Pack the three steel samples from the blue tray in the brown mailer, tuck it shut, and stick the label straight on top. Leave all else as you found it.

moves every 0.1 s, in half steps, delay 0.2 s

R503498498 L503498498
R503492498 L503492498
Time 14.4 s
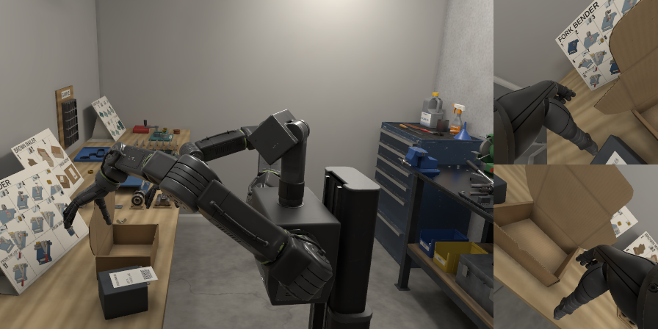C515 R433634599500600500401500484080t513490603i518589604m503590605r489590602l476588586e524576631 L400615517500600500599500516081t513510603i518411604m503410605r489410602l476412586e474568462

R502480499e498484501 L503480498e499484503
R502462499e498466501 L502462499e499466503
R502444499e498450501 L502444499e499450503
R503434498e500444500 L503434498e499446503
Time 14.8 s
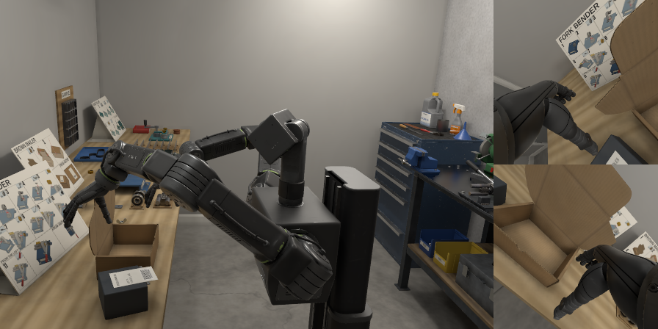C515 R432632599500600500401500484080t513490603i518589604m503590605r489590602l476588586e524576631 L400614517501600500599499516081t513510603i518411604m503410605r489410602l476412586e474567462

R503436498e498446501 L503438498e499446503
R503442498e498446501 L503442498e498448501
R502452499e497448502 L503452498e497448502
R502468499e496458500 L502468499e497460502
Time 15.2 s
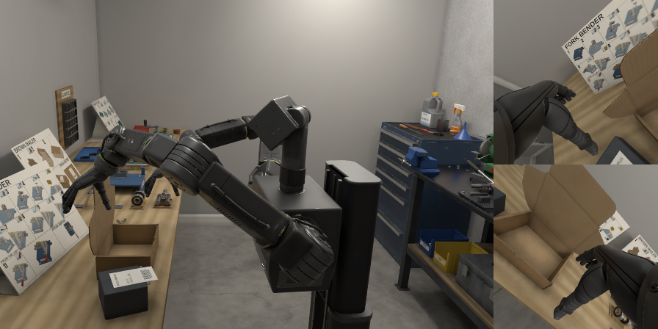C515 R433622599500600500401500484080t513490603i518589604m503590605r489590602l476588586e524567631 L400604517501600500599499516081t513510603i518411604m503410605r489410602l476412586e474559462

hold
hold
hold
hold
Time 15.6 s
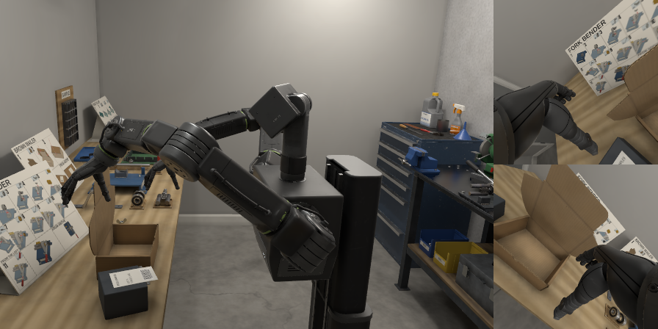C515 R433617599500600500401500484080t513490603i518589604m503590605r489590602l476588586e524560631 L400599517501600500599499516081t513510603i518411604m503410605r489410602l476412586e474551462

R503492505495508503500 L514498482501500502500
R501490513490518504500 L527500464505500504500
R501486521484528505500 L547500435507502507500
R501484525483534506500 L561502412510502508500
R501482528481536507500 L574502395511502510500e559468376
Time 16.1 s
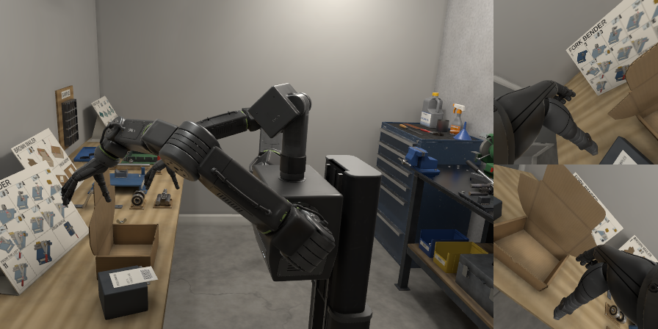C515 R432617600499600497401499487080t513490603i518589604m503590605r489590602l476588586e525559631 L402599515500600501599500516081t513510603i518411604m503410605r489410602l476412586e475550459

R499482529479538508500 L580504386513502509500e570474371
R500484531478538507500 L583504384513502509500
R500484531478540507500 L582506383513502509500
R500484531480538506500 L582506383513502509500
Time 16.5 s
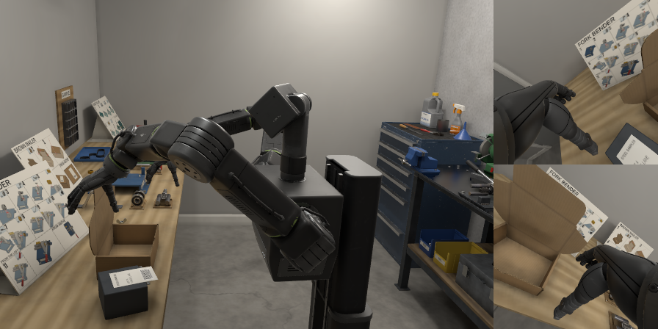C515 R432614604494599487400495507080t513490603i518589604m503590605r489590602l476588586e529558630 L412599500494600507599505515081t513510603i518411604m503410605r489410602l476412586e484544440

R500484531481538507500 L583508380513502509500e598528370
R500484531481538507500 L584506381513502509500e605546373
R500484531479538508500 L584506381513502509500e605576370
R502484529478538507500e512492493 L582506383513502509500e609604373
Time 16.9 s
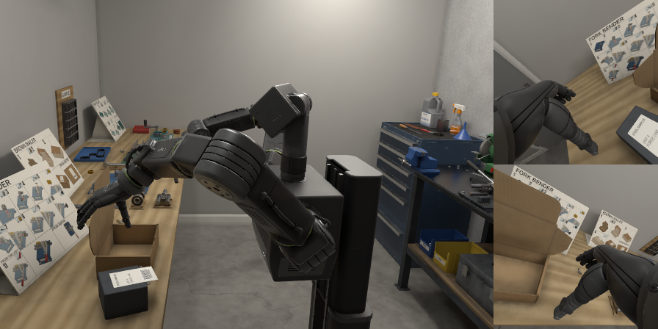C515 R431612609487596477405494530080t513490603i518589604m503590605r489590602l476588586e532556628 L424601481488598514598510515081t513510603i518411604m503410605r489410602l476412586e498546417

R501484528478538507500e513504499 L582508383511502510500e612630381
R501484528478540507500e513506501 L581508381511500510500e622644398
R499484529481538507500e512512504 L581508381511500510500
R501486528483534506500e510516508 L582508383513500509500
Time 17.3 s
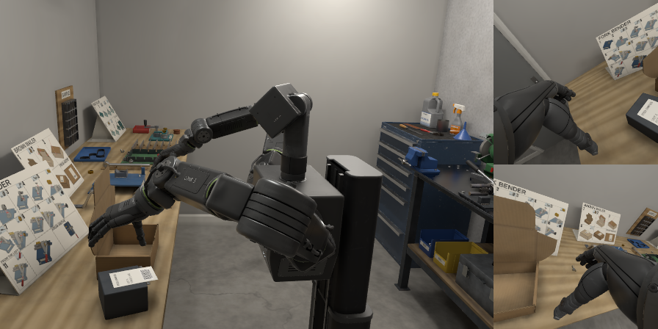C515 R431609614477592469414495550080t513490603i518589604m503590605r489590602l476588586e534554626 L437601462482596522598515514081t513510603i518411604m503410605r489410602l476412586e516561396

R500488523484528505500e509514506 L582508383513502509500
R501492516490520504500e505508504 L582510383510502508500
Re503502501 L581510384510502508500e614662516
R501498502 L578510387510502508500e605636531
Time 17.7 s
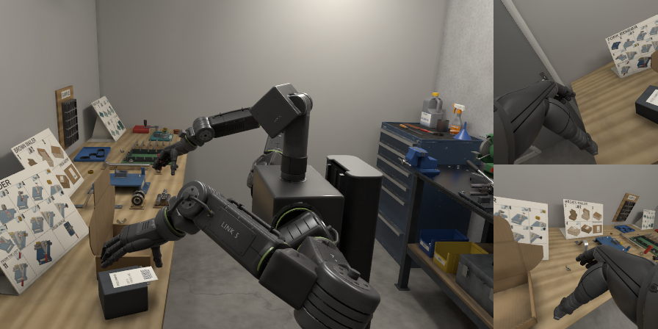C515 R430607619467588465426499567080t513490603i518589604m503590605r489590602l476588586e536557627 L450602442476593529597520515081t513510603i518411604m503410605r489410602l476412586e538588384

L574508392510502508500e595604539
L563506411509500506500e580568537
L546504434
L528502461503500501500
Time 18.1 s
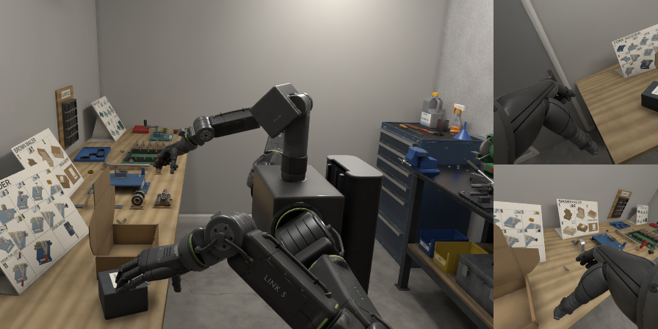C515 R430606619465587465429500570080t513490603i518589604m503590605r489590602l476588586e536557628 L462604424471589535596525515081t513510603i518411604m503410605r489410602l476412586e555612388

hold
L505500492
hold
hold
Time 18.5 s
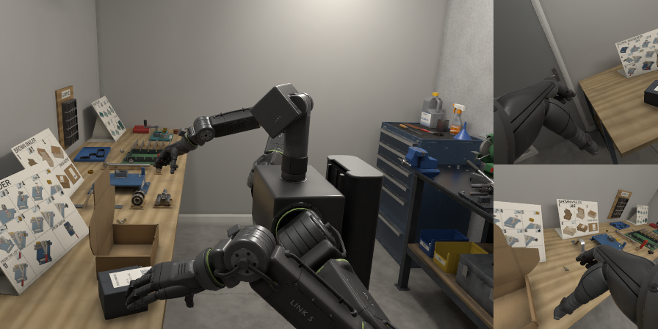C515 R430606619464587465429499570080t513490603i518589604m503590605r489590602l476588586e536557628 L468604416470587538595526516081t513510603i518411604m503410605r489410602l476412586e562617391

hold
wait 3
B500498500
B500495500
B500491501
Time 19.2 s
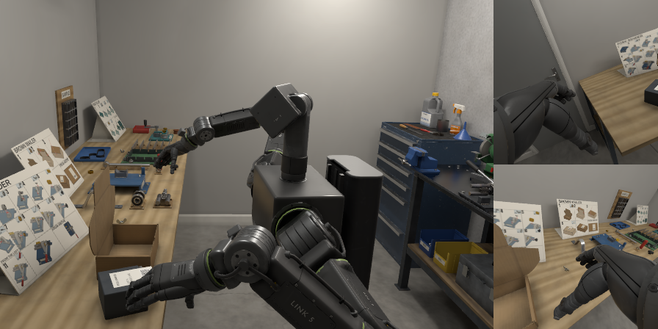C515 R430606619465587465429499570080t513490603i518589604m503590605r489590602l476588586e536557628 L468604415470588538595526516081t513510603i518411604m503410605r489410602l476412586e563617391

B500487501
B500483502
B499480502
B499476502
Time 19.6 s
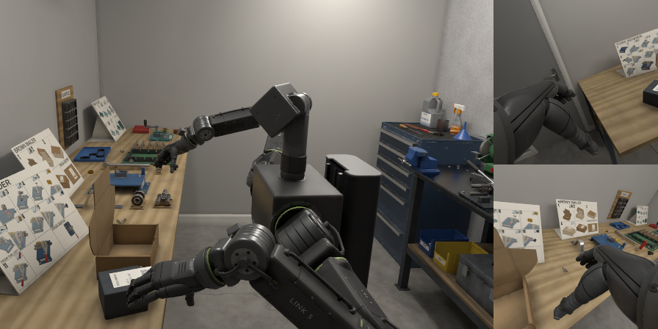C515 R429606622465587465429499570080t513490603i518589604m503590605r489590602l476588586e536557631 L468604418470588538595526516081t513510603i518411604m503410605r489410602l476412586e562617395

B499472502
B500469503
B500466503
B499462503
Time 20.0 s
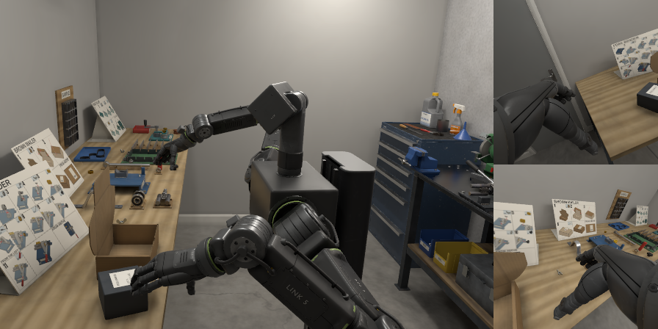C515 R428606631465587465428499570080t513490603i518589604m503590605r489590602l476588586e534557640 L467604427470587538595526517081t513510603i518411604m503410605r489410602l476412586e562617405

B499458503
B499455504
B499453504
B499450504
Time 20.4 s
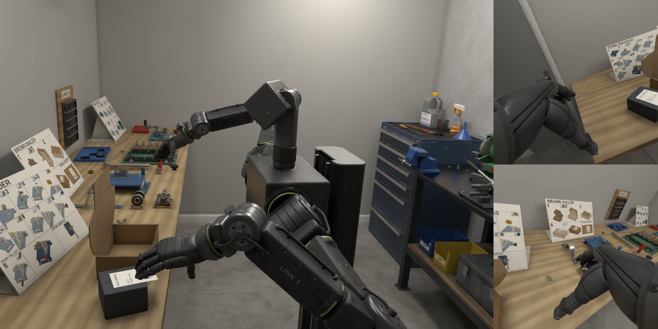C515 R424606645465587464428499569080t513490603i518589604m503590605r489590602l476588586e530557656 L465604442469588537595526517081t513510603i518411604m503410605r489410602l476412586e560617420

B499447505
B499444505
B499441505
B500438505
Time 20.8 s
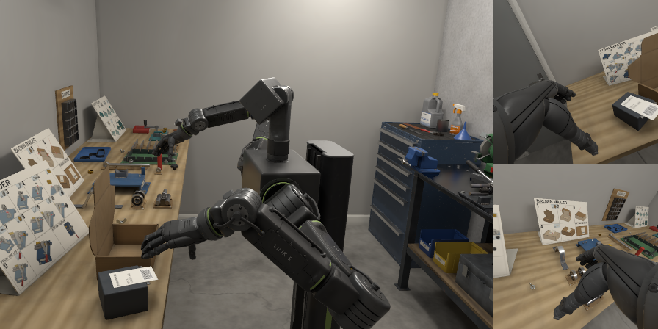C515 R419606665466587464427499568080t513490603i518589604m503590605r489590602l476588586e525557676 L463604462469588537595526519081t513510603i518411604m503410605r489410602l476412586e558617441

B499436506
B499435506
B499433506
B499430506
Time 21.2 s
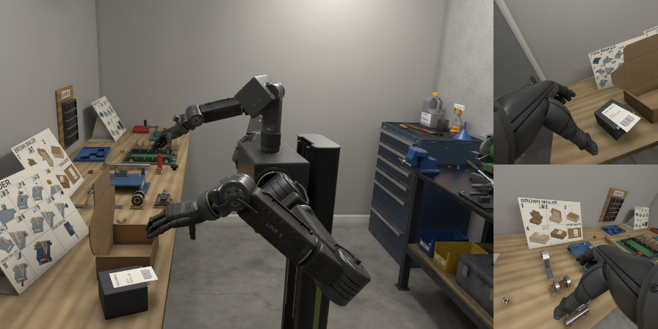C515 R413606688466587463426499567080t513490603i518589604m503590605r489590602l476588586e519557701 L460604486468588536594526520081t513510603i518411604m503410605r489410602l476412586e556617466

B499429506
B499428506
B499426506
B499424506
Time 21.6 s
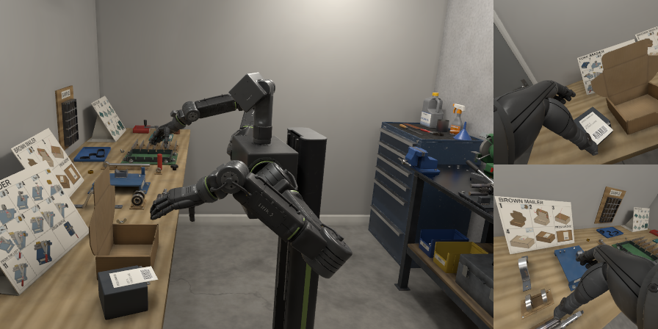C515 R406606714467587463425499566080t513490603i518589604m503590605r489590602l476588586e511557729 L457604513468588536594526522081t513510603i518411604m503410605r489410602l476412586e552617495

B499424507
B499424507
B499423507
B499422506
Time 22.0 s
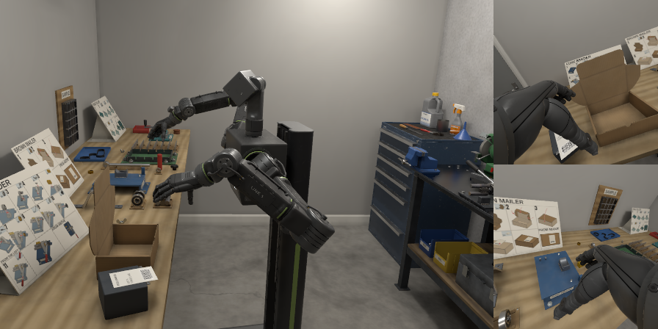C515 R397606743467587462424499564080t513490603i518589604m503590605r489590602l476588586e503557759 L452604543467588535594526523081t513510603i518411604m503410605r489410602l476412586e548617526

B498422506
B498422507
B499422507
B499423507
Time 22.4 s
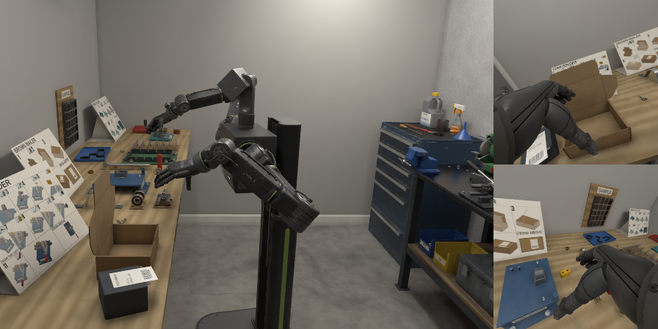C515 R388606772468587462422499563080t513490603i518589604m503590605r489590602l476588586e493557791 L446604573466588535593526525081t513510603i518411604m503410605r489410602l476412586e543617558

B499424506
B499424506
B499425507
B499426507
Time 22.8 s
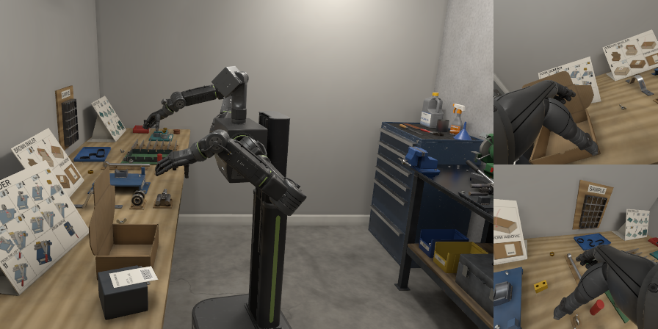C515 R378606801469587461421500561080t513490603i518589604m503590605r489590602l476588586e483557822 L440604603466588534593526527081t513510603i518411604m503410605r489410602l476412586e537617590

B499428506
B499429506
B499430506
B499432506
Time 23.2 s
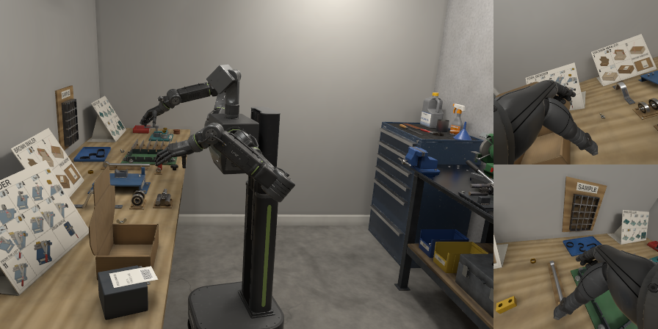C515 R368606829470587460420499560080t513490603i518589604m503590605r489590602l476588586e472557851 L434604632465588533592526529081t513510603i518411604m503410605r489410602l476412586e531617621

B499435505
B499437505
B499439505
B499441506
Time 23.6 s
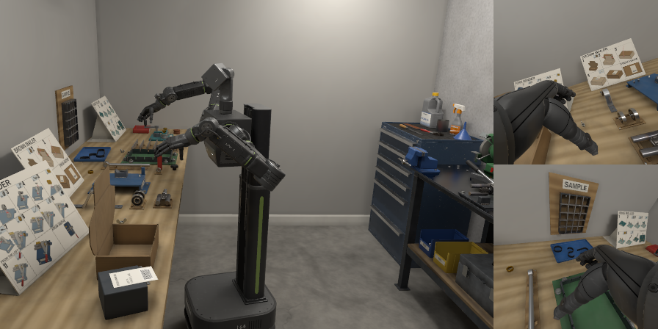C515 R358607854470587460419500559080t513490603i518589604m503590605r489590602l476588586e462557878 L427604658465588533592526530081t513510603i518411604m503410605r489410602l476412586e525617649

B499443505
B499446505
B499450504
B499453504
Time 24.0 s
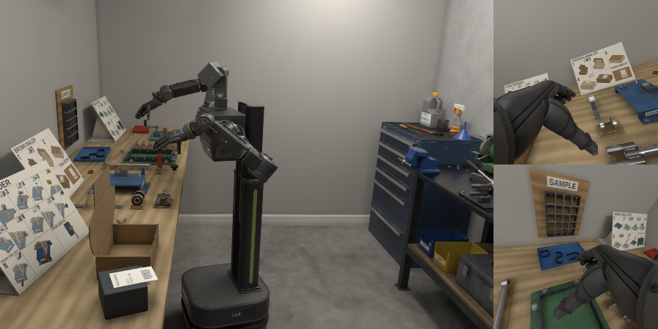C515 R349606875471587459418499557080t513490603i518589604m503590605r489590602l476588586e453557901 L422604681464588532591526532081t513510603i518411604m503410605r489410602l476412586e519617673

B499455504
B499458504
B500462503
B500466503
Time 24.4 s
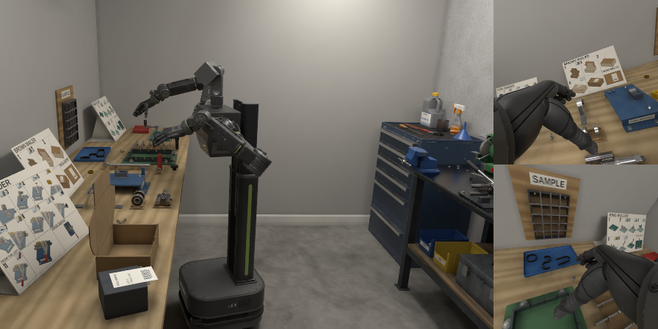C515 R342606893472587459417499556080t513490603i518589604m503590605r489590602l476588586e445557920 L417604699464588532591526533081t513510603i518411604m503410605r489410602l476412586e514617693

B499469503
B499472502
B500476502
B500480502
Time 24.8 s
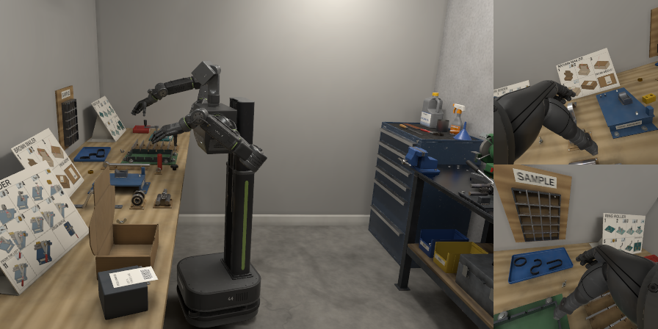C515 R336607906472587459417500556080t513490603i518589604m503590605r489590602l476588586e439557934 L413604713463588531591526534081t513510603i518411604m503410605r489410602l476412586e510617707

B500484501
B500487501
B500491501
B499495501
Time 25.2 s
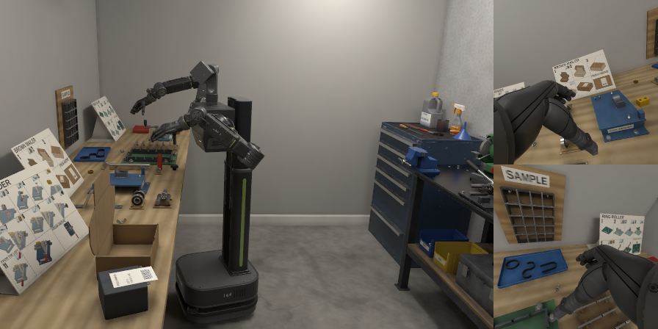C515 R333607914472587458417500555080t513490603i518589604m503590605r489590602l476588586e436557942 L410604721463588531590526534081t513510603i518411604m503410605r489410602l476412586e508617716

hold
hold
hold
hold
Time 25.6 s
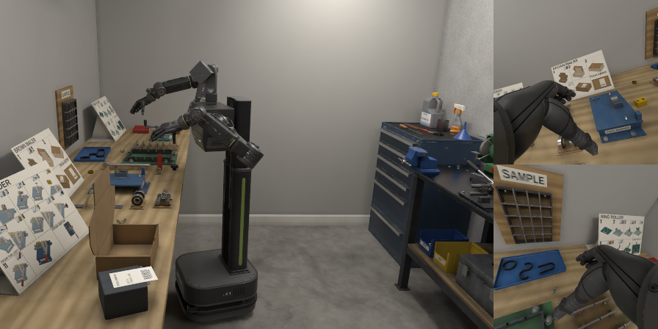C515 R332607916472587458416500555080t513490603i518589604m503590605r489590602l476588586e435557945 L410604723463588531590526534081t513510603i518411604m503410605r489410602l476412586e507617718

hold
hold
hold
hold
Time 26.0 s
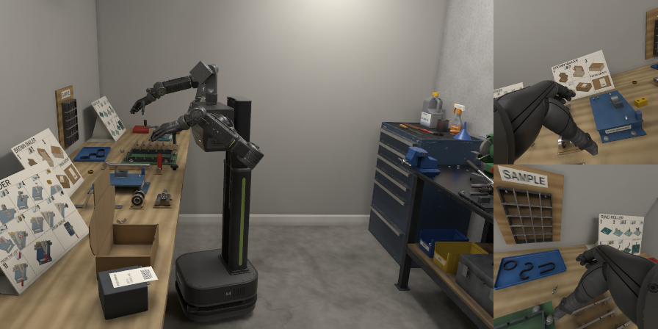C515 R332606915472587459416499555080t513490603i518589604m503590605r489590602l476588586e435557944 L410604723463588531590526534081t513510603i518411604m503410605r489410602l476412586e507617718

hold
Rr500496501
Ri501500500m501500500r500476499l501487505
Ri502500500r501449481l504461502
Rm502500500r502450459l506447481
Rr503470456l505459462
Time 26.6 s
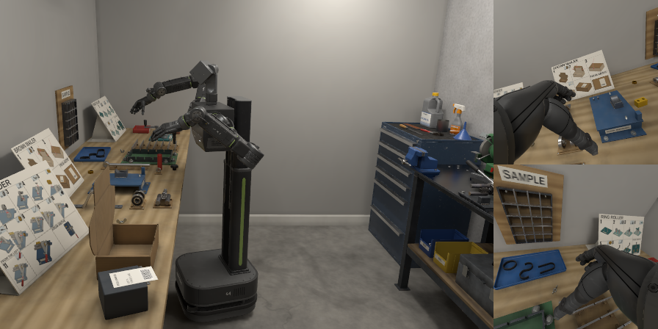C515 R332606915472587459416499555080t513490603i518589604m504590605r489575603l477581589e435557944 L410604723463588531590526534081t513510603i518411604m503410605r489410602l476412586e507617718

Rl503483464
Rl501498482
Rr500501497
R495502496502498499500t500504501i500493501m500496500r500500498l500500497
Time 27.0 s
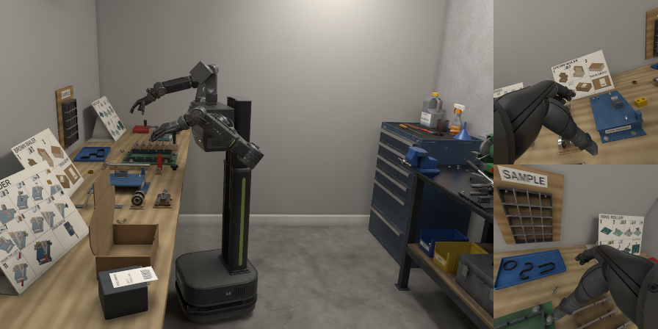C515 R332606915472587459416499555080t513490603i520589604m505590605r492534558l482532554e435557944 L410604723463588531590526534081t513510603i518411604m503410605r489410602l476412586e507617718

R483512487504492500500t500510501i500487501m500490500r500500499
R464524473511484498500t500511501i500486501m500488500
R440540457517474497500t500513500i500489500m500488500
R422552443521466496500t500512500i500489500m500488500
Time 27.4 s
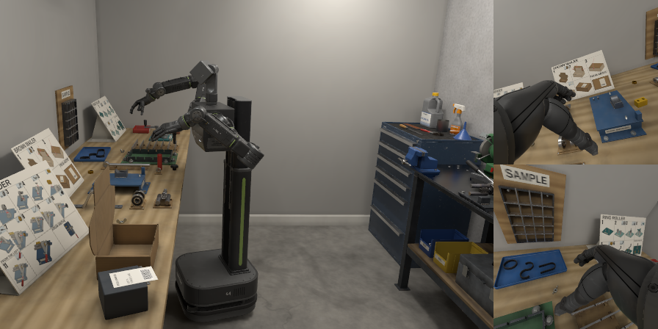C515 R331607914473587459415499553072t513496605i520579606m505583605r492534555l482532551e434557945 L410604723463588531590526534081t513510603i518411604m503410605r489410602l476412586e507617718

R412560435524462497500t500512500i500489500m500488500
R407562431527460497500t500513500i500489500m500488500e366570501
R410562431527460497500t500512500i500495500m500488500e371580493
R413560436525462499500i500494500m500495500e377566478
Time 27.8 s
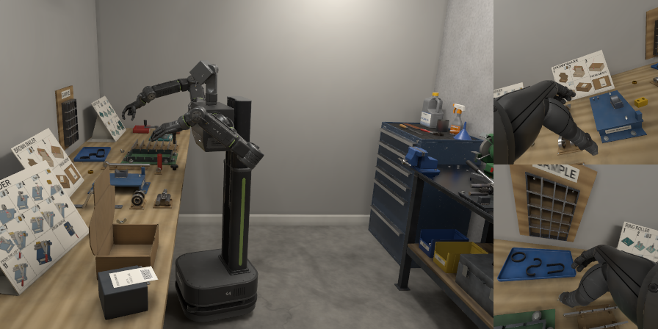C515 R318616905483593466407496535044t513510605i520565606m505568605r492534556l482532550e417562947 L410604723463588531590526534081t513510603i518411604m503410605r489410602l476412586e507617718

R415560440524464497500t500503500m500495500e387526455
R413560441524464497500t500502499i500497499m500498499e389484428
R411562433524462497500t501514496i499492498m500491497r500500498l501501498
R408562425525458499500t500503499i500498499m500498499r500500499l500501500
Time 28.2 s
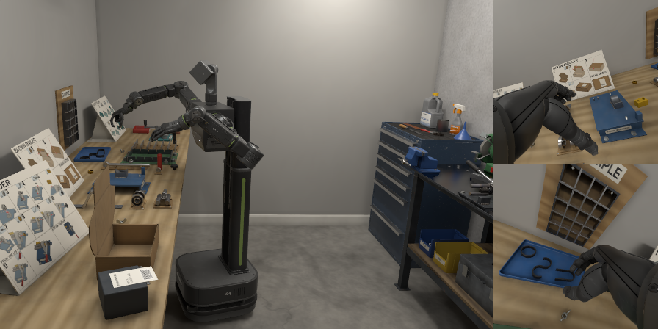C515 R304626896492597478401495514027t513520605i520559606m505560605r492534556l482532550e396572943 L410604723463588531590526534081t513510603i518411604m503410605r489410602l476412586e507617718

R410562424525458499500t501511498i500494499m500495499r500500498l500501499
R414560426523460500500t499493502i501504501m500504502r500500501l500500501
R429550439519468500500
R445538454514474500500
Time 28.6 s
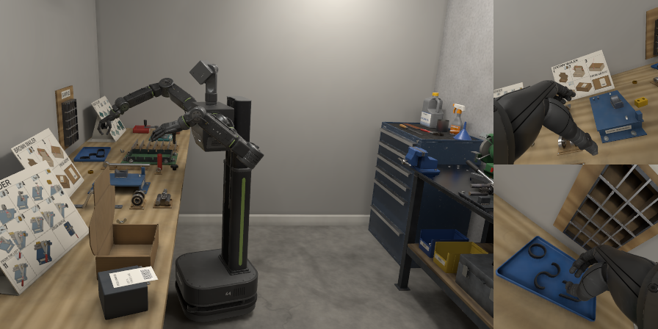C515 R289636885499600492400498490013t513528603i519553604m505554604r492534554l482533549e377568927 L410604723463588531590526534081t513510603i518411604m503410605r489410602l476412586e507617718

R469522472
hold
hold
hold
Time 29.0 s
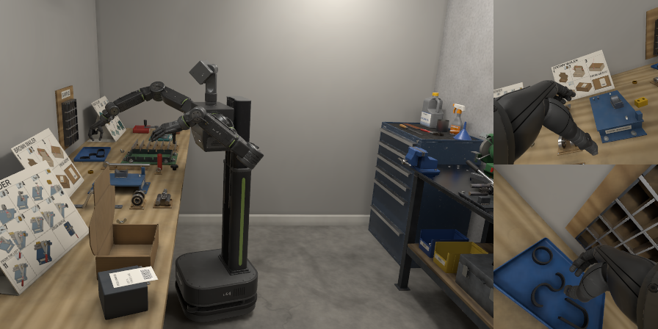C515 R280643878501600500403500477024t512521604i520558605m505558605r492534555l482533550e366573915 L410604723463588531590526534081t513510603i518411604m503410605r489410602l476412586e508617718

hold
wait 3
R504496502
hold
hold
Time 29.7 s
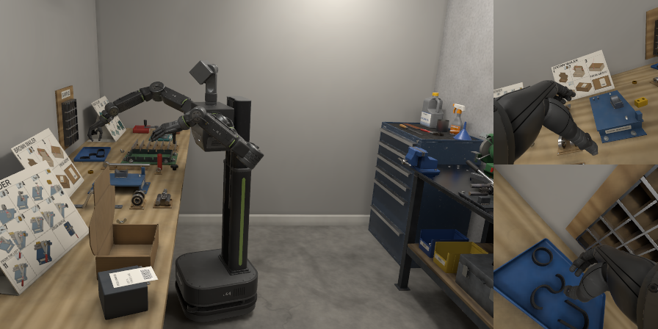C515 R280643877500600500403500476025t512521604i520558605m505558605r492534555l482533550e366573914 L410604723463588531590526534081t513510603i518411604m503410605r489410602l476412586e508617718

hold
R503516501
R503538501
R503566501
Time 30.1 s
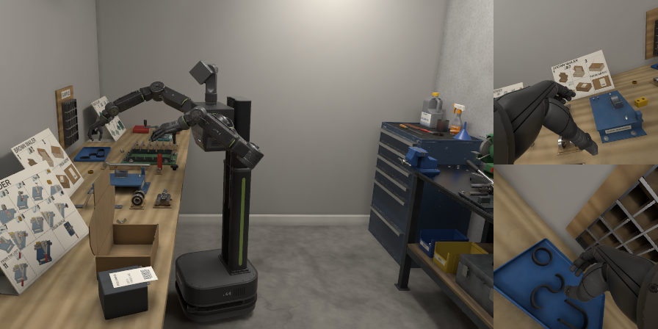C515 R280643878500600500403500476025t512521604i520558605m505558605r492534555l482533550e366573915 L410604723463588531590526534081t513510603i518411604m503410605r489410602l476412586e508617718

R503586501
R503588501
R503580501
R503562501500500500500
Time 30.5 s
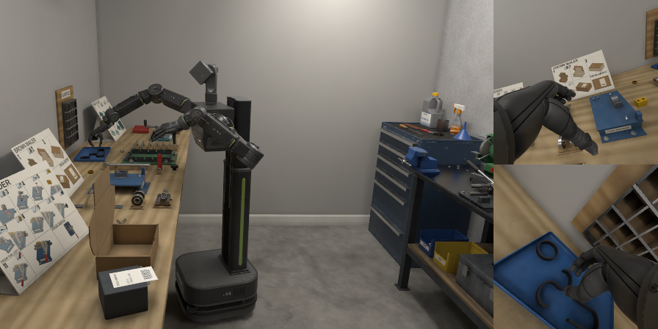C515 R280653877500600500403500476025t512521604i520558605m505558605r492534555l482533550e364576913 L410604723463588531590526534081t513510603i518411604m503410605r489410602l476412586e508617718

R503548501e486510471
R501530502e489504474
R501514502
hold
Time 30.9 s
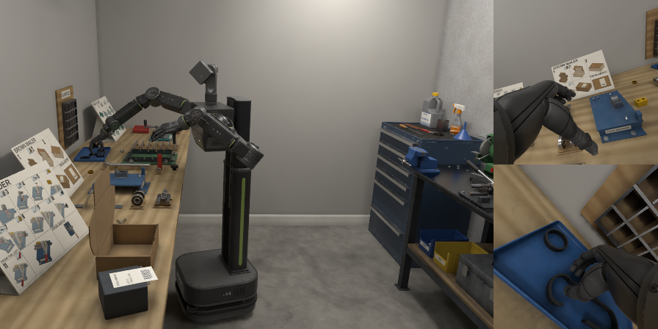C515 R280664877500600500403500476025t512521604i520558605m505558605r492534555l482533550e361581910 L410604723463588531590526534081t513510603i518411604m503410605r489410602l476412586e508617718

hold
hold
Rt500506500i500495500m500495500
hold
Ri500495500m500495500
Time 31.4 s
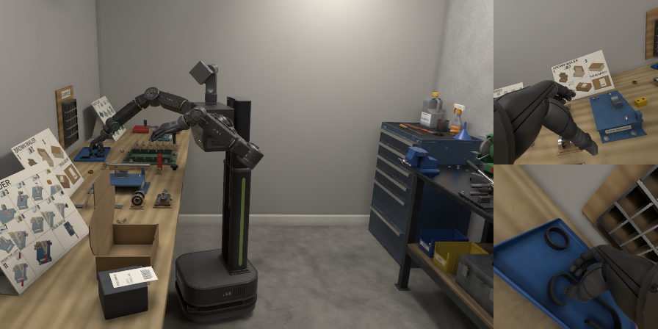C515 R280665878500600500403500476025t512521604i520558605m505558605r492534555l482533550e360581908 L410604723463588531590526534081t513510603i518411604m503410605r489410602l476412586e507617718

Rt500504500i500495500m500494500
Rt500504500i500495500m500495500
Rt500504500i500495500m500494500
Rt500504500i500495500m500494500
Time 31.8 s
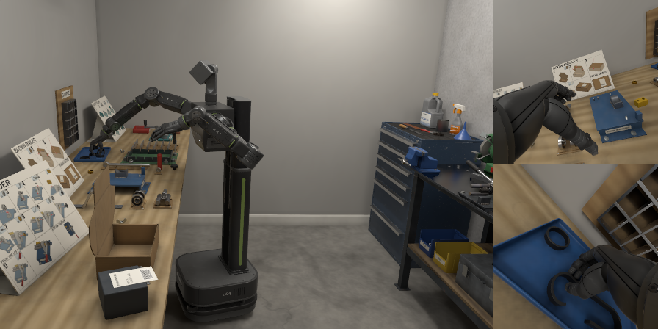C515 R280665877500600500403500476013t512527604i520552605m505552606r492534555l482533550e360581908 L410604723463588531590526534081t513510603i518411604m503410605r489410602l476412586e507617718

Rt500504500i500495500m500494500
Rt500505500i500494500m500494499
Rt500501500i500497500m500498499
Rt501507498i499497499m499497498l500500499
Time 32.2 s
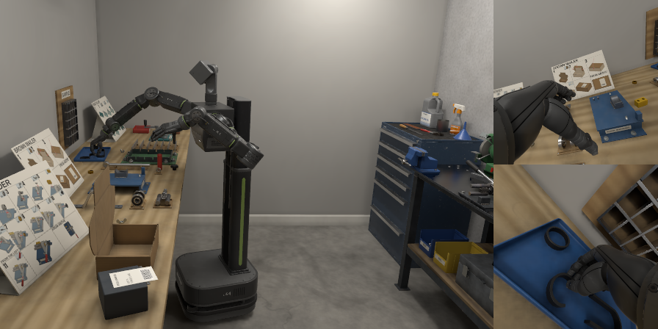C515 R280665877500600500403500476002t512531605i520546606m505546606r492534555l482533550e360581908 L410604723463588531590526534081t513510603i518411604m503410605r489410602l476412586e507617718

Rt502513495i498496497m499495497r500500498l500500498
Rt502516493i498494496m499493496l501500498
Ri498494497r500500497l501500498
R503488501t501515494i498492497m500491496l501501498
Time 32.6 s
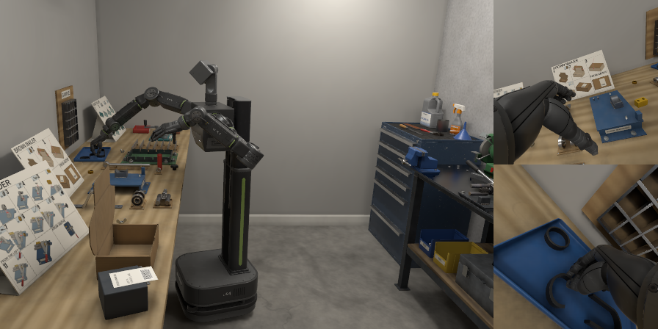C515 R280665877500600500403500476000t513532605i520545606m505544606r492534555l482533549e360581908 L410604723463588531590526534081t513510603i518411604m503410605r489410602l476412586e507617718

R503472501m500492496r500500498
R503442501r500500498l500500498
R503410501
R515386498r500500498l500500498
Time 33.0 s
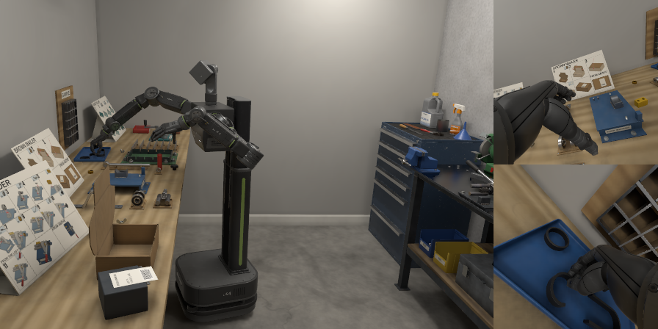C515 R280664878500600500403500476000t513533604i520545605m506544606r492534552l482534547e361580908 L410604723463588531590526534081t513510603i518411604m503410605r489410602l476412586e507617718

R535376495
R562386490500502500500r500500498l500501498
R591406483e563410529
R612426479500504500500e570410525
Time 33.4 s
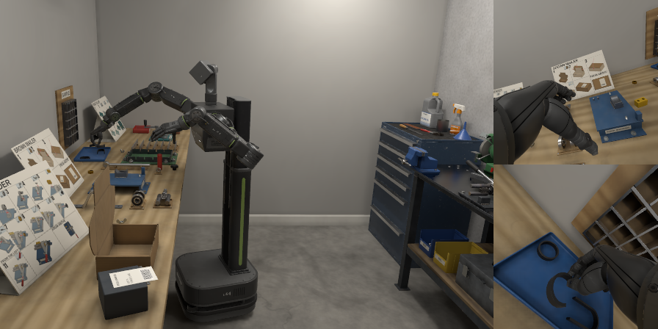C515 R282648877500600500403500476000t513533604i520545605m506544605r492534550l482534545e365572913 L410604723463588531590526534081t513510603i518411604m503410605r489410602l476412586e507618718

R628442479501504497500r500501499l500501499e574428536
R631452479501506497500e573452549
R628458479501506497500
R612464482
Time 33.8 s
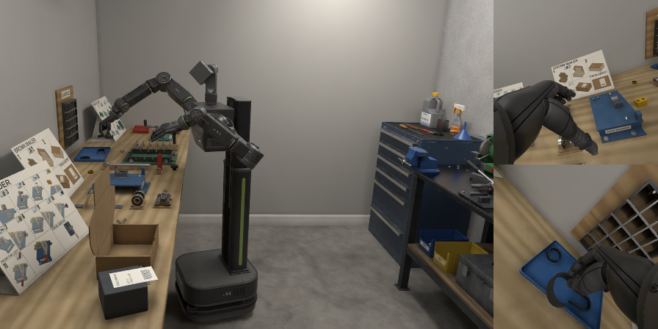C515 R298634874499600500402499478000t513533604i520545605m506544605r492534548l482535543e377557918 L410604723463588531590526534081t513510603i518411604m503410605r489410602l476412586e507617718

R588472485m498492496r500501499
R560482491501502497500
R532490494
hold
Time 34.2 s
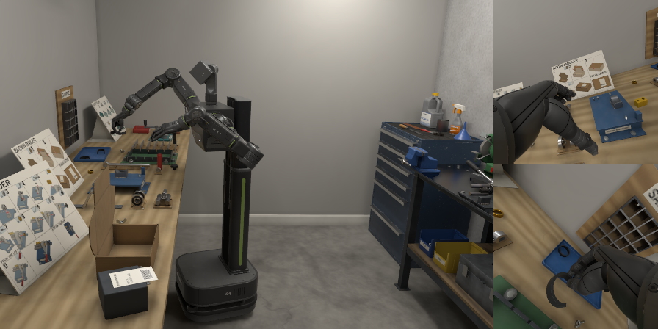C515 R316628871499600500402499481000t513533604i520545605m506544605r492535548l482535543e387552925 L410604723463588531590526534081t513510603i518411604m503410605r489410602l476412586e507617718

hold
hold
hold
hold
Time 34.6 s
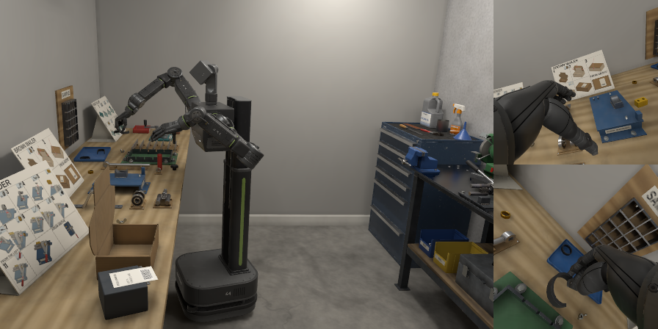C515 R320627870500600500402500481000t512533604i520545605m504544605r492535547l482535543e389551925 L410604723463588531590526534081t513510603i518411604m503410605r489410602l476412586e507617718

B501503502
B502508505
B503515509
R504496495 B503521513
B504527517
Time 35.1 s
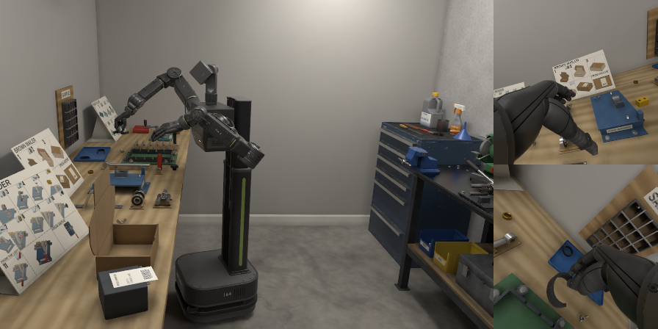C515 R320627867500600500402500480000t512533604i520545605m504544605r492535547l482535543e389551924 L411604721463588531590526535081t513510603i518411604m503410605r489410602l476412586e508617717

B506533521
B507539524
B508544527
B508548530
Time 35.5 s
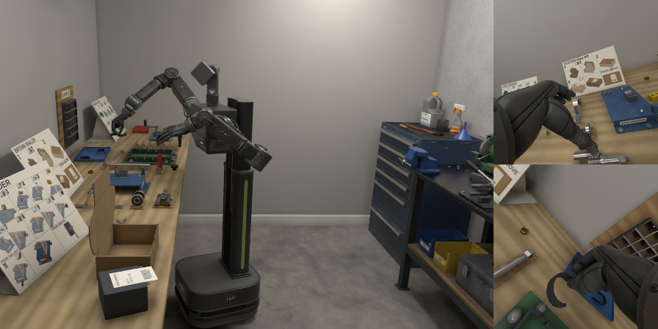C515 R321627847500600500403500475000t512533604i520545605m504544605r492535547l482535543e387551909 L420604706461588529588526540081t513510603i518411604m503410605r489410602l476412586e516617709

B509553533
B509558536
B510562538
B510565540
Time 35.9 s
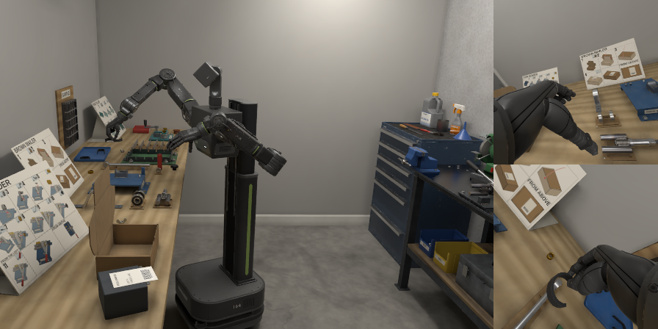C515 R325627814500600500406500467000t512533604i520545605m504544605r492535547l482535543e385551883 L436604682459588525584526548081t513510603i518411604m503410605r489410602l476412586e531617694

B510567542
R503498501 B510570544
B511572545
B512573545
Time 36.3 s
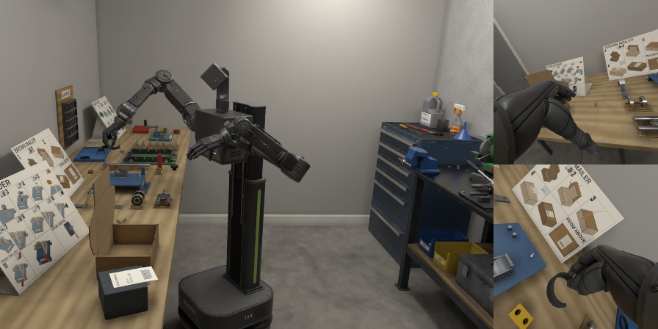C515 R335627770500600500410500456000t512533604i520545605m504544605r492535547l482535543e387551847 L461604652456588520578526557081t513510603i518411604m503410605r489410602l476412586e553617676

Rt500515494r499501500 B512574546
B511574546
B511574546
B511573546
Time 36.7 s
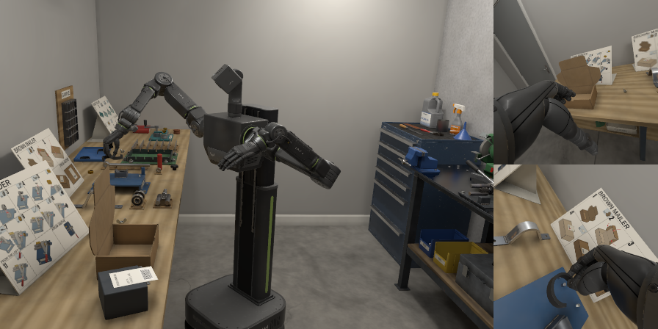C515 R352627723500600500417500444000t512533604i520545605m504544606r492536547l482535543e393551806 L493604623454588514570526567081t513510603i518411604m503410605r489410602l476412586e581617659

B511572545
B511570543
B511567542
B510564540
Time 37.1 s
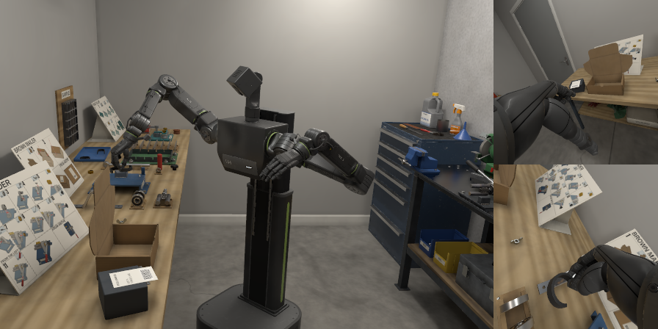C515 R376627679500600500425500434000t512533604i520545605m504544606r491536547l482535543e405551767 L528604599452588508560526576081t513510603i518411604m503410605r489410602l476412586e611617646

B509561538
B509558535
B509553533
B508548530
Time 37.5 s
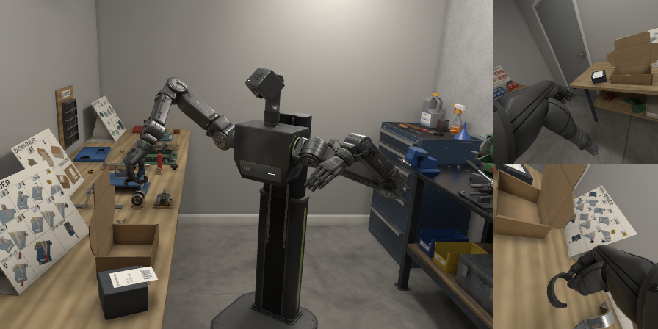C515 R401627644500600501433500426000t512533604i520545605m504544606r491536547l482535543e420551734 L561604581452588502551526582081t513510603i518411604m503410605r489410602l476412586e638617638

B507543527
B507538524
B506532520
B505527516
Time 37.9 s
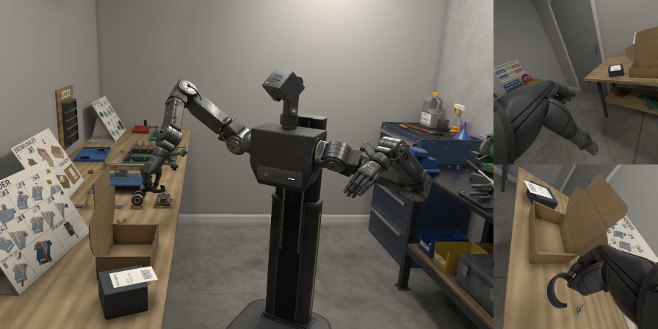C515 R422627620500600501440500420000t512533604i520545605m504544606r491536547l482535543e434551710 L587604571452588498544526586081t513510603i518411604m503410605r489410602l476412586e660617634

B503521513
B502514509
B501507505
hold
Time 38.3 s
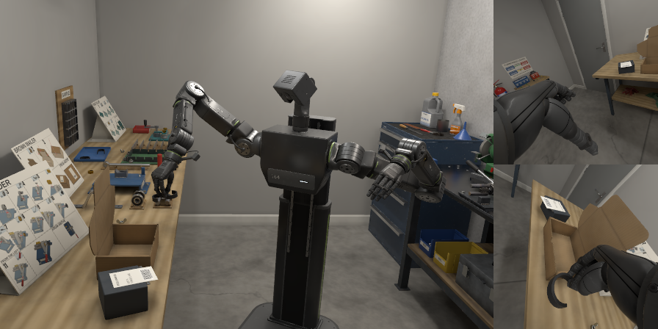C515 R434627607500600501443500418000t512533604i520545605m504544606r491536547l482535543e442551697 L601604566452588496540526588081t513510603i518411604m503410605r489410602l476412586e672617632

hold
hold
hold
hold
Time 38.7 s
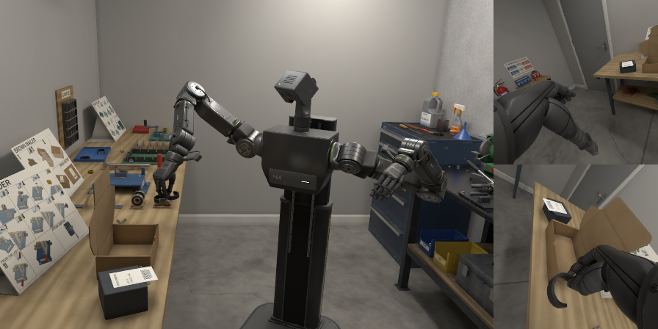C515 R435627607500600500444500417000t512533604i520545605m504544606r491536547l482535543e444551695 L602604566452588496539526588081t513510603i518411604m503410605r489410602l476412586e674617632

R499498503
R491494508500502500500
R475488516497508499500
R455480530497516499500
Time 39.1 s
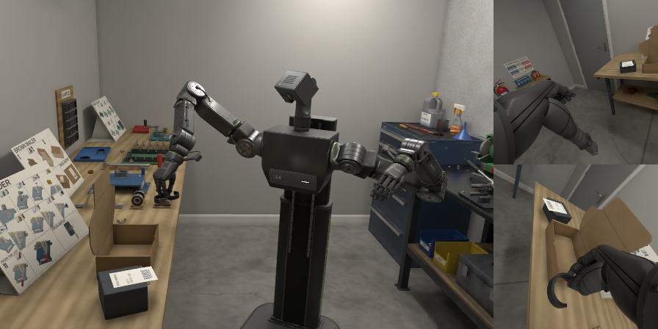C515 R435627606500600500444500417000t512533604i520545605m504544606r491536547l482535543e444551694 L602604566452588496539526588081t513510603i518411604m503410605r489410602l476412586e674617632

R436474545496522500500
R419470560496528500500e493526568
R409474573493534500500e487546581
R404486581491538501500e480572588
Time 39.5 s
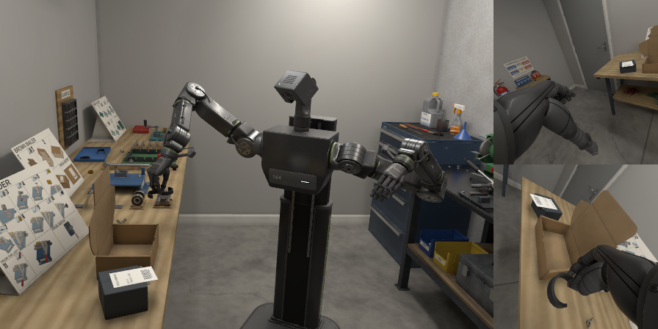C515 R427624611500600498437499423000t512533604i520545605m504544606r491536547l482535543e444552700 L602604566452588496539526588081t513510603i518411604m503410605r489410602l476412586e674617632

R416502576491538501500e469606586
R436518559491532501500e462638571
R460528534492524503500e461652548
R480532510492516503500e467644518
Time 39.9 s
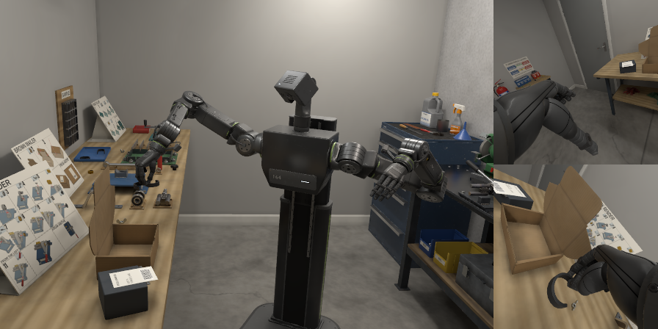C515 R412622624500600493422495437000t512533604i520545605m504544606r491536547l482535543e441563714 L602604566452588496539526588081t513510603i518411604m503410605r489410602l476412586e674617632

R498532489495508503500e472622494
R512530471494502501500e476600480
R525528454492498503500e479584463
R535520436490492504500e477574448
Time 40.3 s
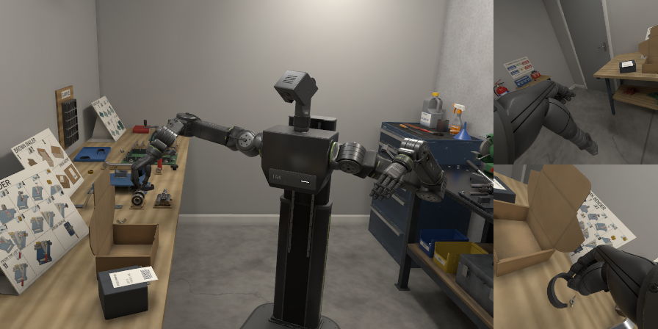C515 R408627625498599489417492445000t512533604i520544605m504544606r491536547l482535543e435586720 L602604566452588496539526588081t513510603i518411604m503410605r489410602l476412586e674617632

R544510420490488504500e480556434 Le502496503
R554496409490484504500e479538426
R562482402489480502500e481516417
R564468403491480501500e484502418
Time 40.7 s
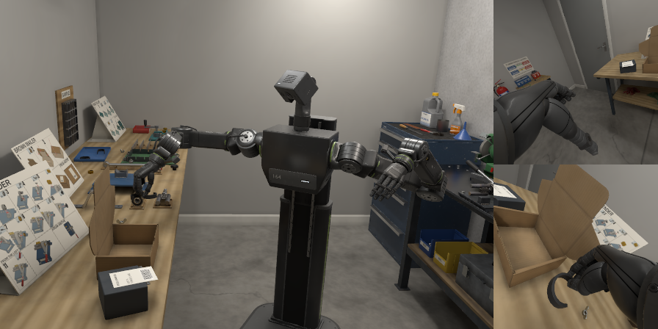C515 R413631615498599484419489442000t512533604i520544605m504544606r491536547l482535543e432599713 L602604566452588496539526588081t513510603i518411604m503410605r489410602l476412586e674617632

R562460414491480501500e489490422
R555456426491482501500e493484432
R549456439493486500500e494480442
R539460452494488501500e496478453
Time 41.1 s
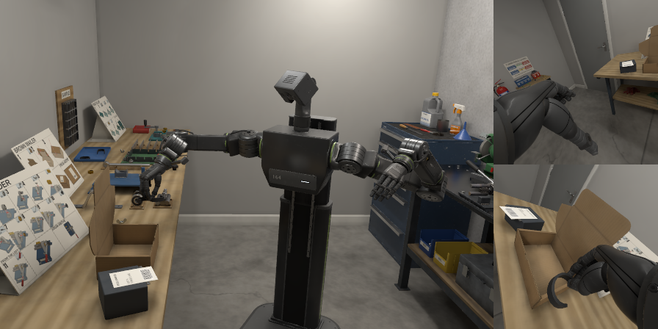C515 R423626599499598479426485434000t512533604i520544605m504544606r491536547l482535543e429601699 L602604566452588496539526588081t513510603i518411604m503410605r489410602l476412586e674617632

R529466468496492500500e498482463
R519478481e498488478
R511488491e500494488
hold
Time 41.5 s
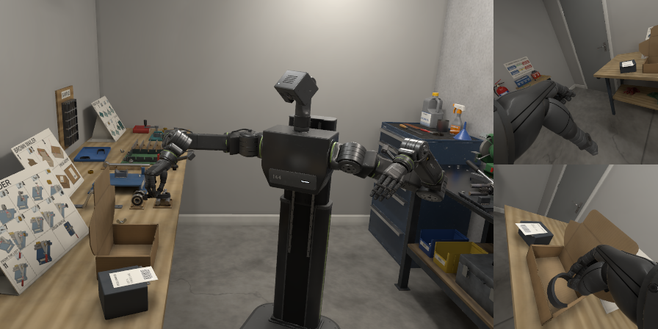C515 R429620590500597476431483430000t512533604i520544605m504544606r491536547l482535543e428597691 L602604566452588496539526588081t513510603i518411604m503410605r489410602l476412586e674617632

hold
hold
R494506487503500501500
R487514468506500501500t501514495i498492497
R476530439510500501500
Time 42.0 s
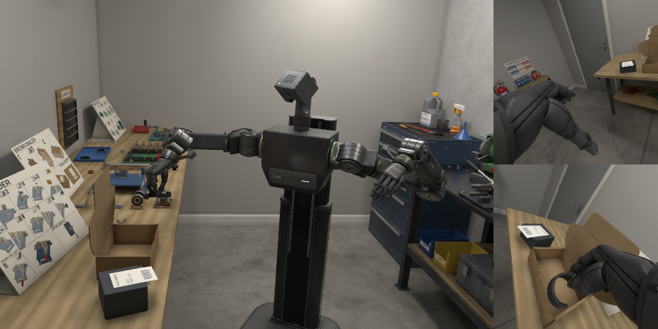C515 R430619590501597476431483429000t512533604i520544605m504544606r491536547l482535543e428597689 L602604566452588496539526588081t513510603i518411604m503410605r489410602l476412586e674617633

R469542416514500500500
R461552397519500500500e521508386
R458556387520502502500e533508371
R456556384521502503500e546504365
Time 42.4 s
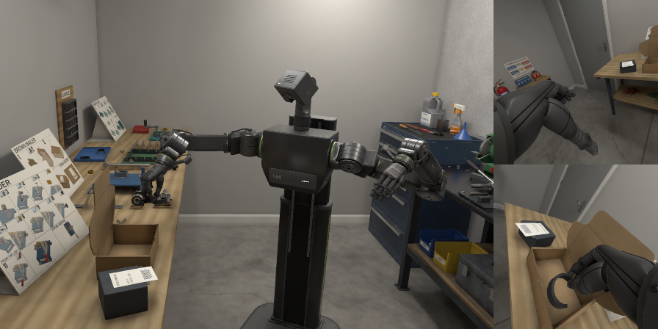C515 R427623581501598481431487429000t511532604i519544605m504544606r491536547l482535543e429598680 L602604566452588496539526588081t513510603i518411604m503410605r489410602l476412586e674617633

R458560387521502503500
R465574402517502504500
R471594424513502501500
R483612454507500503500
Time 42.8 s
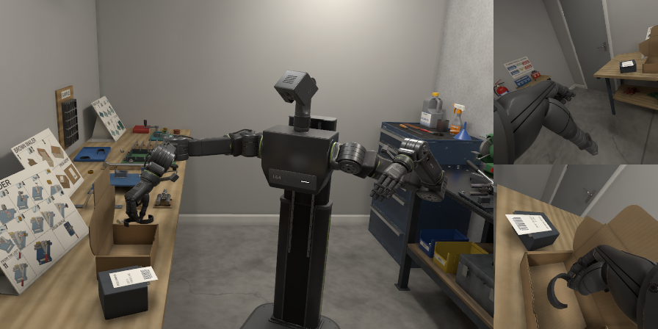C515 R419633563501600494431496428000t511532604i519544605m504544606r491536547l482535543e436599658 L602604566452588496539526588081t513510603i518411604m503410605r489410602l476412586e674617632

R489618479
R497608495
R499588503
R499566503
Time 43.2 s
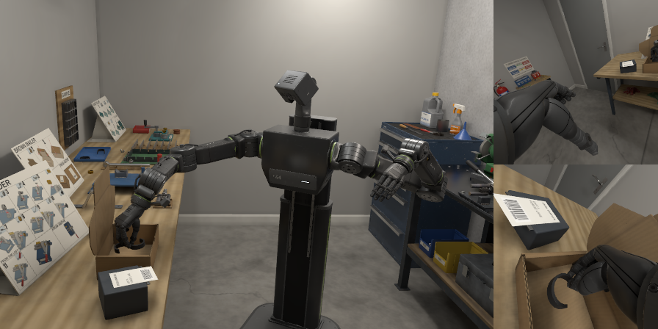C515 R416650553501600500431501428000t511532604i519544605m504544606r491536547l482535543e444605645 L602604566452588496539526588081t513510603i518411604m503410605r489410602l476412586e674617633

R499548503
R499528503
hold
hold
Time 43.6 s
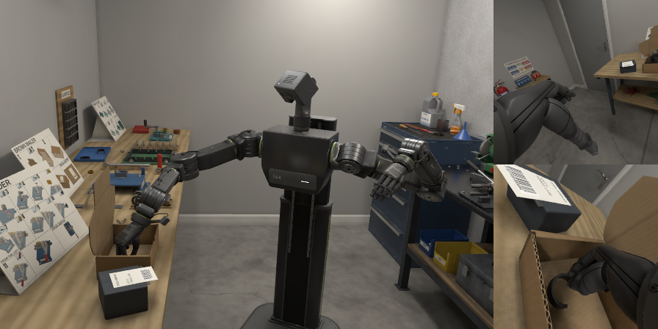C515 R415663552500600500431500428000t511532604i519544605m504544606r491536547l482535543e446611644 L602604566452588496539526588081t513510603i518411604m503410605r489410602l476412586e674617633

hold
hold
Rt500508498i499496499m500496498
R501496502t500501500i500499500m500499500
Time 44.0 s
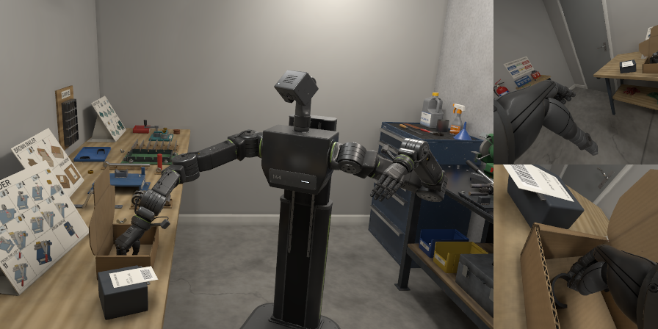C515 R415665552500600500431500428000t511532604i519544605m504544606r491536547l482535543e446612644 L602604566452588496539526588081t513510603i518411604m503410605r489410602l476412586e674617633

R501494502t500499500i500501500m500501500
R501490502t500499500i500502500m500502500
R499474503t500498499i500503499m500502499e496482498
R499452503t500498500i500503500m500503500
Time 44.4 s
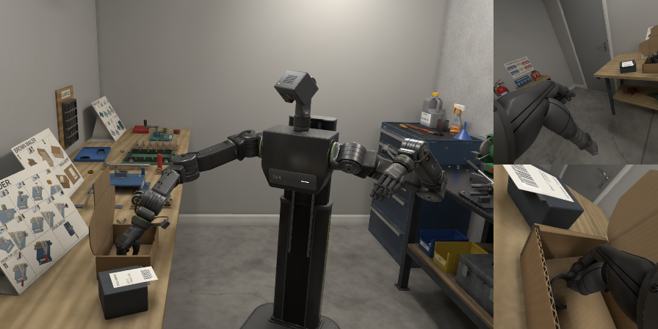C515 R415665552500600500431500428002t511530605i519545606m505545606r491536547l482535543e446612644 L602604566452588496539526588081t513510603i518411604m503410605r489410602l476412586e674617633

R499420503t501492500i500509500m500509500r500498502l500498502
R501396506t501494500r500498503l500499502
R503380520r500499505l501498505
R506380539m501502500r500500504l500500503
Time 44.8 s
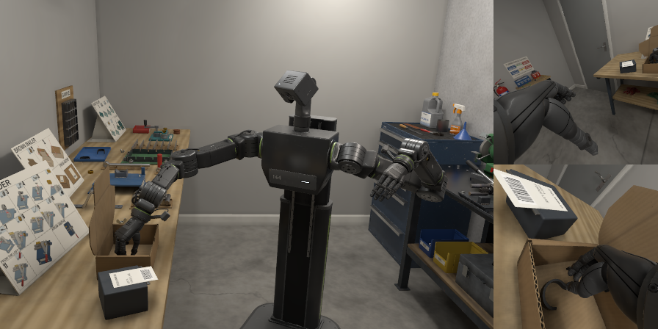C515 R415656552500600500431499428012t512526605i519551605m505551606r491535548l482534544e445608644 L602604566452588496539526588081t513510603i518411604m503410605r489410602l476412586e674617633

R510402572l500500502
R515430604r500500502l500500501e442470600
R517452626l500500501e440474620
R519462637r500500502e451470630
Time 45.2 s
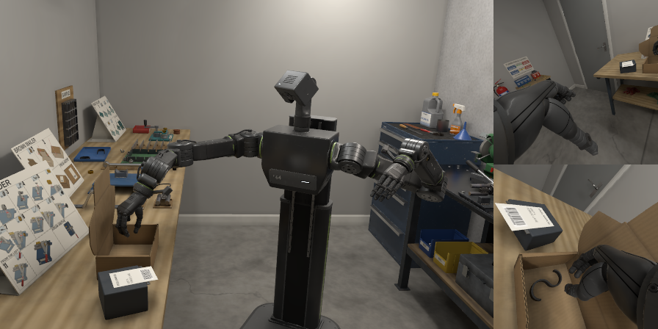C515 R417638559499600499431499428019t512523604i519555605m505555606r491534553l481534547e440601650 L602604566452588496539526588081t513510603i518411604m503410605r489410602l476412586e674617633

R521468640l501500501e461472626
R521470640l501500501e471470624
R521472635r500500501e481478620
R520472627l500500501e490486612
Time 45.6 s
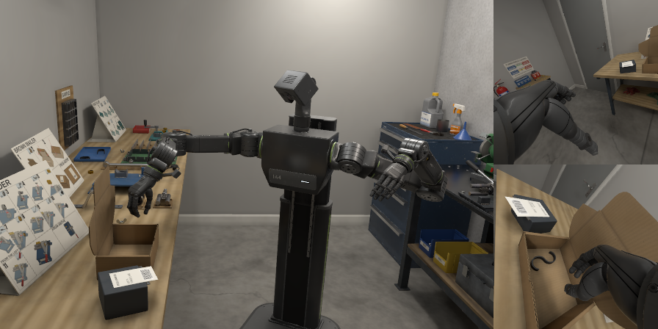C515 R420631581499600498431498428019t512523604i519555605m506555606r491534554l482533549e431596671 L602604566452588496539526588081t513510603i518411604m503410605r489410602l476412586e674617633

R517478603
R513484577
R507492545
hold
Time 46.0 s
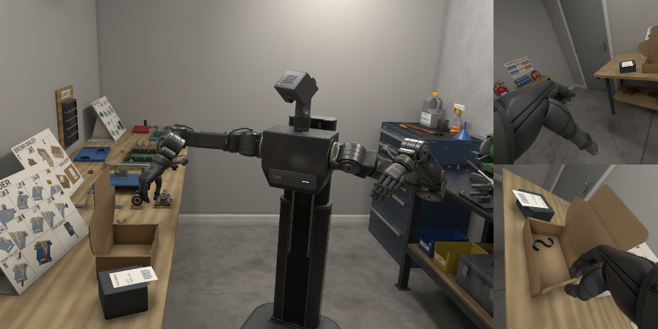C515 R423627600499600499431498428019t512523604i519555605m506555606r491534555l482533550e429594691 L602604566452588496539526588081t513510603i518411604m503410605r489410602l476412586e674617632

hold
hold
hold
Rl501499500 B500499499
R501498502 B499494496
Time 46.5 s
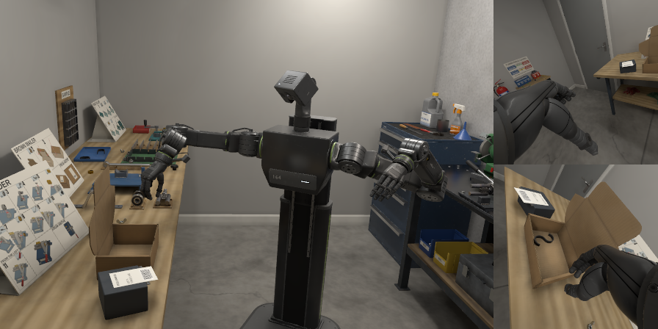C515 R424627604500600500431500428019t512523604i519555605m506555606r491534555l482533550e429594696 L602604566452588496539526588081t513510603i518411604m503410605r489410602l476412586e674617632

B498488492
B497481488
B495475484
B494468480
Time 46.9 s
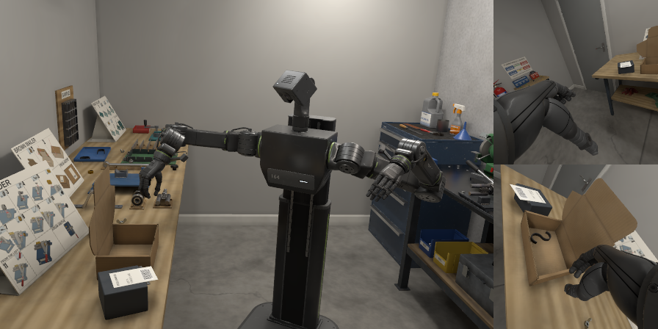C515 R421626607500600500430500429019t512523604i519555605m506555606r491534555l482532550e427594698 L598605567452587497541526588081t513510603i518411604m503410605r489410602l476412586e672617632

B493462476
B492457473
B491452469
B490447466
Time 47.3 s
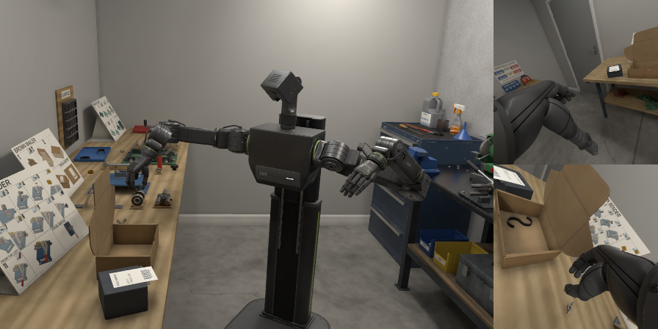C515 R404626625500600500426500433019t512523604i519555605m506555606r491534555l482532550e417594713 L579604573452588500546526585081t513510603i518411604m503410605r489410602l476412586e658617634

B488442463
B487438460
B486434458
B486432456
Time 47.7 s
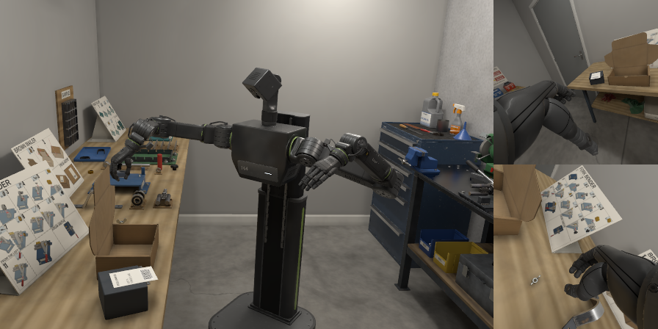C515 R380626654500600500419500441019t512523604i519555605m506555606r491534555l482532550e403594740 L549604586452588505554526580081t513510603i518411604m503410605r489410602l476412586e635617637

B486429454
B485428453
B484426453
B484426452
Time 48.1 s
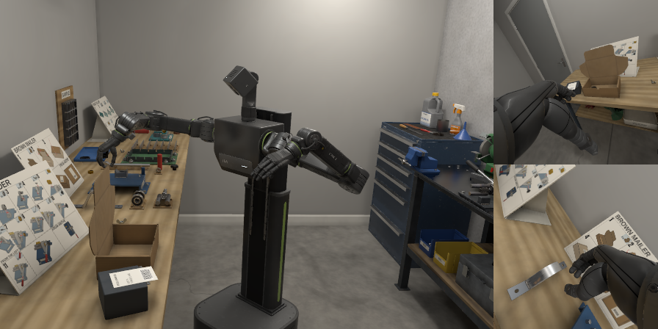C515 R354626696500600500412500452019t512523604i519555605m506555606r491534555l482532550e388594777 L512604606453588511564526572081t513510603i518411604m503410605r489410602l476412586e605617646

B485425452
B485426452
B485427453
B485429454
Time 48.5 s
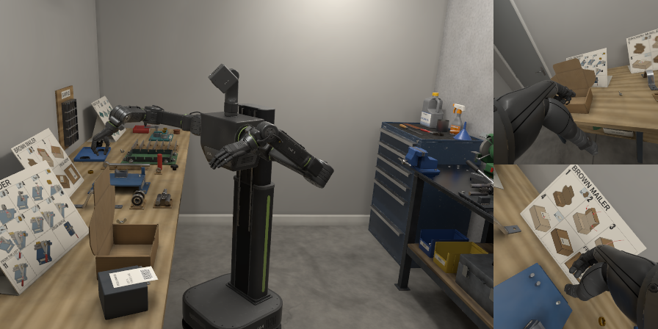C515 R332626744500600500406500465019t512523604i519555605m506555606r491534555l482532550e377594820 L476604633455588517574526562081t513510603i518411604m503410605r489410602l476412586e574617659

B485431456
B486434458
B487437459
B488441462
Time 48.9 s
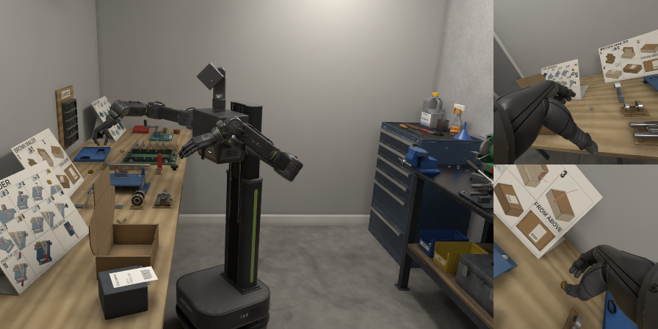C515 R318627792500600500403500477019t512523604i519555605m506555606r491534555l482532550e373594861 L446604663458588523581526552081t513510603i518411604m503410605r489410602l476412586e546617676

B489445465
B491450468
B492455471
B493461475
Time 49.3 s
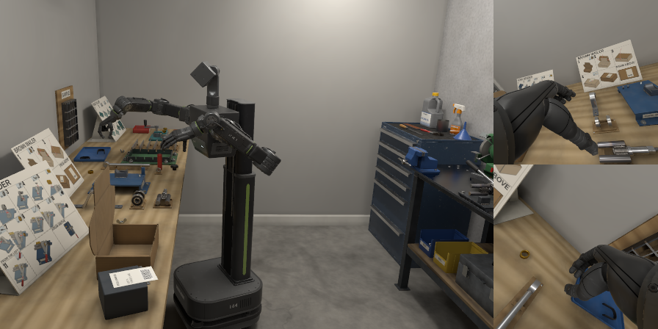C515 R311627833500600500401500488019t512523604i519555605m506555606r491534555l482532550e373594897 L425604691460588527587526543081t513510603i518411604m503410605r489410602l476412586e525617693

B493466479
B495473482
B496479486
B498486491
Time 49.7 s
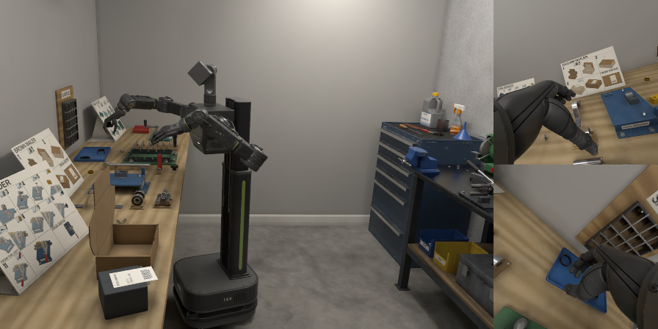C515 R309627859500600500400500495019t512523604i519555605m506555606r491534555l482532550e376594920 L412604710462588530589526537081t513510603i518411604m503410605r489410602l476412586e512617706

B499492495
hold
hold
hold
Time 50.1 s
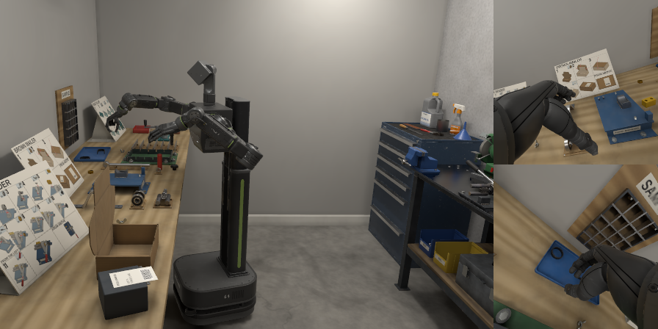C515 R309627868500600500400500498019t512523604i519555605m506555606r491534555l482532550e377594929 L408604716463588531590526535081t513510603i518411604m503410605r489410602l476412586e506617711

hold
hold
hold
hold
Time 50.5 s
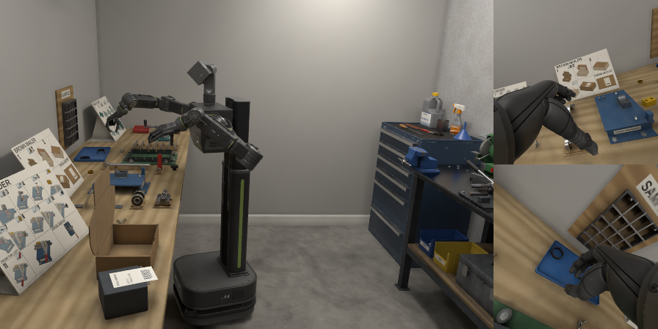C515 R309626868500600500400500498019t512523604i519555605m506555606r491534555l482532550e377594929 L408604715463588531590526535081t513510603i518411604m503410605r489410602l476412586e506617711

hold
R491504513500498500500t500495500i501506500m500506500
R479510527500494500500t500489500i501511500m500512500
R460522549500490500500t500484500i500516500m500516500
R444530566500486500500t500485500i500514500m500514500
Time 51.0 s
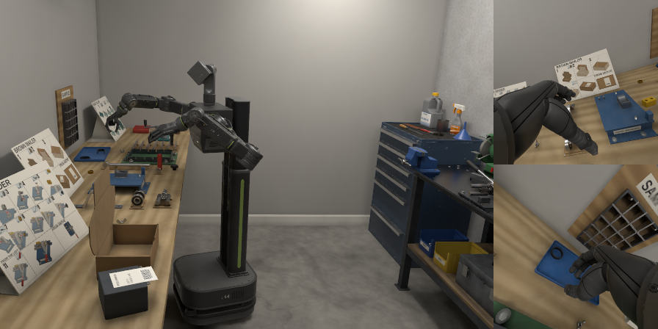C515 R308627869500600500400500497024t512521604i520558605m506558606r491534555l482532550e377594929 L408604715463588531590526535081t513510603i518411604m503410605r489410602l476412586e506617711

R432538580500482500500
R423540588500480500500
R421542592501480502500
R421542592501480502500
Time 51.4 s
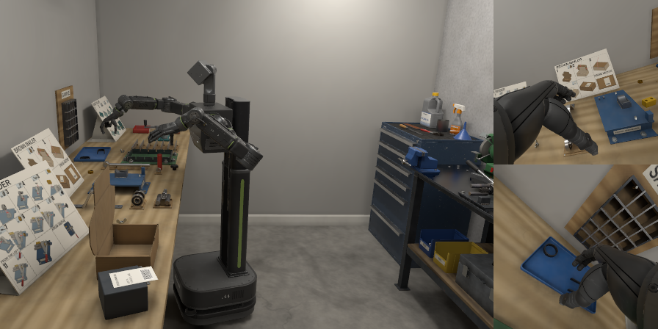C515 R299632879501600500401501489055t512505604i520573606m506573606r491534555l482532550e379595931 L408604715463588531590526535081t513510603i518411604m503410605r489410602l476412586e506617711

R424540590499480503500
R430536584499482503500
R443528567499486503500
R458520550501490502500
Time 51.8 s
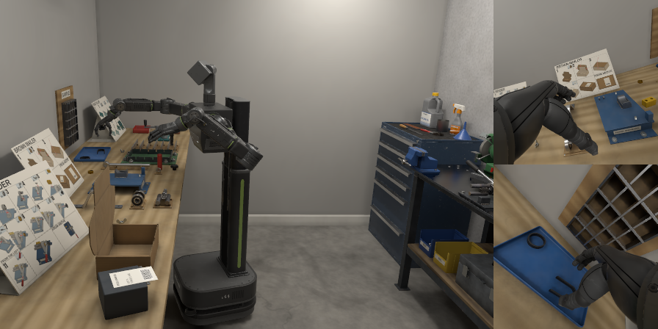C515 R286639894501600500403501477057t512504604i520574605m506574606r491534555l482532550e377597930 L408604716463588531590526535081t513510603i518411604m503410605r489410602l476412586e506617711

R478512528501494502500
hold
R498500504
R501498502501500502500
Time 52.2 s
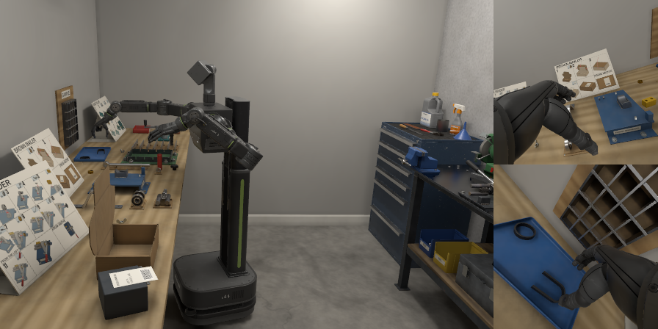C515 R279643902501600500404501471057t512504604i520574605m506574606r491534555l482532550e373599926 L408604716463588531590526535081t513510603i518411604m503410605r489410602l476412586e506617711

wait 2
R502516499
R500536500e499502498
R501566502
R499584503
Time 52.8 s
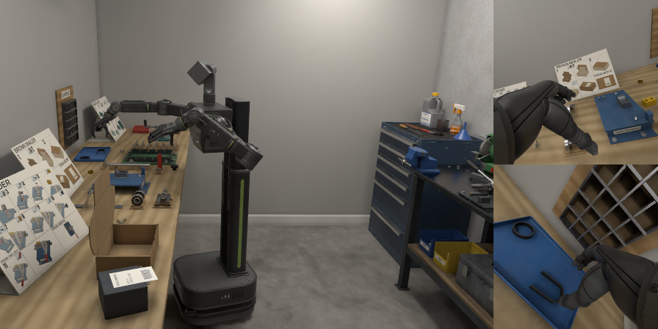C515 R278643902500600500404500471057t512504604i520574605m506574606r491534555l482532550e373599926 L408604716463588531590526535081t513510603i518411604m503410605r489410602l476412586e506617711

R501586502
R501578502
R503562501
R503548501
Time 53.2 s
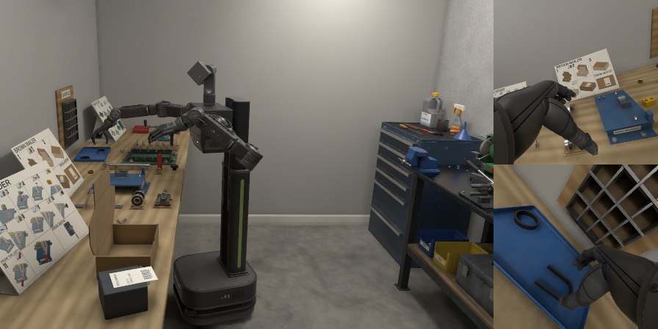C515 R278655902500600500404500471057t512504604i520574605m506574606r491534555l482532550e372602925 L408604716463588531590526535081t513510603i518411604m503410605r489410602l476412586e506617711

R503530501
hold
hold
hold
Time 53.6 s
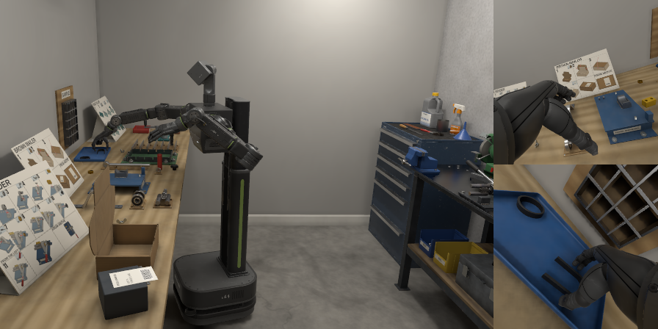C515 R278664902500600500404500471057t512504604i520574605m506574606r491534555l482532550e371605923 L408604716463588531590526535081t513510603i518411604m503410605r489410602l476412586e506617711

hold
Rt500507500i500495500m500494500
Rt500512500i500489500m500489500
Rt500513500i500489500m500488500
Rt500502500i500499500m500498499
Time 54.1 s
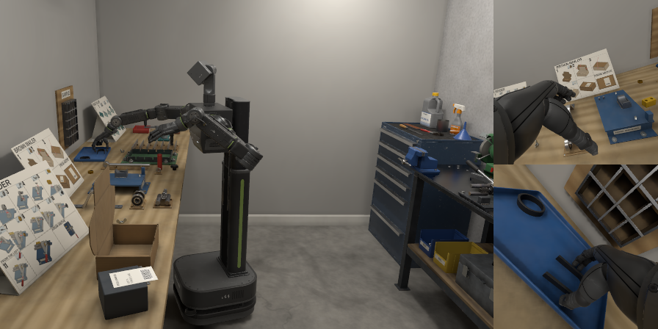C515 R278665902500600500404500471051t512507604i520571605m506571606r491534555l482532550e371605923 L408604716463588531590526535081t513510603i518411604m503410605r489410602l476412586e506617711

Rt501508499i499498499m500497498r500500499
Rt502517497i499494499m499493497r500500497l500500498
Rt502521496i499491499m499490498
Rl501500498
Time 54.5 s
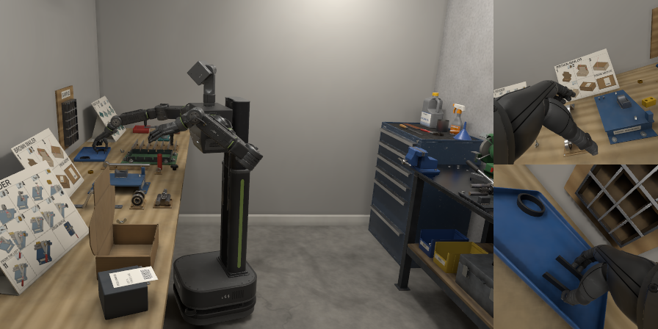C515 R278665902500600500404500471041t513513604i520566605m506566605r491534555l482532550e371605923 L408604716463588531590526535081t513510603i518411604m503410605r489410602l476412586e506617711

R503490501t501521495i499488498m500488497r500500498l501501498
R503474501r500500498
R502448499r500500498l500500498
R502420499r500500498l500500498
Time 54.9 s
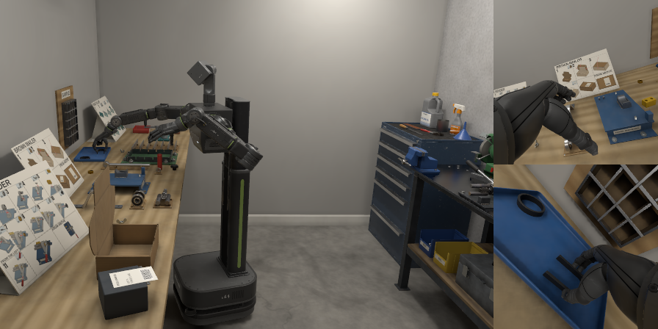C515 R278665902500600500404500471039t513514604i520566605m505565605r491534552l483533547e371605923 L408604716463588531590526535081t513510603i518411604m503410605r489410602l476412586e506617711

R508396495
R520384490t501521495r500501498l500501498
R541388475500502500500
R564404460500504500500
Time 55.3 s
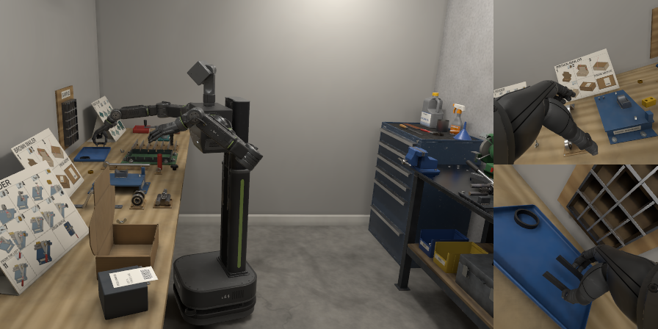C515 R279652902500600500404500471039t513514604i520565605m505565605r492534550l482533545e373602925 L408604716463588531590526535081t513510603i518411604m503410605r489410602l476412586e506617711

R584426445500506500500t501521495i500489498r500501498l500501499
R597444437500508500500
R604454433499508498500
R607460430499508498500
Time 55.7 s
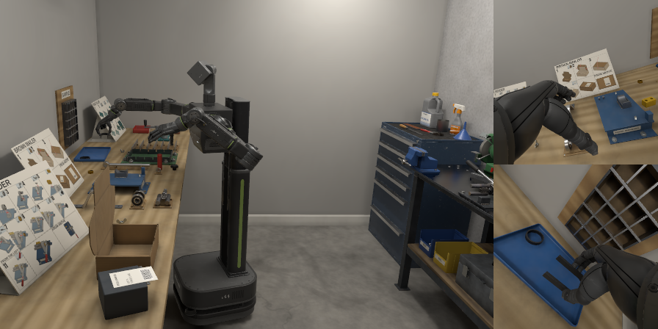C515 R288637895499600500404499473038t512514604i520565605m505565605r492535548l482534543e379598931 L408604716463588531590526535081t513510603i518411604m503410605r489410602l476412586e506617711

R604462433499508498500
R599464436499506498500
R585470444499506498500
R567476456
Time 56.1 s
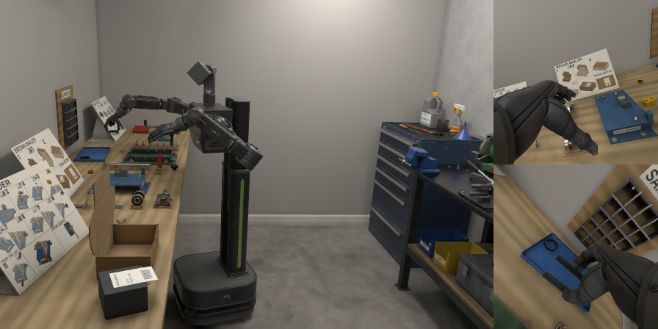C515 R305630884499600501402499478038t512514604i520565605m506565605r492536547l482535543e386596936 L408604716463588531590526535081t513510603i518411604m503410605r489410602l476412586e506617711

R545486470
R525492484
hold
hold
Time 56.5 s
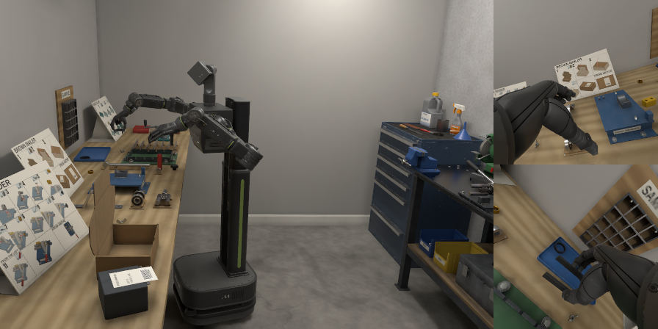C515 R315627877499600500402499480038t512514604i521565605m506565605r492536547l482535543e388596938 L408604715463588531590526535081t513510603i518411604m503410605r489410602l476412586e506617711

hold
hold
B500501501
B501506504
B502512508
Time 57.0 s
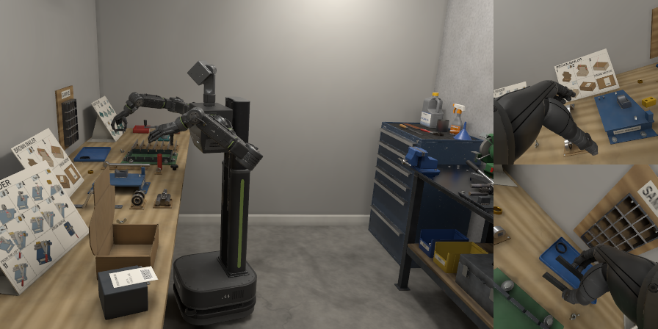C515 R316626877500600500402500480038t512514604i520565605m506565605r492536547l482535543e388596938 L408604716463588531590526535081t513510603i518411604m503410605r489410602l476412586e506617711

B503519512
B504526516
B505532520
B506538524
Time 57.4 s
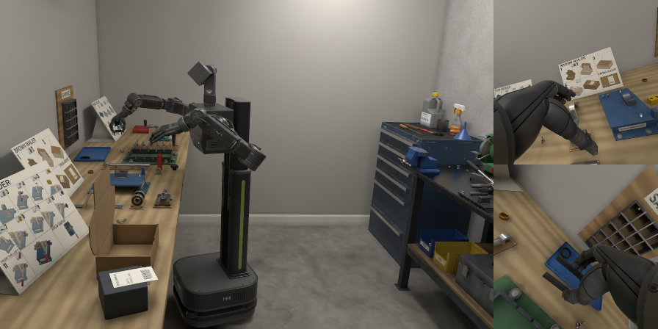C515 R316627867500600500403500478038t512514604i520565605m506565605r492536547l482535543e387596932 L412604709462588530589526537081t513510603i518411604m503410605r489410602l476412586e510617707

B506543528
B506549532
B507554535
B508559537
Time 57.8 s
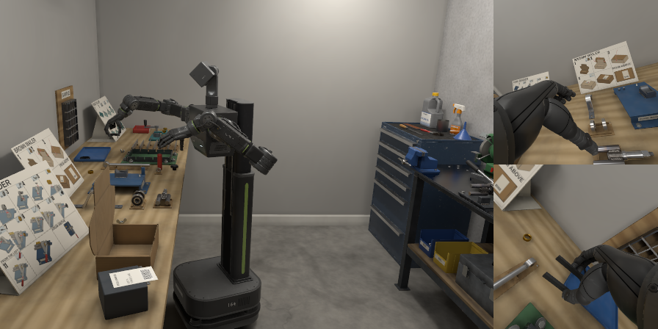C515 R317627840500600500404500471038t512514604i520565605m506565605r492536547l482535543e384596911 L425604689460588527586526543081t513510603i518411604m503410605r489410602l476412586e521617696

B508563540
B508566542
B509569544
B509571546
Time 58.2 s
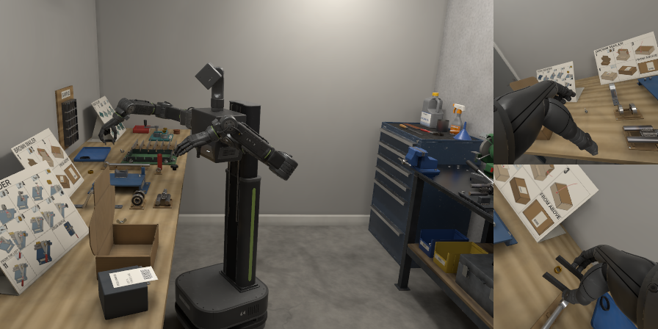C515 R324627799500600500408500460038t512514604i520565605m506565605r492536547l482535543e382596879 L448604661457588522581526553081t513510603i518411604m503410605r489410602l476412586e541617679

Rt503522495i498490498r500501500 B509573548
B509575548
B510576548
B510576548
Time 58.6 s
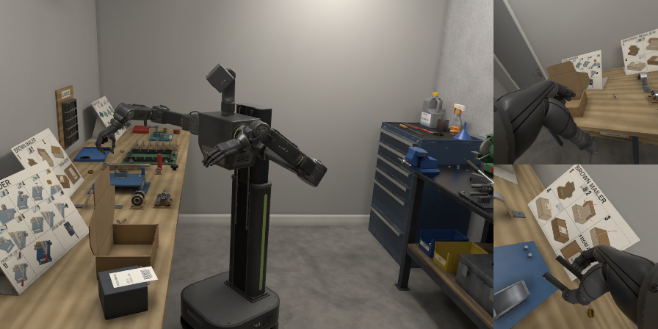C515 R337627752500600500415500448039t512514604i520565605m506565605r492536547l482535543e383596839 L478604632455588517573526563081t513510603i518411604m503410605r489410602l476412586e568617663

R503498501 B509575548
B509574547
B509572546
B509569545
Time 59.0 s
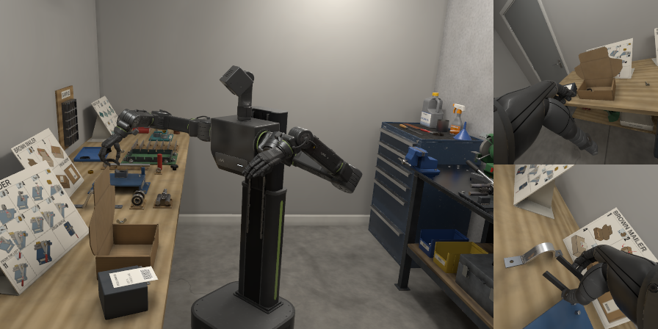C515 R358627704500600500423500437039t513514604i519565605m505565605r492536547l482535543e391596797 L514604604453588510564526573081t513510603i518411604m503410605r489410602l476412586e599617648

Rt501522495m500490498 B508566543
B508563541
B508560538
B507555535
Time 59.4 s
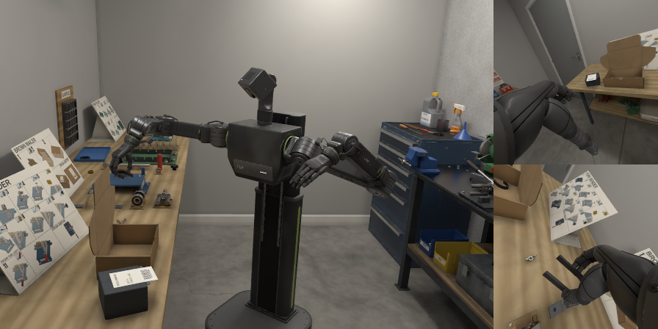C515 R382627663500600500431500427039t513514604i519565605m506565605r492536547l482535543e404596759 L551604585452588504554526580081t513510603i518411604m503410605r489410602l476412586e629617639

B507550532
B506545529
B506539525
B505533521
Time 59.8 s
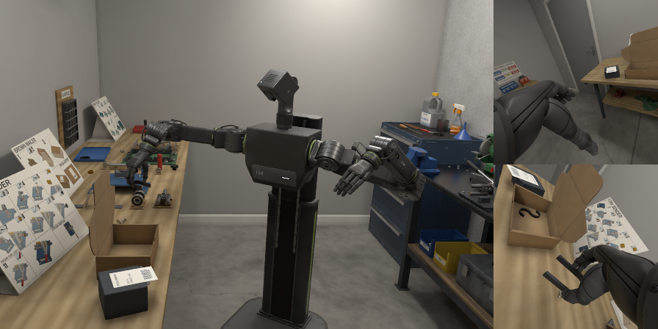C515 R405626634500600500439500421039t513514604i519565605m506565605r492536547l482535543e417596731 L581604573452587499545526585081t513510603i518411604m503410605r489410602l476412586e654617635

B504527517
B503521513
B502514509
B501507505
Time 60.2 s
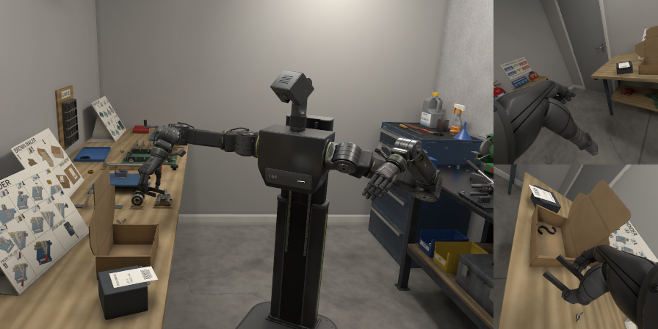C515 R420626618500600500444500417039t512514604i519565605m506565605r492536547l482535543e427596714 L598604567452588496540526588081t513510603i518411604m503410605r489410602l476412586e670617633

hold
hold
hold
hold
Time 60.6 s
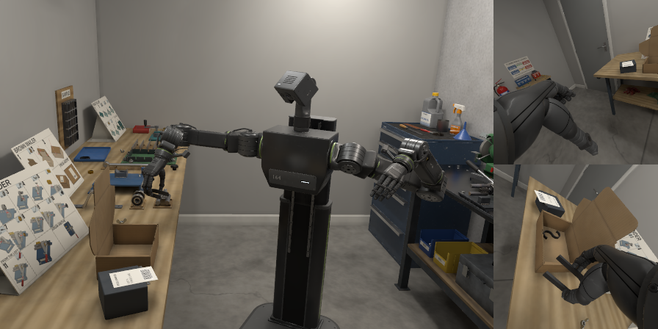C515 R423627615500600500445500417039t512514604i519565605m506565605r492536547l482535543e430596709 L602604567452588496539526588081t513510603i518411604m503410605r489410602l476412586e674617633

Rt500521495i500490499
hold
hold
R500500500
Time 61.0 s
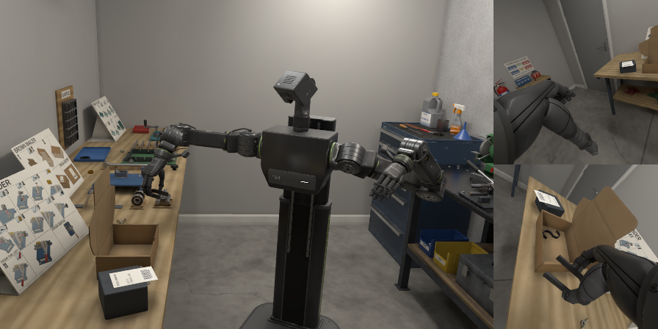C515 R423627615500600500445500417039t512514604i520565605m506565605r492536547l482535543e430596709 L602604567452588496539526588081t513510603i518411604m503410605r489410602l476412586e674617633

R497504488500504500500
R494510471500510500500
R488518444500518500500
R483526421500526500500t503521495m499488497
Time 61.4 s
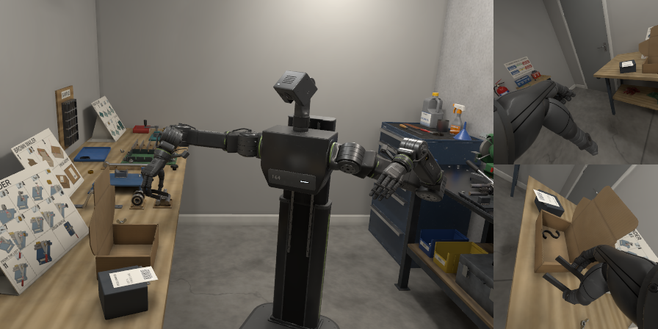C515 R422627614500600500444500417039t511514604i520565605m506566606r492536547l482535543e430596709 L602604567452588496539526588081t513510603i518411604m503410605r489410602l476412586e674617633

R479534402500530500500
R477540392498534501500
R477542387498536501500
R478550393499534503500e512506377
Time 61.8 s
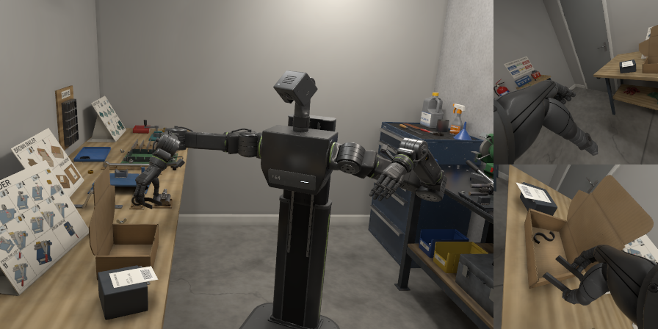C515 R419632601501600500433501426038t512514604i520565605m506565606r492536547l482535543e428597696 L602604567452588496539526588081t513510603i518411604m503410605r489410602l476412586e674617633

R483570416499528503500e515506403
R488590444498518504500e514514435
R494606471e510530463
R496608490498504501500e507534477
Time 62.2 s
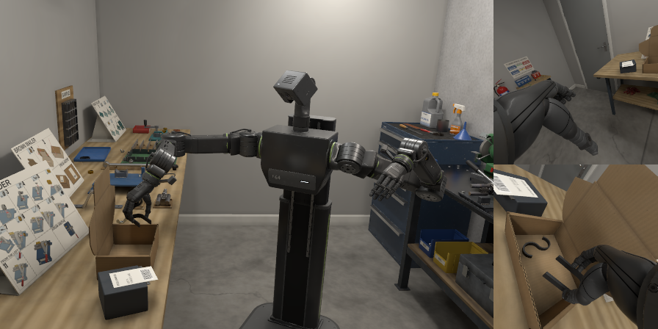C515 R415641584501600501421501439038t512514604i520565605m505565606r492536547l482535543e429598676 L602604567452588496539526588081t513510603i518411604m503410605r489410602l476412586e674617633

R499594498
R499574503
R501554502
R502540503
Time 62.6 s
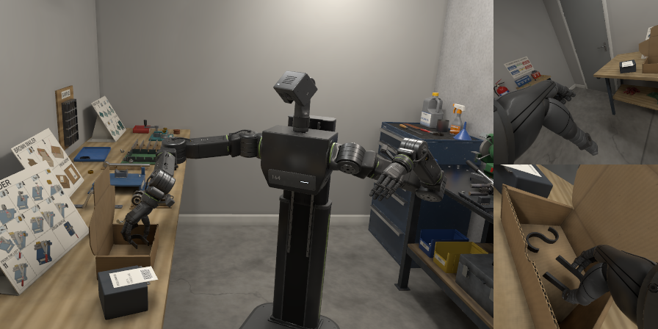C515 R415658581500600500419501441038t512514604i520565605m505565606r492536547l482535543e431603671 L602604567452588496539526588081t513510603i518411604m503410605r489410602l476412586e674617633

R502524503
hold
hold
hold
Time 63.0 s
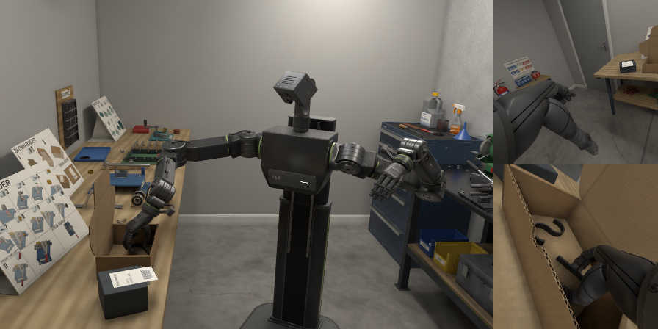C515 R415665582500600500419500441038t512514604i520565605m505565606r492536547l482535543e431606670 L602604567452588496539526588081t513510603i518411604m503410605r489410602l476412586e674617633

hold
Rt501511498i499495499m500494499
R500496500t499500500i500499500m500499500
R500494500t500499500i500501500m500501500
R501490502t500499500i500502500m500502500
R499476503t500499500i500503500m500503500
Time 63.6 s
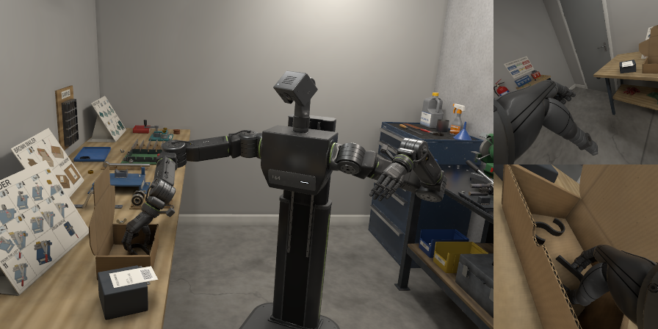C515 R415665582500600500419500441040t512513604i520566605m506566606r492536547l482535543e431606670 L602604567452588496539526588081t513510603i518411604m503410605r489410602l476412586e674617633

R499456503t500498500i500503500m500503500
R501426502t501492500i500508500m500507500r500498502l500500502
R502400503t501492500m500507500r500499502l500499503
R505380511500496500500r500498505l500498505
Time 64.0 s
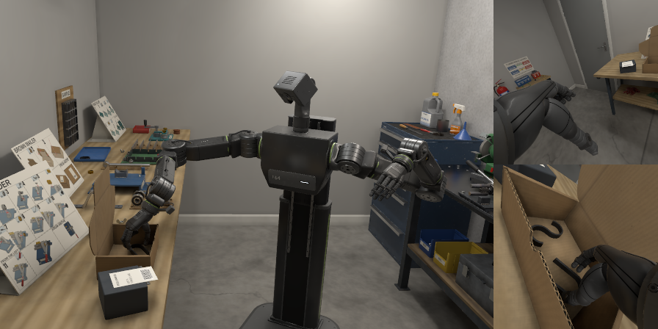C515 R415662582500600500419500441045t512511604i520569605m506569606r492536547l482535543e431605671 L602604567452588496539526588081t513510603i518411604m503410605r489410602l476412586e674617633

R509374525500490500500i500501500r500500504
R520388551500478500500r500499503l500500503
R530410578500466500500r500500502l501500501
R536428595500458500500r500500502l501500501
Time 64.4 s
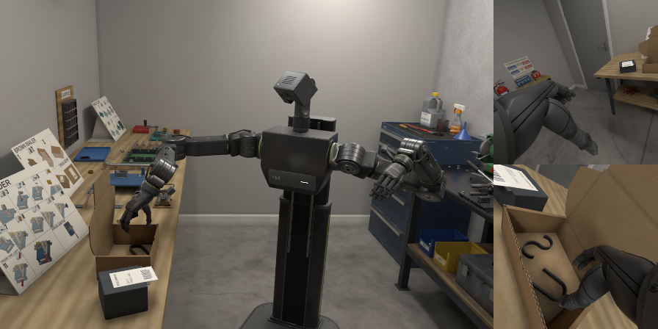C515 R415644583500600500420500440059t512504604i520575605m506575606r492534552l482533547e430600674 L602604567452588496539526588081t513510603i518411604m503410605r489410602l476412586e674617633

R535440598502458499500r500500502l500500501
R530454582502464499500l500500501
R525468562502472499500l500500501
R516482537r500500501
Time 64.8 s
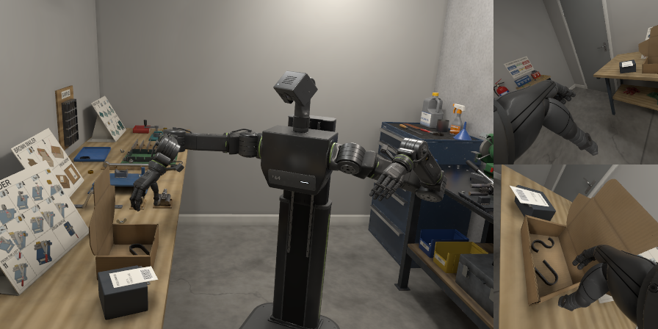C515 R421631596499600499434499425059t512503604i520575605m506576606r492534554l482533549e428596689 L602604567452588496539526588081t513510603i518411604m503410605r489410602l476412586e674617633

hold
hold
hold
hold
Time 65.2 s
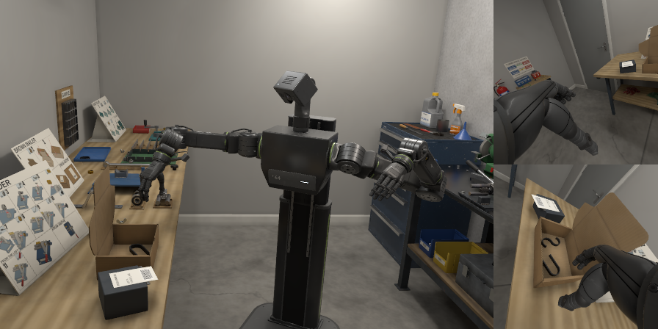C515 R424626604499600500444499417059t512503604i520575605m506576606r492534555l482533550e428596698 L602604567452588496539526588081t513510603i518411604m503410605r489410602l476412586e674617633

B500499499
B499494497
B498488493
B496481488
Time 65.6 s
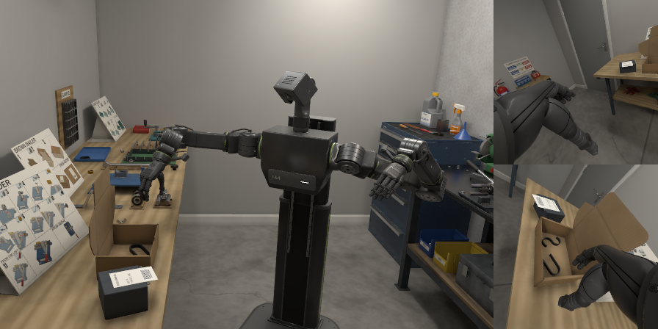C515 R424626604500600500443500418059t512503604i520575605m506576606r492534555l482533550e428596698 L601604567452588496539526588081t513510603i518411604m503410605r489410602l476412586e674617633

B495475484
B494468480
B493463476
B492457473
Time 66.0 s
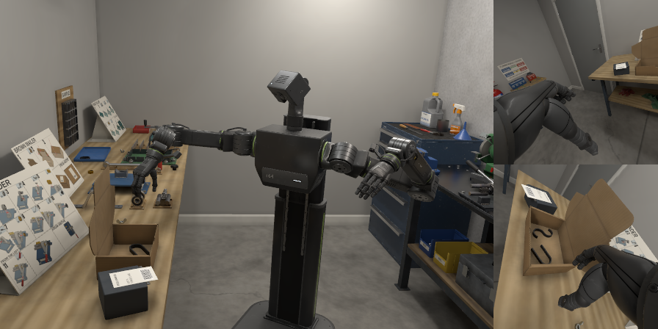C515 R414626614500600500440500420059t512503604i520575605m506576606r492534555l482533550e423596706 L590604570452588498543526587081t513510603i518411604m503410605r489410602l476412586e666617633

B491452470
B489447466
B488443463
B487438461
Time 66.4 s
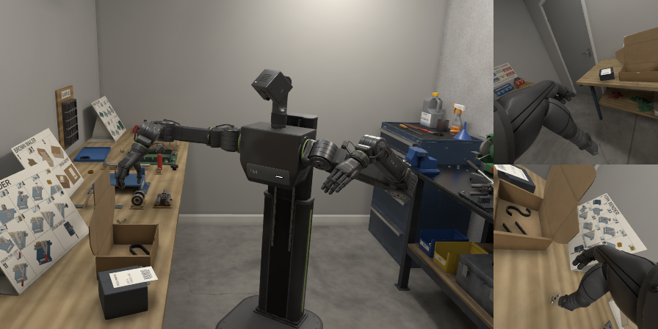C515 R393626637500600500434500425059t512503604i520575605m506576606r492534555l482533550e410596727 L565604579452588502549526583081t513510603i518411604m503410605r489410602l476412586e647617636

B487435459
B486432456
B485430455
B484427454
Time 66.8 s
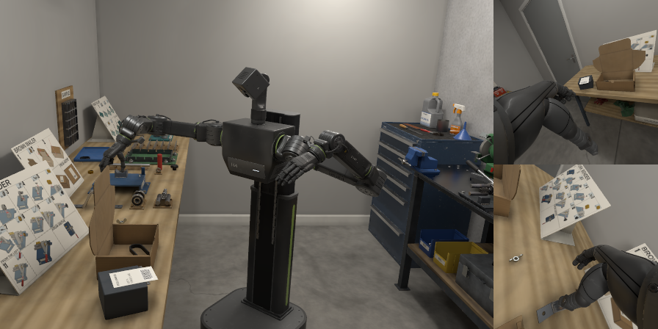C515 R367626673500600500426500433059t512503604i520575605m506576606r492534555l482533550e395596759 L531604595452588507559526577081t513510603i518411604m503410605r489410602l476412586e621617642

B484426453
B484425452
B484426452
B484426453
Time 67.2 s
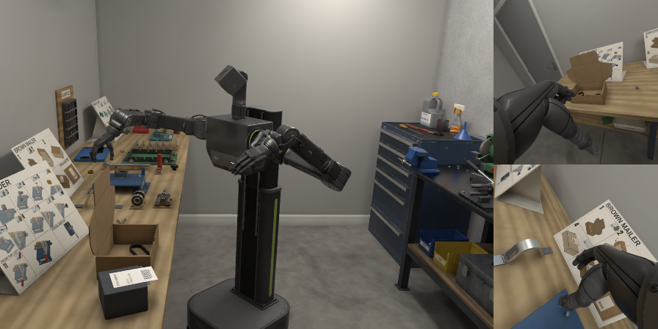C515 R342626719500600500417500444059t512503604i520575605m506576606r492534555l482533550e382596799 L494604619454588514569526568081t513510603i518411604m503410605r489410602l476412586e590617653

B484427454
B485428455
B485430455
B486433457
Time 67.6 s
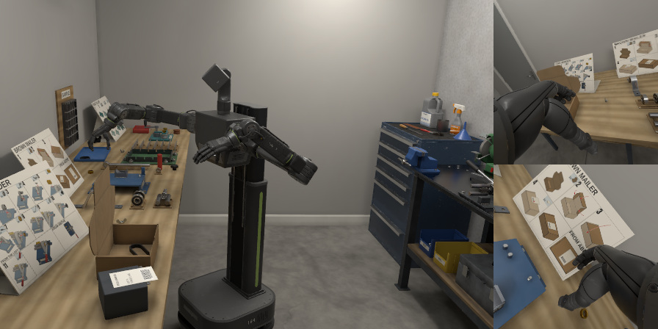C515 R324627767500600500410500455059t512503604i520575605m506576606r492534555l482533550e374596842 L461604648456588520577526558081t513510603i518411604m503410605r489410602l476412586e560617668

B487436459
B488440462
B488444465
B489449468
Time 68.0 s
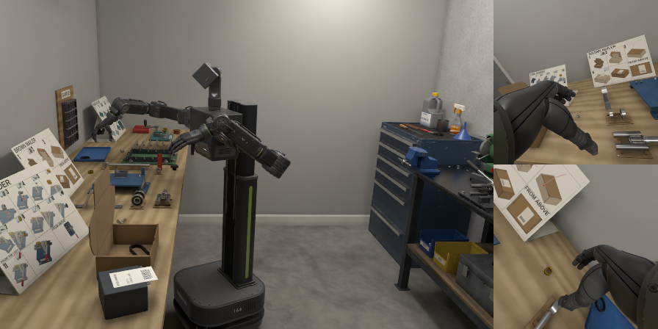C515 R313627813500600500406500467059t512503604i520575605m506576606r492534555l482533550e372596881 L434604678459588525584526548081t513510603i518411604m503410605r489410602l476412586e534617686

B491454471
B492460474
B493465477
B495471481
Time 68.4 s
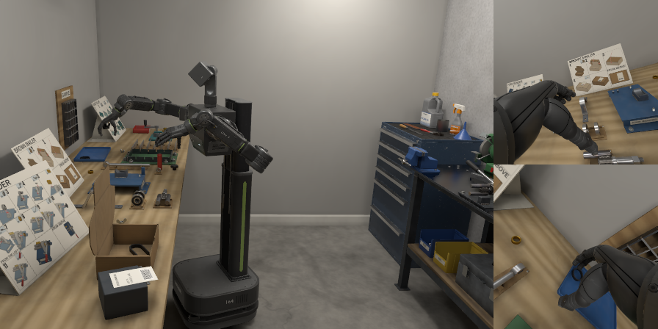C515 R309627848500600500403500476059t512503604i520575605m506576606r492534555l482533550e374596912 L417604702461588528588526540081t513510603i518411604m503410605r489410602l476412586e517617702

B496477486
B497484490
B498490494
hold
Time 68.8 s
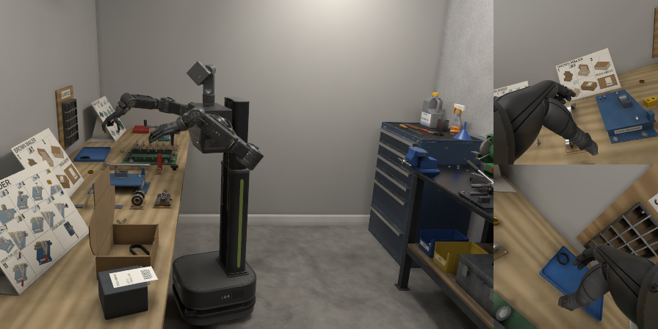C515 R308627867500600500402500481059t512503604i520575605m506576606r492534555l482533550e376596929 L408604716463588530590526536081t513510603i518411604m503410605r489410602l476412586e507617711

hold
hold
hold
hold
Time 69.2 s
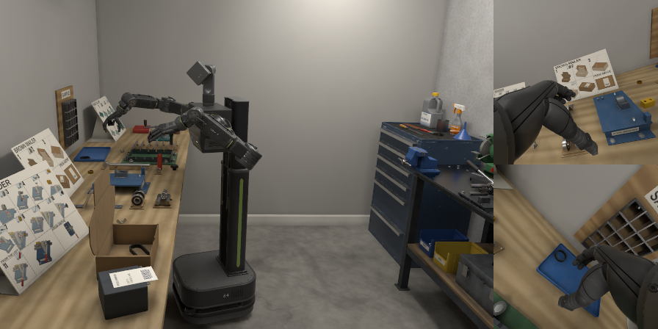C515 R308626869500600500402500481059t512503604i520575605m506576606r492534555l482533550e377596933 L408604718463588531590526535081t513510603i518411604m503410605r489410602l476412586e505617713

R487506499500496500500t500502500i500499500m500499499
R471514492500492500500t500508500i500494500m500494499
R446528485500486500500t500513500i500489500m500488500
R422538478500482500500t500512500i500489500m500488500
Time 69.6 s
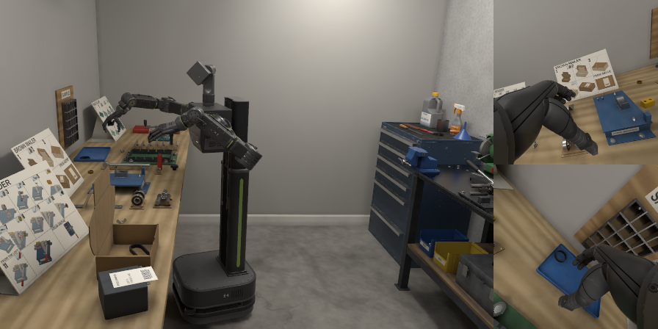C515 R307627869500600500402500480058t513504604i520574605m506575605r492534555l482533550e377596933 L408604718463588531590526535081t513510603i518411604m503410605r489410602l476412586e505617713

R404548475500478500500t500510500i500489500m500489500
R396552473498476501500t500505499i499498499m500498499
R398552472499476503500t500499500i500498500m500498500
R403548473499478503500t500502500i500498500m500498500
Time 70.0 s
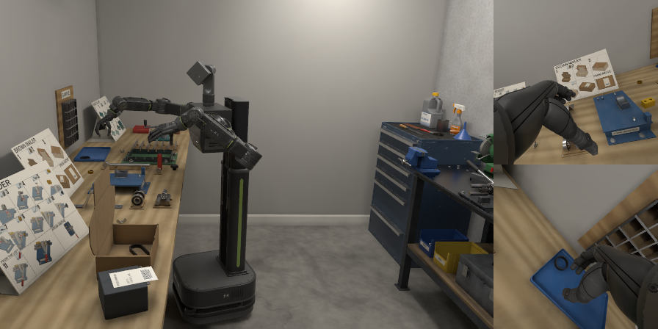C515 R294633866501600500405501470031t513517604i520561606m506561605r492534555l482533550e370597926 L408604717463588531590526535081t513510603i518411604m503410605r489410602l476412586e505617713

R422538478500482504500t500505500i500495500m499496500r500500499
R443528484499486503500t500501500i500498500m500499500r500499500
R469516491t500503500i500498500m500498500
R486506497t500499500i500501500m500500501
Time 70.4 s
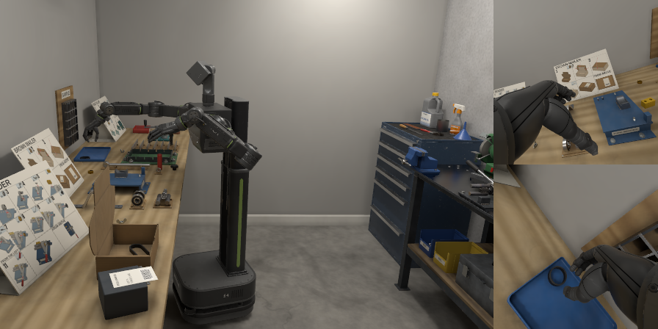C515 R278641861501600500409501458025t513520604i520558605m505559605r492534555l482533550e361601915 L407604717463588531590526535081t513510603i518411604m503410605r489410602l476412586e505617713

hold
hold
hold
R502516499m500500499e499500498
R502536499e498506497
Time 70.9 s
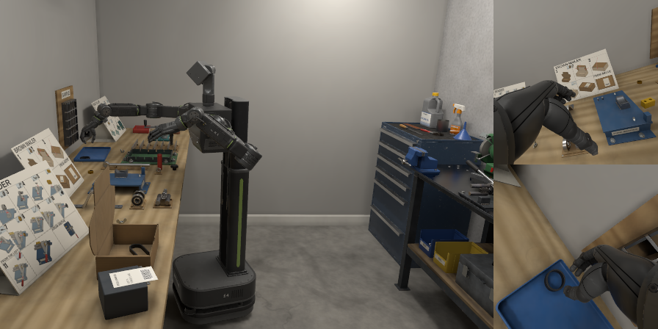C515 R275643861500600500410500456026t513520604i520559605m505559606r492533555l482533550e359602911 L408604718463588531590526535081t513510603i518411604m503410605r489410602l476412586e505617713

R502564499
R500584500
R500588500
R500578500
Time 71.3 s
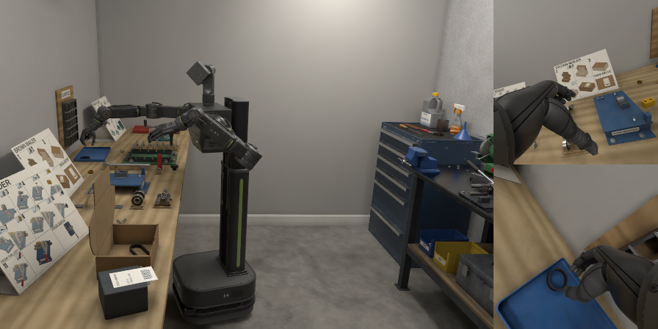C515 R275647860500600500410500456026t513520604i520559605m505559605r492533555l482533550e359603911 L408604717463588531590526535081t513510603i518411604m503410605r489410602l476412586e505617713

R503562501
R503548501
R503530501
hold
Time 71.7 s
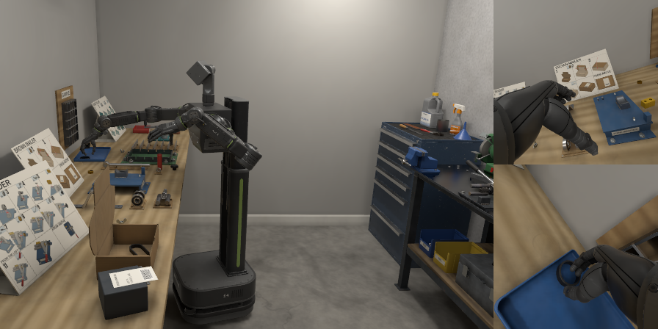C515 R275661860500600500410500456026t513520604i520559605m505559605r492533555l482533550e359608909 L408604717463588531590526535081t513510603i518411604m503410605r489410602l476412586e505617713

R503504501501500502500
hold
hold
hold
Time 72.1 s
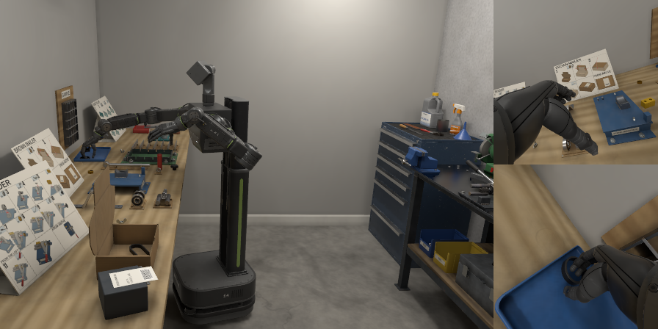C515 R275665860500600500410500456026t513520604i520559605m505559605r492533555l482533550e359610909 L408604717463588531590526535081t513510603i518411604m503410605r489410602l476412586e505617713

Rt500504500i500495500m500496500
hold
Ri500495500m500496500
Rt500504500i500495500m500496500
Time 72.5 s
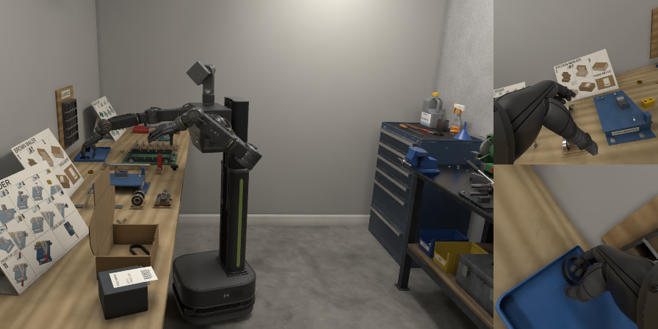C515 R275665860500600500410500456023t513521604i520557605m505557605r492533555l482533550e359610909 L408604717463588531590526535081t513510603i518411604m503410605r489410602l476412586e505617713

Ri500495500m500496500
Rt500503500i500495500m500496500
Rt500503500i500495500m500496500
Rt500503500i500495500m500496500
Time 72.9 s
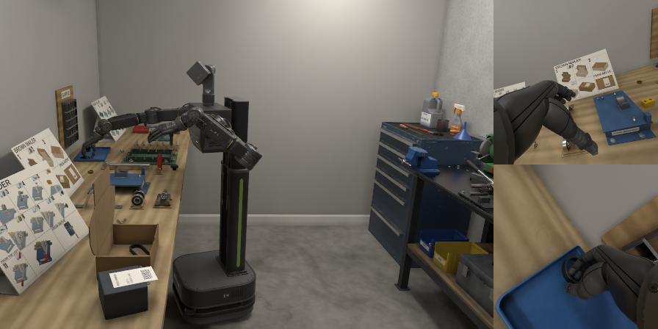C515 R275665860500600500410500456013t513526604i520551605m505552605r492533555l482533550e359610909 L408604717463588531590526535081t513510603i518411604m503410605r489410602l476412586e505617713

Rt500504500i500495500m500496500
Rt500504500i500494499m500495500
Rt500504500m500495500
Rt500499500i500499499m500495500
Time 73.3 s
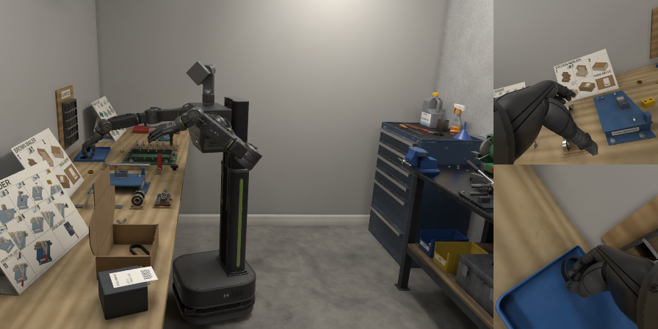C515 R275665860500600500410500456005t513529604i520546606m505547605r492533555l482533550e359610909 L408604717463588531590526535081t513510603i518411604m503410605r489410602l476412586e505617713

Rt500504498i499498499m500499499
Rt501511496i498495498m500498497r500501498l500500498
Rt501513496r500500497
Rt501511497m500497498l501500498
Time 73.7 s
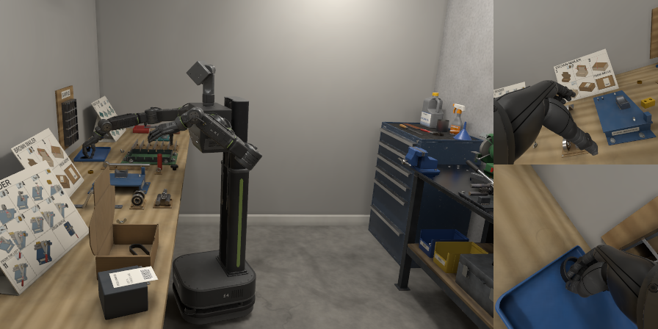C515 R275665860500600500410500456002t513529604i520544605m505544605r492533555l482533550e359610909 L408604717463588531590526535081t513510603i518411604m503410605r489410602l476412586e505617713

R501490502t501509497r500500498l501501498
R501472502r500500498
R501444502i499494498m499495498r500500498l500500498
R503414501
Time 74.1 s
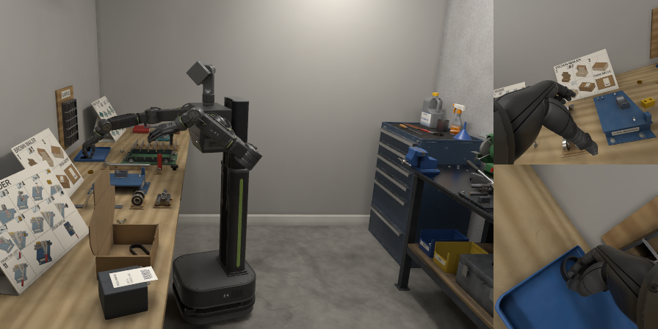C515 R275664860500600500410500456001t513531604i520544605m506546605r492534552l483534547e359610909 L408604717463588531590526535081t513510603i518411604m503410605r489410602l476412586e505617713

R509392492500498500500r500500498l500500498e502456511
R521380477500492500500e501450509
R538390455500486500500t502511497r500500498l500501498
R558412431500478500500t502512496i498493497m499494497r500501498
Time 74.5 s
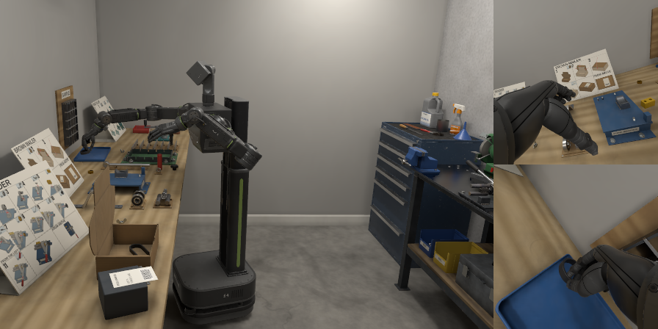C515 R275651860499600500410500456001t512531604i520544605m505545605r492533550l482534545e359605911 L408604718463588531590526535081t513510603i518411604m503410605r489410602l476412586e505617713

R572438412499472498500t502513495
R582456401499468498500m500493496l500501499
R585466398499468498500r499501499
R586468397500468500500
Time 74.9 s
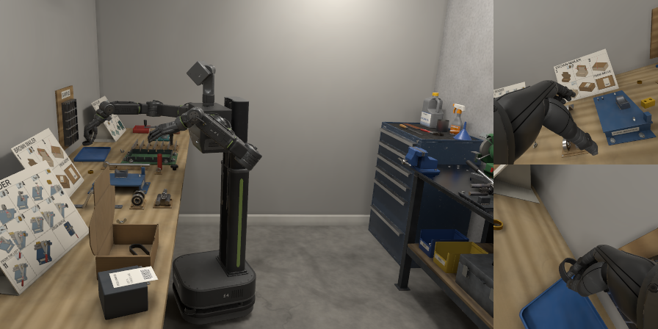C515 R284637848499600500416500445000t512531604i521543605m505545605r492534548l482534544e359599912 L408604717463588531590526535081t513510603i518411604m503410605r489410602l476412586e505617713

R587468394500466500500e485488472
R588470395500466500500e483488466
R586472397499466498500e483486461
R582474401499468498500e481486455
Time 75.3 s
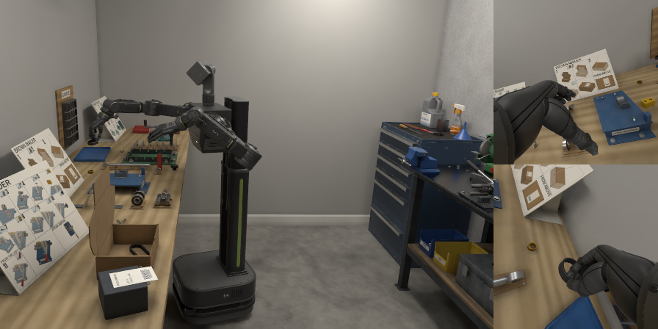C515 R298632831499600501428500431000t513532604i521543605m506545605r491535547l482535543e358598909 L408604717463588531590526535081t513510603i518411604m503410605r489410602l476412586e505617713

R572474415499472498500
R556480434499480498500
R537484458499486498500
Rt503512496r500501499
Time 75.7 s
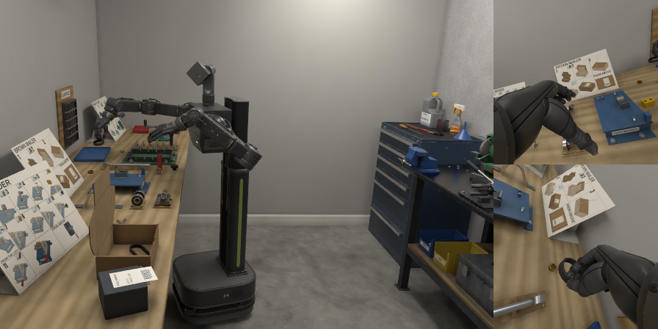C515 R310628815499600501441500419000t513532604i521543605m506545605r491535547l482535543e355596902 L408604717463588531590526535081t513510603i518411604m503410605r489410602l476412586e505617713

hold
hold
hold
hold
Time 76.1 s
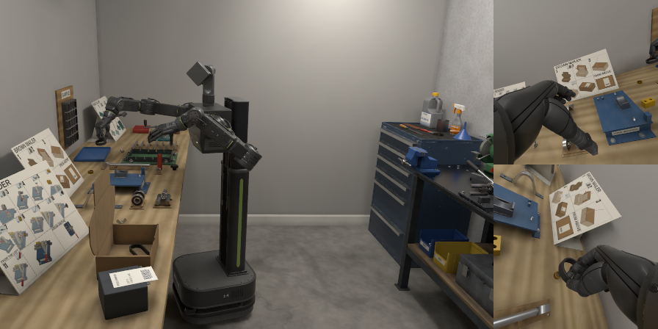C515 R314626811500600500445500417000t513531604i521543605m506545605r491536547l482535543e354595899 L408604717463588531590526535081t513510603i518411604m503410605r489410602l476412586e505618713

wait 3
B500501500
B499504499
B498508499
R503498501 B498512498
B497516498
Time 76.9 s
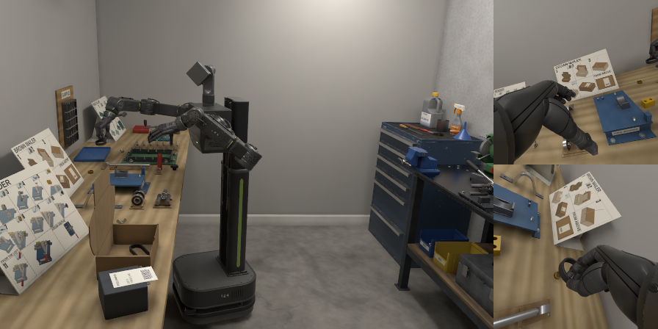C515 R314627811500600500445500417000t513531604i521543605m506545605r491536547l482535543e354595899 L408604717463588531590526535081t513510603i518411604m503410605r489410602l476412586e505618713

B496521497
B496525497
B495529496
B494533495
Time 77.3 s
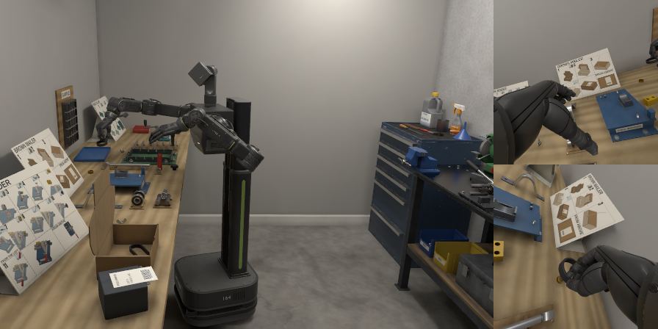C515 R317627807500600500444500417000t513531604i521543605m506545605r491536547l482535543e358595894 L410604712463588531590526534081t513510603i518411604m503410605r489410602l476412586e508618707

B493537494
B493541494
B492544494
B492548494
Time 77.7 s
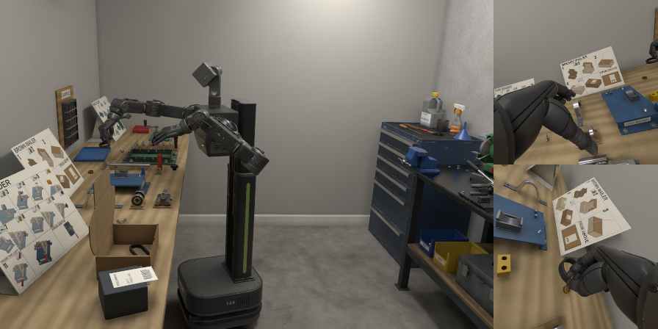C515 R324627797500600500443500418000t513531604i521543605m506545605r491536547l482535543e366595884 L416604701464588532591526533081t513510603i518411604m503410605r489410602l476412586e514618695

B491551493
Rt504513495 B491554492
B490557492
B490560492
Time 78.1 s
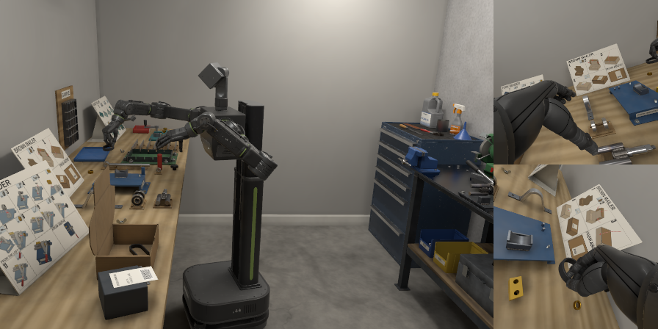C515 R334627782500600500441500419000t513531604i521543605m506545605r491536547l482535543e377595868 L424604685464588532591526531081t513510603i518411604m503410605r489410602l476412586e521618676

B489562491
B489564491
B488567491
B488569490
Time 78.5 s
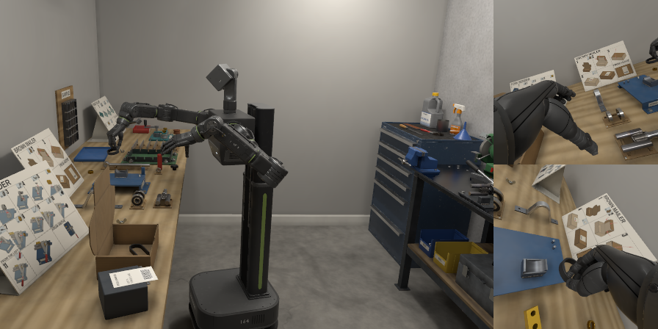C515 R344627766500600500440500420000t514532604i521544605m506545605r491536547l482535543e391595849 L432604667465588533592526529081t513510603i518411604m503410605r489410602l476412586e530618653

B488570490
B488571490
B487573490
B487574489
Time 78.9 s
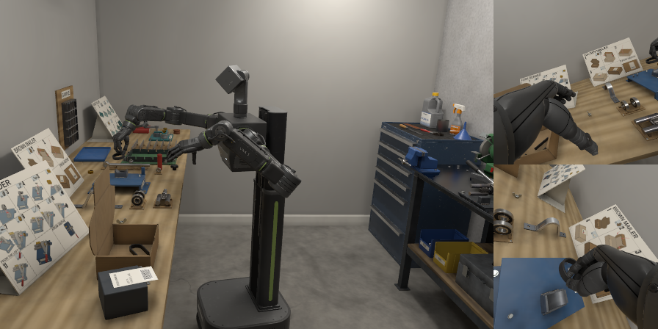C515 R358626742500600500437500422000t514532604i521544605m506545605r491536547l482535543e406595826 L443604640466588534593526527081t513510603i518411604m503410605r489410602l476412586e540618627

B487574489
B487574490
Rt502512496m498493496 B487575490
B488575490
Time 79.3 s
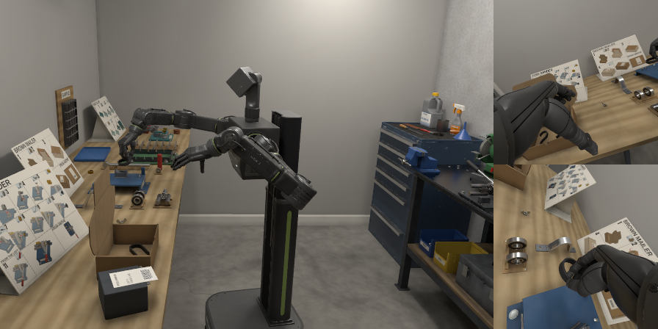C515 R372626718500600500435500424000t514532604i521544605m506545605r491536547l482535543e422595801 L454604614467588535594526524081t513510603i518411604m503410605r489410602l476412586e550617598

B488574489
B487574489
Rm500494497 B487573490
B488572490
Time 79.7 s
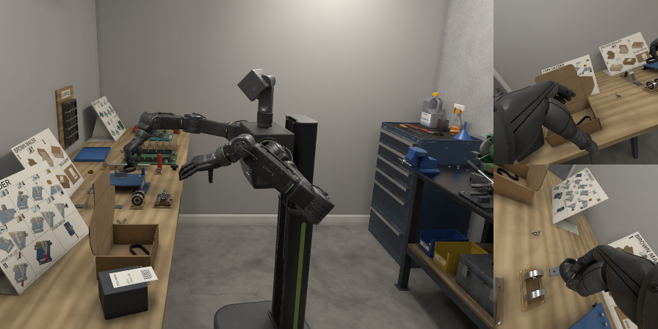C515 R384626694500600500433500426000t513531604i521544605m505545604r491536547l482535543e437595775 L463604587468588536594526521081t513510603i518411604m503410605r489410602l476412586e559617568

B488570490
B488569490
B488567491
B489565491
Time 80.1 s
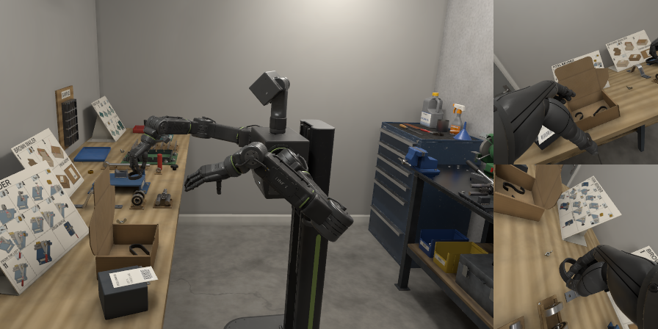C515 R396626670500600500430500428000t513531604i521544605m505545604r491536547l482535543e452595749 L471604560469588537595526518081t513510603i518411604m503410605r489410602l476412586e566617539

B489562491
B490560491
B490557492
B490554493
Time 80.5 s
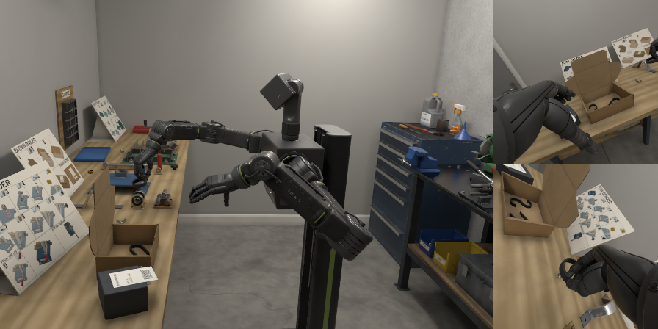C515 R406626648500600500428500430000t513531604i521544605m506545604r491536547l482535543e464595726 L478604536470588538595526515081t513510603i518411604m503410605r489410602l476412586e573617512

B491551493
B492548493
B492545494
B493541494
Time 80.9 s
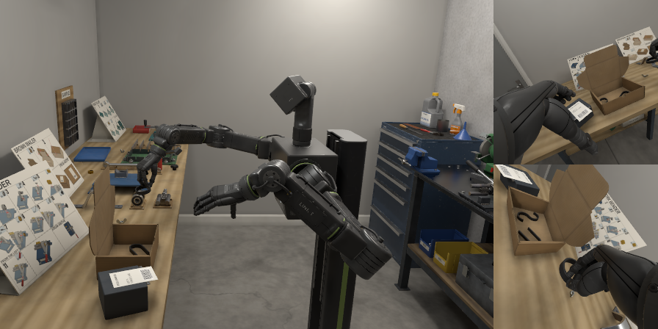C515 R414626629500600500427500432000t513531604i521544605m506545604r491536547l482535543e473595706 L484604516471588539596526513081t513510603i518411604m503410605r489410602l476412586e578617490

B494537495
B494533495
B494530496
B495526496
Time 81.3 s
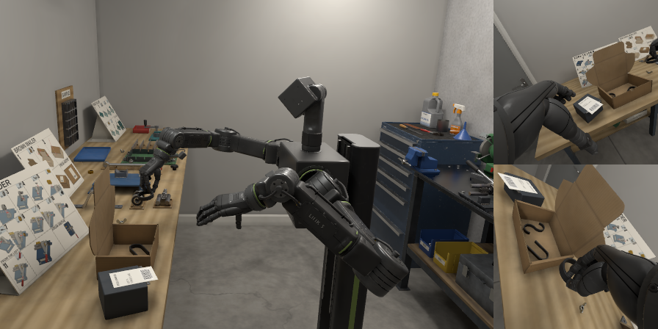C515 R420626615500600500426500433000t513531604i521544605m506545604r491536547l482535543e480595690 L487604500472587539596526512081t513510603i518411604m503410605r489410602l476412586e581617472

B496521497
B497517498
B498513498
B499509499
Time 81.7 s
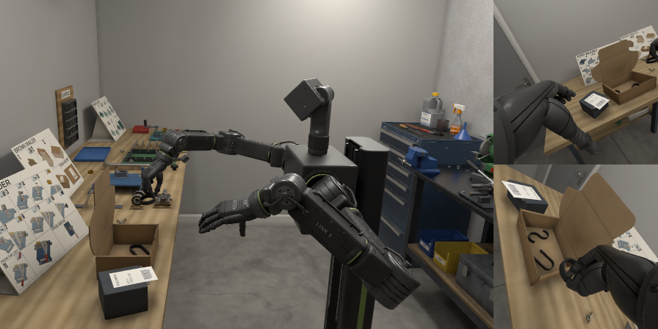C515 R423626605500600500425500434000t513531604i521544605m506545605r491536547l482535543e485595681 L490604490472587540596526511081t513510603i518411604m503410605r489410602l476412586e583617462

hold
hold
hold
hold
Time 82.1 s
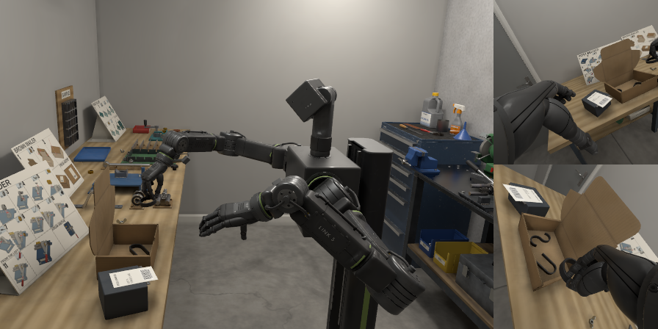C515 R424627602500600500425500434000t513531604i521544605m506545605r491536547l482535543e486595677 L490604487472588540596526510081t513510603i518411604m503410605r489410602l476412586e583617458

hold
R498502485500506500500
R489510467500512500500
R479520440500522500500
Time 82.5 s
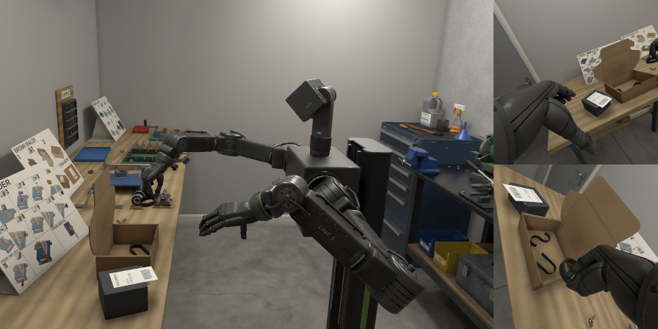C515 R424627602500600500425500434000t513531604i521544605m506545604r491536547l482535543e486595677 L490604487472588539596526510081t513510603i518411604m503410605r489410602l476412586e584618458

R470526415500528500500
R464532397499536503500
R461534385499540503500
R459536382499542503500e458502368
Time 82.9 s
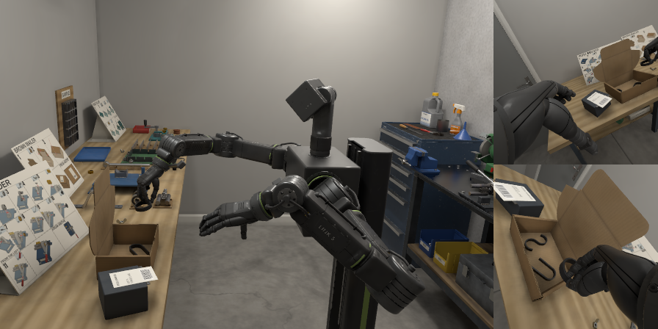C515 R421629594501600500419501442000t513531604i521544605m506545605r491536547l482535543e481595670 L490604487472588539596526510081t513510603i518411604m503410605r489410602l476412586e584617458

R460542383499540503500
R467562402499534503500
R476584428499526503500
R489604460
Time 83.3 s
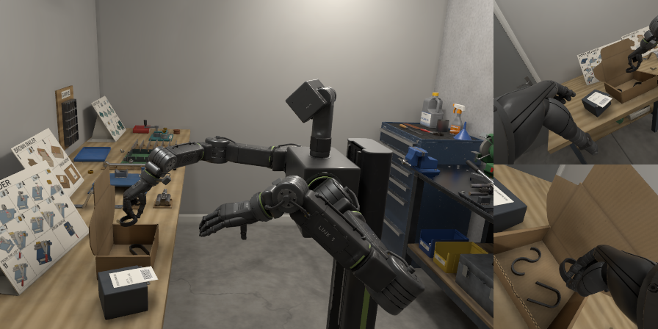C515 R414636576501600500408501462000t513531604i521544605m506545605r491536547l482535543e474596649 L490604487472588539596526510081t513510603i518411604m503410605r489410602l476412586e583618458

R497612483
R501600497e503546486
R501582502
R503560501
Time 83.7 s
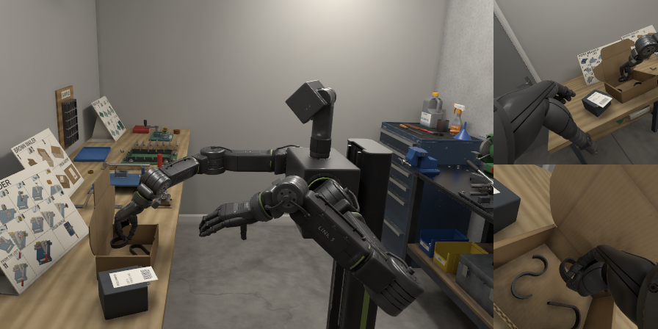C515 R410651566501600500404501472000t513531604i521544605m506545605r491536547l482535543e472604637 L490604487472588539596526510081t513510603i518411604m503410605r489410602l476412586e583618457

R504546500
R503526501
hold
hold
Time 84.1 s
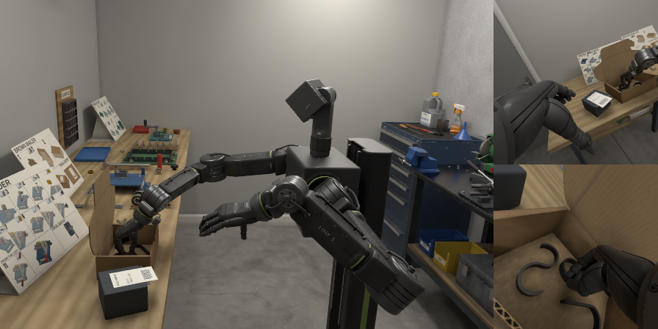C515 R410663566500600500404501472000t513531604i521544605m506545604r491536547l482535543e473609636 L490604487472588540596526510081t513510603i518411604m503410605r489410602l476412586e583618458

R502500503
hold
hold
Rt502513495m499495498
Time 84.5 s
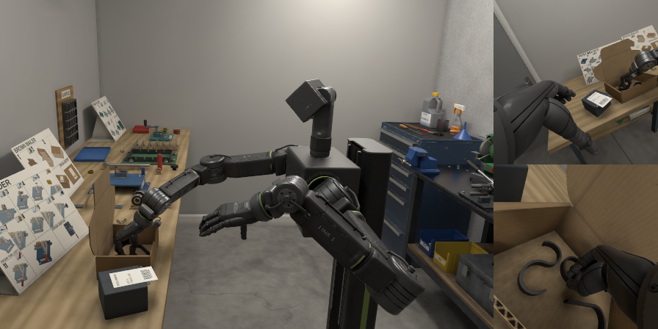C515 R410665566500600500404500472000t513531604i521543605m505545604r491536547l482535543e473610636 L490604487472588540596526510081t513510603i518411604m503410605r489410602l476412586e583618458

Li501500500r500507501l500501501
Lm501500500r500532497l501517506
Li502500500m502500500r501553476l505544499
Lr502547460l506553476
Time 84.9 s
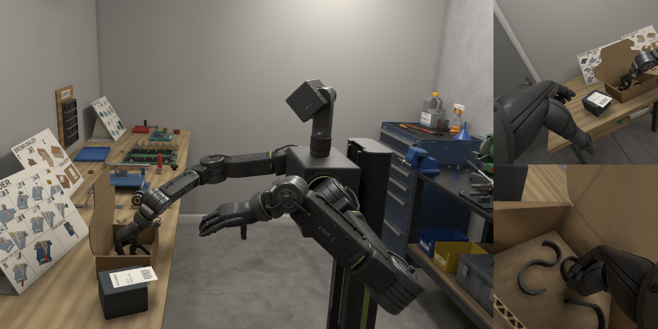C515 R410665566500600500404500472000t513531604i521543605m505545605r491536547l482535543e473610636 L490604487472588540596526510081t513510603i518411604m503410605r489411602l476412586e583618458

Lr501524458l504536460
hold
Lr500500493l500499485
Lr501500498l500500496
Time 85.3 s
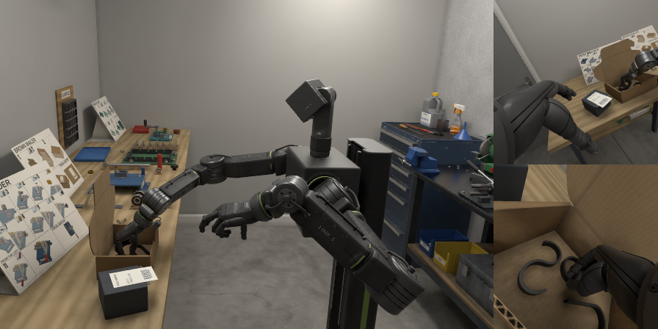C515 R410665566500600500404500472000t513531604i521543605m505545605r491536547l482535543e473610636 L490604487472588540596526510081t513510603i520411604m505410605r491467566l482467567e583618458

Rt501507498i499497499m500497499 L492498505t500495501i500508501m500506500r501500498l501500498
R501498502t501500500i500499500m500499500 L476496510502498499500t500489501i500514501m500511500
R501496502t500499500i500501500m500501500 L447492517504496495500t500489501i500514501m500512500
R501494502t500499500i500502500m500502500 L414488525506492494500t500487500i500511500m500512500l500500499
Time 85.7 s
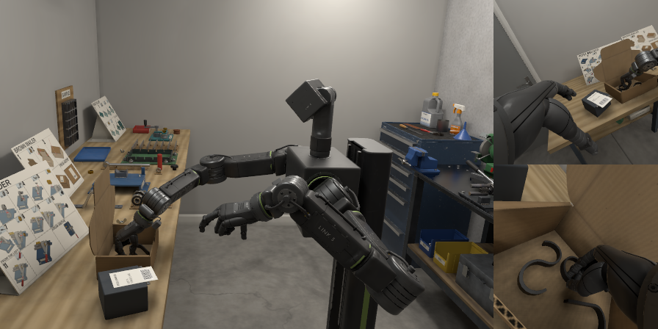C515 R410665566500600500404500472001t513531604i521543605m505545605r491536547l482535543e473610636 L490604487472588540596526510081t513510604i520413605m505412605r492466557l482467551e583617458

R501484502t500499500i500503500m500503500 L390486531507492493500t500488500i500511500m500512500
R502470503t500498500i500503500m500503500 L374486536509490492500t500488500i500510500m500512500
R502446503t500491500i500511500m500509500r500500502l500498502 L366486539509490492500t500495500i500501500m500502500
R502418503t500491500i500512500m500510500r500499503l500499502 L363484538509488492500t501481497i499508498m500508498r500500498l500500499
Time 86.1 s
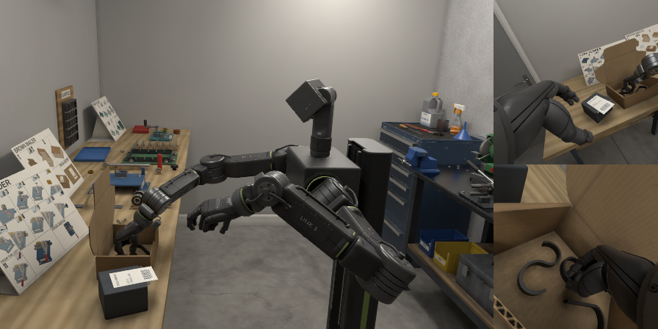C515 R410664566500600500404500472005t513529604i521546605m505547605r491536547l482535543e473610636 L478603490474587541597522514054t513494604i520430606m505427605r492466556l482467550e574607453

R501394502498500501500t500494500i499510500m500509500r500498506l500498505 L363484538510488494500t500497500i500502500m500504500r499500500l501500500e374402513
R502376503r500499503l500500503 L363484538510488494500t500499500i500502500m500502500l500500501e377406525
R504368507494502506500r500500502 L363484538510486494500t501487497i500508499m500508499r500500499l500500499
R506366510489504509500r500500502l501500501e502440522 L363484538509486492500t500502500i501500500m500501500r500500501l500500501
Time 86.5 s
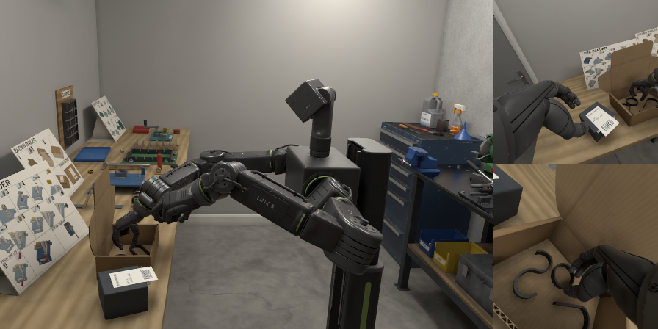C515 R410653566500600500404500473024t513521604i521557605m505557605r492535550l482534545e472604638 L456601496477587545597515520030t513480603i519438605m505436604r492466554l482467549e555590452

R508366516483508515500e505444535 L363484538509486492500l501500500e372440559
R509366518478508518500l500500501e507448541 L365484540509488492500i500495501r500500501l500500501e371450569
R510364520475510520500r500500502l500500501e510452543 L366482539510488494500e373458577
R510366520475510520500l500500501 L370486537510488494500
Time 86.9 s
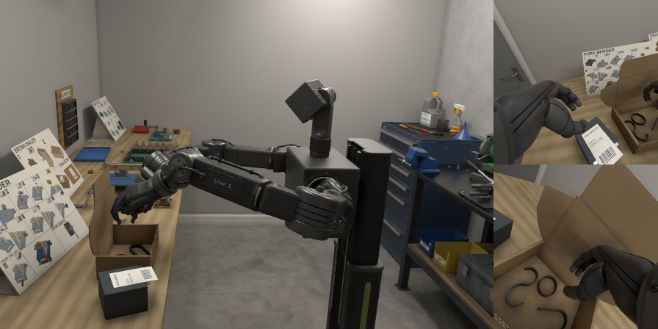C515 R410632567495600495403494475026t513520604i520558605m505559605r492534553l482533548e473595641 L433599502479585548596508527029t513480604i520439605m505439605r492467555l482467550e534578460

R510366520474510523500r500500502 L385488532508488495500
R507366519474510523500l500500501 L410490526505490497500
R489378516478508521500 L442492517503494498500
R457398510480508517500 L471494511
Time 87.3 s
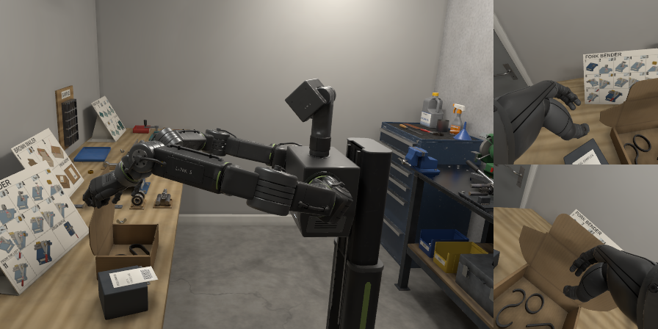C515 R411609569482597482404479482026t513520604i520558605m505559605r492534555l482533549e475587649 L412596508481583552594501533035t513484604i520437606m505437605r492466556l482467551e515572472

R427430501487506513500e497482464
R407470495e491494444
R415506492e491504444
R440534495
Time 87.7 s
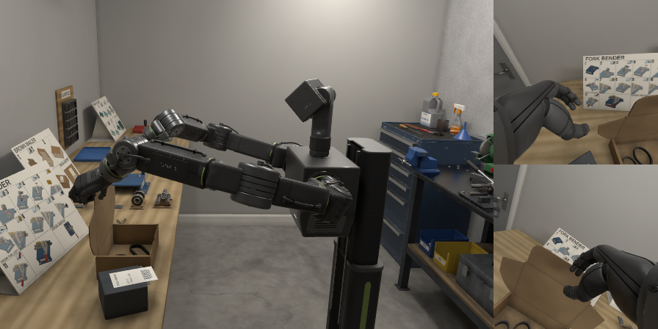C515 R405591571471592472406467490026t513520604i520558605m505559605r492534556l482533550e475582649 L404595511481583552594499535035t513484604i520437606m505437605r492466556l482467551e508572479

R468548499
R489550502498500501500
R499538503
R504524502
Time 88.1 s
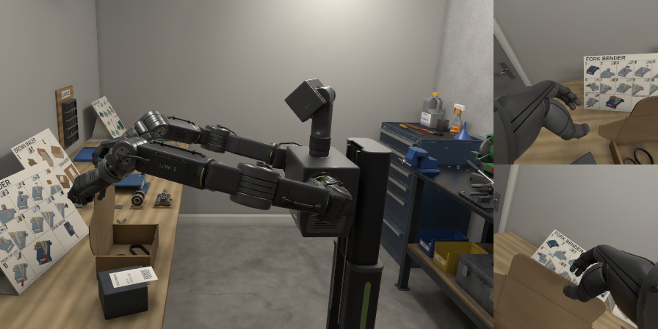C515 R394594570470591471406466491026t513520604i520558605m505559605r492534556l482533550e474584642 L404596510481583553594500535035t513484604i520437606m505437605r492466556l482467551e508572479

hold
hold
hold
hold
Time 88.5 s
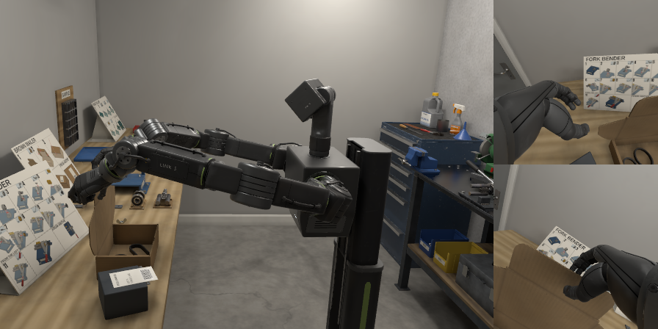C515 R393599570470591471406466491026t513520604i520558605m505559605r492534556l482533550e474587643 L404595510480583552594500535035t513484604i520437606m505437605r492466556l482467551e508572479

hold
hold
L504496502
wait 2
Rt500505500i500495500m500495500
L504498502
Rt500505500i500494500m500495500
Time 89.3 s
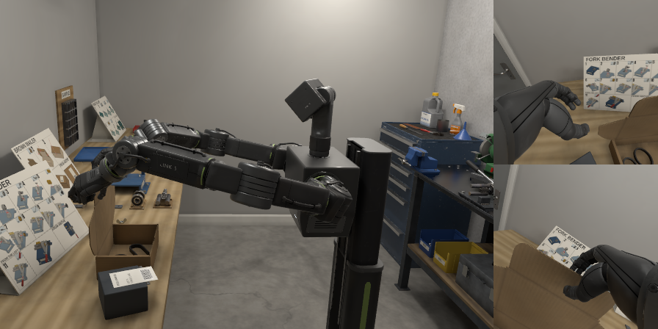C515 R393599570470591471406466491025t513520604i520558605m505559605r492534556l482533550e474587643 L404595510481583552594500535035t513484604i520437606m505437605r492466556l482467551e508572479

Rt500504500i500494500m500495500
Rt500504500i500494500m500495500 L504498502
Rt500504500i500494500m500495500
Rt500504500i500494500m500495500
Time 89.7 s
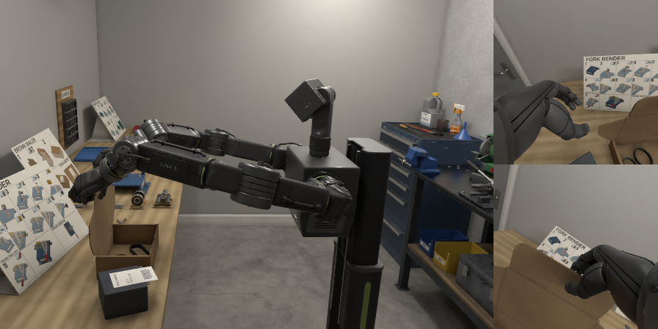C515 R393599570470591471406466491013t513526605i520551606m505552605r492534556l482533550e474587643 L404595511481583552594500535035t513484604i520437606m505437605r492466556l482467551e508572479

Rt499505500i500494500m500495500
Rt499505500i500495499m500495500
Rt500503500i500497499m500495500
Rt501508497i498494498m500497498r500500499
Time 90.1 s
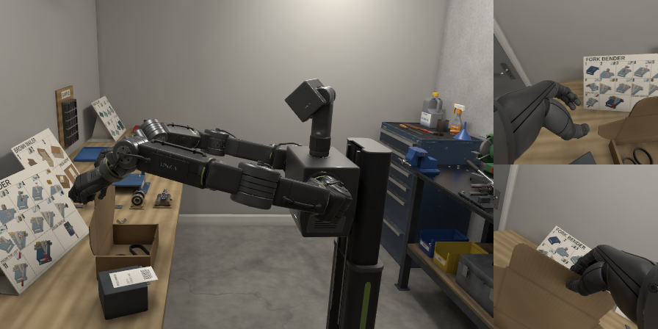C515 R393599570470591471406466491002t513530605i520545606m505546605r492534556l482533550e474587643 L404595511481583552594500535035t513484604i520437606m505437605r492466556l482467551e508572479

Rt502516493i497491496m500495496r500500497l501500498
Rt503522489i496487494m499492494
hold
R507498503500500507500t502521491i498487495r500500498l501500498
R518498506499500517500r500500498
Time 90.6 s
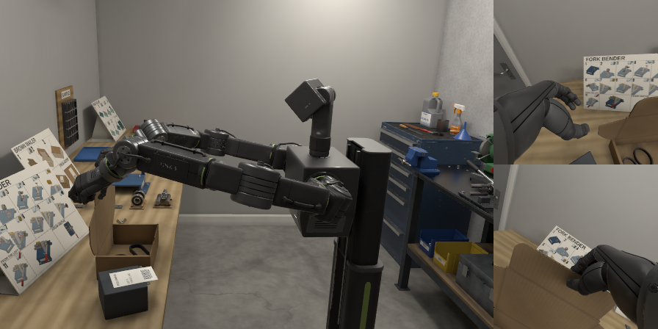C515 R393599569470591471406466491000t513533604i519544606m505543604r492534553l482533548e474587643 L404595510481583552594500535035t513484604i520437606m505437605r492466556l482467551e508572479

R529502505496500528500r500500498l500500498
R541508505496500535500
R544514506495498541500t501522490m501494497r500500498l500500498
R544520506494498544500e507540545
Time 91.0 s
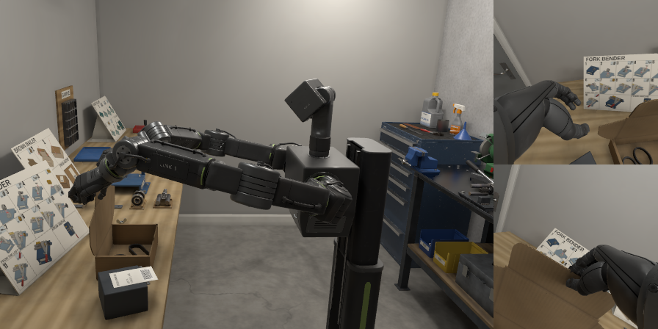C515 R395600570463588471409459491000t514532604i524542606m504542604r492534551l483533546e474588647 L404595510481583553594500535035t513484604i520437606m505437605r492466556l482467551e508572479

R541528505495498545500
R537536503495498545500i493487494m499494497r500501498l500501499
R532544501495500545500
R524550501495500545500
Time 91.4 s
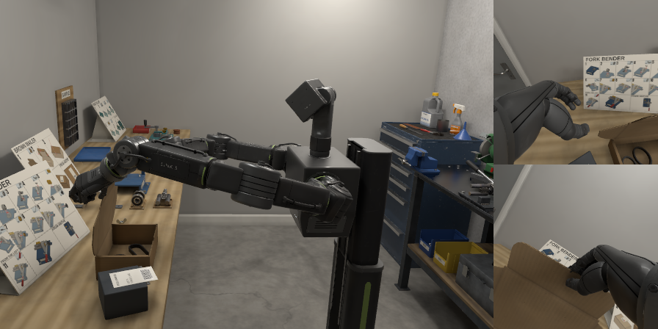C515 R401601571443576468422438492000t515532604i524543606m506543604r492534549l482533544e475594655 L405595511480583552594500535035t513484604i520437606m505437605r492466556l482467551e508572479

R517556504495500545500i500485494m498490495r500501499l500501499
R511560503494500544500e511578507
R505562504494500544500e513576501
R500560504494500544500e513572494
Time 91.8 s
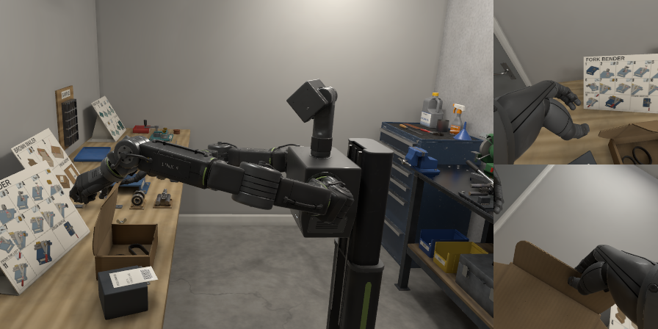C515 R406605571425558467441420494000t513537602i514546606m505546605r492535548l482535544e477605659 L405595510480583552594500535035t513484604i520437606m505437605r492466556l482467551e508573479

R499556503496500538500
R497554502496500528500t503520491i503487495r499501499
R494546501497500518500
hold
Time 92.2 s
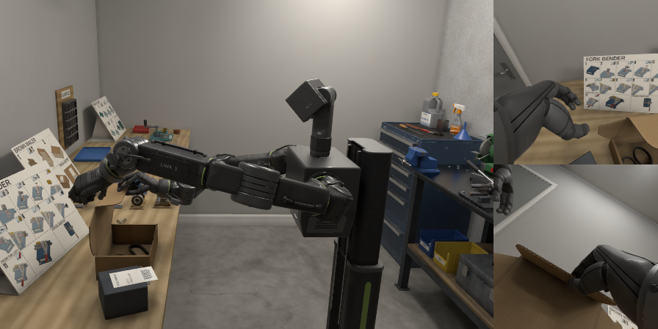C515 R407613571414536465463407496000t512534604i514545606m503547605r492535547l482535543e479616659 L404595510480583553594500535035t513484604i520437606m505437605r492466556l482467551e508572479

hold
hold
Rt504521490i499485494m501485493
hold
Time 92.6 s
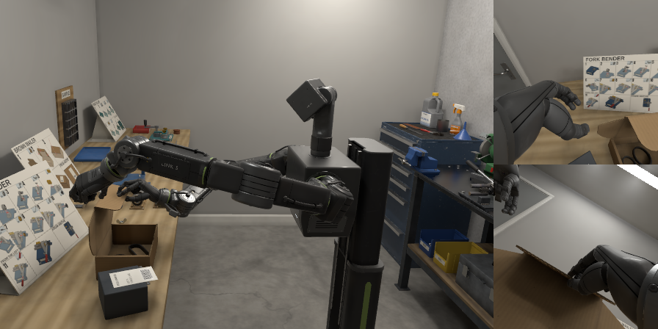C515 R406616571410527465473404497002t512533604i518546607m503549606r491536547l482535543e480621657 L405595511480583552594500535035t513484604i520437606m505437605r492466556l482467551e508572479

Rt503516493i498489496m500489495
R502506499502500492500t499506498i495496499m498496499
R506498499503500489500t497500500i495502501m498501501 L500502500
R510488501502500485500t498499500i496502500m499501500 L499504503
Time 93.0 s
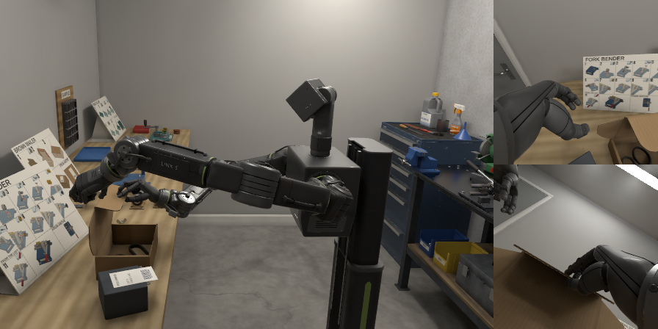C515 R406617571410526465473404498001t515533604i525545606m506549606r491536547l482535543e480621657 L404595511480583552594500535035t513484604i520437606m505437605r492466556l482467551e508572479

R514478503502500480500t499498500i498503500m499502500 L500504504
R519466504503500475500t500498500i499504500m499502500 L501504506
R527458505504500469500t500494500i499507499m499505500r500499501l500500501e493450516 L503504505
R534448505505500466500t500489500i500513497m500510499l500500502e493440519 L501506506
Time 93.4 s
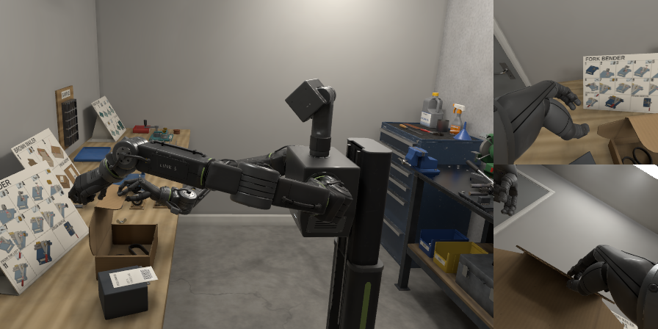C515 R407615571412532465466406497005t512531604i519548607m504551606r491536547l482535543e480620658 L404596511481583552594500535035t513484604i520437606m505437605r492466556l482467551e508572479

R540442511506498464500t501486500i499515495m501512499r500498505l500499503e495430522 L500508507
R536444532503496460500i501517495m502508499r500499504l501498505 L501510509
R524450558499492456500i501506500m501503500l501499503 L501510509
R511460585495490454500i501499502m501500500r500500502 L501510509
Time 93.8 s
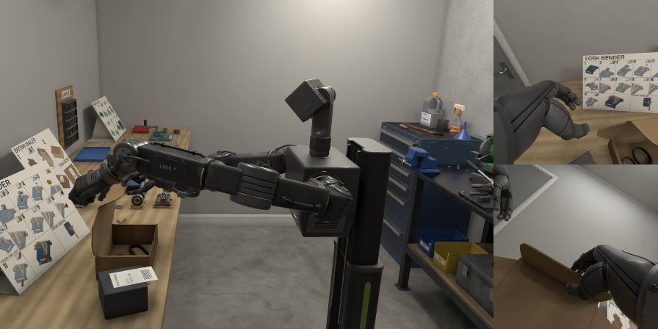C515 R412608572419548466450414495025t512522604i518559605m504560605r491535549l481535545e479611661 L404597512481583552594500535035t513484604i520437606m505437605r492466556l482467551e508573479

R498468603492488453500l500500501 L500510512
R493474613490488454500r500500502e555450588 L500512512e493506504
R488478613489488453500l500500501e558450582 L499512510e493502507
R484482607487490454500r500500502l500500501e553452566 L500512507
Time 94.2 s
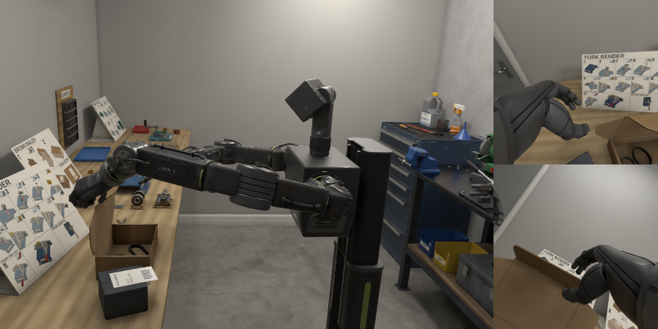C515 R415602583436566461430429494036t513516604i519565605m505563605r491534552l482534548e483602673 L403599513480583552594500535035t513484604i520437606m505437605r492466556l482467551e507573479

R476486598487494454500e539460544 L500510507
R464492586487500454500i501500500r500500502e520474521 L500510507
R453496572487506454500e503478501 L500508504
R443506557486512455500l501500501 L500508504
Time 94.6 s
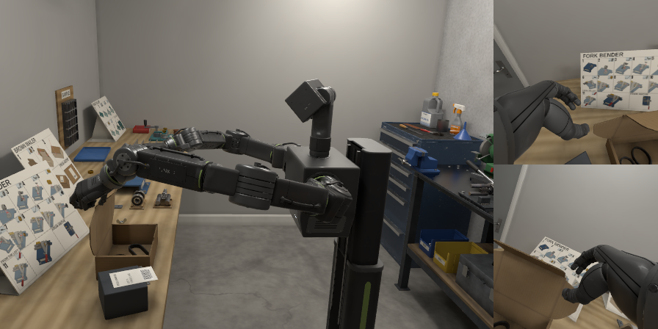C515 R413600600457577453414449493035t513515604i519563605m505563605r491534554l481534549e492594685 L403601514480583552594500535035t513484604i520437606m505437605r492466556l482467551e507574480

R438510544486516455500 L500506504
R432514535489520455500 L502504503
R429516530490522457500l500499500 L502504503
R436516526491522463500
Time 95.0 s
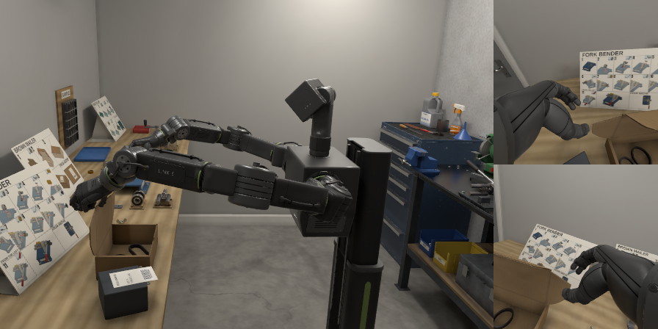C515 R405600611476582448404473501035t513515604i520563605m505563605r491534556l482533550e491591684 L403603515481583552594500535035t513484604i520437606m505437605r492466556l482467551e506574480

R446514520493518469500 L501502502
R467510511496512482500
hold
R497502502501504497500
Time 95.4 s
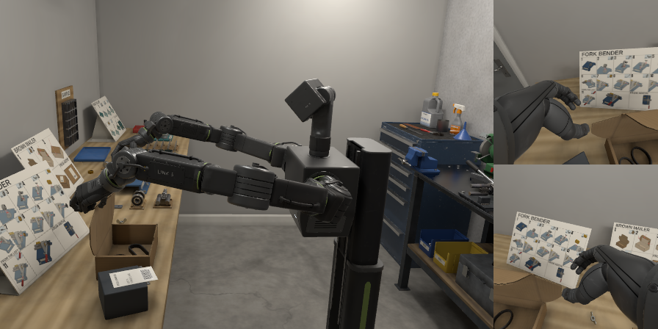C515 R394603616489583445401496513035t513515604i520563605m505563605r491534556l482533550e485589675 L402603516480583552594500535035t513484604i520437606m505437605r492466556l482467551e506574480

hold
hold
hold
hold
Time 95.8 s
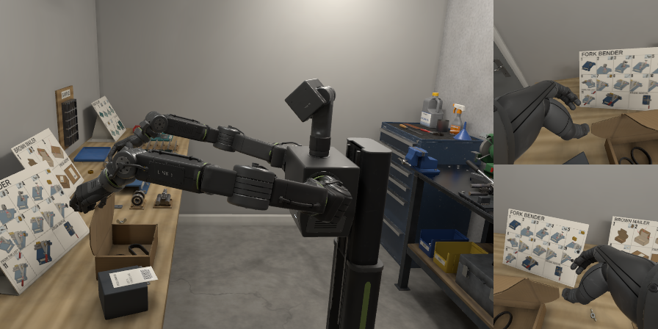C515 R391604617491583445401500516035t513515604i520563605m505563605r491534556l482533550e483589672 L402603516480583552594500535035t513484604i520437606m505437605r492466556l482467551e506574480

hold
R505498497 L504500500
hold
hold
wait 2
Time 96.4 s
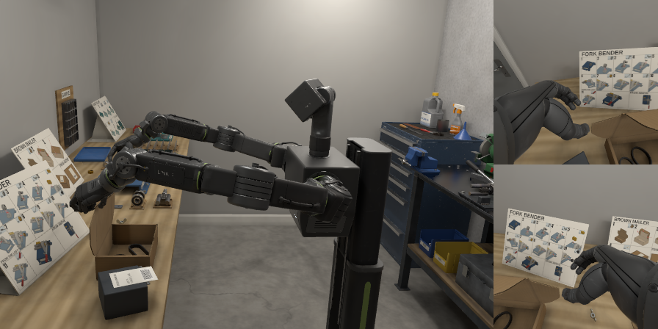C515 R392604616491583445401500516035t513515604i520563605m505563605r491534556l482533550e483589672 L402603516481583552594500535035t513484604i520437606m505437605r492466556l482467551e506574480

R504512491 L500512507499498503500
R503526482499498503500 L498526515
R500544469 L494544525
R498554463 L491556531501500502500
R497554462498500501500 L490558532501500502500
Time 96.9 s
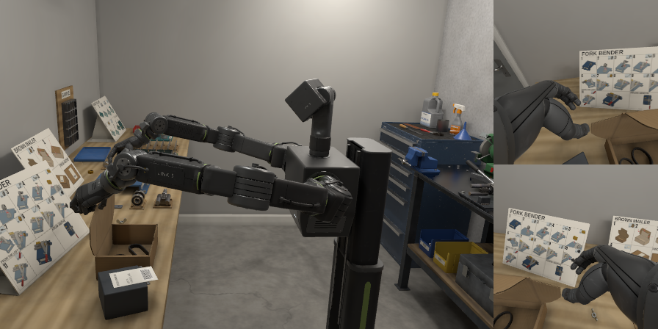C515 R392605615491583445401500516035t513515604i520563605m505563605r491534556l482533550e483590672 L402605516479583552593501536035t513484604i520437606m505437605r492466556l482467551e506574480

R498550463e488516481 L490552532
R499544468 L490546530e479512520
R500542469 L492540529
R499538472 L494538525
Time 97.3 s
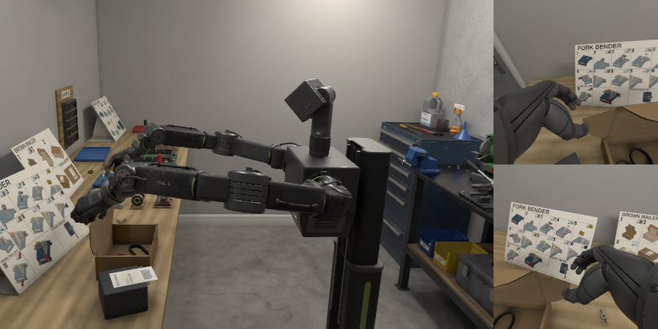C515 R391614609490582444401499515035t513515604i520563605m505563605r491534556l482533550e482593670 L400614522479583552593501536035t513484604i520437606m505437605r492466556l482467551e503577482

R500534477 L495532522
R500522486 L497522514
hold
hold
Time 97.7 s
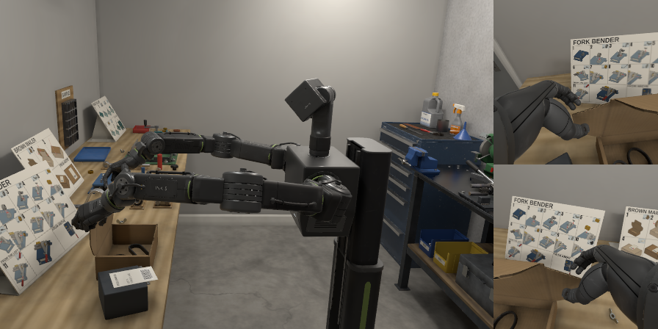C515 R390621604490582444401499515035t513515604i520563605m505563605r491534556l482533550e480595668 L398621526479583552593501536035t513484604i520437606m505437605r492466556l482467551e501579484

hold
hold
hold
R502498499t500505500i500495500m500495500 Lt500496501i500506500m500504501
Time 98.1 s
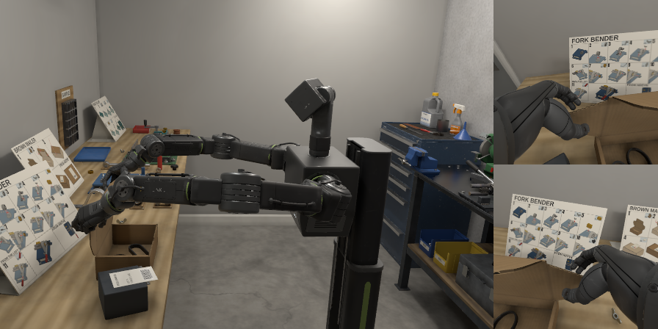C515 R390623603490582444401499515035t513515604i520563605m505563605r491534556l482533550e480596667 L398622527479582552593501536035t513484604i520437606m505437605r492466556l482467551e500579485

hold
Rm500495500 Lt500495500i500506500m500505500
R503498501t500504500i500495500m500495500 Lt500494500i500506500m500506500
Rm500495500 Lt500494500i500506500m500506500
Rt500503500i500496500m500495500 Li500506500m500506500
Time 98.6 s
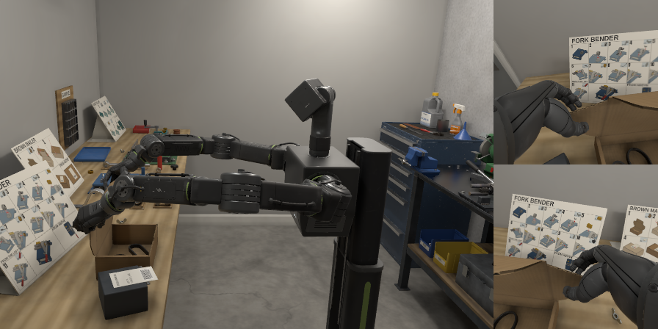C515 R390622603490582444401499515026t513520604i520559605m505559605r491534556l482533550e480596667 L398622527479582552593501536027t513481605i520442606m505441606r492466556l482467551e500579485

Rt500504500i500495500m500495500 Lt500495500i500506500m500506500
Rm500495500 Lt500495500i500506500m500506500
Rt500504500i500495500m500495500 Lt500494500i500506500m500506500
Rt500504500i500495500m500495500 Lt500494500i500507500m500506500
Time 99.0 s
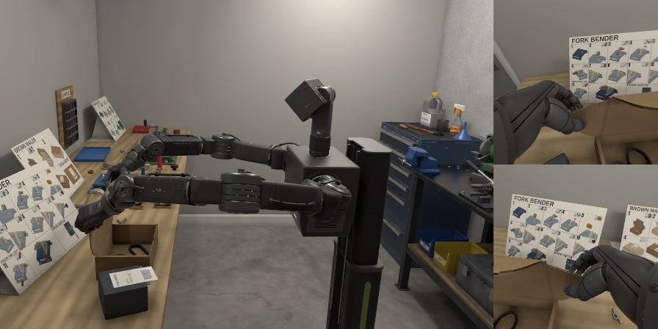C515 R390622603490582444401499515018t513523604i520554605m505553605r491534556l482533550e480596667 L398622527479582552593501536014t513475605i520449606m505448606r492466556l482467551e500579485

Rt499504500i500495500m500495500 Lt499494499m500506499
Rt499504500i500495500m500494500 Lt499494499i500504499m500502499
Rt500504500i500495500m500499499 Lt501489496i499506498m500506497r500500499l500500499
Rt500504500i499495500 Lt503478490i497510495m499511493r500500497l501500498
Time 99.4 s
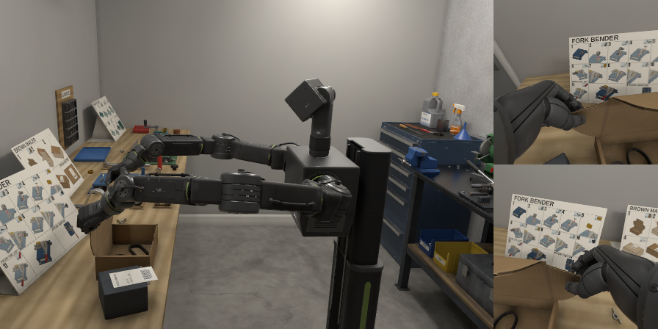C515 R390622603490582444401499515007t513528604i520548605m505547606r491534556l482533550e480596667 L398622527479582552593501536001t513469605i520456606m505454606r492466556l482467551e500579485

Lt504471485i496514493m498515491
Rt501509497i498496498m499492497r500500499 Ll501500498
Rt502519491i497491495m499486494r500500497l501500498 Li497514493r500500498l501500498
Rt504527486i497487493m499483492 Lt505473486m497515492r500500498
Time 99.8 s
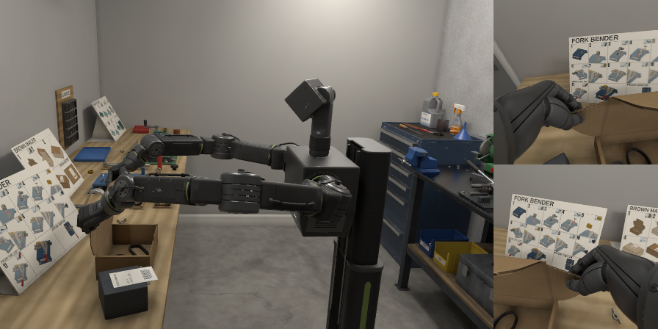C515 R390622603490582444401499515001t513531605i520543606m505547605r491534556l482533550e480596667 L398622527479582552593501536000t512467604i519458605m506455605r492466553l482467549e500579485

R504498500500506500500m499485492 L504498500500494500500r500500498l500500498
R506498501500516500500t504526487r500500498l501500498 L507498500501484502500
R508498502500528500500i501487494r500500498 L508498502501470502500m498515491r500500498l500500498
R508500502498538501500r500500498l501500498 L508500502501462502500
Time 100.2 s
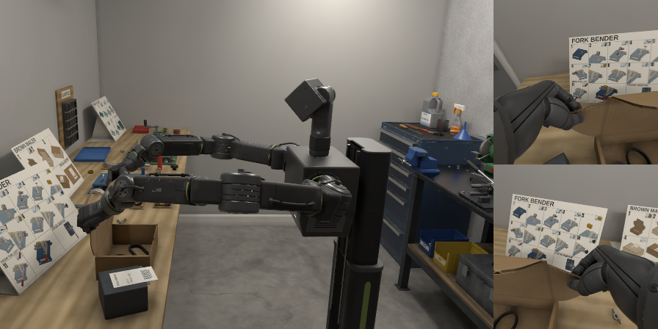C515 R390622603490582444401499516000t511533604i515542604m505544605r491534553l482533548e480596667 L398622527478582552593501537000t512467604i518458605m506455606r492467551l483467547e500579485

R510498501498544501500 L508500502500456500500
R509498499498546501500i497490495m498485491r500500498l500500498 L508500502500454500500r500499498l500499498e491490520
R510498496498548501500i496492496r500500498 L510500501501452502500
R510498496498548501500 L510500501502450503500
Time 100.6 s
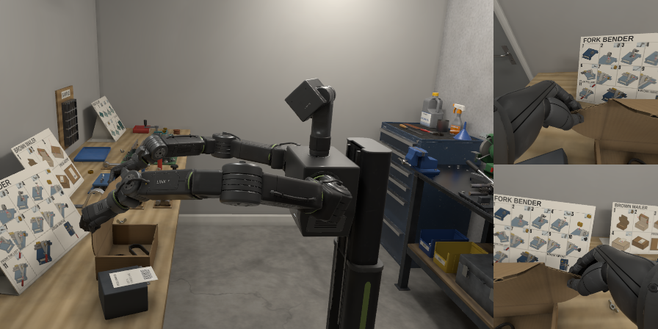C515 R390623604480582446406499534000t512532604i521540604m506544606r492534551l483533546e480595667 L398622527469582548585501553000t511467604i518458605m505455606r492467550l482467545e500574487

R514500496498548501500i499490495r500501498l500501499 L514500503502452503500
R520500497497548502500e490492476 L518500506505452504500t508473485i498512494m499517489r499499499l500499499e487486532
R527500495495546503500i498491496m498482489l500501499e492484476 L524500508505452504500
R531500493494546506500i496496498m498481488r500501499l500501499e491480475 L527500514504454507500
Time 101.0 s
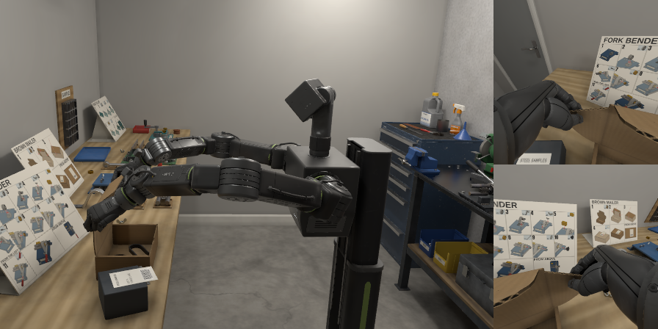C515 R391622603466581453418499558000t510533604i519541604m506546606r492534549l482533544e479594665 L399622527456581538567502574000t510466604i518459605m505454606r492466548l482466543e499573490

R535500488493536507500e494476480 L532500520505464508500t510474487i497511495m498520488r500499500e487504517
R538500481493520507500t508525487i498494496e499472491 L533500526506480510500e493512500
R539500476491502508500e503476501 L533500534506498510500
R536500468491490508500t508523488i497491495m498480487r500501499l500501500 L530500540506510510500t510475487i494510495m498521487
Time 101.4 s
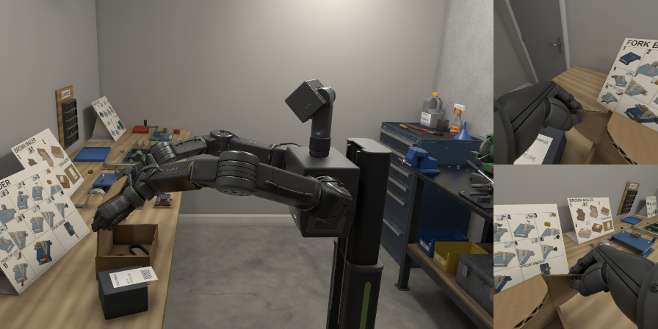C515 R395623603452579461436499577000t509534603i519540604m505547607r492535548l482534543e478591662 L403623528445579527546502589000t509465603i520460604m506452607r491465547l482465543e498570494

R532500464491480508500 L521498546506520510500i493512494m498519488
R525500461491474508500i497487494m499483490 L514500548506526510500i492514493m498516490
R518500458493470507500i499485493m499486492 L507500545505528508500i493517492m499514492
R513500457494472506500 L501500544504528507500i493519491m499512494
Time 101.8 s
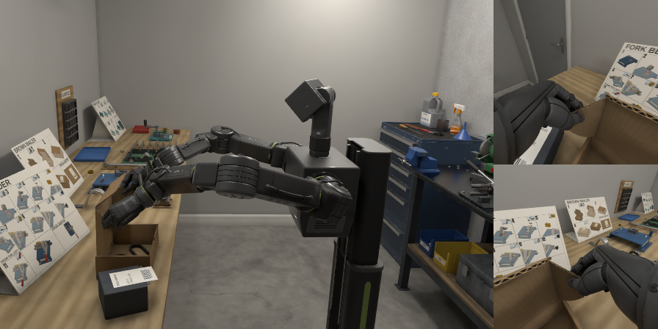C515 R400623599449574457435499576000t513534603i517544605m505543604r492536547l482535543e479588663 L407623534441575530547501588000t513466604i523456606m505457604r492464547l482465543e498572491

R510500459497476502500 L500498538503524505500t504472485i493518491m499510494
R506502468t497524488i500483493 L499500529t501473486i495520491
Rt497525487i500480492m500486492
L500500519503510498500t496473486m500511493
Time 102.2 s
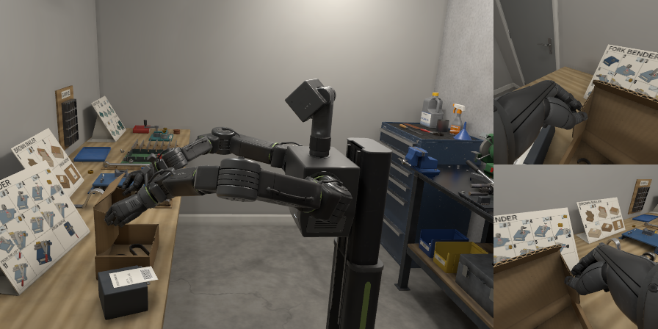C515 R402622594451571450427498568000t520534603i516549606m504544605r492536547l482535543e480589665 L408623539441571539557502582000t520467604i520451607m504458604r492464547l482465543e499574490

hold
hold
hold
R506502480496488500500 L503502517503510501500
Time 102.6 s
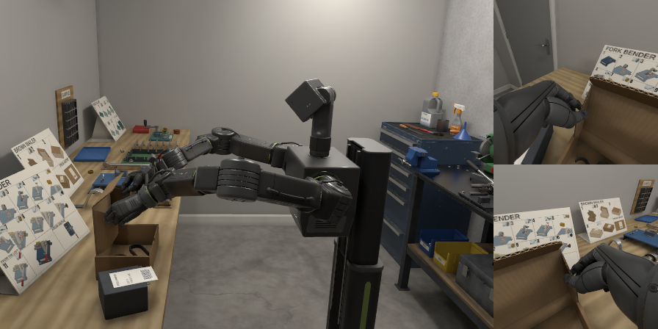C515 R402623593452572450426498567000t523536603i518551607m504544605r492536547l482535543e479589664 L408623540442571539558503581000t523466604i520448608m505458604r492464547l482465543e499574490

R517508482494486506500 L513508518503512505500
R527516483492484510500 L523516518505514511500e505534473
R538524486491484515500 L533524519505516516500e507552462
R540530485490482518500 L538528519506516517500e508570457
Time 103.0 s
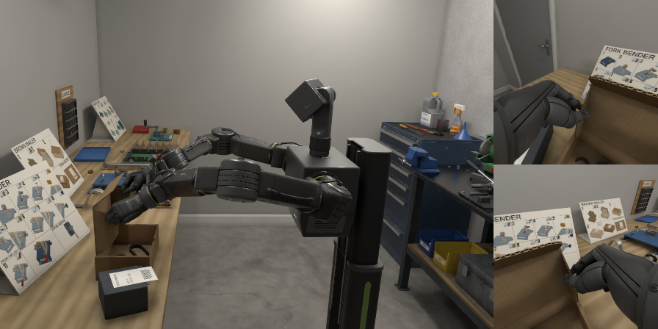C515 R403623593451571449425496566000t523536603i518551607m504544605r492536547l482535543e479590665 L408623540441570539559504581000t523466604i520448608m505458604r492464547l482465543e499574490

R542534483490482518500 L536534520504518518500e509574461
R539538483492480517500 L535538518504518518500e513574461
R537542484492480517500 L532542518504518518500e511578469
R535546485493480516500 L529544517503518517500e516578469
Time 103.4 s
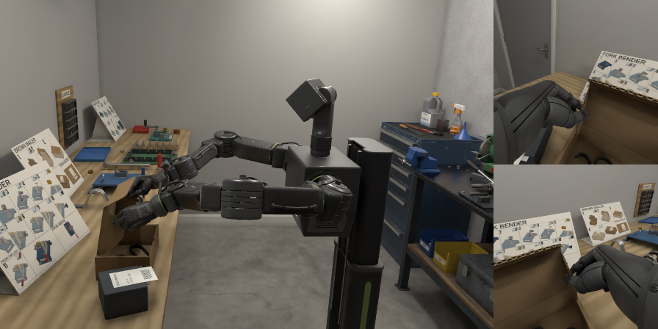C515 R408625594446564445424491564000t522535603i519552608m504544606r492536547l482535543e482594670 L414625541436564542561509579001t523466604i520447608m505457604r492464547l482465543e501582483

R533548484493480516500 L527548516503518517500e515580474
R528550485493480516500e510530513 L524550516502520518500e518582477
R526550486493480516500e517558520 L520550513502520518500e524580478
R525552487493480516500e523572521 L520550513502518518500e523580483
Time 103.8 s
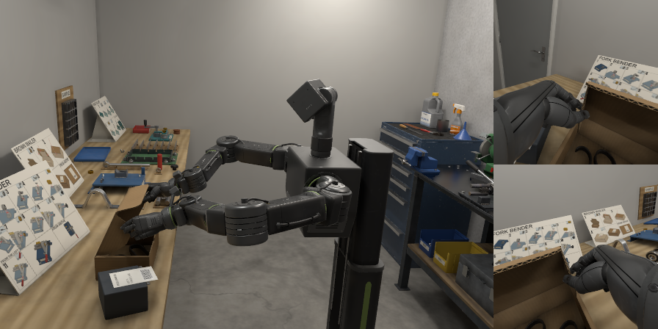C515 R414631595441555441422483561002t522534603i520554608m504544606r492536547l482535543e484600675 L420632541430555546563517576001t523467604i520446608m505461602r492464547l482465543e503594478

R523552488493480516500e526584519 L519548512502518518500e526578486
R520550490495480515500e528576515 L517548513500518519500m500502499e526576489
R517550489495482515500e525568510 L515546512499516517500e525568494
R514546489497482514500e523556507 L510544513498516515500e521558496
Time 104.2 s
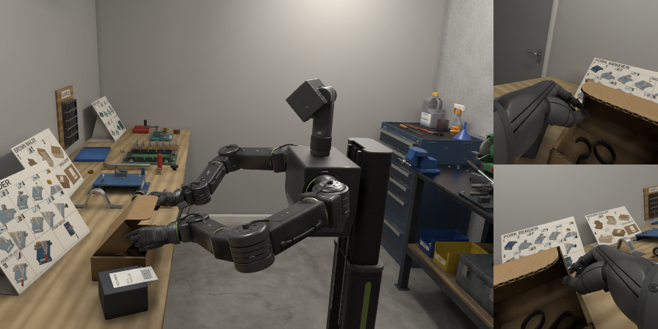C515 R418638595439546436421476557004t521532604i521554608m504544606r492536547l482535543e487610678 L423639541427547550565524572000t524465604i519443609m504467598r492464547l482465543e507607474

R510536489e517538504 L506532513
Re508520502 L503520512
hold
hold
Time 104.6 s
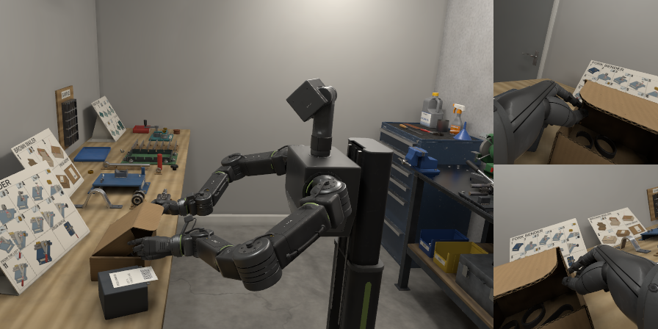C515 R420644595438540432422470554006t521531605i521555608m504543605r492536547l482535543e491620679 L425644542425541553565530570000t523464604i520441609m504468598r492464547l482465543e511617473

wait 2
Rt496525488i496478492m500489494 Lt497479489i497528491m500498501l500500501
Rt494509496i498490496m501502498r500498502l500500502 Lt494496497i499515496m500487505r500501502l501501502e503508501
Rt492490500i499505498m501515500r500498506l500499504e502506499 L500502512t491516501i501499497m500474507r500501506l501501504
Rt491483500i500511498m500521501r500499505l501498504 L499502510t490523501i501494497m501472505r500502507l501502506
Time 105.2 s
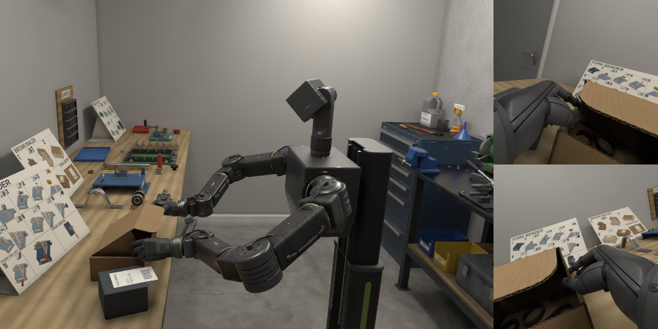C515 R420644595438540432421470554006t521530605i521555608m504543605r492536547l482535543e492621680 L425645542425540553565530570000t523464604i519441609m504467599r492464547l482465543e511618473

Rt492481500i500512498m500521502r500500503l500499503 Lt489523500i502489497m501479502
R503500498i500508497m500511500r500500502 L501498502498504501500t495514499i501491497m501489500r500500503
Rt499496500i499504498l500500501 Lt499505500
Rt501500500i499500499r500500502l500500501 Lt501500500r500500501l500500501
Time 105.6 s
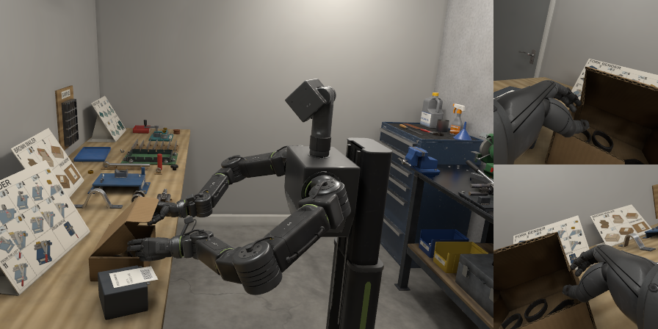C515 R419645593441541430419471552034t513517605i521566606m505562606r492534552l482534547e492622679 L425645543427541555568529568034t514483605i520435606m505439605r492466554l482467548e511619473

Ri500498501r500500502l501499502
Rt501501500i500497501l500500501 Li500502500
R503498501l500500501e504512500 Lt500499500i499503501e506512501
Ri500498500l500500501e507518500 L504498500i499504501
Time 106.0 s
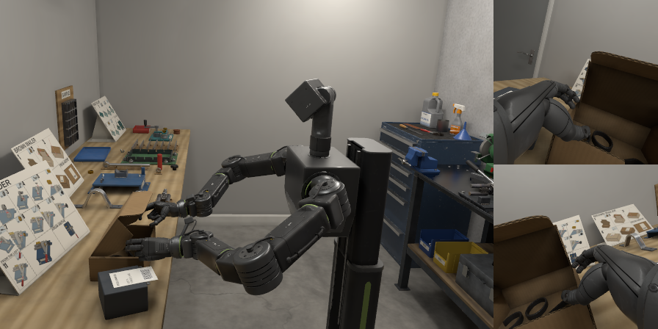C515 R420645593442541430419471551042t512512604i520568605m505566605r492534555l482533549e492622680 L425645543428541555568530567043t513488604i521430604m505434605r492466555l482468550e512619473

R503498501i500498500 Li499504501e510522501
R504498502e509520499 Li500504501
R509496506i500497500e510512505 L510498496i500504501e513520499
R518494514 L521494492e522520491
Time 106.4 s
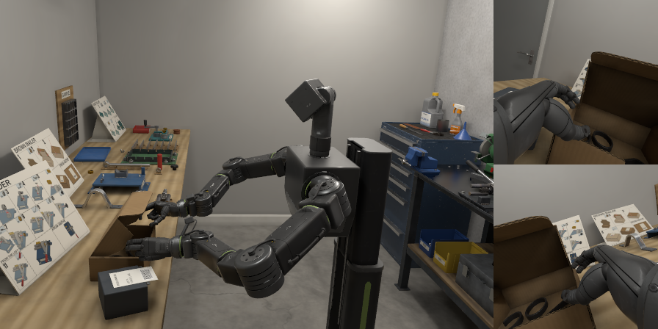C515 R420645593442541430419471550041t513513604i520567605m505566605r492534555l482533550e493623680 L425645543428541555568530567041t513487604i520433605m505434605r492466556l482467550e513621473

R528488522501500502500 L533488484e532512480
R536484532503498501500i501500500 L542484476497502499500i500499500e539500471
R534476540511494498500i500501500 L544478468491506496500e540476463
R526472550521488496500 L538472459480512491500
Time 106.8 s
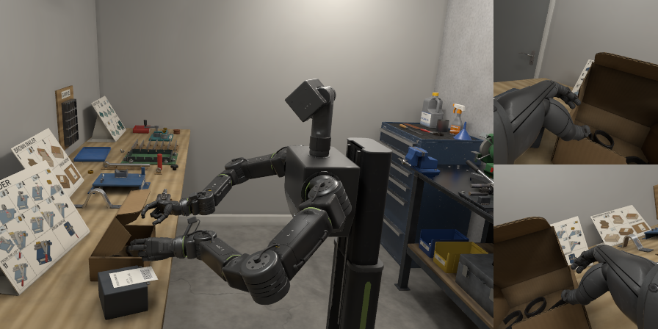C515 R423644596442541430419471550039t513513604i520564605m505566605r492534555l482533550e496624682 L428644541428541556568530567039t513487604i520436606m505434605r492466556l482467550e516624471

R517466553529484494500 L530466453473516486500
R512464554533480493500 L523464450469520484500
R508464551535478492500 L520464452468522482500
R506462551537478491500 L520464452466522483500
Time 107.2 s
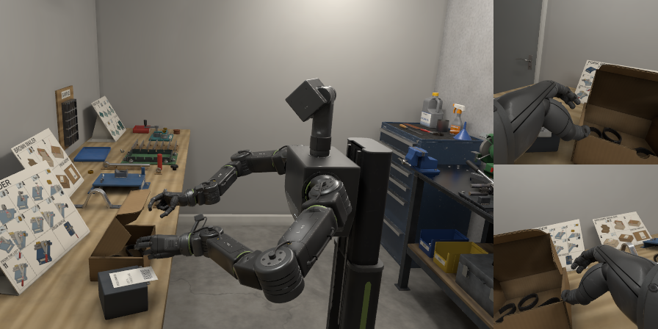C515 R427640604447551432415467541040t513513604i520565605m505566605r492534555l482533550e501618690 L434640535434551555574533559040t513487604i520435606m505434605r492466556l482467550e523618465

R506462551537478491500 L518462453466522483500
R507462550537478491500 L518464453466522483500
R508466547533478493500 L517464456469520484500
R507468541529482494500 L516470462473518486500
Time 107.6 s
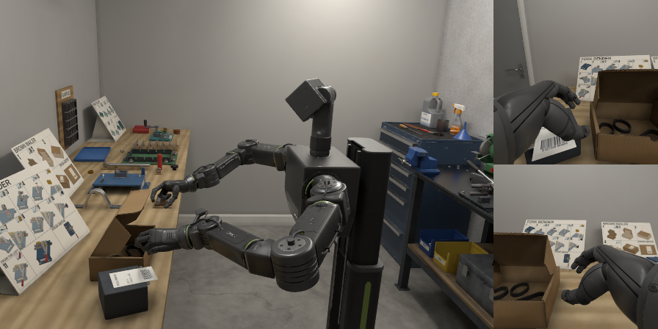C515 R428635612458567438409465523040t513513604i520565605m505566605r492534555l482533550e507607697 L437635527446567551584535542040t513487604i520435606m505434605r492466556l482467550e530608459

R505476530521486496500 L512476471479514489500
R503486517512492497500
hold
hold
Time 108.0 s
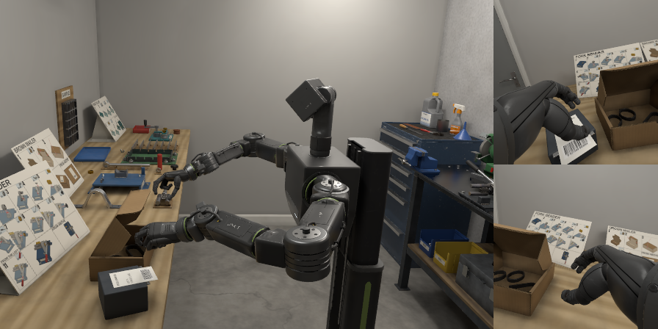C515 R429630619467577446407466509040t513513604i520565605m505566605r492534555l482533550e511600700 L440630520456577545590534528040t513487604i520435606m505434605r492466556l482467550e536600456

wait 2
R503498501
R500500500502500499500 L501496502
R487504494503494493500 L495482503496500500500
R471510488506486487500 L485462510489502502500
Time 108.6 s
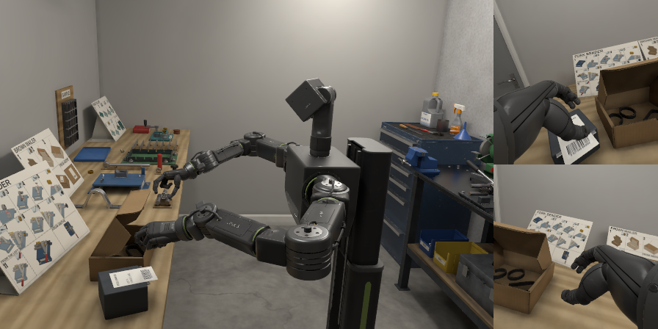C515 R429630619468578447406466507040t513513604i520565605m505566605r492534555l482533550e512600701 L440630520457578545590534527040t513487604i520435606m505434605r492466556l482467550e536599456

R451516479509476480500 L471432518480504503500
R439518474511472476500e433462453 L459408525473506503500e447448524
R433518471512470474500 L452388532469508503500e434434534
R433516471512468474500 L448380537466510502500e431428541
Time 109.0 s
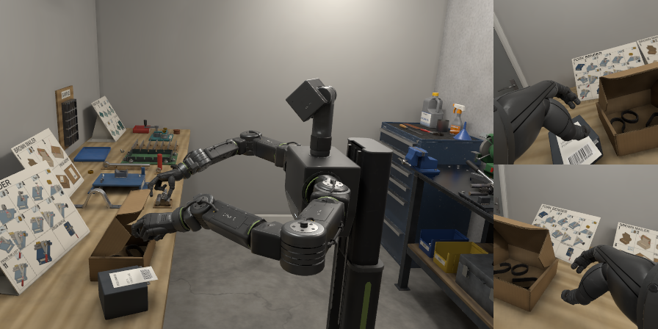C515 R424632617479582447404474498040t513513604i520565605m505566605r492534555l482533550e508598698 L437623521457581540590537524040t513487604i520435606m505434605r492466556l482467550e533597457

R432516470512468474500 L445388556469510503500e422430553
R433518469512468474500 L443404575471508502500e413432569
R433522464511468472500 L448438601478506502500e406448580
R437524459511468472500 L451470618e408464586
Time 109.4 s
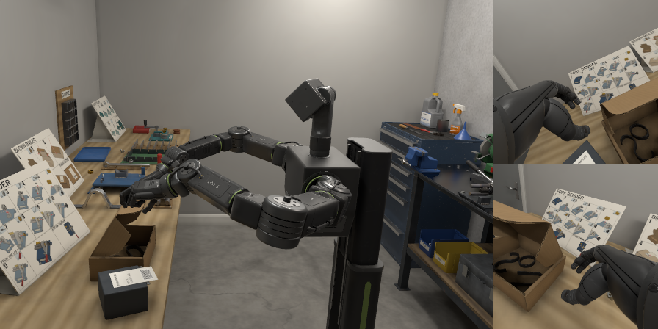C515 R413636612502587451403490479040t513513604i520565605m505566605r492534555l482533550e495592688 L428605528458586527591541511040t513487604i520435606m505434605r492466556l482467550e522586463

R452532450508474479500 L458498630e409480592
R470538441505480485500 L462514632e414490596
R488542444 L466522634499500503500e420498602
R499540453503496498500 L467526632e426506605
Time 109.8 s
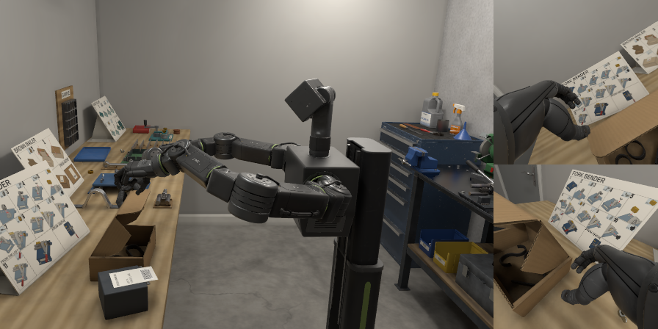C515 R403641606523588458407506463040t513513604i520565605m505566605r492534555l482533550e482596671 L419600547458588521591541506040t513487604i520435606m505434605r492466556l482467550e507579477

R504536469 L470532622501500502500e436512601
R504530483 L476538605502500499500
R503520493 L487548570502500496500
L497554537502500496500
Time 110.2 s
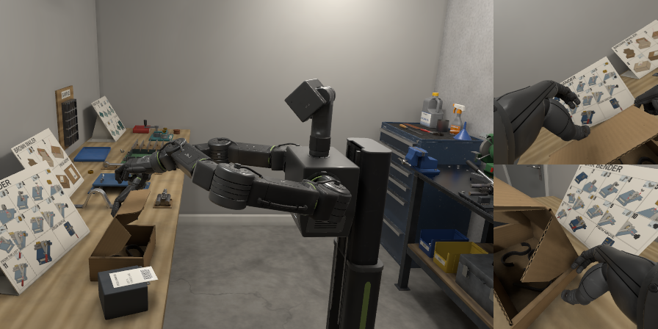C515 R402647599526588460409509460040t513513604i520565605m505566605r492534555l482533550e478599662 L413605568458588521591542506040t513487604i520435606m505434605r492466556l482467550e495578493

L502558511501500494500
Ri500502501 L503560501501500494500
R505510497 L498560497502500492500
Ri499503501 L496560498e493526504
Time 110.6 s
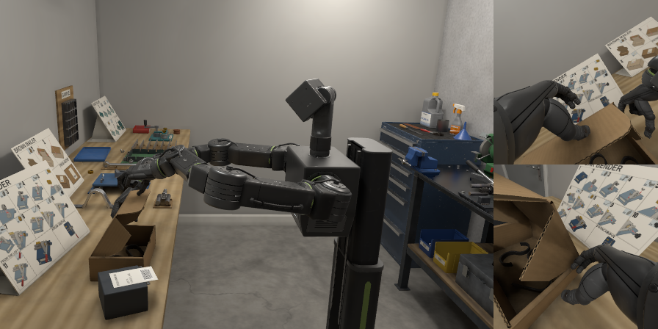C515 R402648598525588460409508460039t513513604i520564605m505566605r492534555l482533550e478600662 L413613575460589521592539506040t513487604i520435606m505434605r492466556l482467550e490582501

L503558498499500506500
L516554499499500522500
L531554500498500534500t500498501
Ri499503500 L536552501499500543500
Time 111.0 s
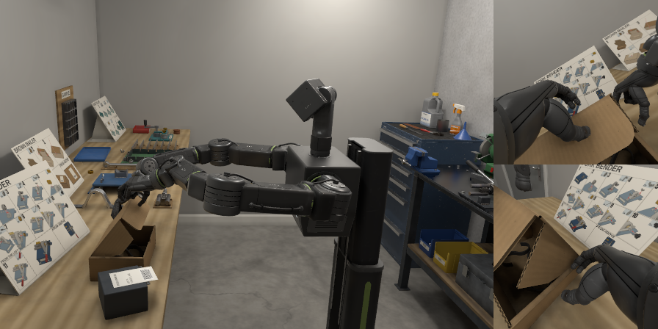C515 R402648598525588459409507460040t513513604i520565605m505566605r492534555l482533550e478600662 L413622575461590521592538506042t513489604i520435606m505434605r492466556l482467550e490586501

L536548501499500543500e501558487
L530542503498500539500t499496500
Ri500503501 L517528501500500526500t499496500
R502510499 L507516500500500514500
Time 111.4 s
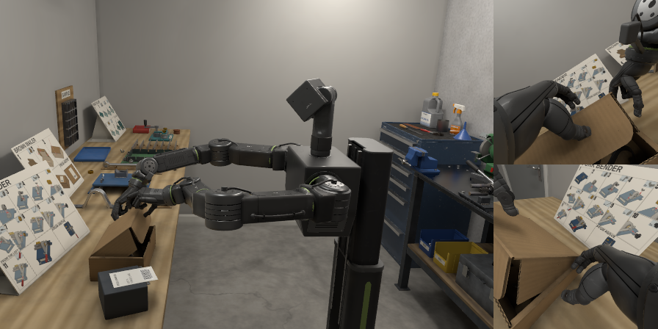C515 R403648598525588459409507460040t513513604i520565605m505566605r492534555l482533550e478600661 L418630575443580520582557506042t513489605i520435606m505434605r492466556l482467550e490595498

L502508499
hold
Ri499504501 Lt500498499
hold
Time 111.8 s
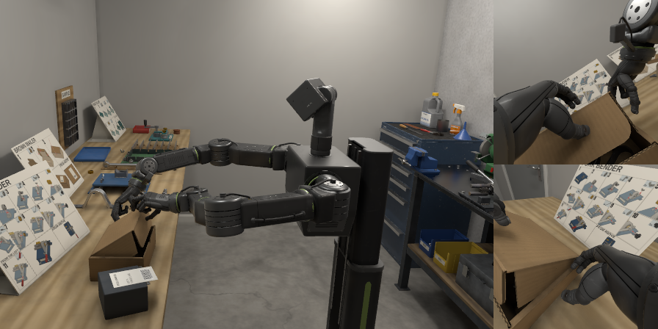C515 R402648598525588459409507460040t513513604i520564605m505566605r492534555l482533550e477600661 L420632576436575520577564505039t512486605i520435606m505434605r492466556l482467550e490599498

Ri499505501
L496502498t500499500
L498508497499500506500
Ri499506501 L502520496500500514500
L507534496499500524500
L510542496498500534500
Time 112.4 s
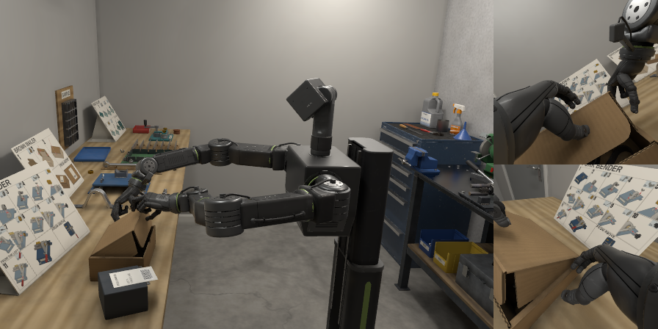C515 R402648598525588459409507460040t513513604i520564605m505566605r492534555l482533550e477600661 L420632576436574519576565505039t512486604i520435606m505434605r492466556l482467550e490599498

Ri499506500 L513546499499500532500t499500500e501548506
L517544501499500524500
Ri499507500 L519536500500500504500
L518522498502500485500
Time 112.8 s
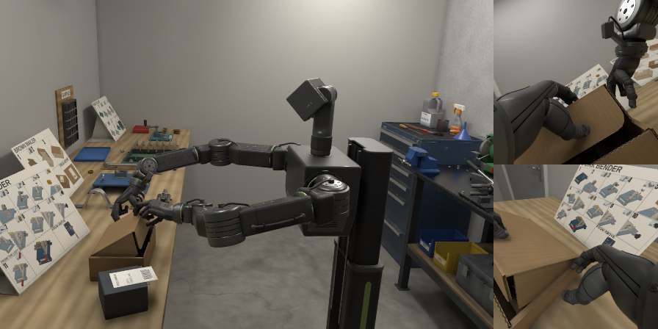C515 R402648598525588459409507460040t513513604i520564606m505566605r492534555l482533550e477600661 L422637575425564519566575504039t513486604i520434606m505434605r492466556l482467550e490606498

R503502501 L518514498503500467500
R503488508i499508500 L518510498504500457500m500502500e501472490
R503466520504498500500 L516514499502500454500t500500501
R502440537508496505500i500506500 L517518501502500454500t500501500i500502499m499504500
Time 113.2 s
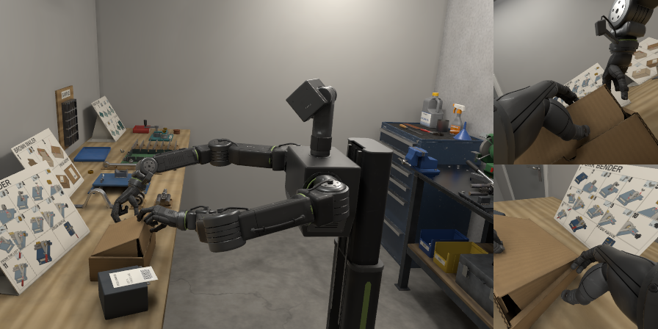C515 R402648598525588459409507460040t513513604i520564605m505566605r492534555l482533550e477600661 L425642576428566519568573505042t512487604i520433606m506432605r492466556l482467550e491608498

R505430549512490511500i501497500 L517522501502502458500
R506440555519484519500i501494500 L514524500503500463500i500501500m499505500
R508458559524480523500 L509526499503500470500
R507472557526478526500 L504524500503500475500m500506499e498492504
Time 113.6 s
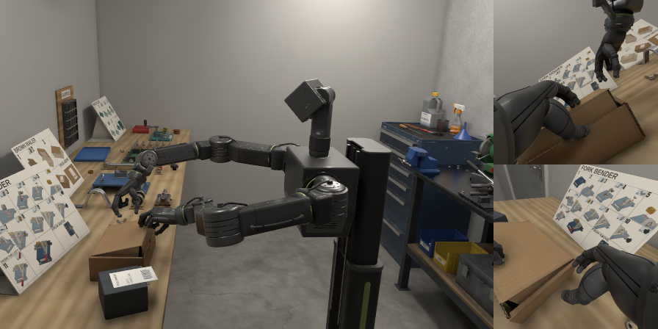C515 R402641603524590463409507458043t513513604i519571605m505566605r492534555l482533550e479597665 L428646576447582520584553506041t512487604i520435605m505431606r492466556l482467550e491604497

R509482556526478526500 L504520500503500482500
R508486554527476528500 Lm500505499
R511488555529476527500 L503494498i500499500m500504499
R510488553529476527500e521484529 L503474498
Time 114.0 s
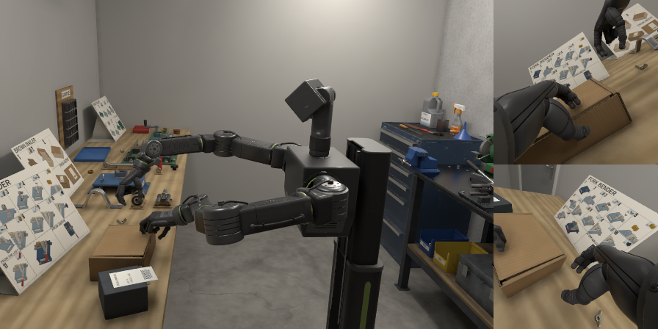C515 R403636613514597478414501449040t513513604i520566605m505566605r492534555l482533550e482593671 L429650576460589521592539506040t512487604i520435605m505434605r492466556l482467550e491603497

R510488553529478527500 L501450483497500507500
R509490556529478527500 L501430460495498515500m500498500
R508490551526478526500 L501426431491496527500m500497501e529470444
R509490544523480521500 L502436405490496537500m500497501e540482432
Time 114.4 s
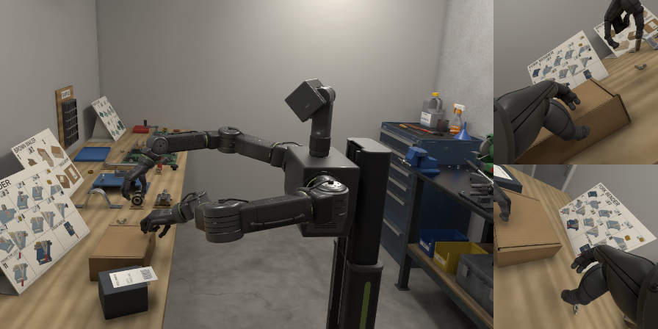C515 R403634623500600495422497437040t513513604i520566605m505566605r492534555l482533550e486590677 L429647575461590521592538506039t512487604i520434605m505438605r492466556l482467550e491601496

R508492532517486515500 L500452391489494542500e550494422
R506494517511492510500 L502462386488494545500m500499500e554506421
L501470396489494542500e552508432
L502476416491496534500e544508446
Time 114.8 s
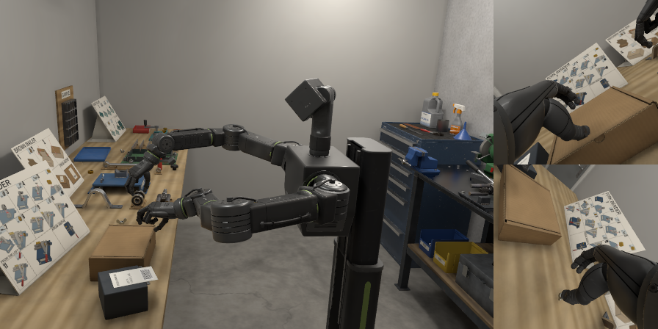C515 R404633632487599508430497429040t513513604i520566605m505566605r492534555l482533550e490589682 L428636562446582516584554506040t512487604i520434605m505435605r492466556l482467550e497597486

L500484443493498523500e529506468
Le517508485
L501496487
hold
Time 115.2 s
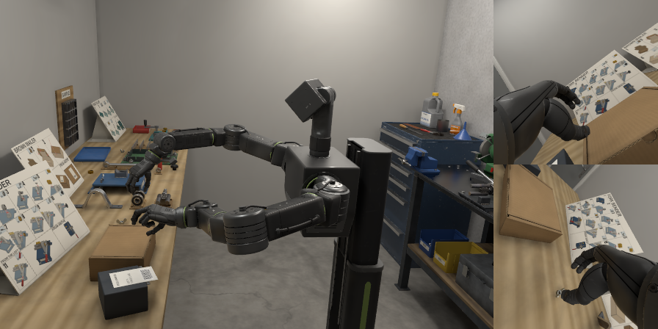C515 R404632632485598510431497428040t513513604i520566605m505566605r492534555l482533550e491589682 L427631547430570510571571504041t512487604i520434605m505434605r492466556l482467550e505598476

hold
hold
B499498504
B497492516
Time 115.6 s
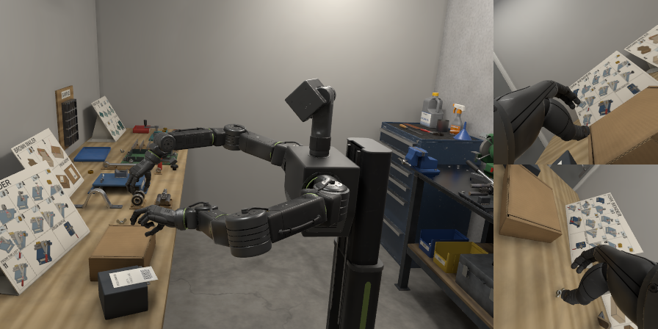C515 R404632633485598510431497428040t513513604i520566605m505566605r492534555l482533550e491589682 L427631546428569510569572504041t512487604i520434605m505434605r492466556l482467550e506599475

B495484532
B493475548
B491468560
B490464568
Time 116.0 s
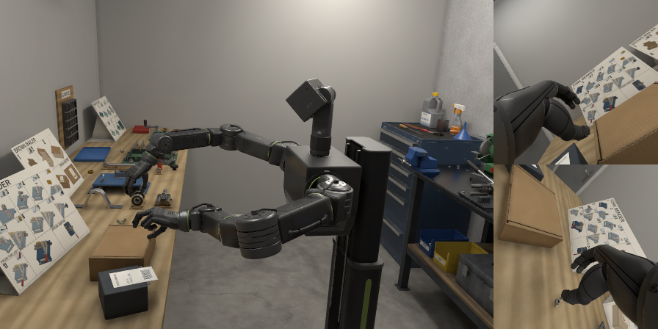C515 R402632626484598509436497423040t513513604i520566605m505566605r492534555l482533550e487589682 L431631540428569505569572508041t512487604i520434605m505434605r492466556l482467550e511599475

B490464570
R500500500 B491465568
B491468562
B492474551
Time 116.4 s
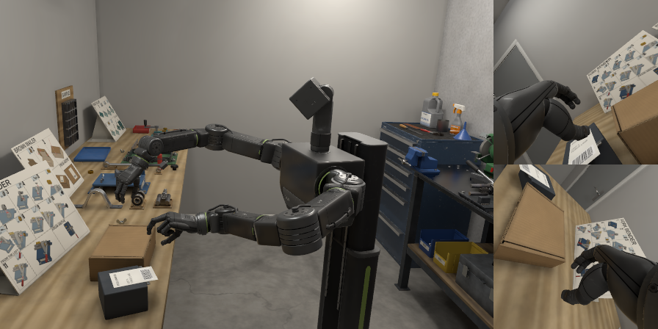C515 R399632608483598506452497412040t513513604i520566605m505566605r492534555l482533550e472589679 L444631530428569491566572521041t512487604i520434605m505434605r492466556l482467550e534599480

B494482536
B497491518
hold
hold
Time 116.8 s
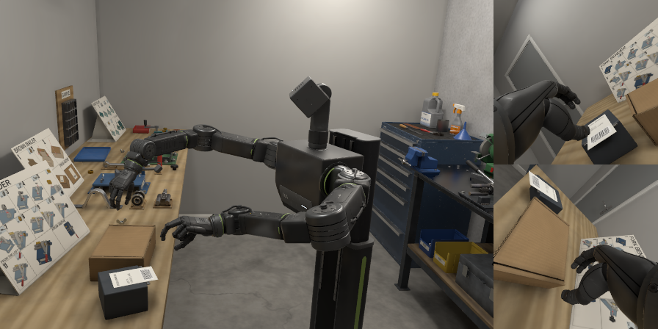C515 R399633595482598503464497407040t513513604i520566605m505566605r492534555l482533550e460589674 L453631524430569481563572530041t512487604i520434605m505434605r492466556l482467550e552599487

hold
R504498502
hold
hold
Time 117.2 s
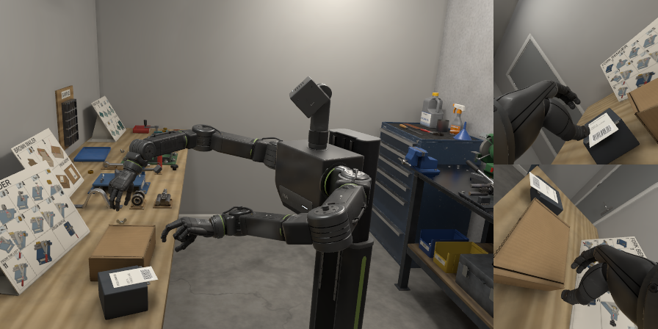C515 R399633594482598504464497407040t513513604i520566605m505566605r492534555l482533550e459589673 L453631523430569481563572530041t512487604i520434605m505434605r492466556l482467550e553599487

hold
L498514497t500499500i500501500m500501500
L492530495t500495500i500505500m500505500
L486550492
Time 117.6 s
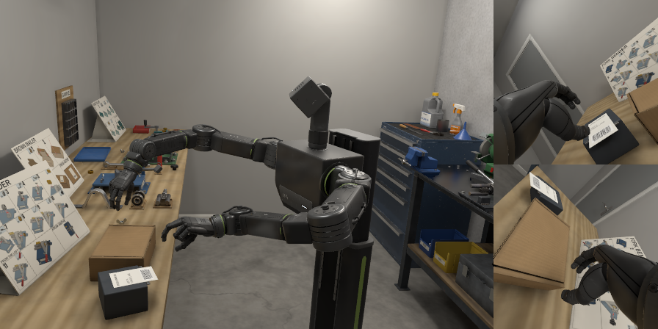C515 R399633595482598503464497407040t513513604i520566605m505566605r492534555l482533550e460589674 L453631523430569481563572530041t512487604i520434605m505434605r492466556l482467550e553599487

L480564491t500495500i500505500m500505500
L478572488t500496500i500505500m500504500e478540514
L476574489t500496500e476536515
L475564487501498502500m500502499e475530516
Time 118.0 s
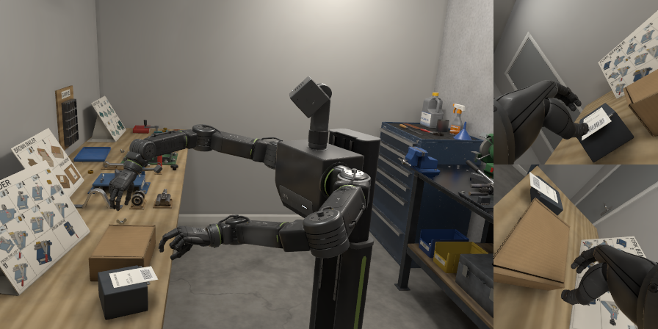C515 R399633595482598503464497407040t513513604i520566605m505566605r492534555l482533550e460589673 L451639522430569481563572530030t512482604i520439605m505440605r492466556l482467550e551603488

L473552486t501487497i499506499m500507498r500500498l500499498
L472530485t500498500i500501500m500502500r500499500l500499500
L472514485500500500500t500502501i500499500m500499501r500500501
L474502485r500500501l500500501
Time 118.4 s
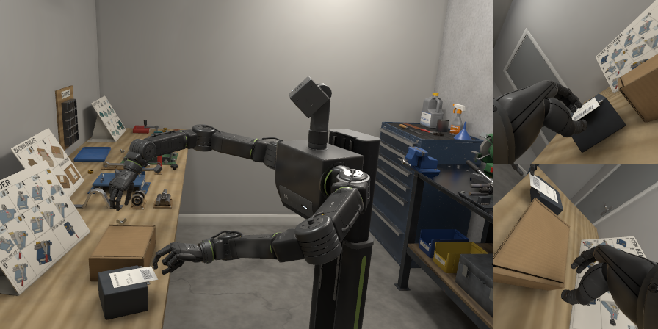C515 R399633594482598503464497407040t513513604i520566605m505566605r492534555l482533550e460589674 L446650519430569481562572531017t513475603i519445605m505445604r492466555l482467549e548609491

L477500486
L485498491t500501500
hold
hold
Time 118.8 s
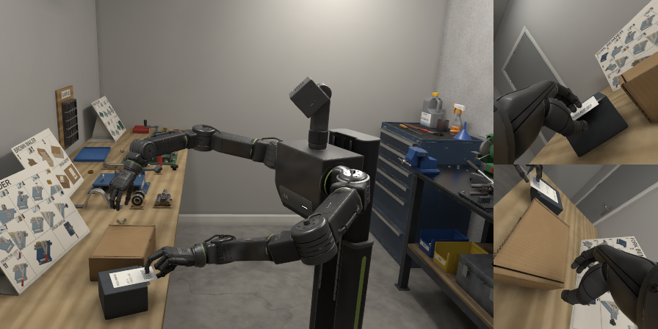C515 R399633595482598503464497407040t513513604i520566605m505566605r492534555l482533550e460589674 L441651517430569481562572531024t512479605i520443605m505443605r492466556l482467550e545610492

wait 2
Lt500494500i500505500m500505500
R504500500
Li500505500m500506500
Lt500495500i500505500m500506500
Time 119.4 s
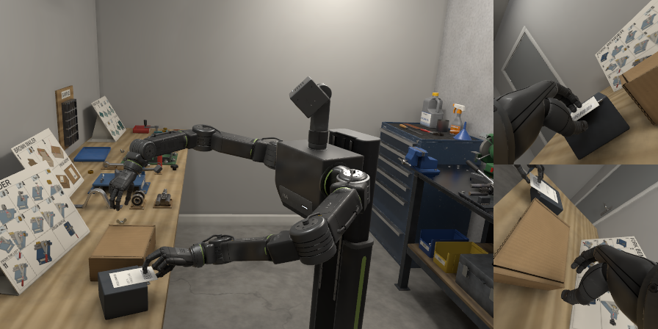C515 R399633595482598503464497407040t513513604i520566605m505566605r492534555l482533550e460589674 L440651517430569481562572531022t512478605i520443605m505443606r492466556l482467550e545610492

L502488499t500495500i500505500m500506500
L499478498t500495500i500505500m500506500
L496466498t500494500i500505500m500501500
L495462496t500495500i500505500
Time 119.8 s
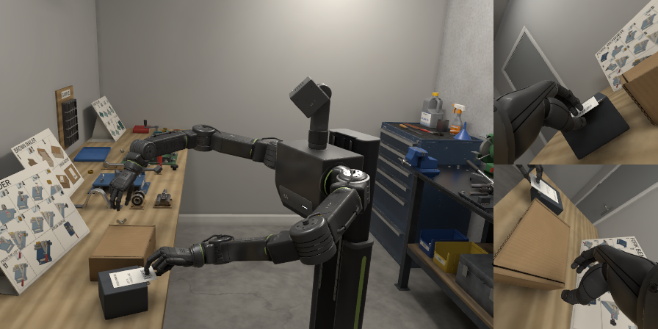C515 R399633594482598503464497407040t513513604i520566605m505566605r492534555l482533550e460589674 L440651517430569481562572531008t513471605i520450605m505451606r492466556l482467550e545610492

L495460496t500495500i500505500e493472500
L494458494t500496498i500502499m500505498r500500499e496474500
L492456495t501493497i499503498m500507498r500500497l500500498e497474499
L492452495e497474499
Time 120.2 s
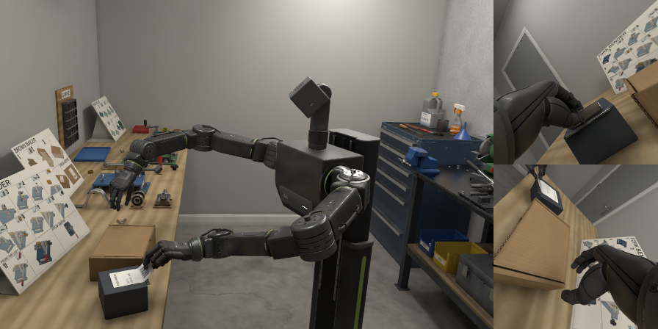C515 R399633594482598503464497407040t513513604i520566605m505566605r492534555l482533550e460589674 L439645516430569481562572531000t513466605i520455606m505452606r492466556l482467550e545607492

R503500501 L495448496t501493498i499504499l501500498e497474499
L496440498r500500498l501500498e499466498
L501430497t500493498r500500498
L506428501r500500498l500500498
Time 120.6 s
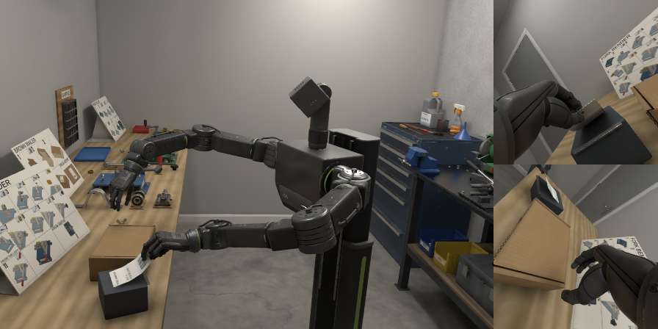C515 R399633594482598503464497407040t513513604i520566605m505566605r492534555l482533550e460589674 L438638515430569481562572531000t513465604i520455605m505456605r492466553l482467548e545602492

L508432502
L508444502
L507462503
Li500503499r500499499l500499499
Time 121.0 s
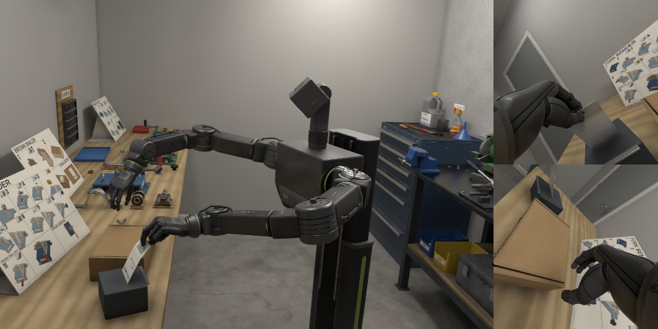C515 R399633595482598503464497407040t513513604i520566605m505566605r492534555l482533550e460589674 L438627515430569481562572531000t513466605i520456606m505456605r492466551l482467546e546596491

L503492501
hold
hold
hold
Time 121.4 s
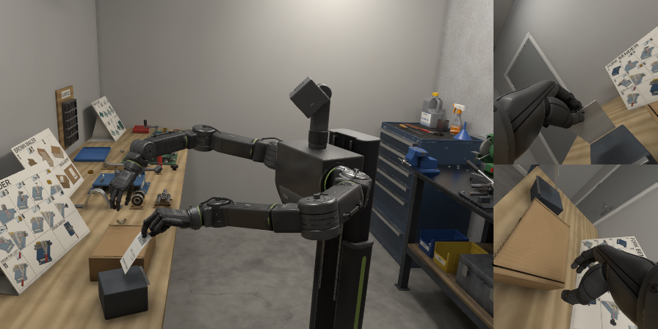C515 R399633594482598503464497407040t513513604i520566605m505566605r492534555l482533550e460589674 L438622516430569481562572531000t513466605i520456606m505456605r492466550l482466545e547594490

L497500514499504503500
L490500532497508507500e480506510
L477500561497514514500e462510522
L469498586496518519500
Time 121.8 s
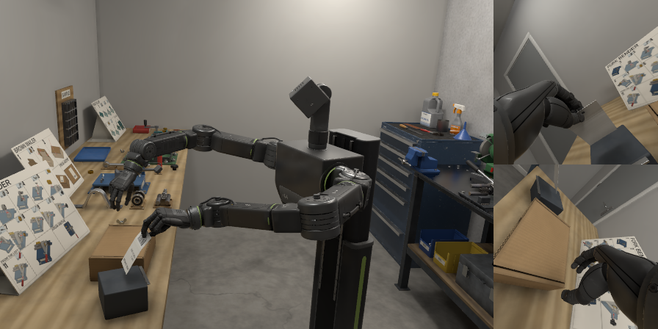C515 R399633594482598503464497407040t513513604i520566605m505566605r492534555l482533550e460589674 L438622516429568481562572530000t513466605i521456606m505456605r492466550l482466545e547594491

L460500605493522523500
Re500500496 L456498615493526526500e438540544
L454500619494526528500e438542548
L455500620494528528500e435542557
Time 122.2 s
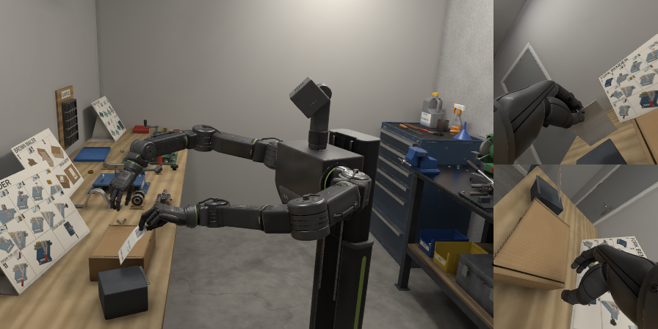C515 R399633594482598503464497407040t513513604i520566605m505566605r492534555l482533550e460589674 L433622528422561486558578523000t513466605i521456606m505456605r492466550l482466545e540597494

Re498502497 L455500620494528528500e437542561
L456502617494528528500e438544567
L460514605494524525500m499504498e447548566
L467528587495520522500e457544560
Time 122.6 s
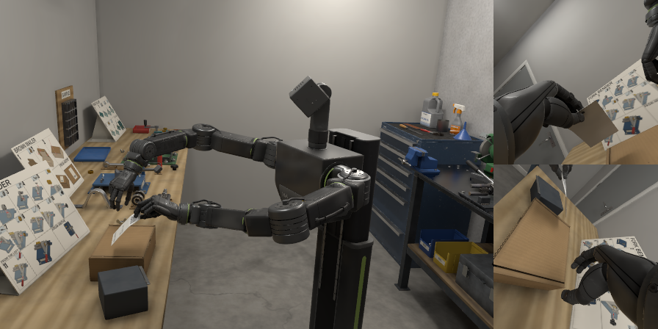C515 R399633595482598503464497407040t513513604i520566605m505566605r492534555l482533550e460588674 L424622548413549497548587512000t513466605i521456606m505456605r492466550l482466545e529603503

L481540557497514514500
L493542530498508508500
L500528512
hold
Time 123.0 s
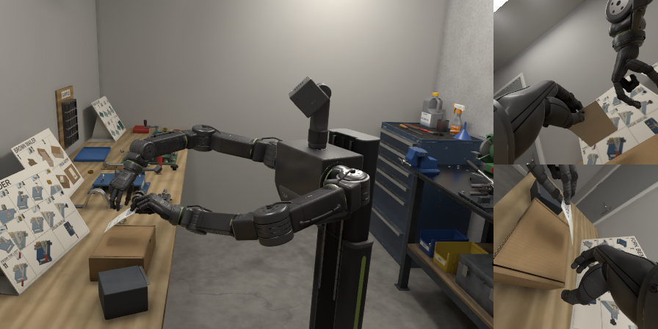C515 R399633595482598503464497407040t513513604i520566605m505566605r492534555l482533550e460589674 L418625564408538506538592504000t513466605i521456606m505456605r492466550l482466545e522610513

L502504499
hold
hold
hold
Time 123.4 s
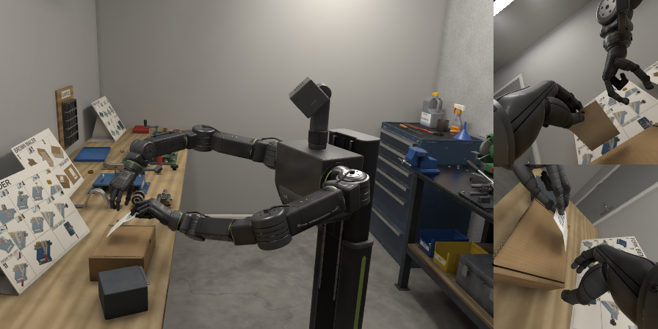C515 R399633595482598503464497407040t513513604i520566605m505566605r492534555l482533550e460589674 L418629566407536508536593503000t513466605i521456606m505456605r492466550l482466545e521613515

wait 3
L503496498
R503498498
hold
L503498498
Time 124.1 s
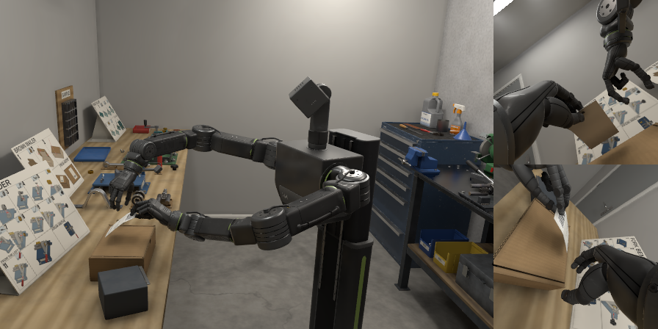C515 R399633595482598503464497407040t513513604i520566605m505566605r492534555l482533550e460589674 L417629566407536508537593503000t513466605i521456606m505456605r492466550l482466545e521613515

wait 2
L500510500
L497522499
L496530500
R503498498 L498534501
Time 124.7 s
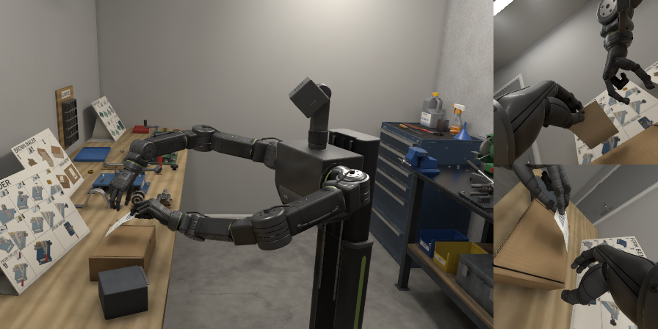C515 R399633594482598503464497407040t513513604i520566605m505566605r492534555l482533550e460589673 L417629565407536508537593503000t513466605i521456606m505456605r492466550l482466545e521613515

R504502483 L503530501501500497500
R506506464 L510530501500500493500
R506514435 L513526499501500490500e502504499
R507520409 L516526499500500488500e504498495
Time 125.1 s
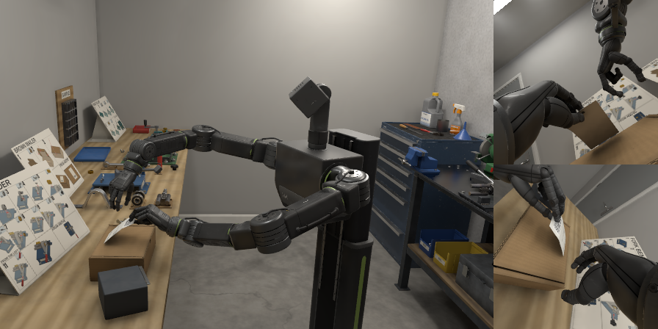C515 R399633594482598503464497407040t513513604i520566605m505566605r492534555l482533550e459589673 L416635566407537508537593503000t513466605i521456606m505456605r492466550l482466545e521617517

R508524389 L516526499501500487500e504498495
R508530381 L514526500501500487500e504500495
R509536393 L514526500501500487500
R508540415498500501500 L512524500500500488500
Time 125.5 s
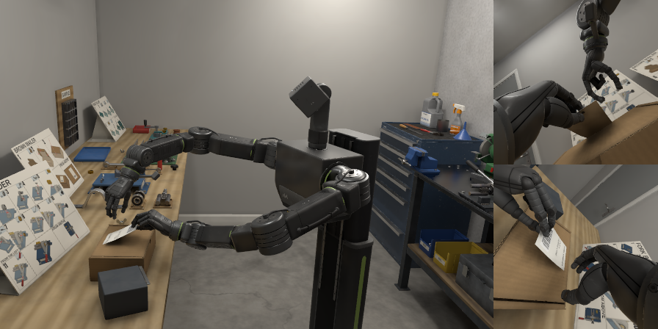C515 R399636581483598504464497407040t513513604i520566605m505566605r492534555l482533550e457590662 L418640566410542508542590503000t513466605i521456606m505456605r492466550l482466545e522617516

R507540446
R506538472 L506508501500500496500
R505534490
R503528498
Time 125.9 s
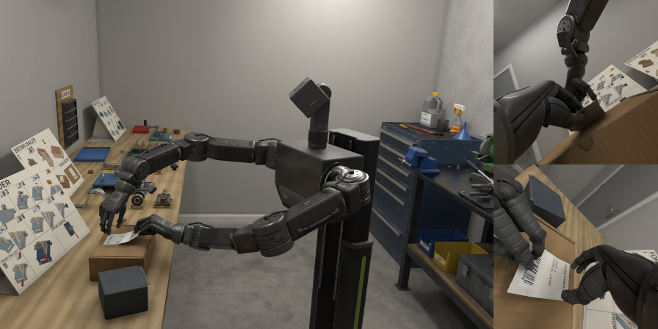C515 R400642566483598503464497407040t513513604i520566605m505566605r492534555l482533550e456593648 L420644566413548508548587504000t513466605i521456606m505456605r492466550l482466545e522618515

R503520501 L500498500
L494500499t501494498i498503498m500505498
R510508501 L494500499
R518506503e499496506
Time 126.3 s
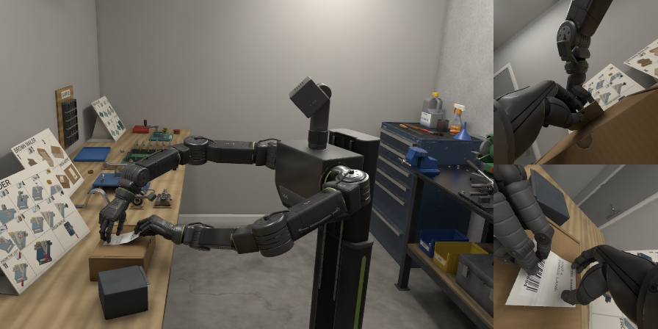C515 R400647564483598503464496407040t512513604i520566605m505566605r492534555l482533550e456596647 L420644566413549508549587504000t512466605i521456606m505456605r492466550l482466545e522618515

R525506503e500488512
R531506504e501490516
R531506504t503499500
R530506503
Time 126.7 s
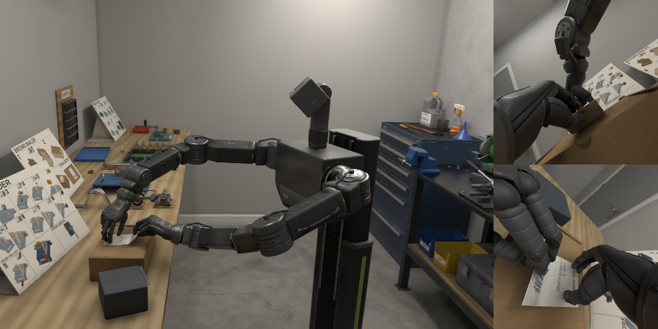C515 R402648565482598503464496407040t511514604i519566605m505566605r492534555l482533550e456595648 L419645566413549508549587504000t512466605i519456605m505457605r492466550l482466545e522618516

Rt505498501i500499500
R513504501t506498501
hold
Li500503500m500504498
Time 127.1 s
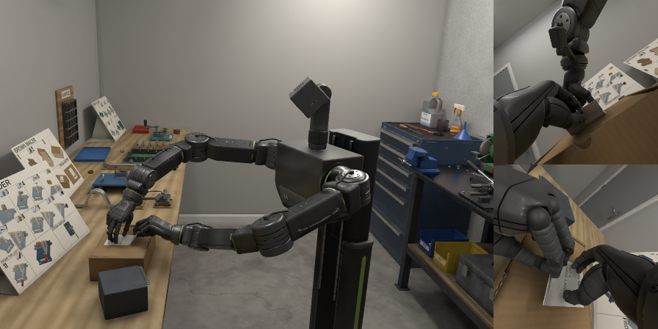C515 R406648565482598503464496407039t511514604i520566605m505566605r492534555l482533550e456593650 L419645566413549508549587503000t512466605i519456605m505457605r492466550l482466545e522618516

Rt505498500
hold
Lt500496499i500502499m500502499
Lt500499500i500500499m499500500
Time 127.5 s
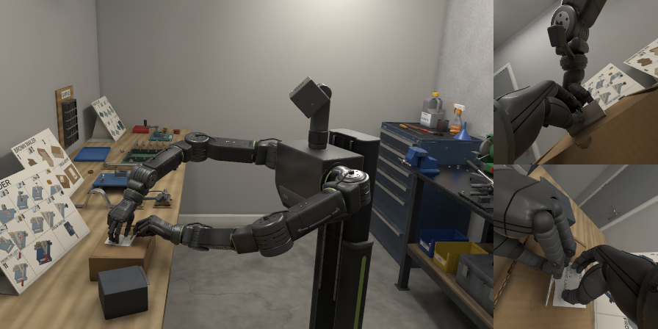C515 R406648565482598503464496407040t513513605i520566605m505566605r492534555l482533550e456593651 L419645566413549508549587504000t512467605i520455606m505457605r492466550l482466545e522618516

Rt502500500i501500500 Lt500501500i499499500m500499500
Lt500502500i500498500m500498500
Rt501500500 Lt500502500i500497500m500497500
Rt500500501 Lt500503500i500497500m500497500
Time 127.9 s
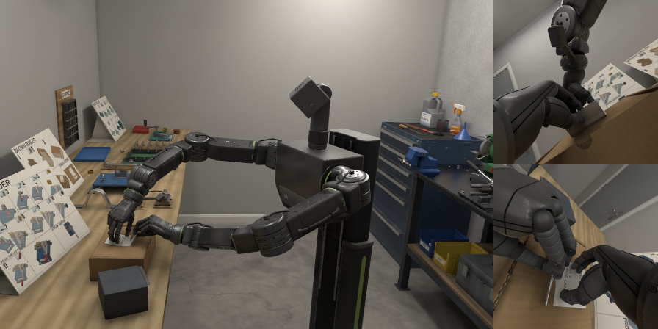C515 R406648565482598503464496407041t515512604i520565605m505566605r492534555l482533550e456593651 L419645566413549508549587504000t512468605i520455605m505456606r492466550l482466545e522618516

Rt500501501 Lt501508500i500492500m500492500r500500502l500500501
Lt501509499i500494500r500500503
Rt499501500i499500500 Lt501509499
Lr500500503l501502503
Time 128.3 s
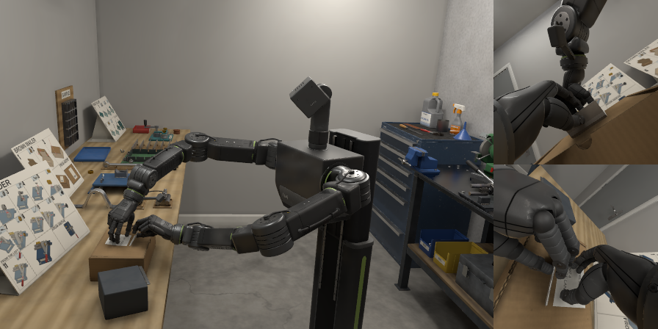C515 R406648565483598503464497407041t514512605i521565605m505566605r492534555l482533550e456593650 L419645566413549508549587504006t512470605i520451605m505452606r492466550l482466545e522618516

Lt501505500
Rt499501500
L503500501t501502501r500500501l500500502
L507500500t501501501r500500501
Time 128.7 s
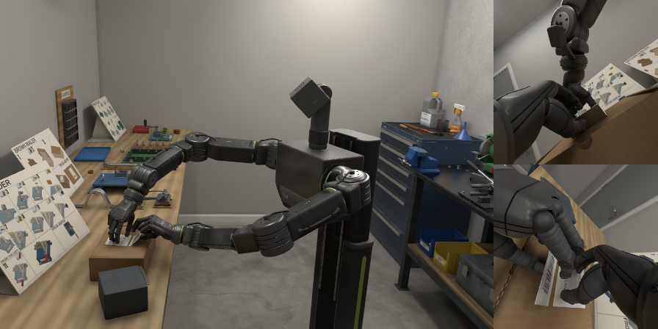C515 R407648565483598503464497407041t514512605i520566605m505566605r492534555l482533550e456593650 L420645566413549508549587504018t512478603i520447605m505447606r492466554l482467548e522618516

Rt499502500 L511500503t501499501
L515498502
Rt498502499 L515498502t501497500
L517496501t502495500
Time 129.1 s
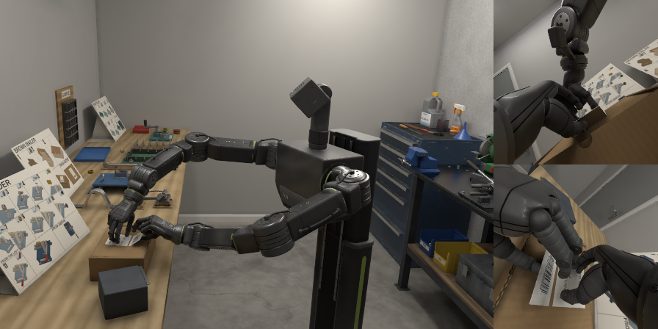C515 R407648565483598503464497407041t514512605i520566605m505566605r492534555l482533550e456593650 L420645566413549508549587504020t512480604i520447605m505447606r492466555l482467550e522618515

L517496501
Lt501496500
Rt499501500
Ri501500500 Lt499499500
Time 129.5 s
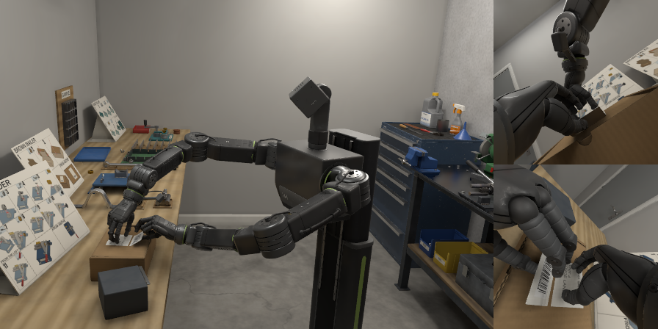C515 R406648565483598503464496407039t512514604i520565605m505566605r492534555l482533550e456593651 L422645566413549508549587503017t513477605i520447605m505447606r492466555l482467550e523618514

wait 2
Rt500500501
hold
R503504501 L500500500
Rt500499500
Rt501499500
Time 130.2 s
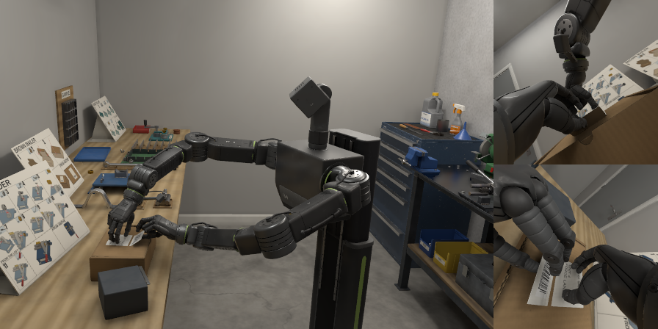C515 R406648565483598503464496407039t512514605i520566605m505566605r492534555l482533550e456593651 L423645566413549508549587504016t513475605i520447605m505447606r492466555l482467550e524618514

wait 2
Rt501498500i499500500 L507500500
L513498501
Rt502498500
Rt502498501
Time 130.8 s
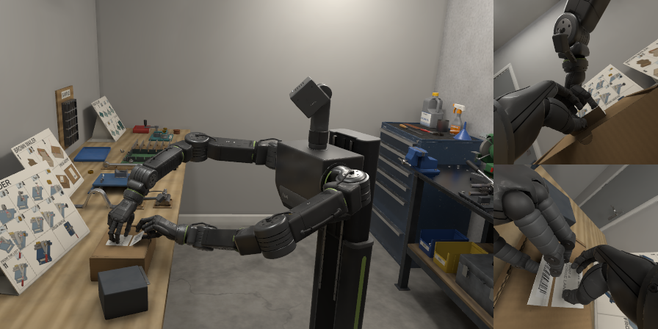C515 R406648565482598503464496407039t512514604i520566605m505566605r492534555l482533550e456593650 L423645566413549508549587504016t513475605i520447605m505447606r492466555l482467550e524618514

Ri500500501 L504500500
Le497494502
Rt503498500
hold
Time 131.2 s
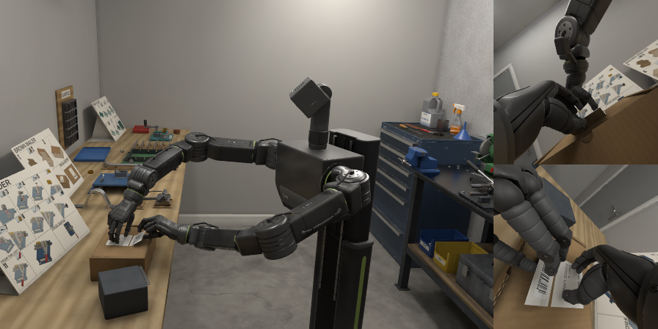C515 R406648565482598503464496407039t512514605i519566605m505566605r492534555l482533550e456593650 L424645566413549508549587504016t513475605i520447605m505447606r492466555l482467550e524619513

Ri501501499
Rt502498500
L507498500t500505500i500495500m500495500
L517498501
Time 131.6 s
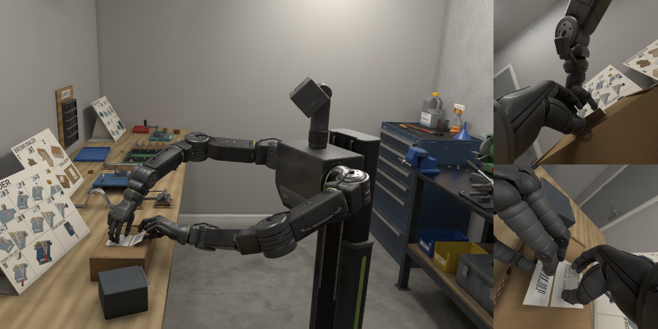C515 R406648565482598503464496407040t513513604i520565606m505566605r492534555l482533550e456593651 L424645566413549508549587504016t513475605i520447605m505447606r492466555l482467550e524618513

L529496498
L536494494i500498500
L541482479
L544468454e539474450
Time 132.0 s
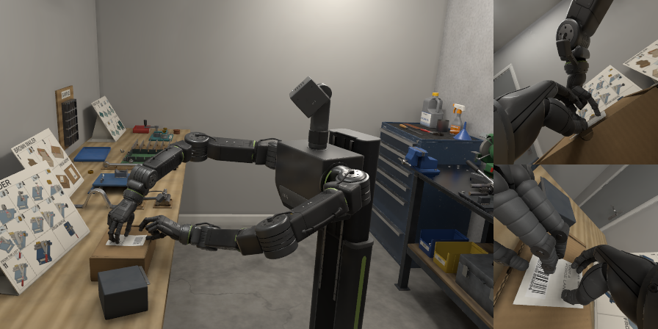C515 R406648565483598503464497407040t513513604i520566605m505566605r492534555l482533550e456593650 L426645566413549508549587504024t513479605i520442605m505442606r492466555l482467550e525618512

R508504502t502498501 L539456431503502493500e551452435
R515504502 L531452417507506481500e554438436
R525504503 L520452415512508471500e554428440
R531504504 L513454419514510463500e553418448
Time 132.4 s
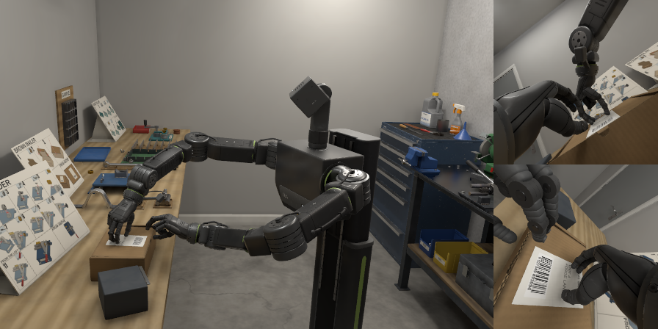C515 R406648565483598503464497407040t512513604i520566605m505566605r492534555l482533550e456593650 L433641560413549508550587504026t513480605i520442605m505442606r492466555l482467550e530614504

R534504505t504497500 L509456424515510460500e546412460
R534504505 L507458425514510458500e543408471
R534504505t505498500 L507460425514510458500e536400482
R534504505 L507462425516510457500e529396494
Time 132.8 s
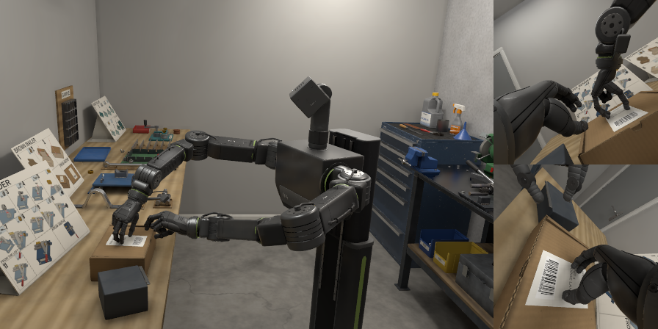C515 R410648565482598503464497407040t511513605i520566605m505566605r492534555l482533550e456592653 L435634547425564516565576507026t513480605i520441605m505442606r492466555l482467550e539602495

R534504505 L505460426517510459500e520384509
R533504503 L504460424517510459500
R533504503 L504460424516510457500
R533504503 L503458422516510457500
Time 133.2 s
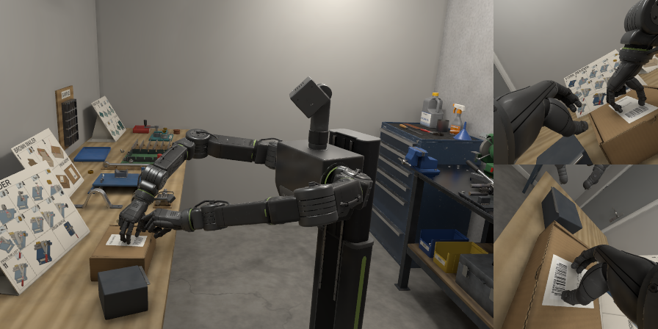C515 R415648565482598503464497407041t512512605i520566605m505566605r492534555l482533550e456591655 L437629535443578527582557508026t513480605i520441605m505442606r492466555l482467550e545585493

R527504505t504499500 L504460427513508461500
L504464439510506468500
R508496502t504500500 L506474456507504477500
R506480501 L504486476503502486500e484486520
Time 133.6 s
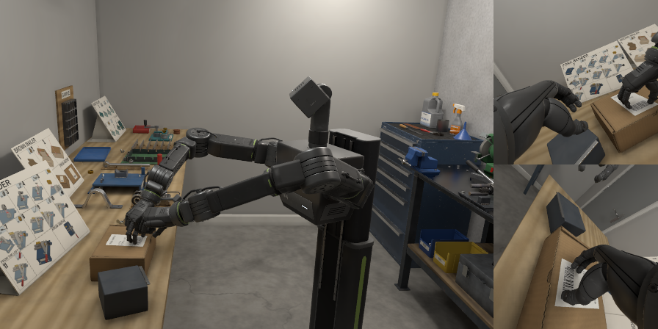C515 R420648566482598503464497407041t512512605i520566605m505566605r492534555l482533550e456590657 L438623522464585537593536507026t513480605i520441605m505442606r492466555l482467550e544566500

R505456508499502498500 Le490500506
R506430525497506499500t499500500
R510422553492512498500t497501500
R514430583489520497500
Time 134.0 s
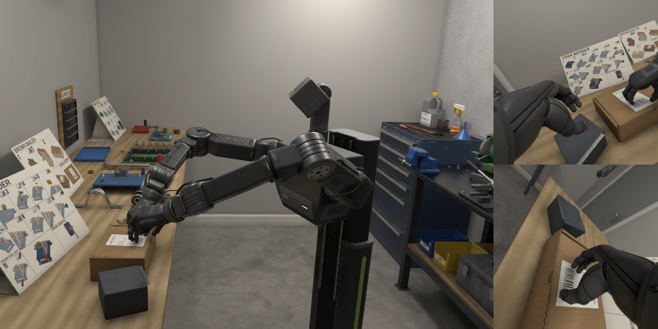C515 R421646566483598503464497407041t516512604i520566605m505566605r492534555l482533550e456589657 L438619517473587541596526507026t513480605i520441605m505442606r492466555l482467550e542561505

R515442606485528495500e527484608
R515450618485532495500t499500500 L501498502
R515454623484532493500
R517456621486532492500
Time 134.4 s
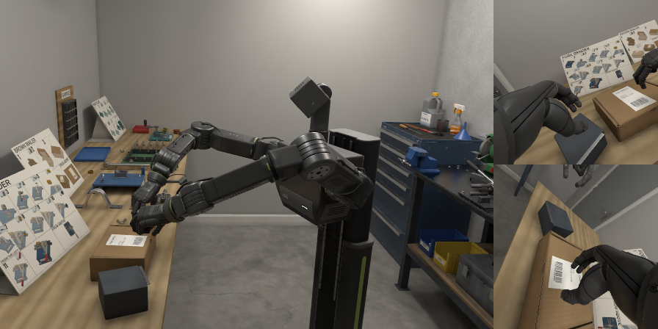C515 R423634577484599499455492411040t513513604i520566605m505566605r492534555l482533550e459585670 L438619517473587541596526507026t513480605i520441605m505442606r492466555l482467550e542561505

R516458620486530492500
R516460613487530494500
R515466599488526496500
R512472575491520496500
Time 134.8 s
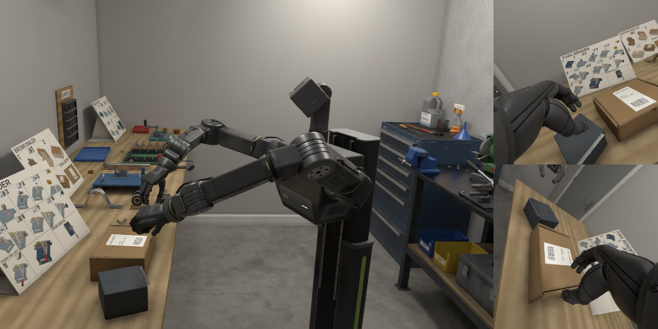C515 R425627596486599493440486422040t513513604i520566605m505566605r492534555l482533550e468586690 L438619517473587541596526507026t513480605i520441605m505442606r492466555l482467550e542561505

R509482549495512496500
R506490525498506497500
hold
hold
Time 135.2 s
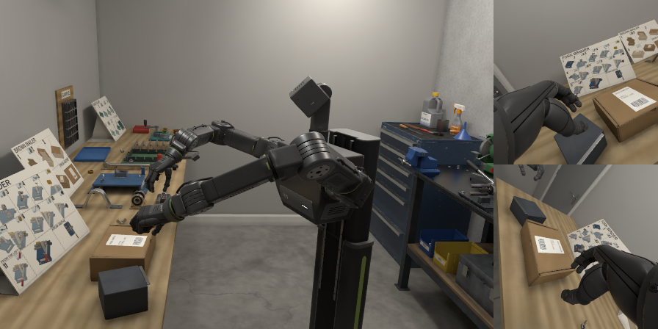C515 R427622610487598488430482431040t513513604i520566605m505566605r492534555l482533550e476589702 L438619517473587540596526507026t513480605i520441605m505442606r492466555l482467550e542561505

R503498501
hold
hold
hold
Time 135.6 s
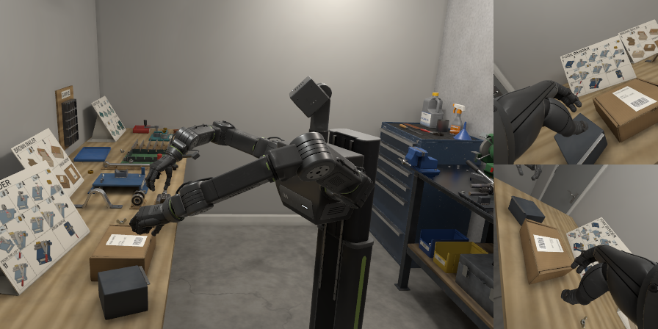C515 R427622611488598488429483432040t513513604i520566605m505566605r492534555l482533550e477590703 L438619517473588540596526507026t513480605i520441605m505442606r492466555l482467550e542561505

hold
hold
hold
hold
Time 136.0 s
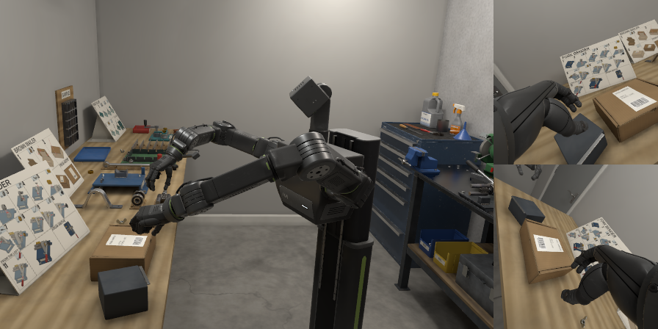C515 R427622612488598488429483432040t513513604i520566605m505566605r492534555l482533550e477590703 L438619517473588540596526507026t513480605i520441605m505442606r492466555l482467550e542561505

hold
hold
hold
hold
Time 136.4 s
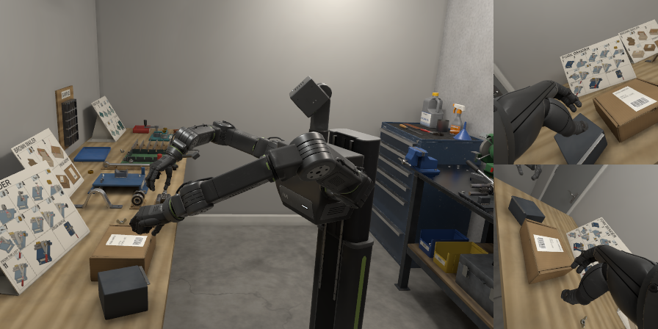C515 R427622612488598488429483432040t513513604i520566605m505566605r492534555l482533550e477590703 L438619517473588540596526507026t513480605i520441605m505442606r492466555l482467550e542561505

done
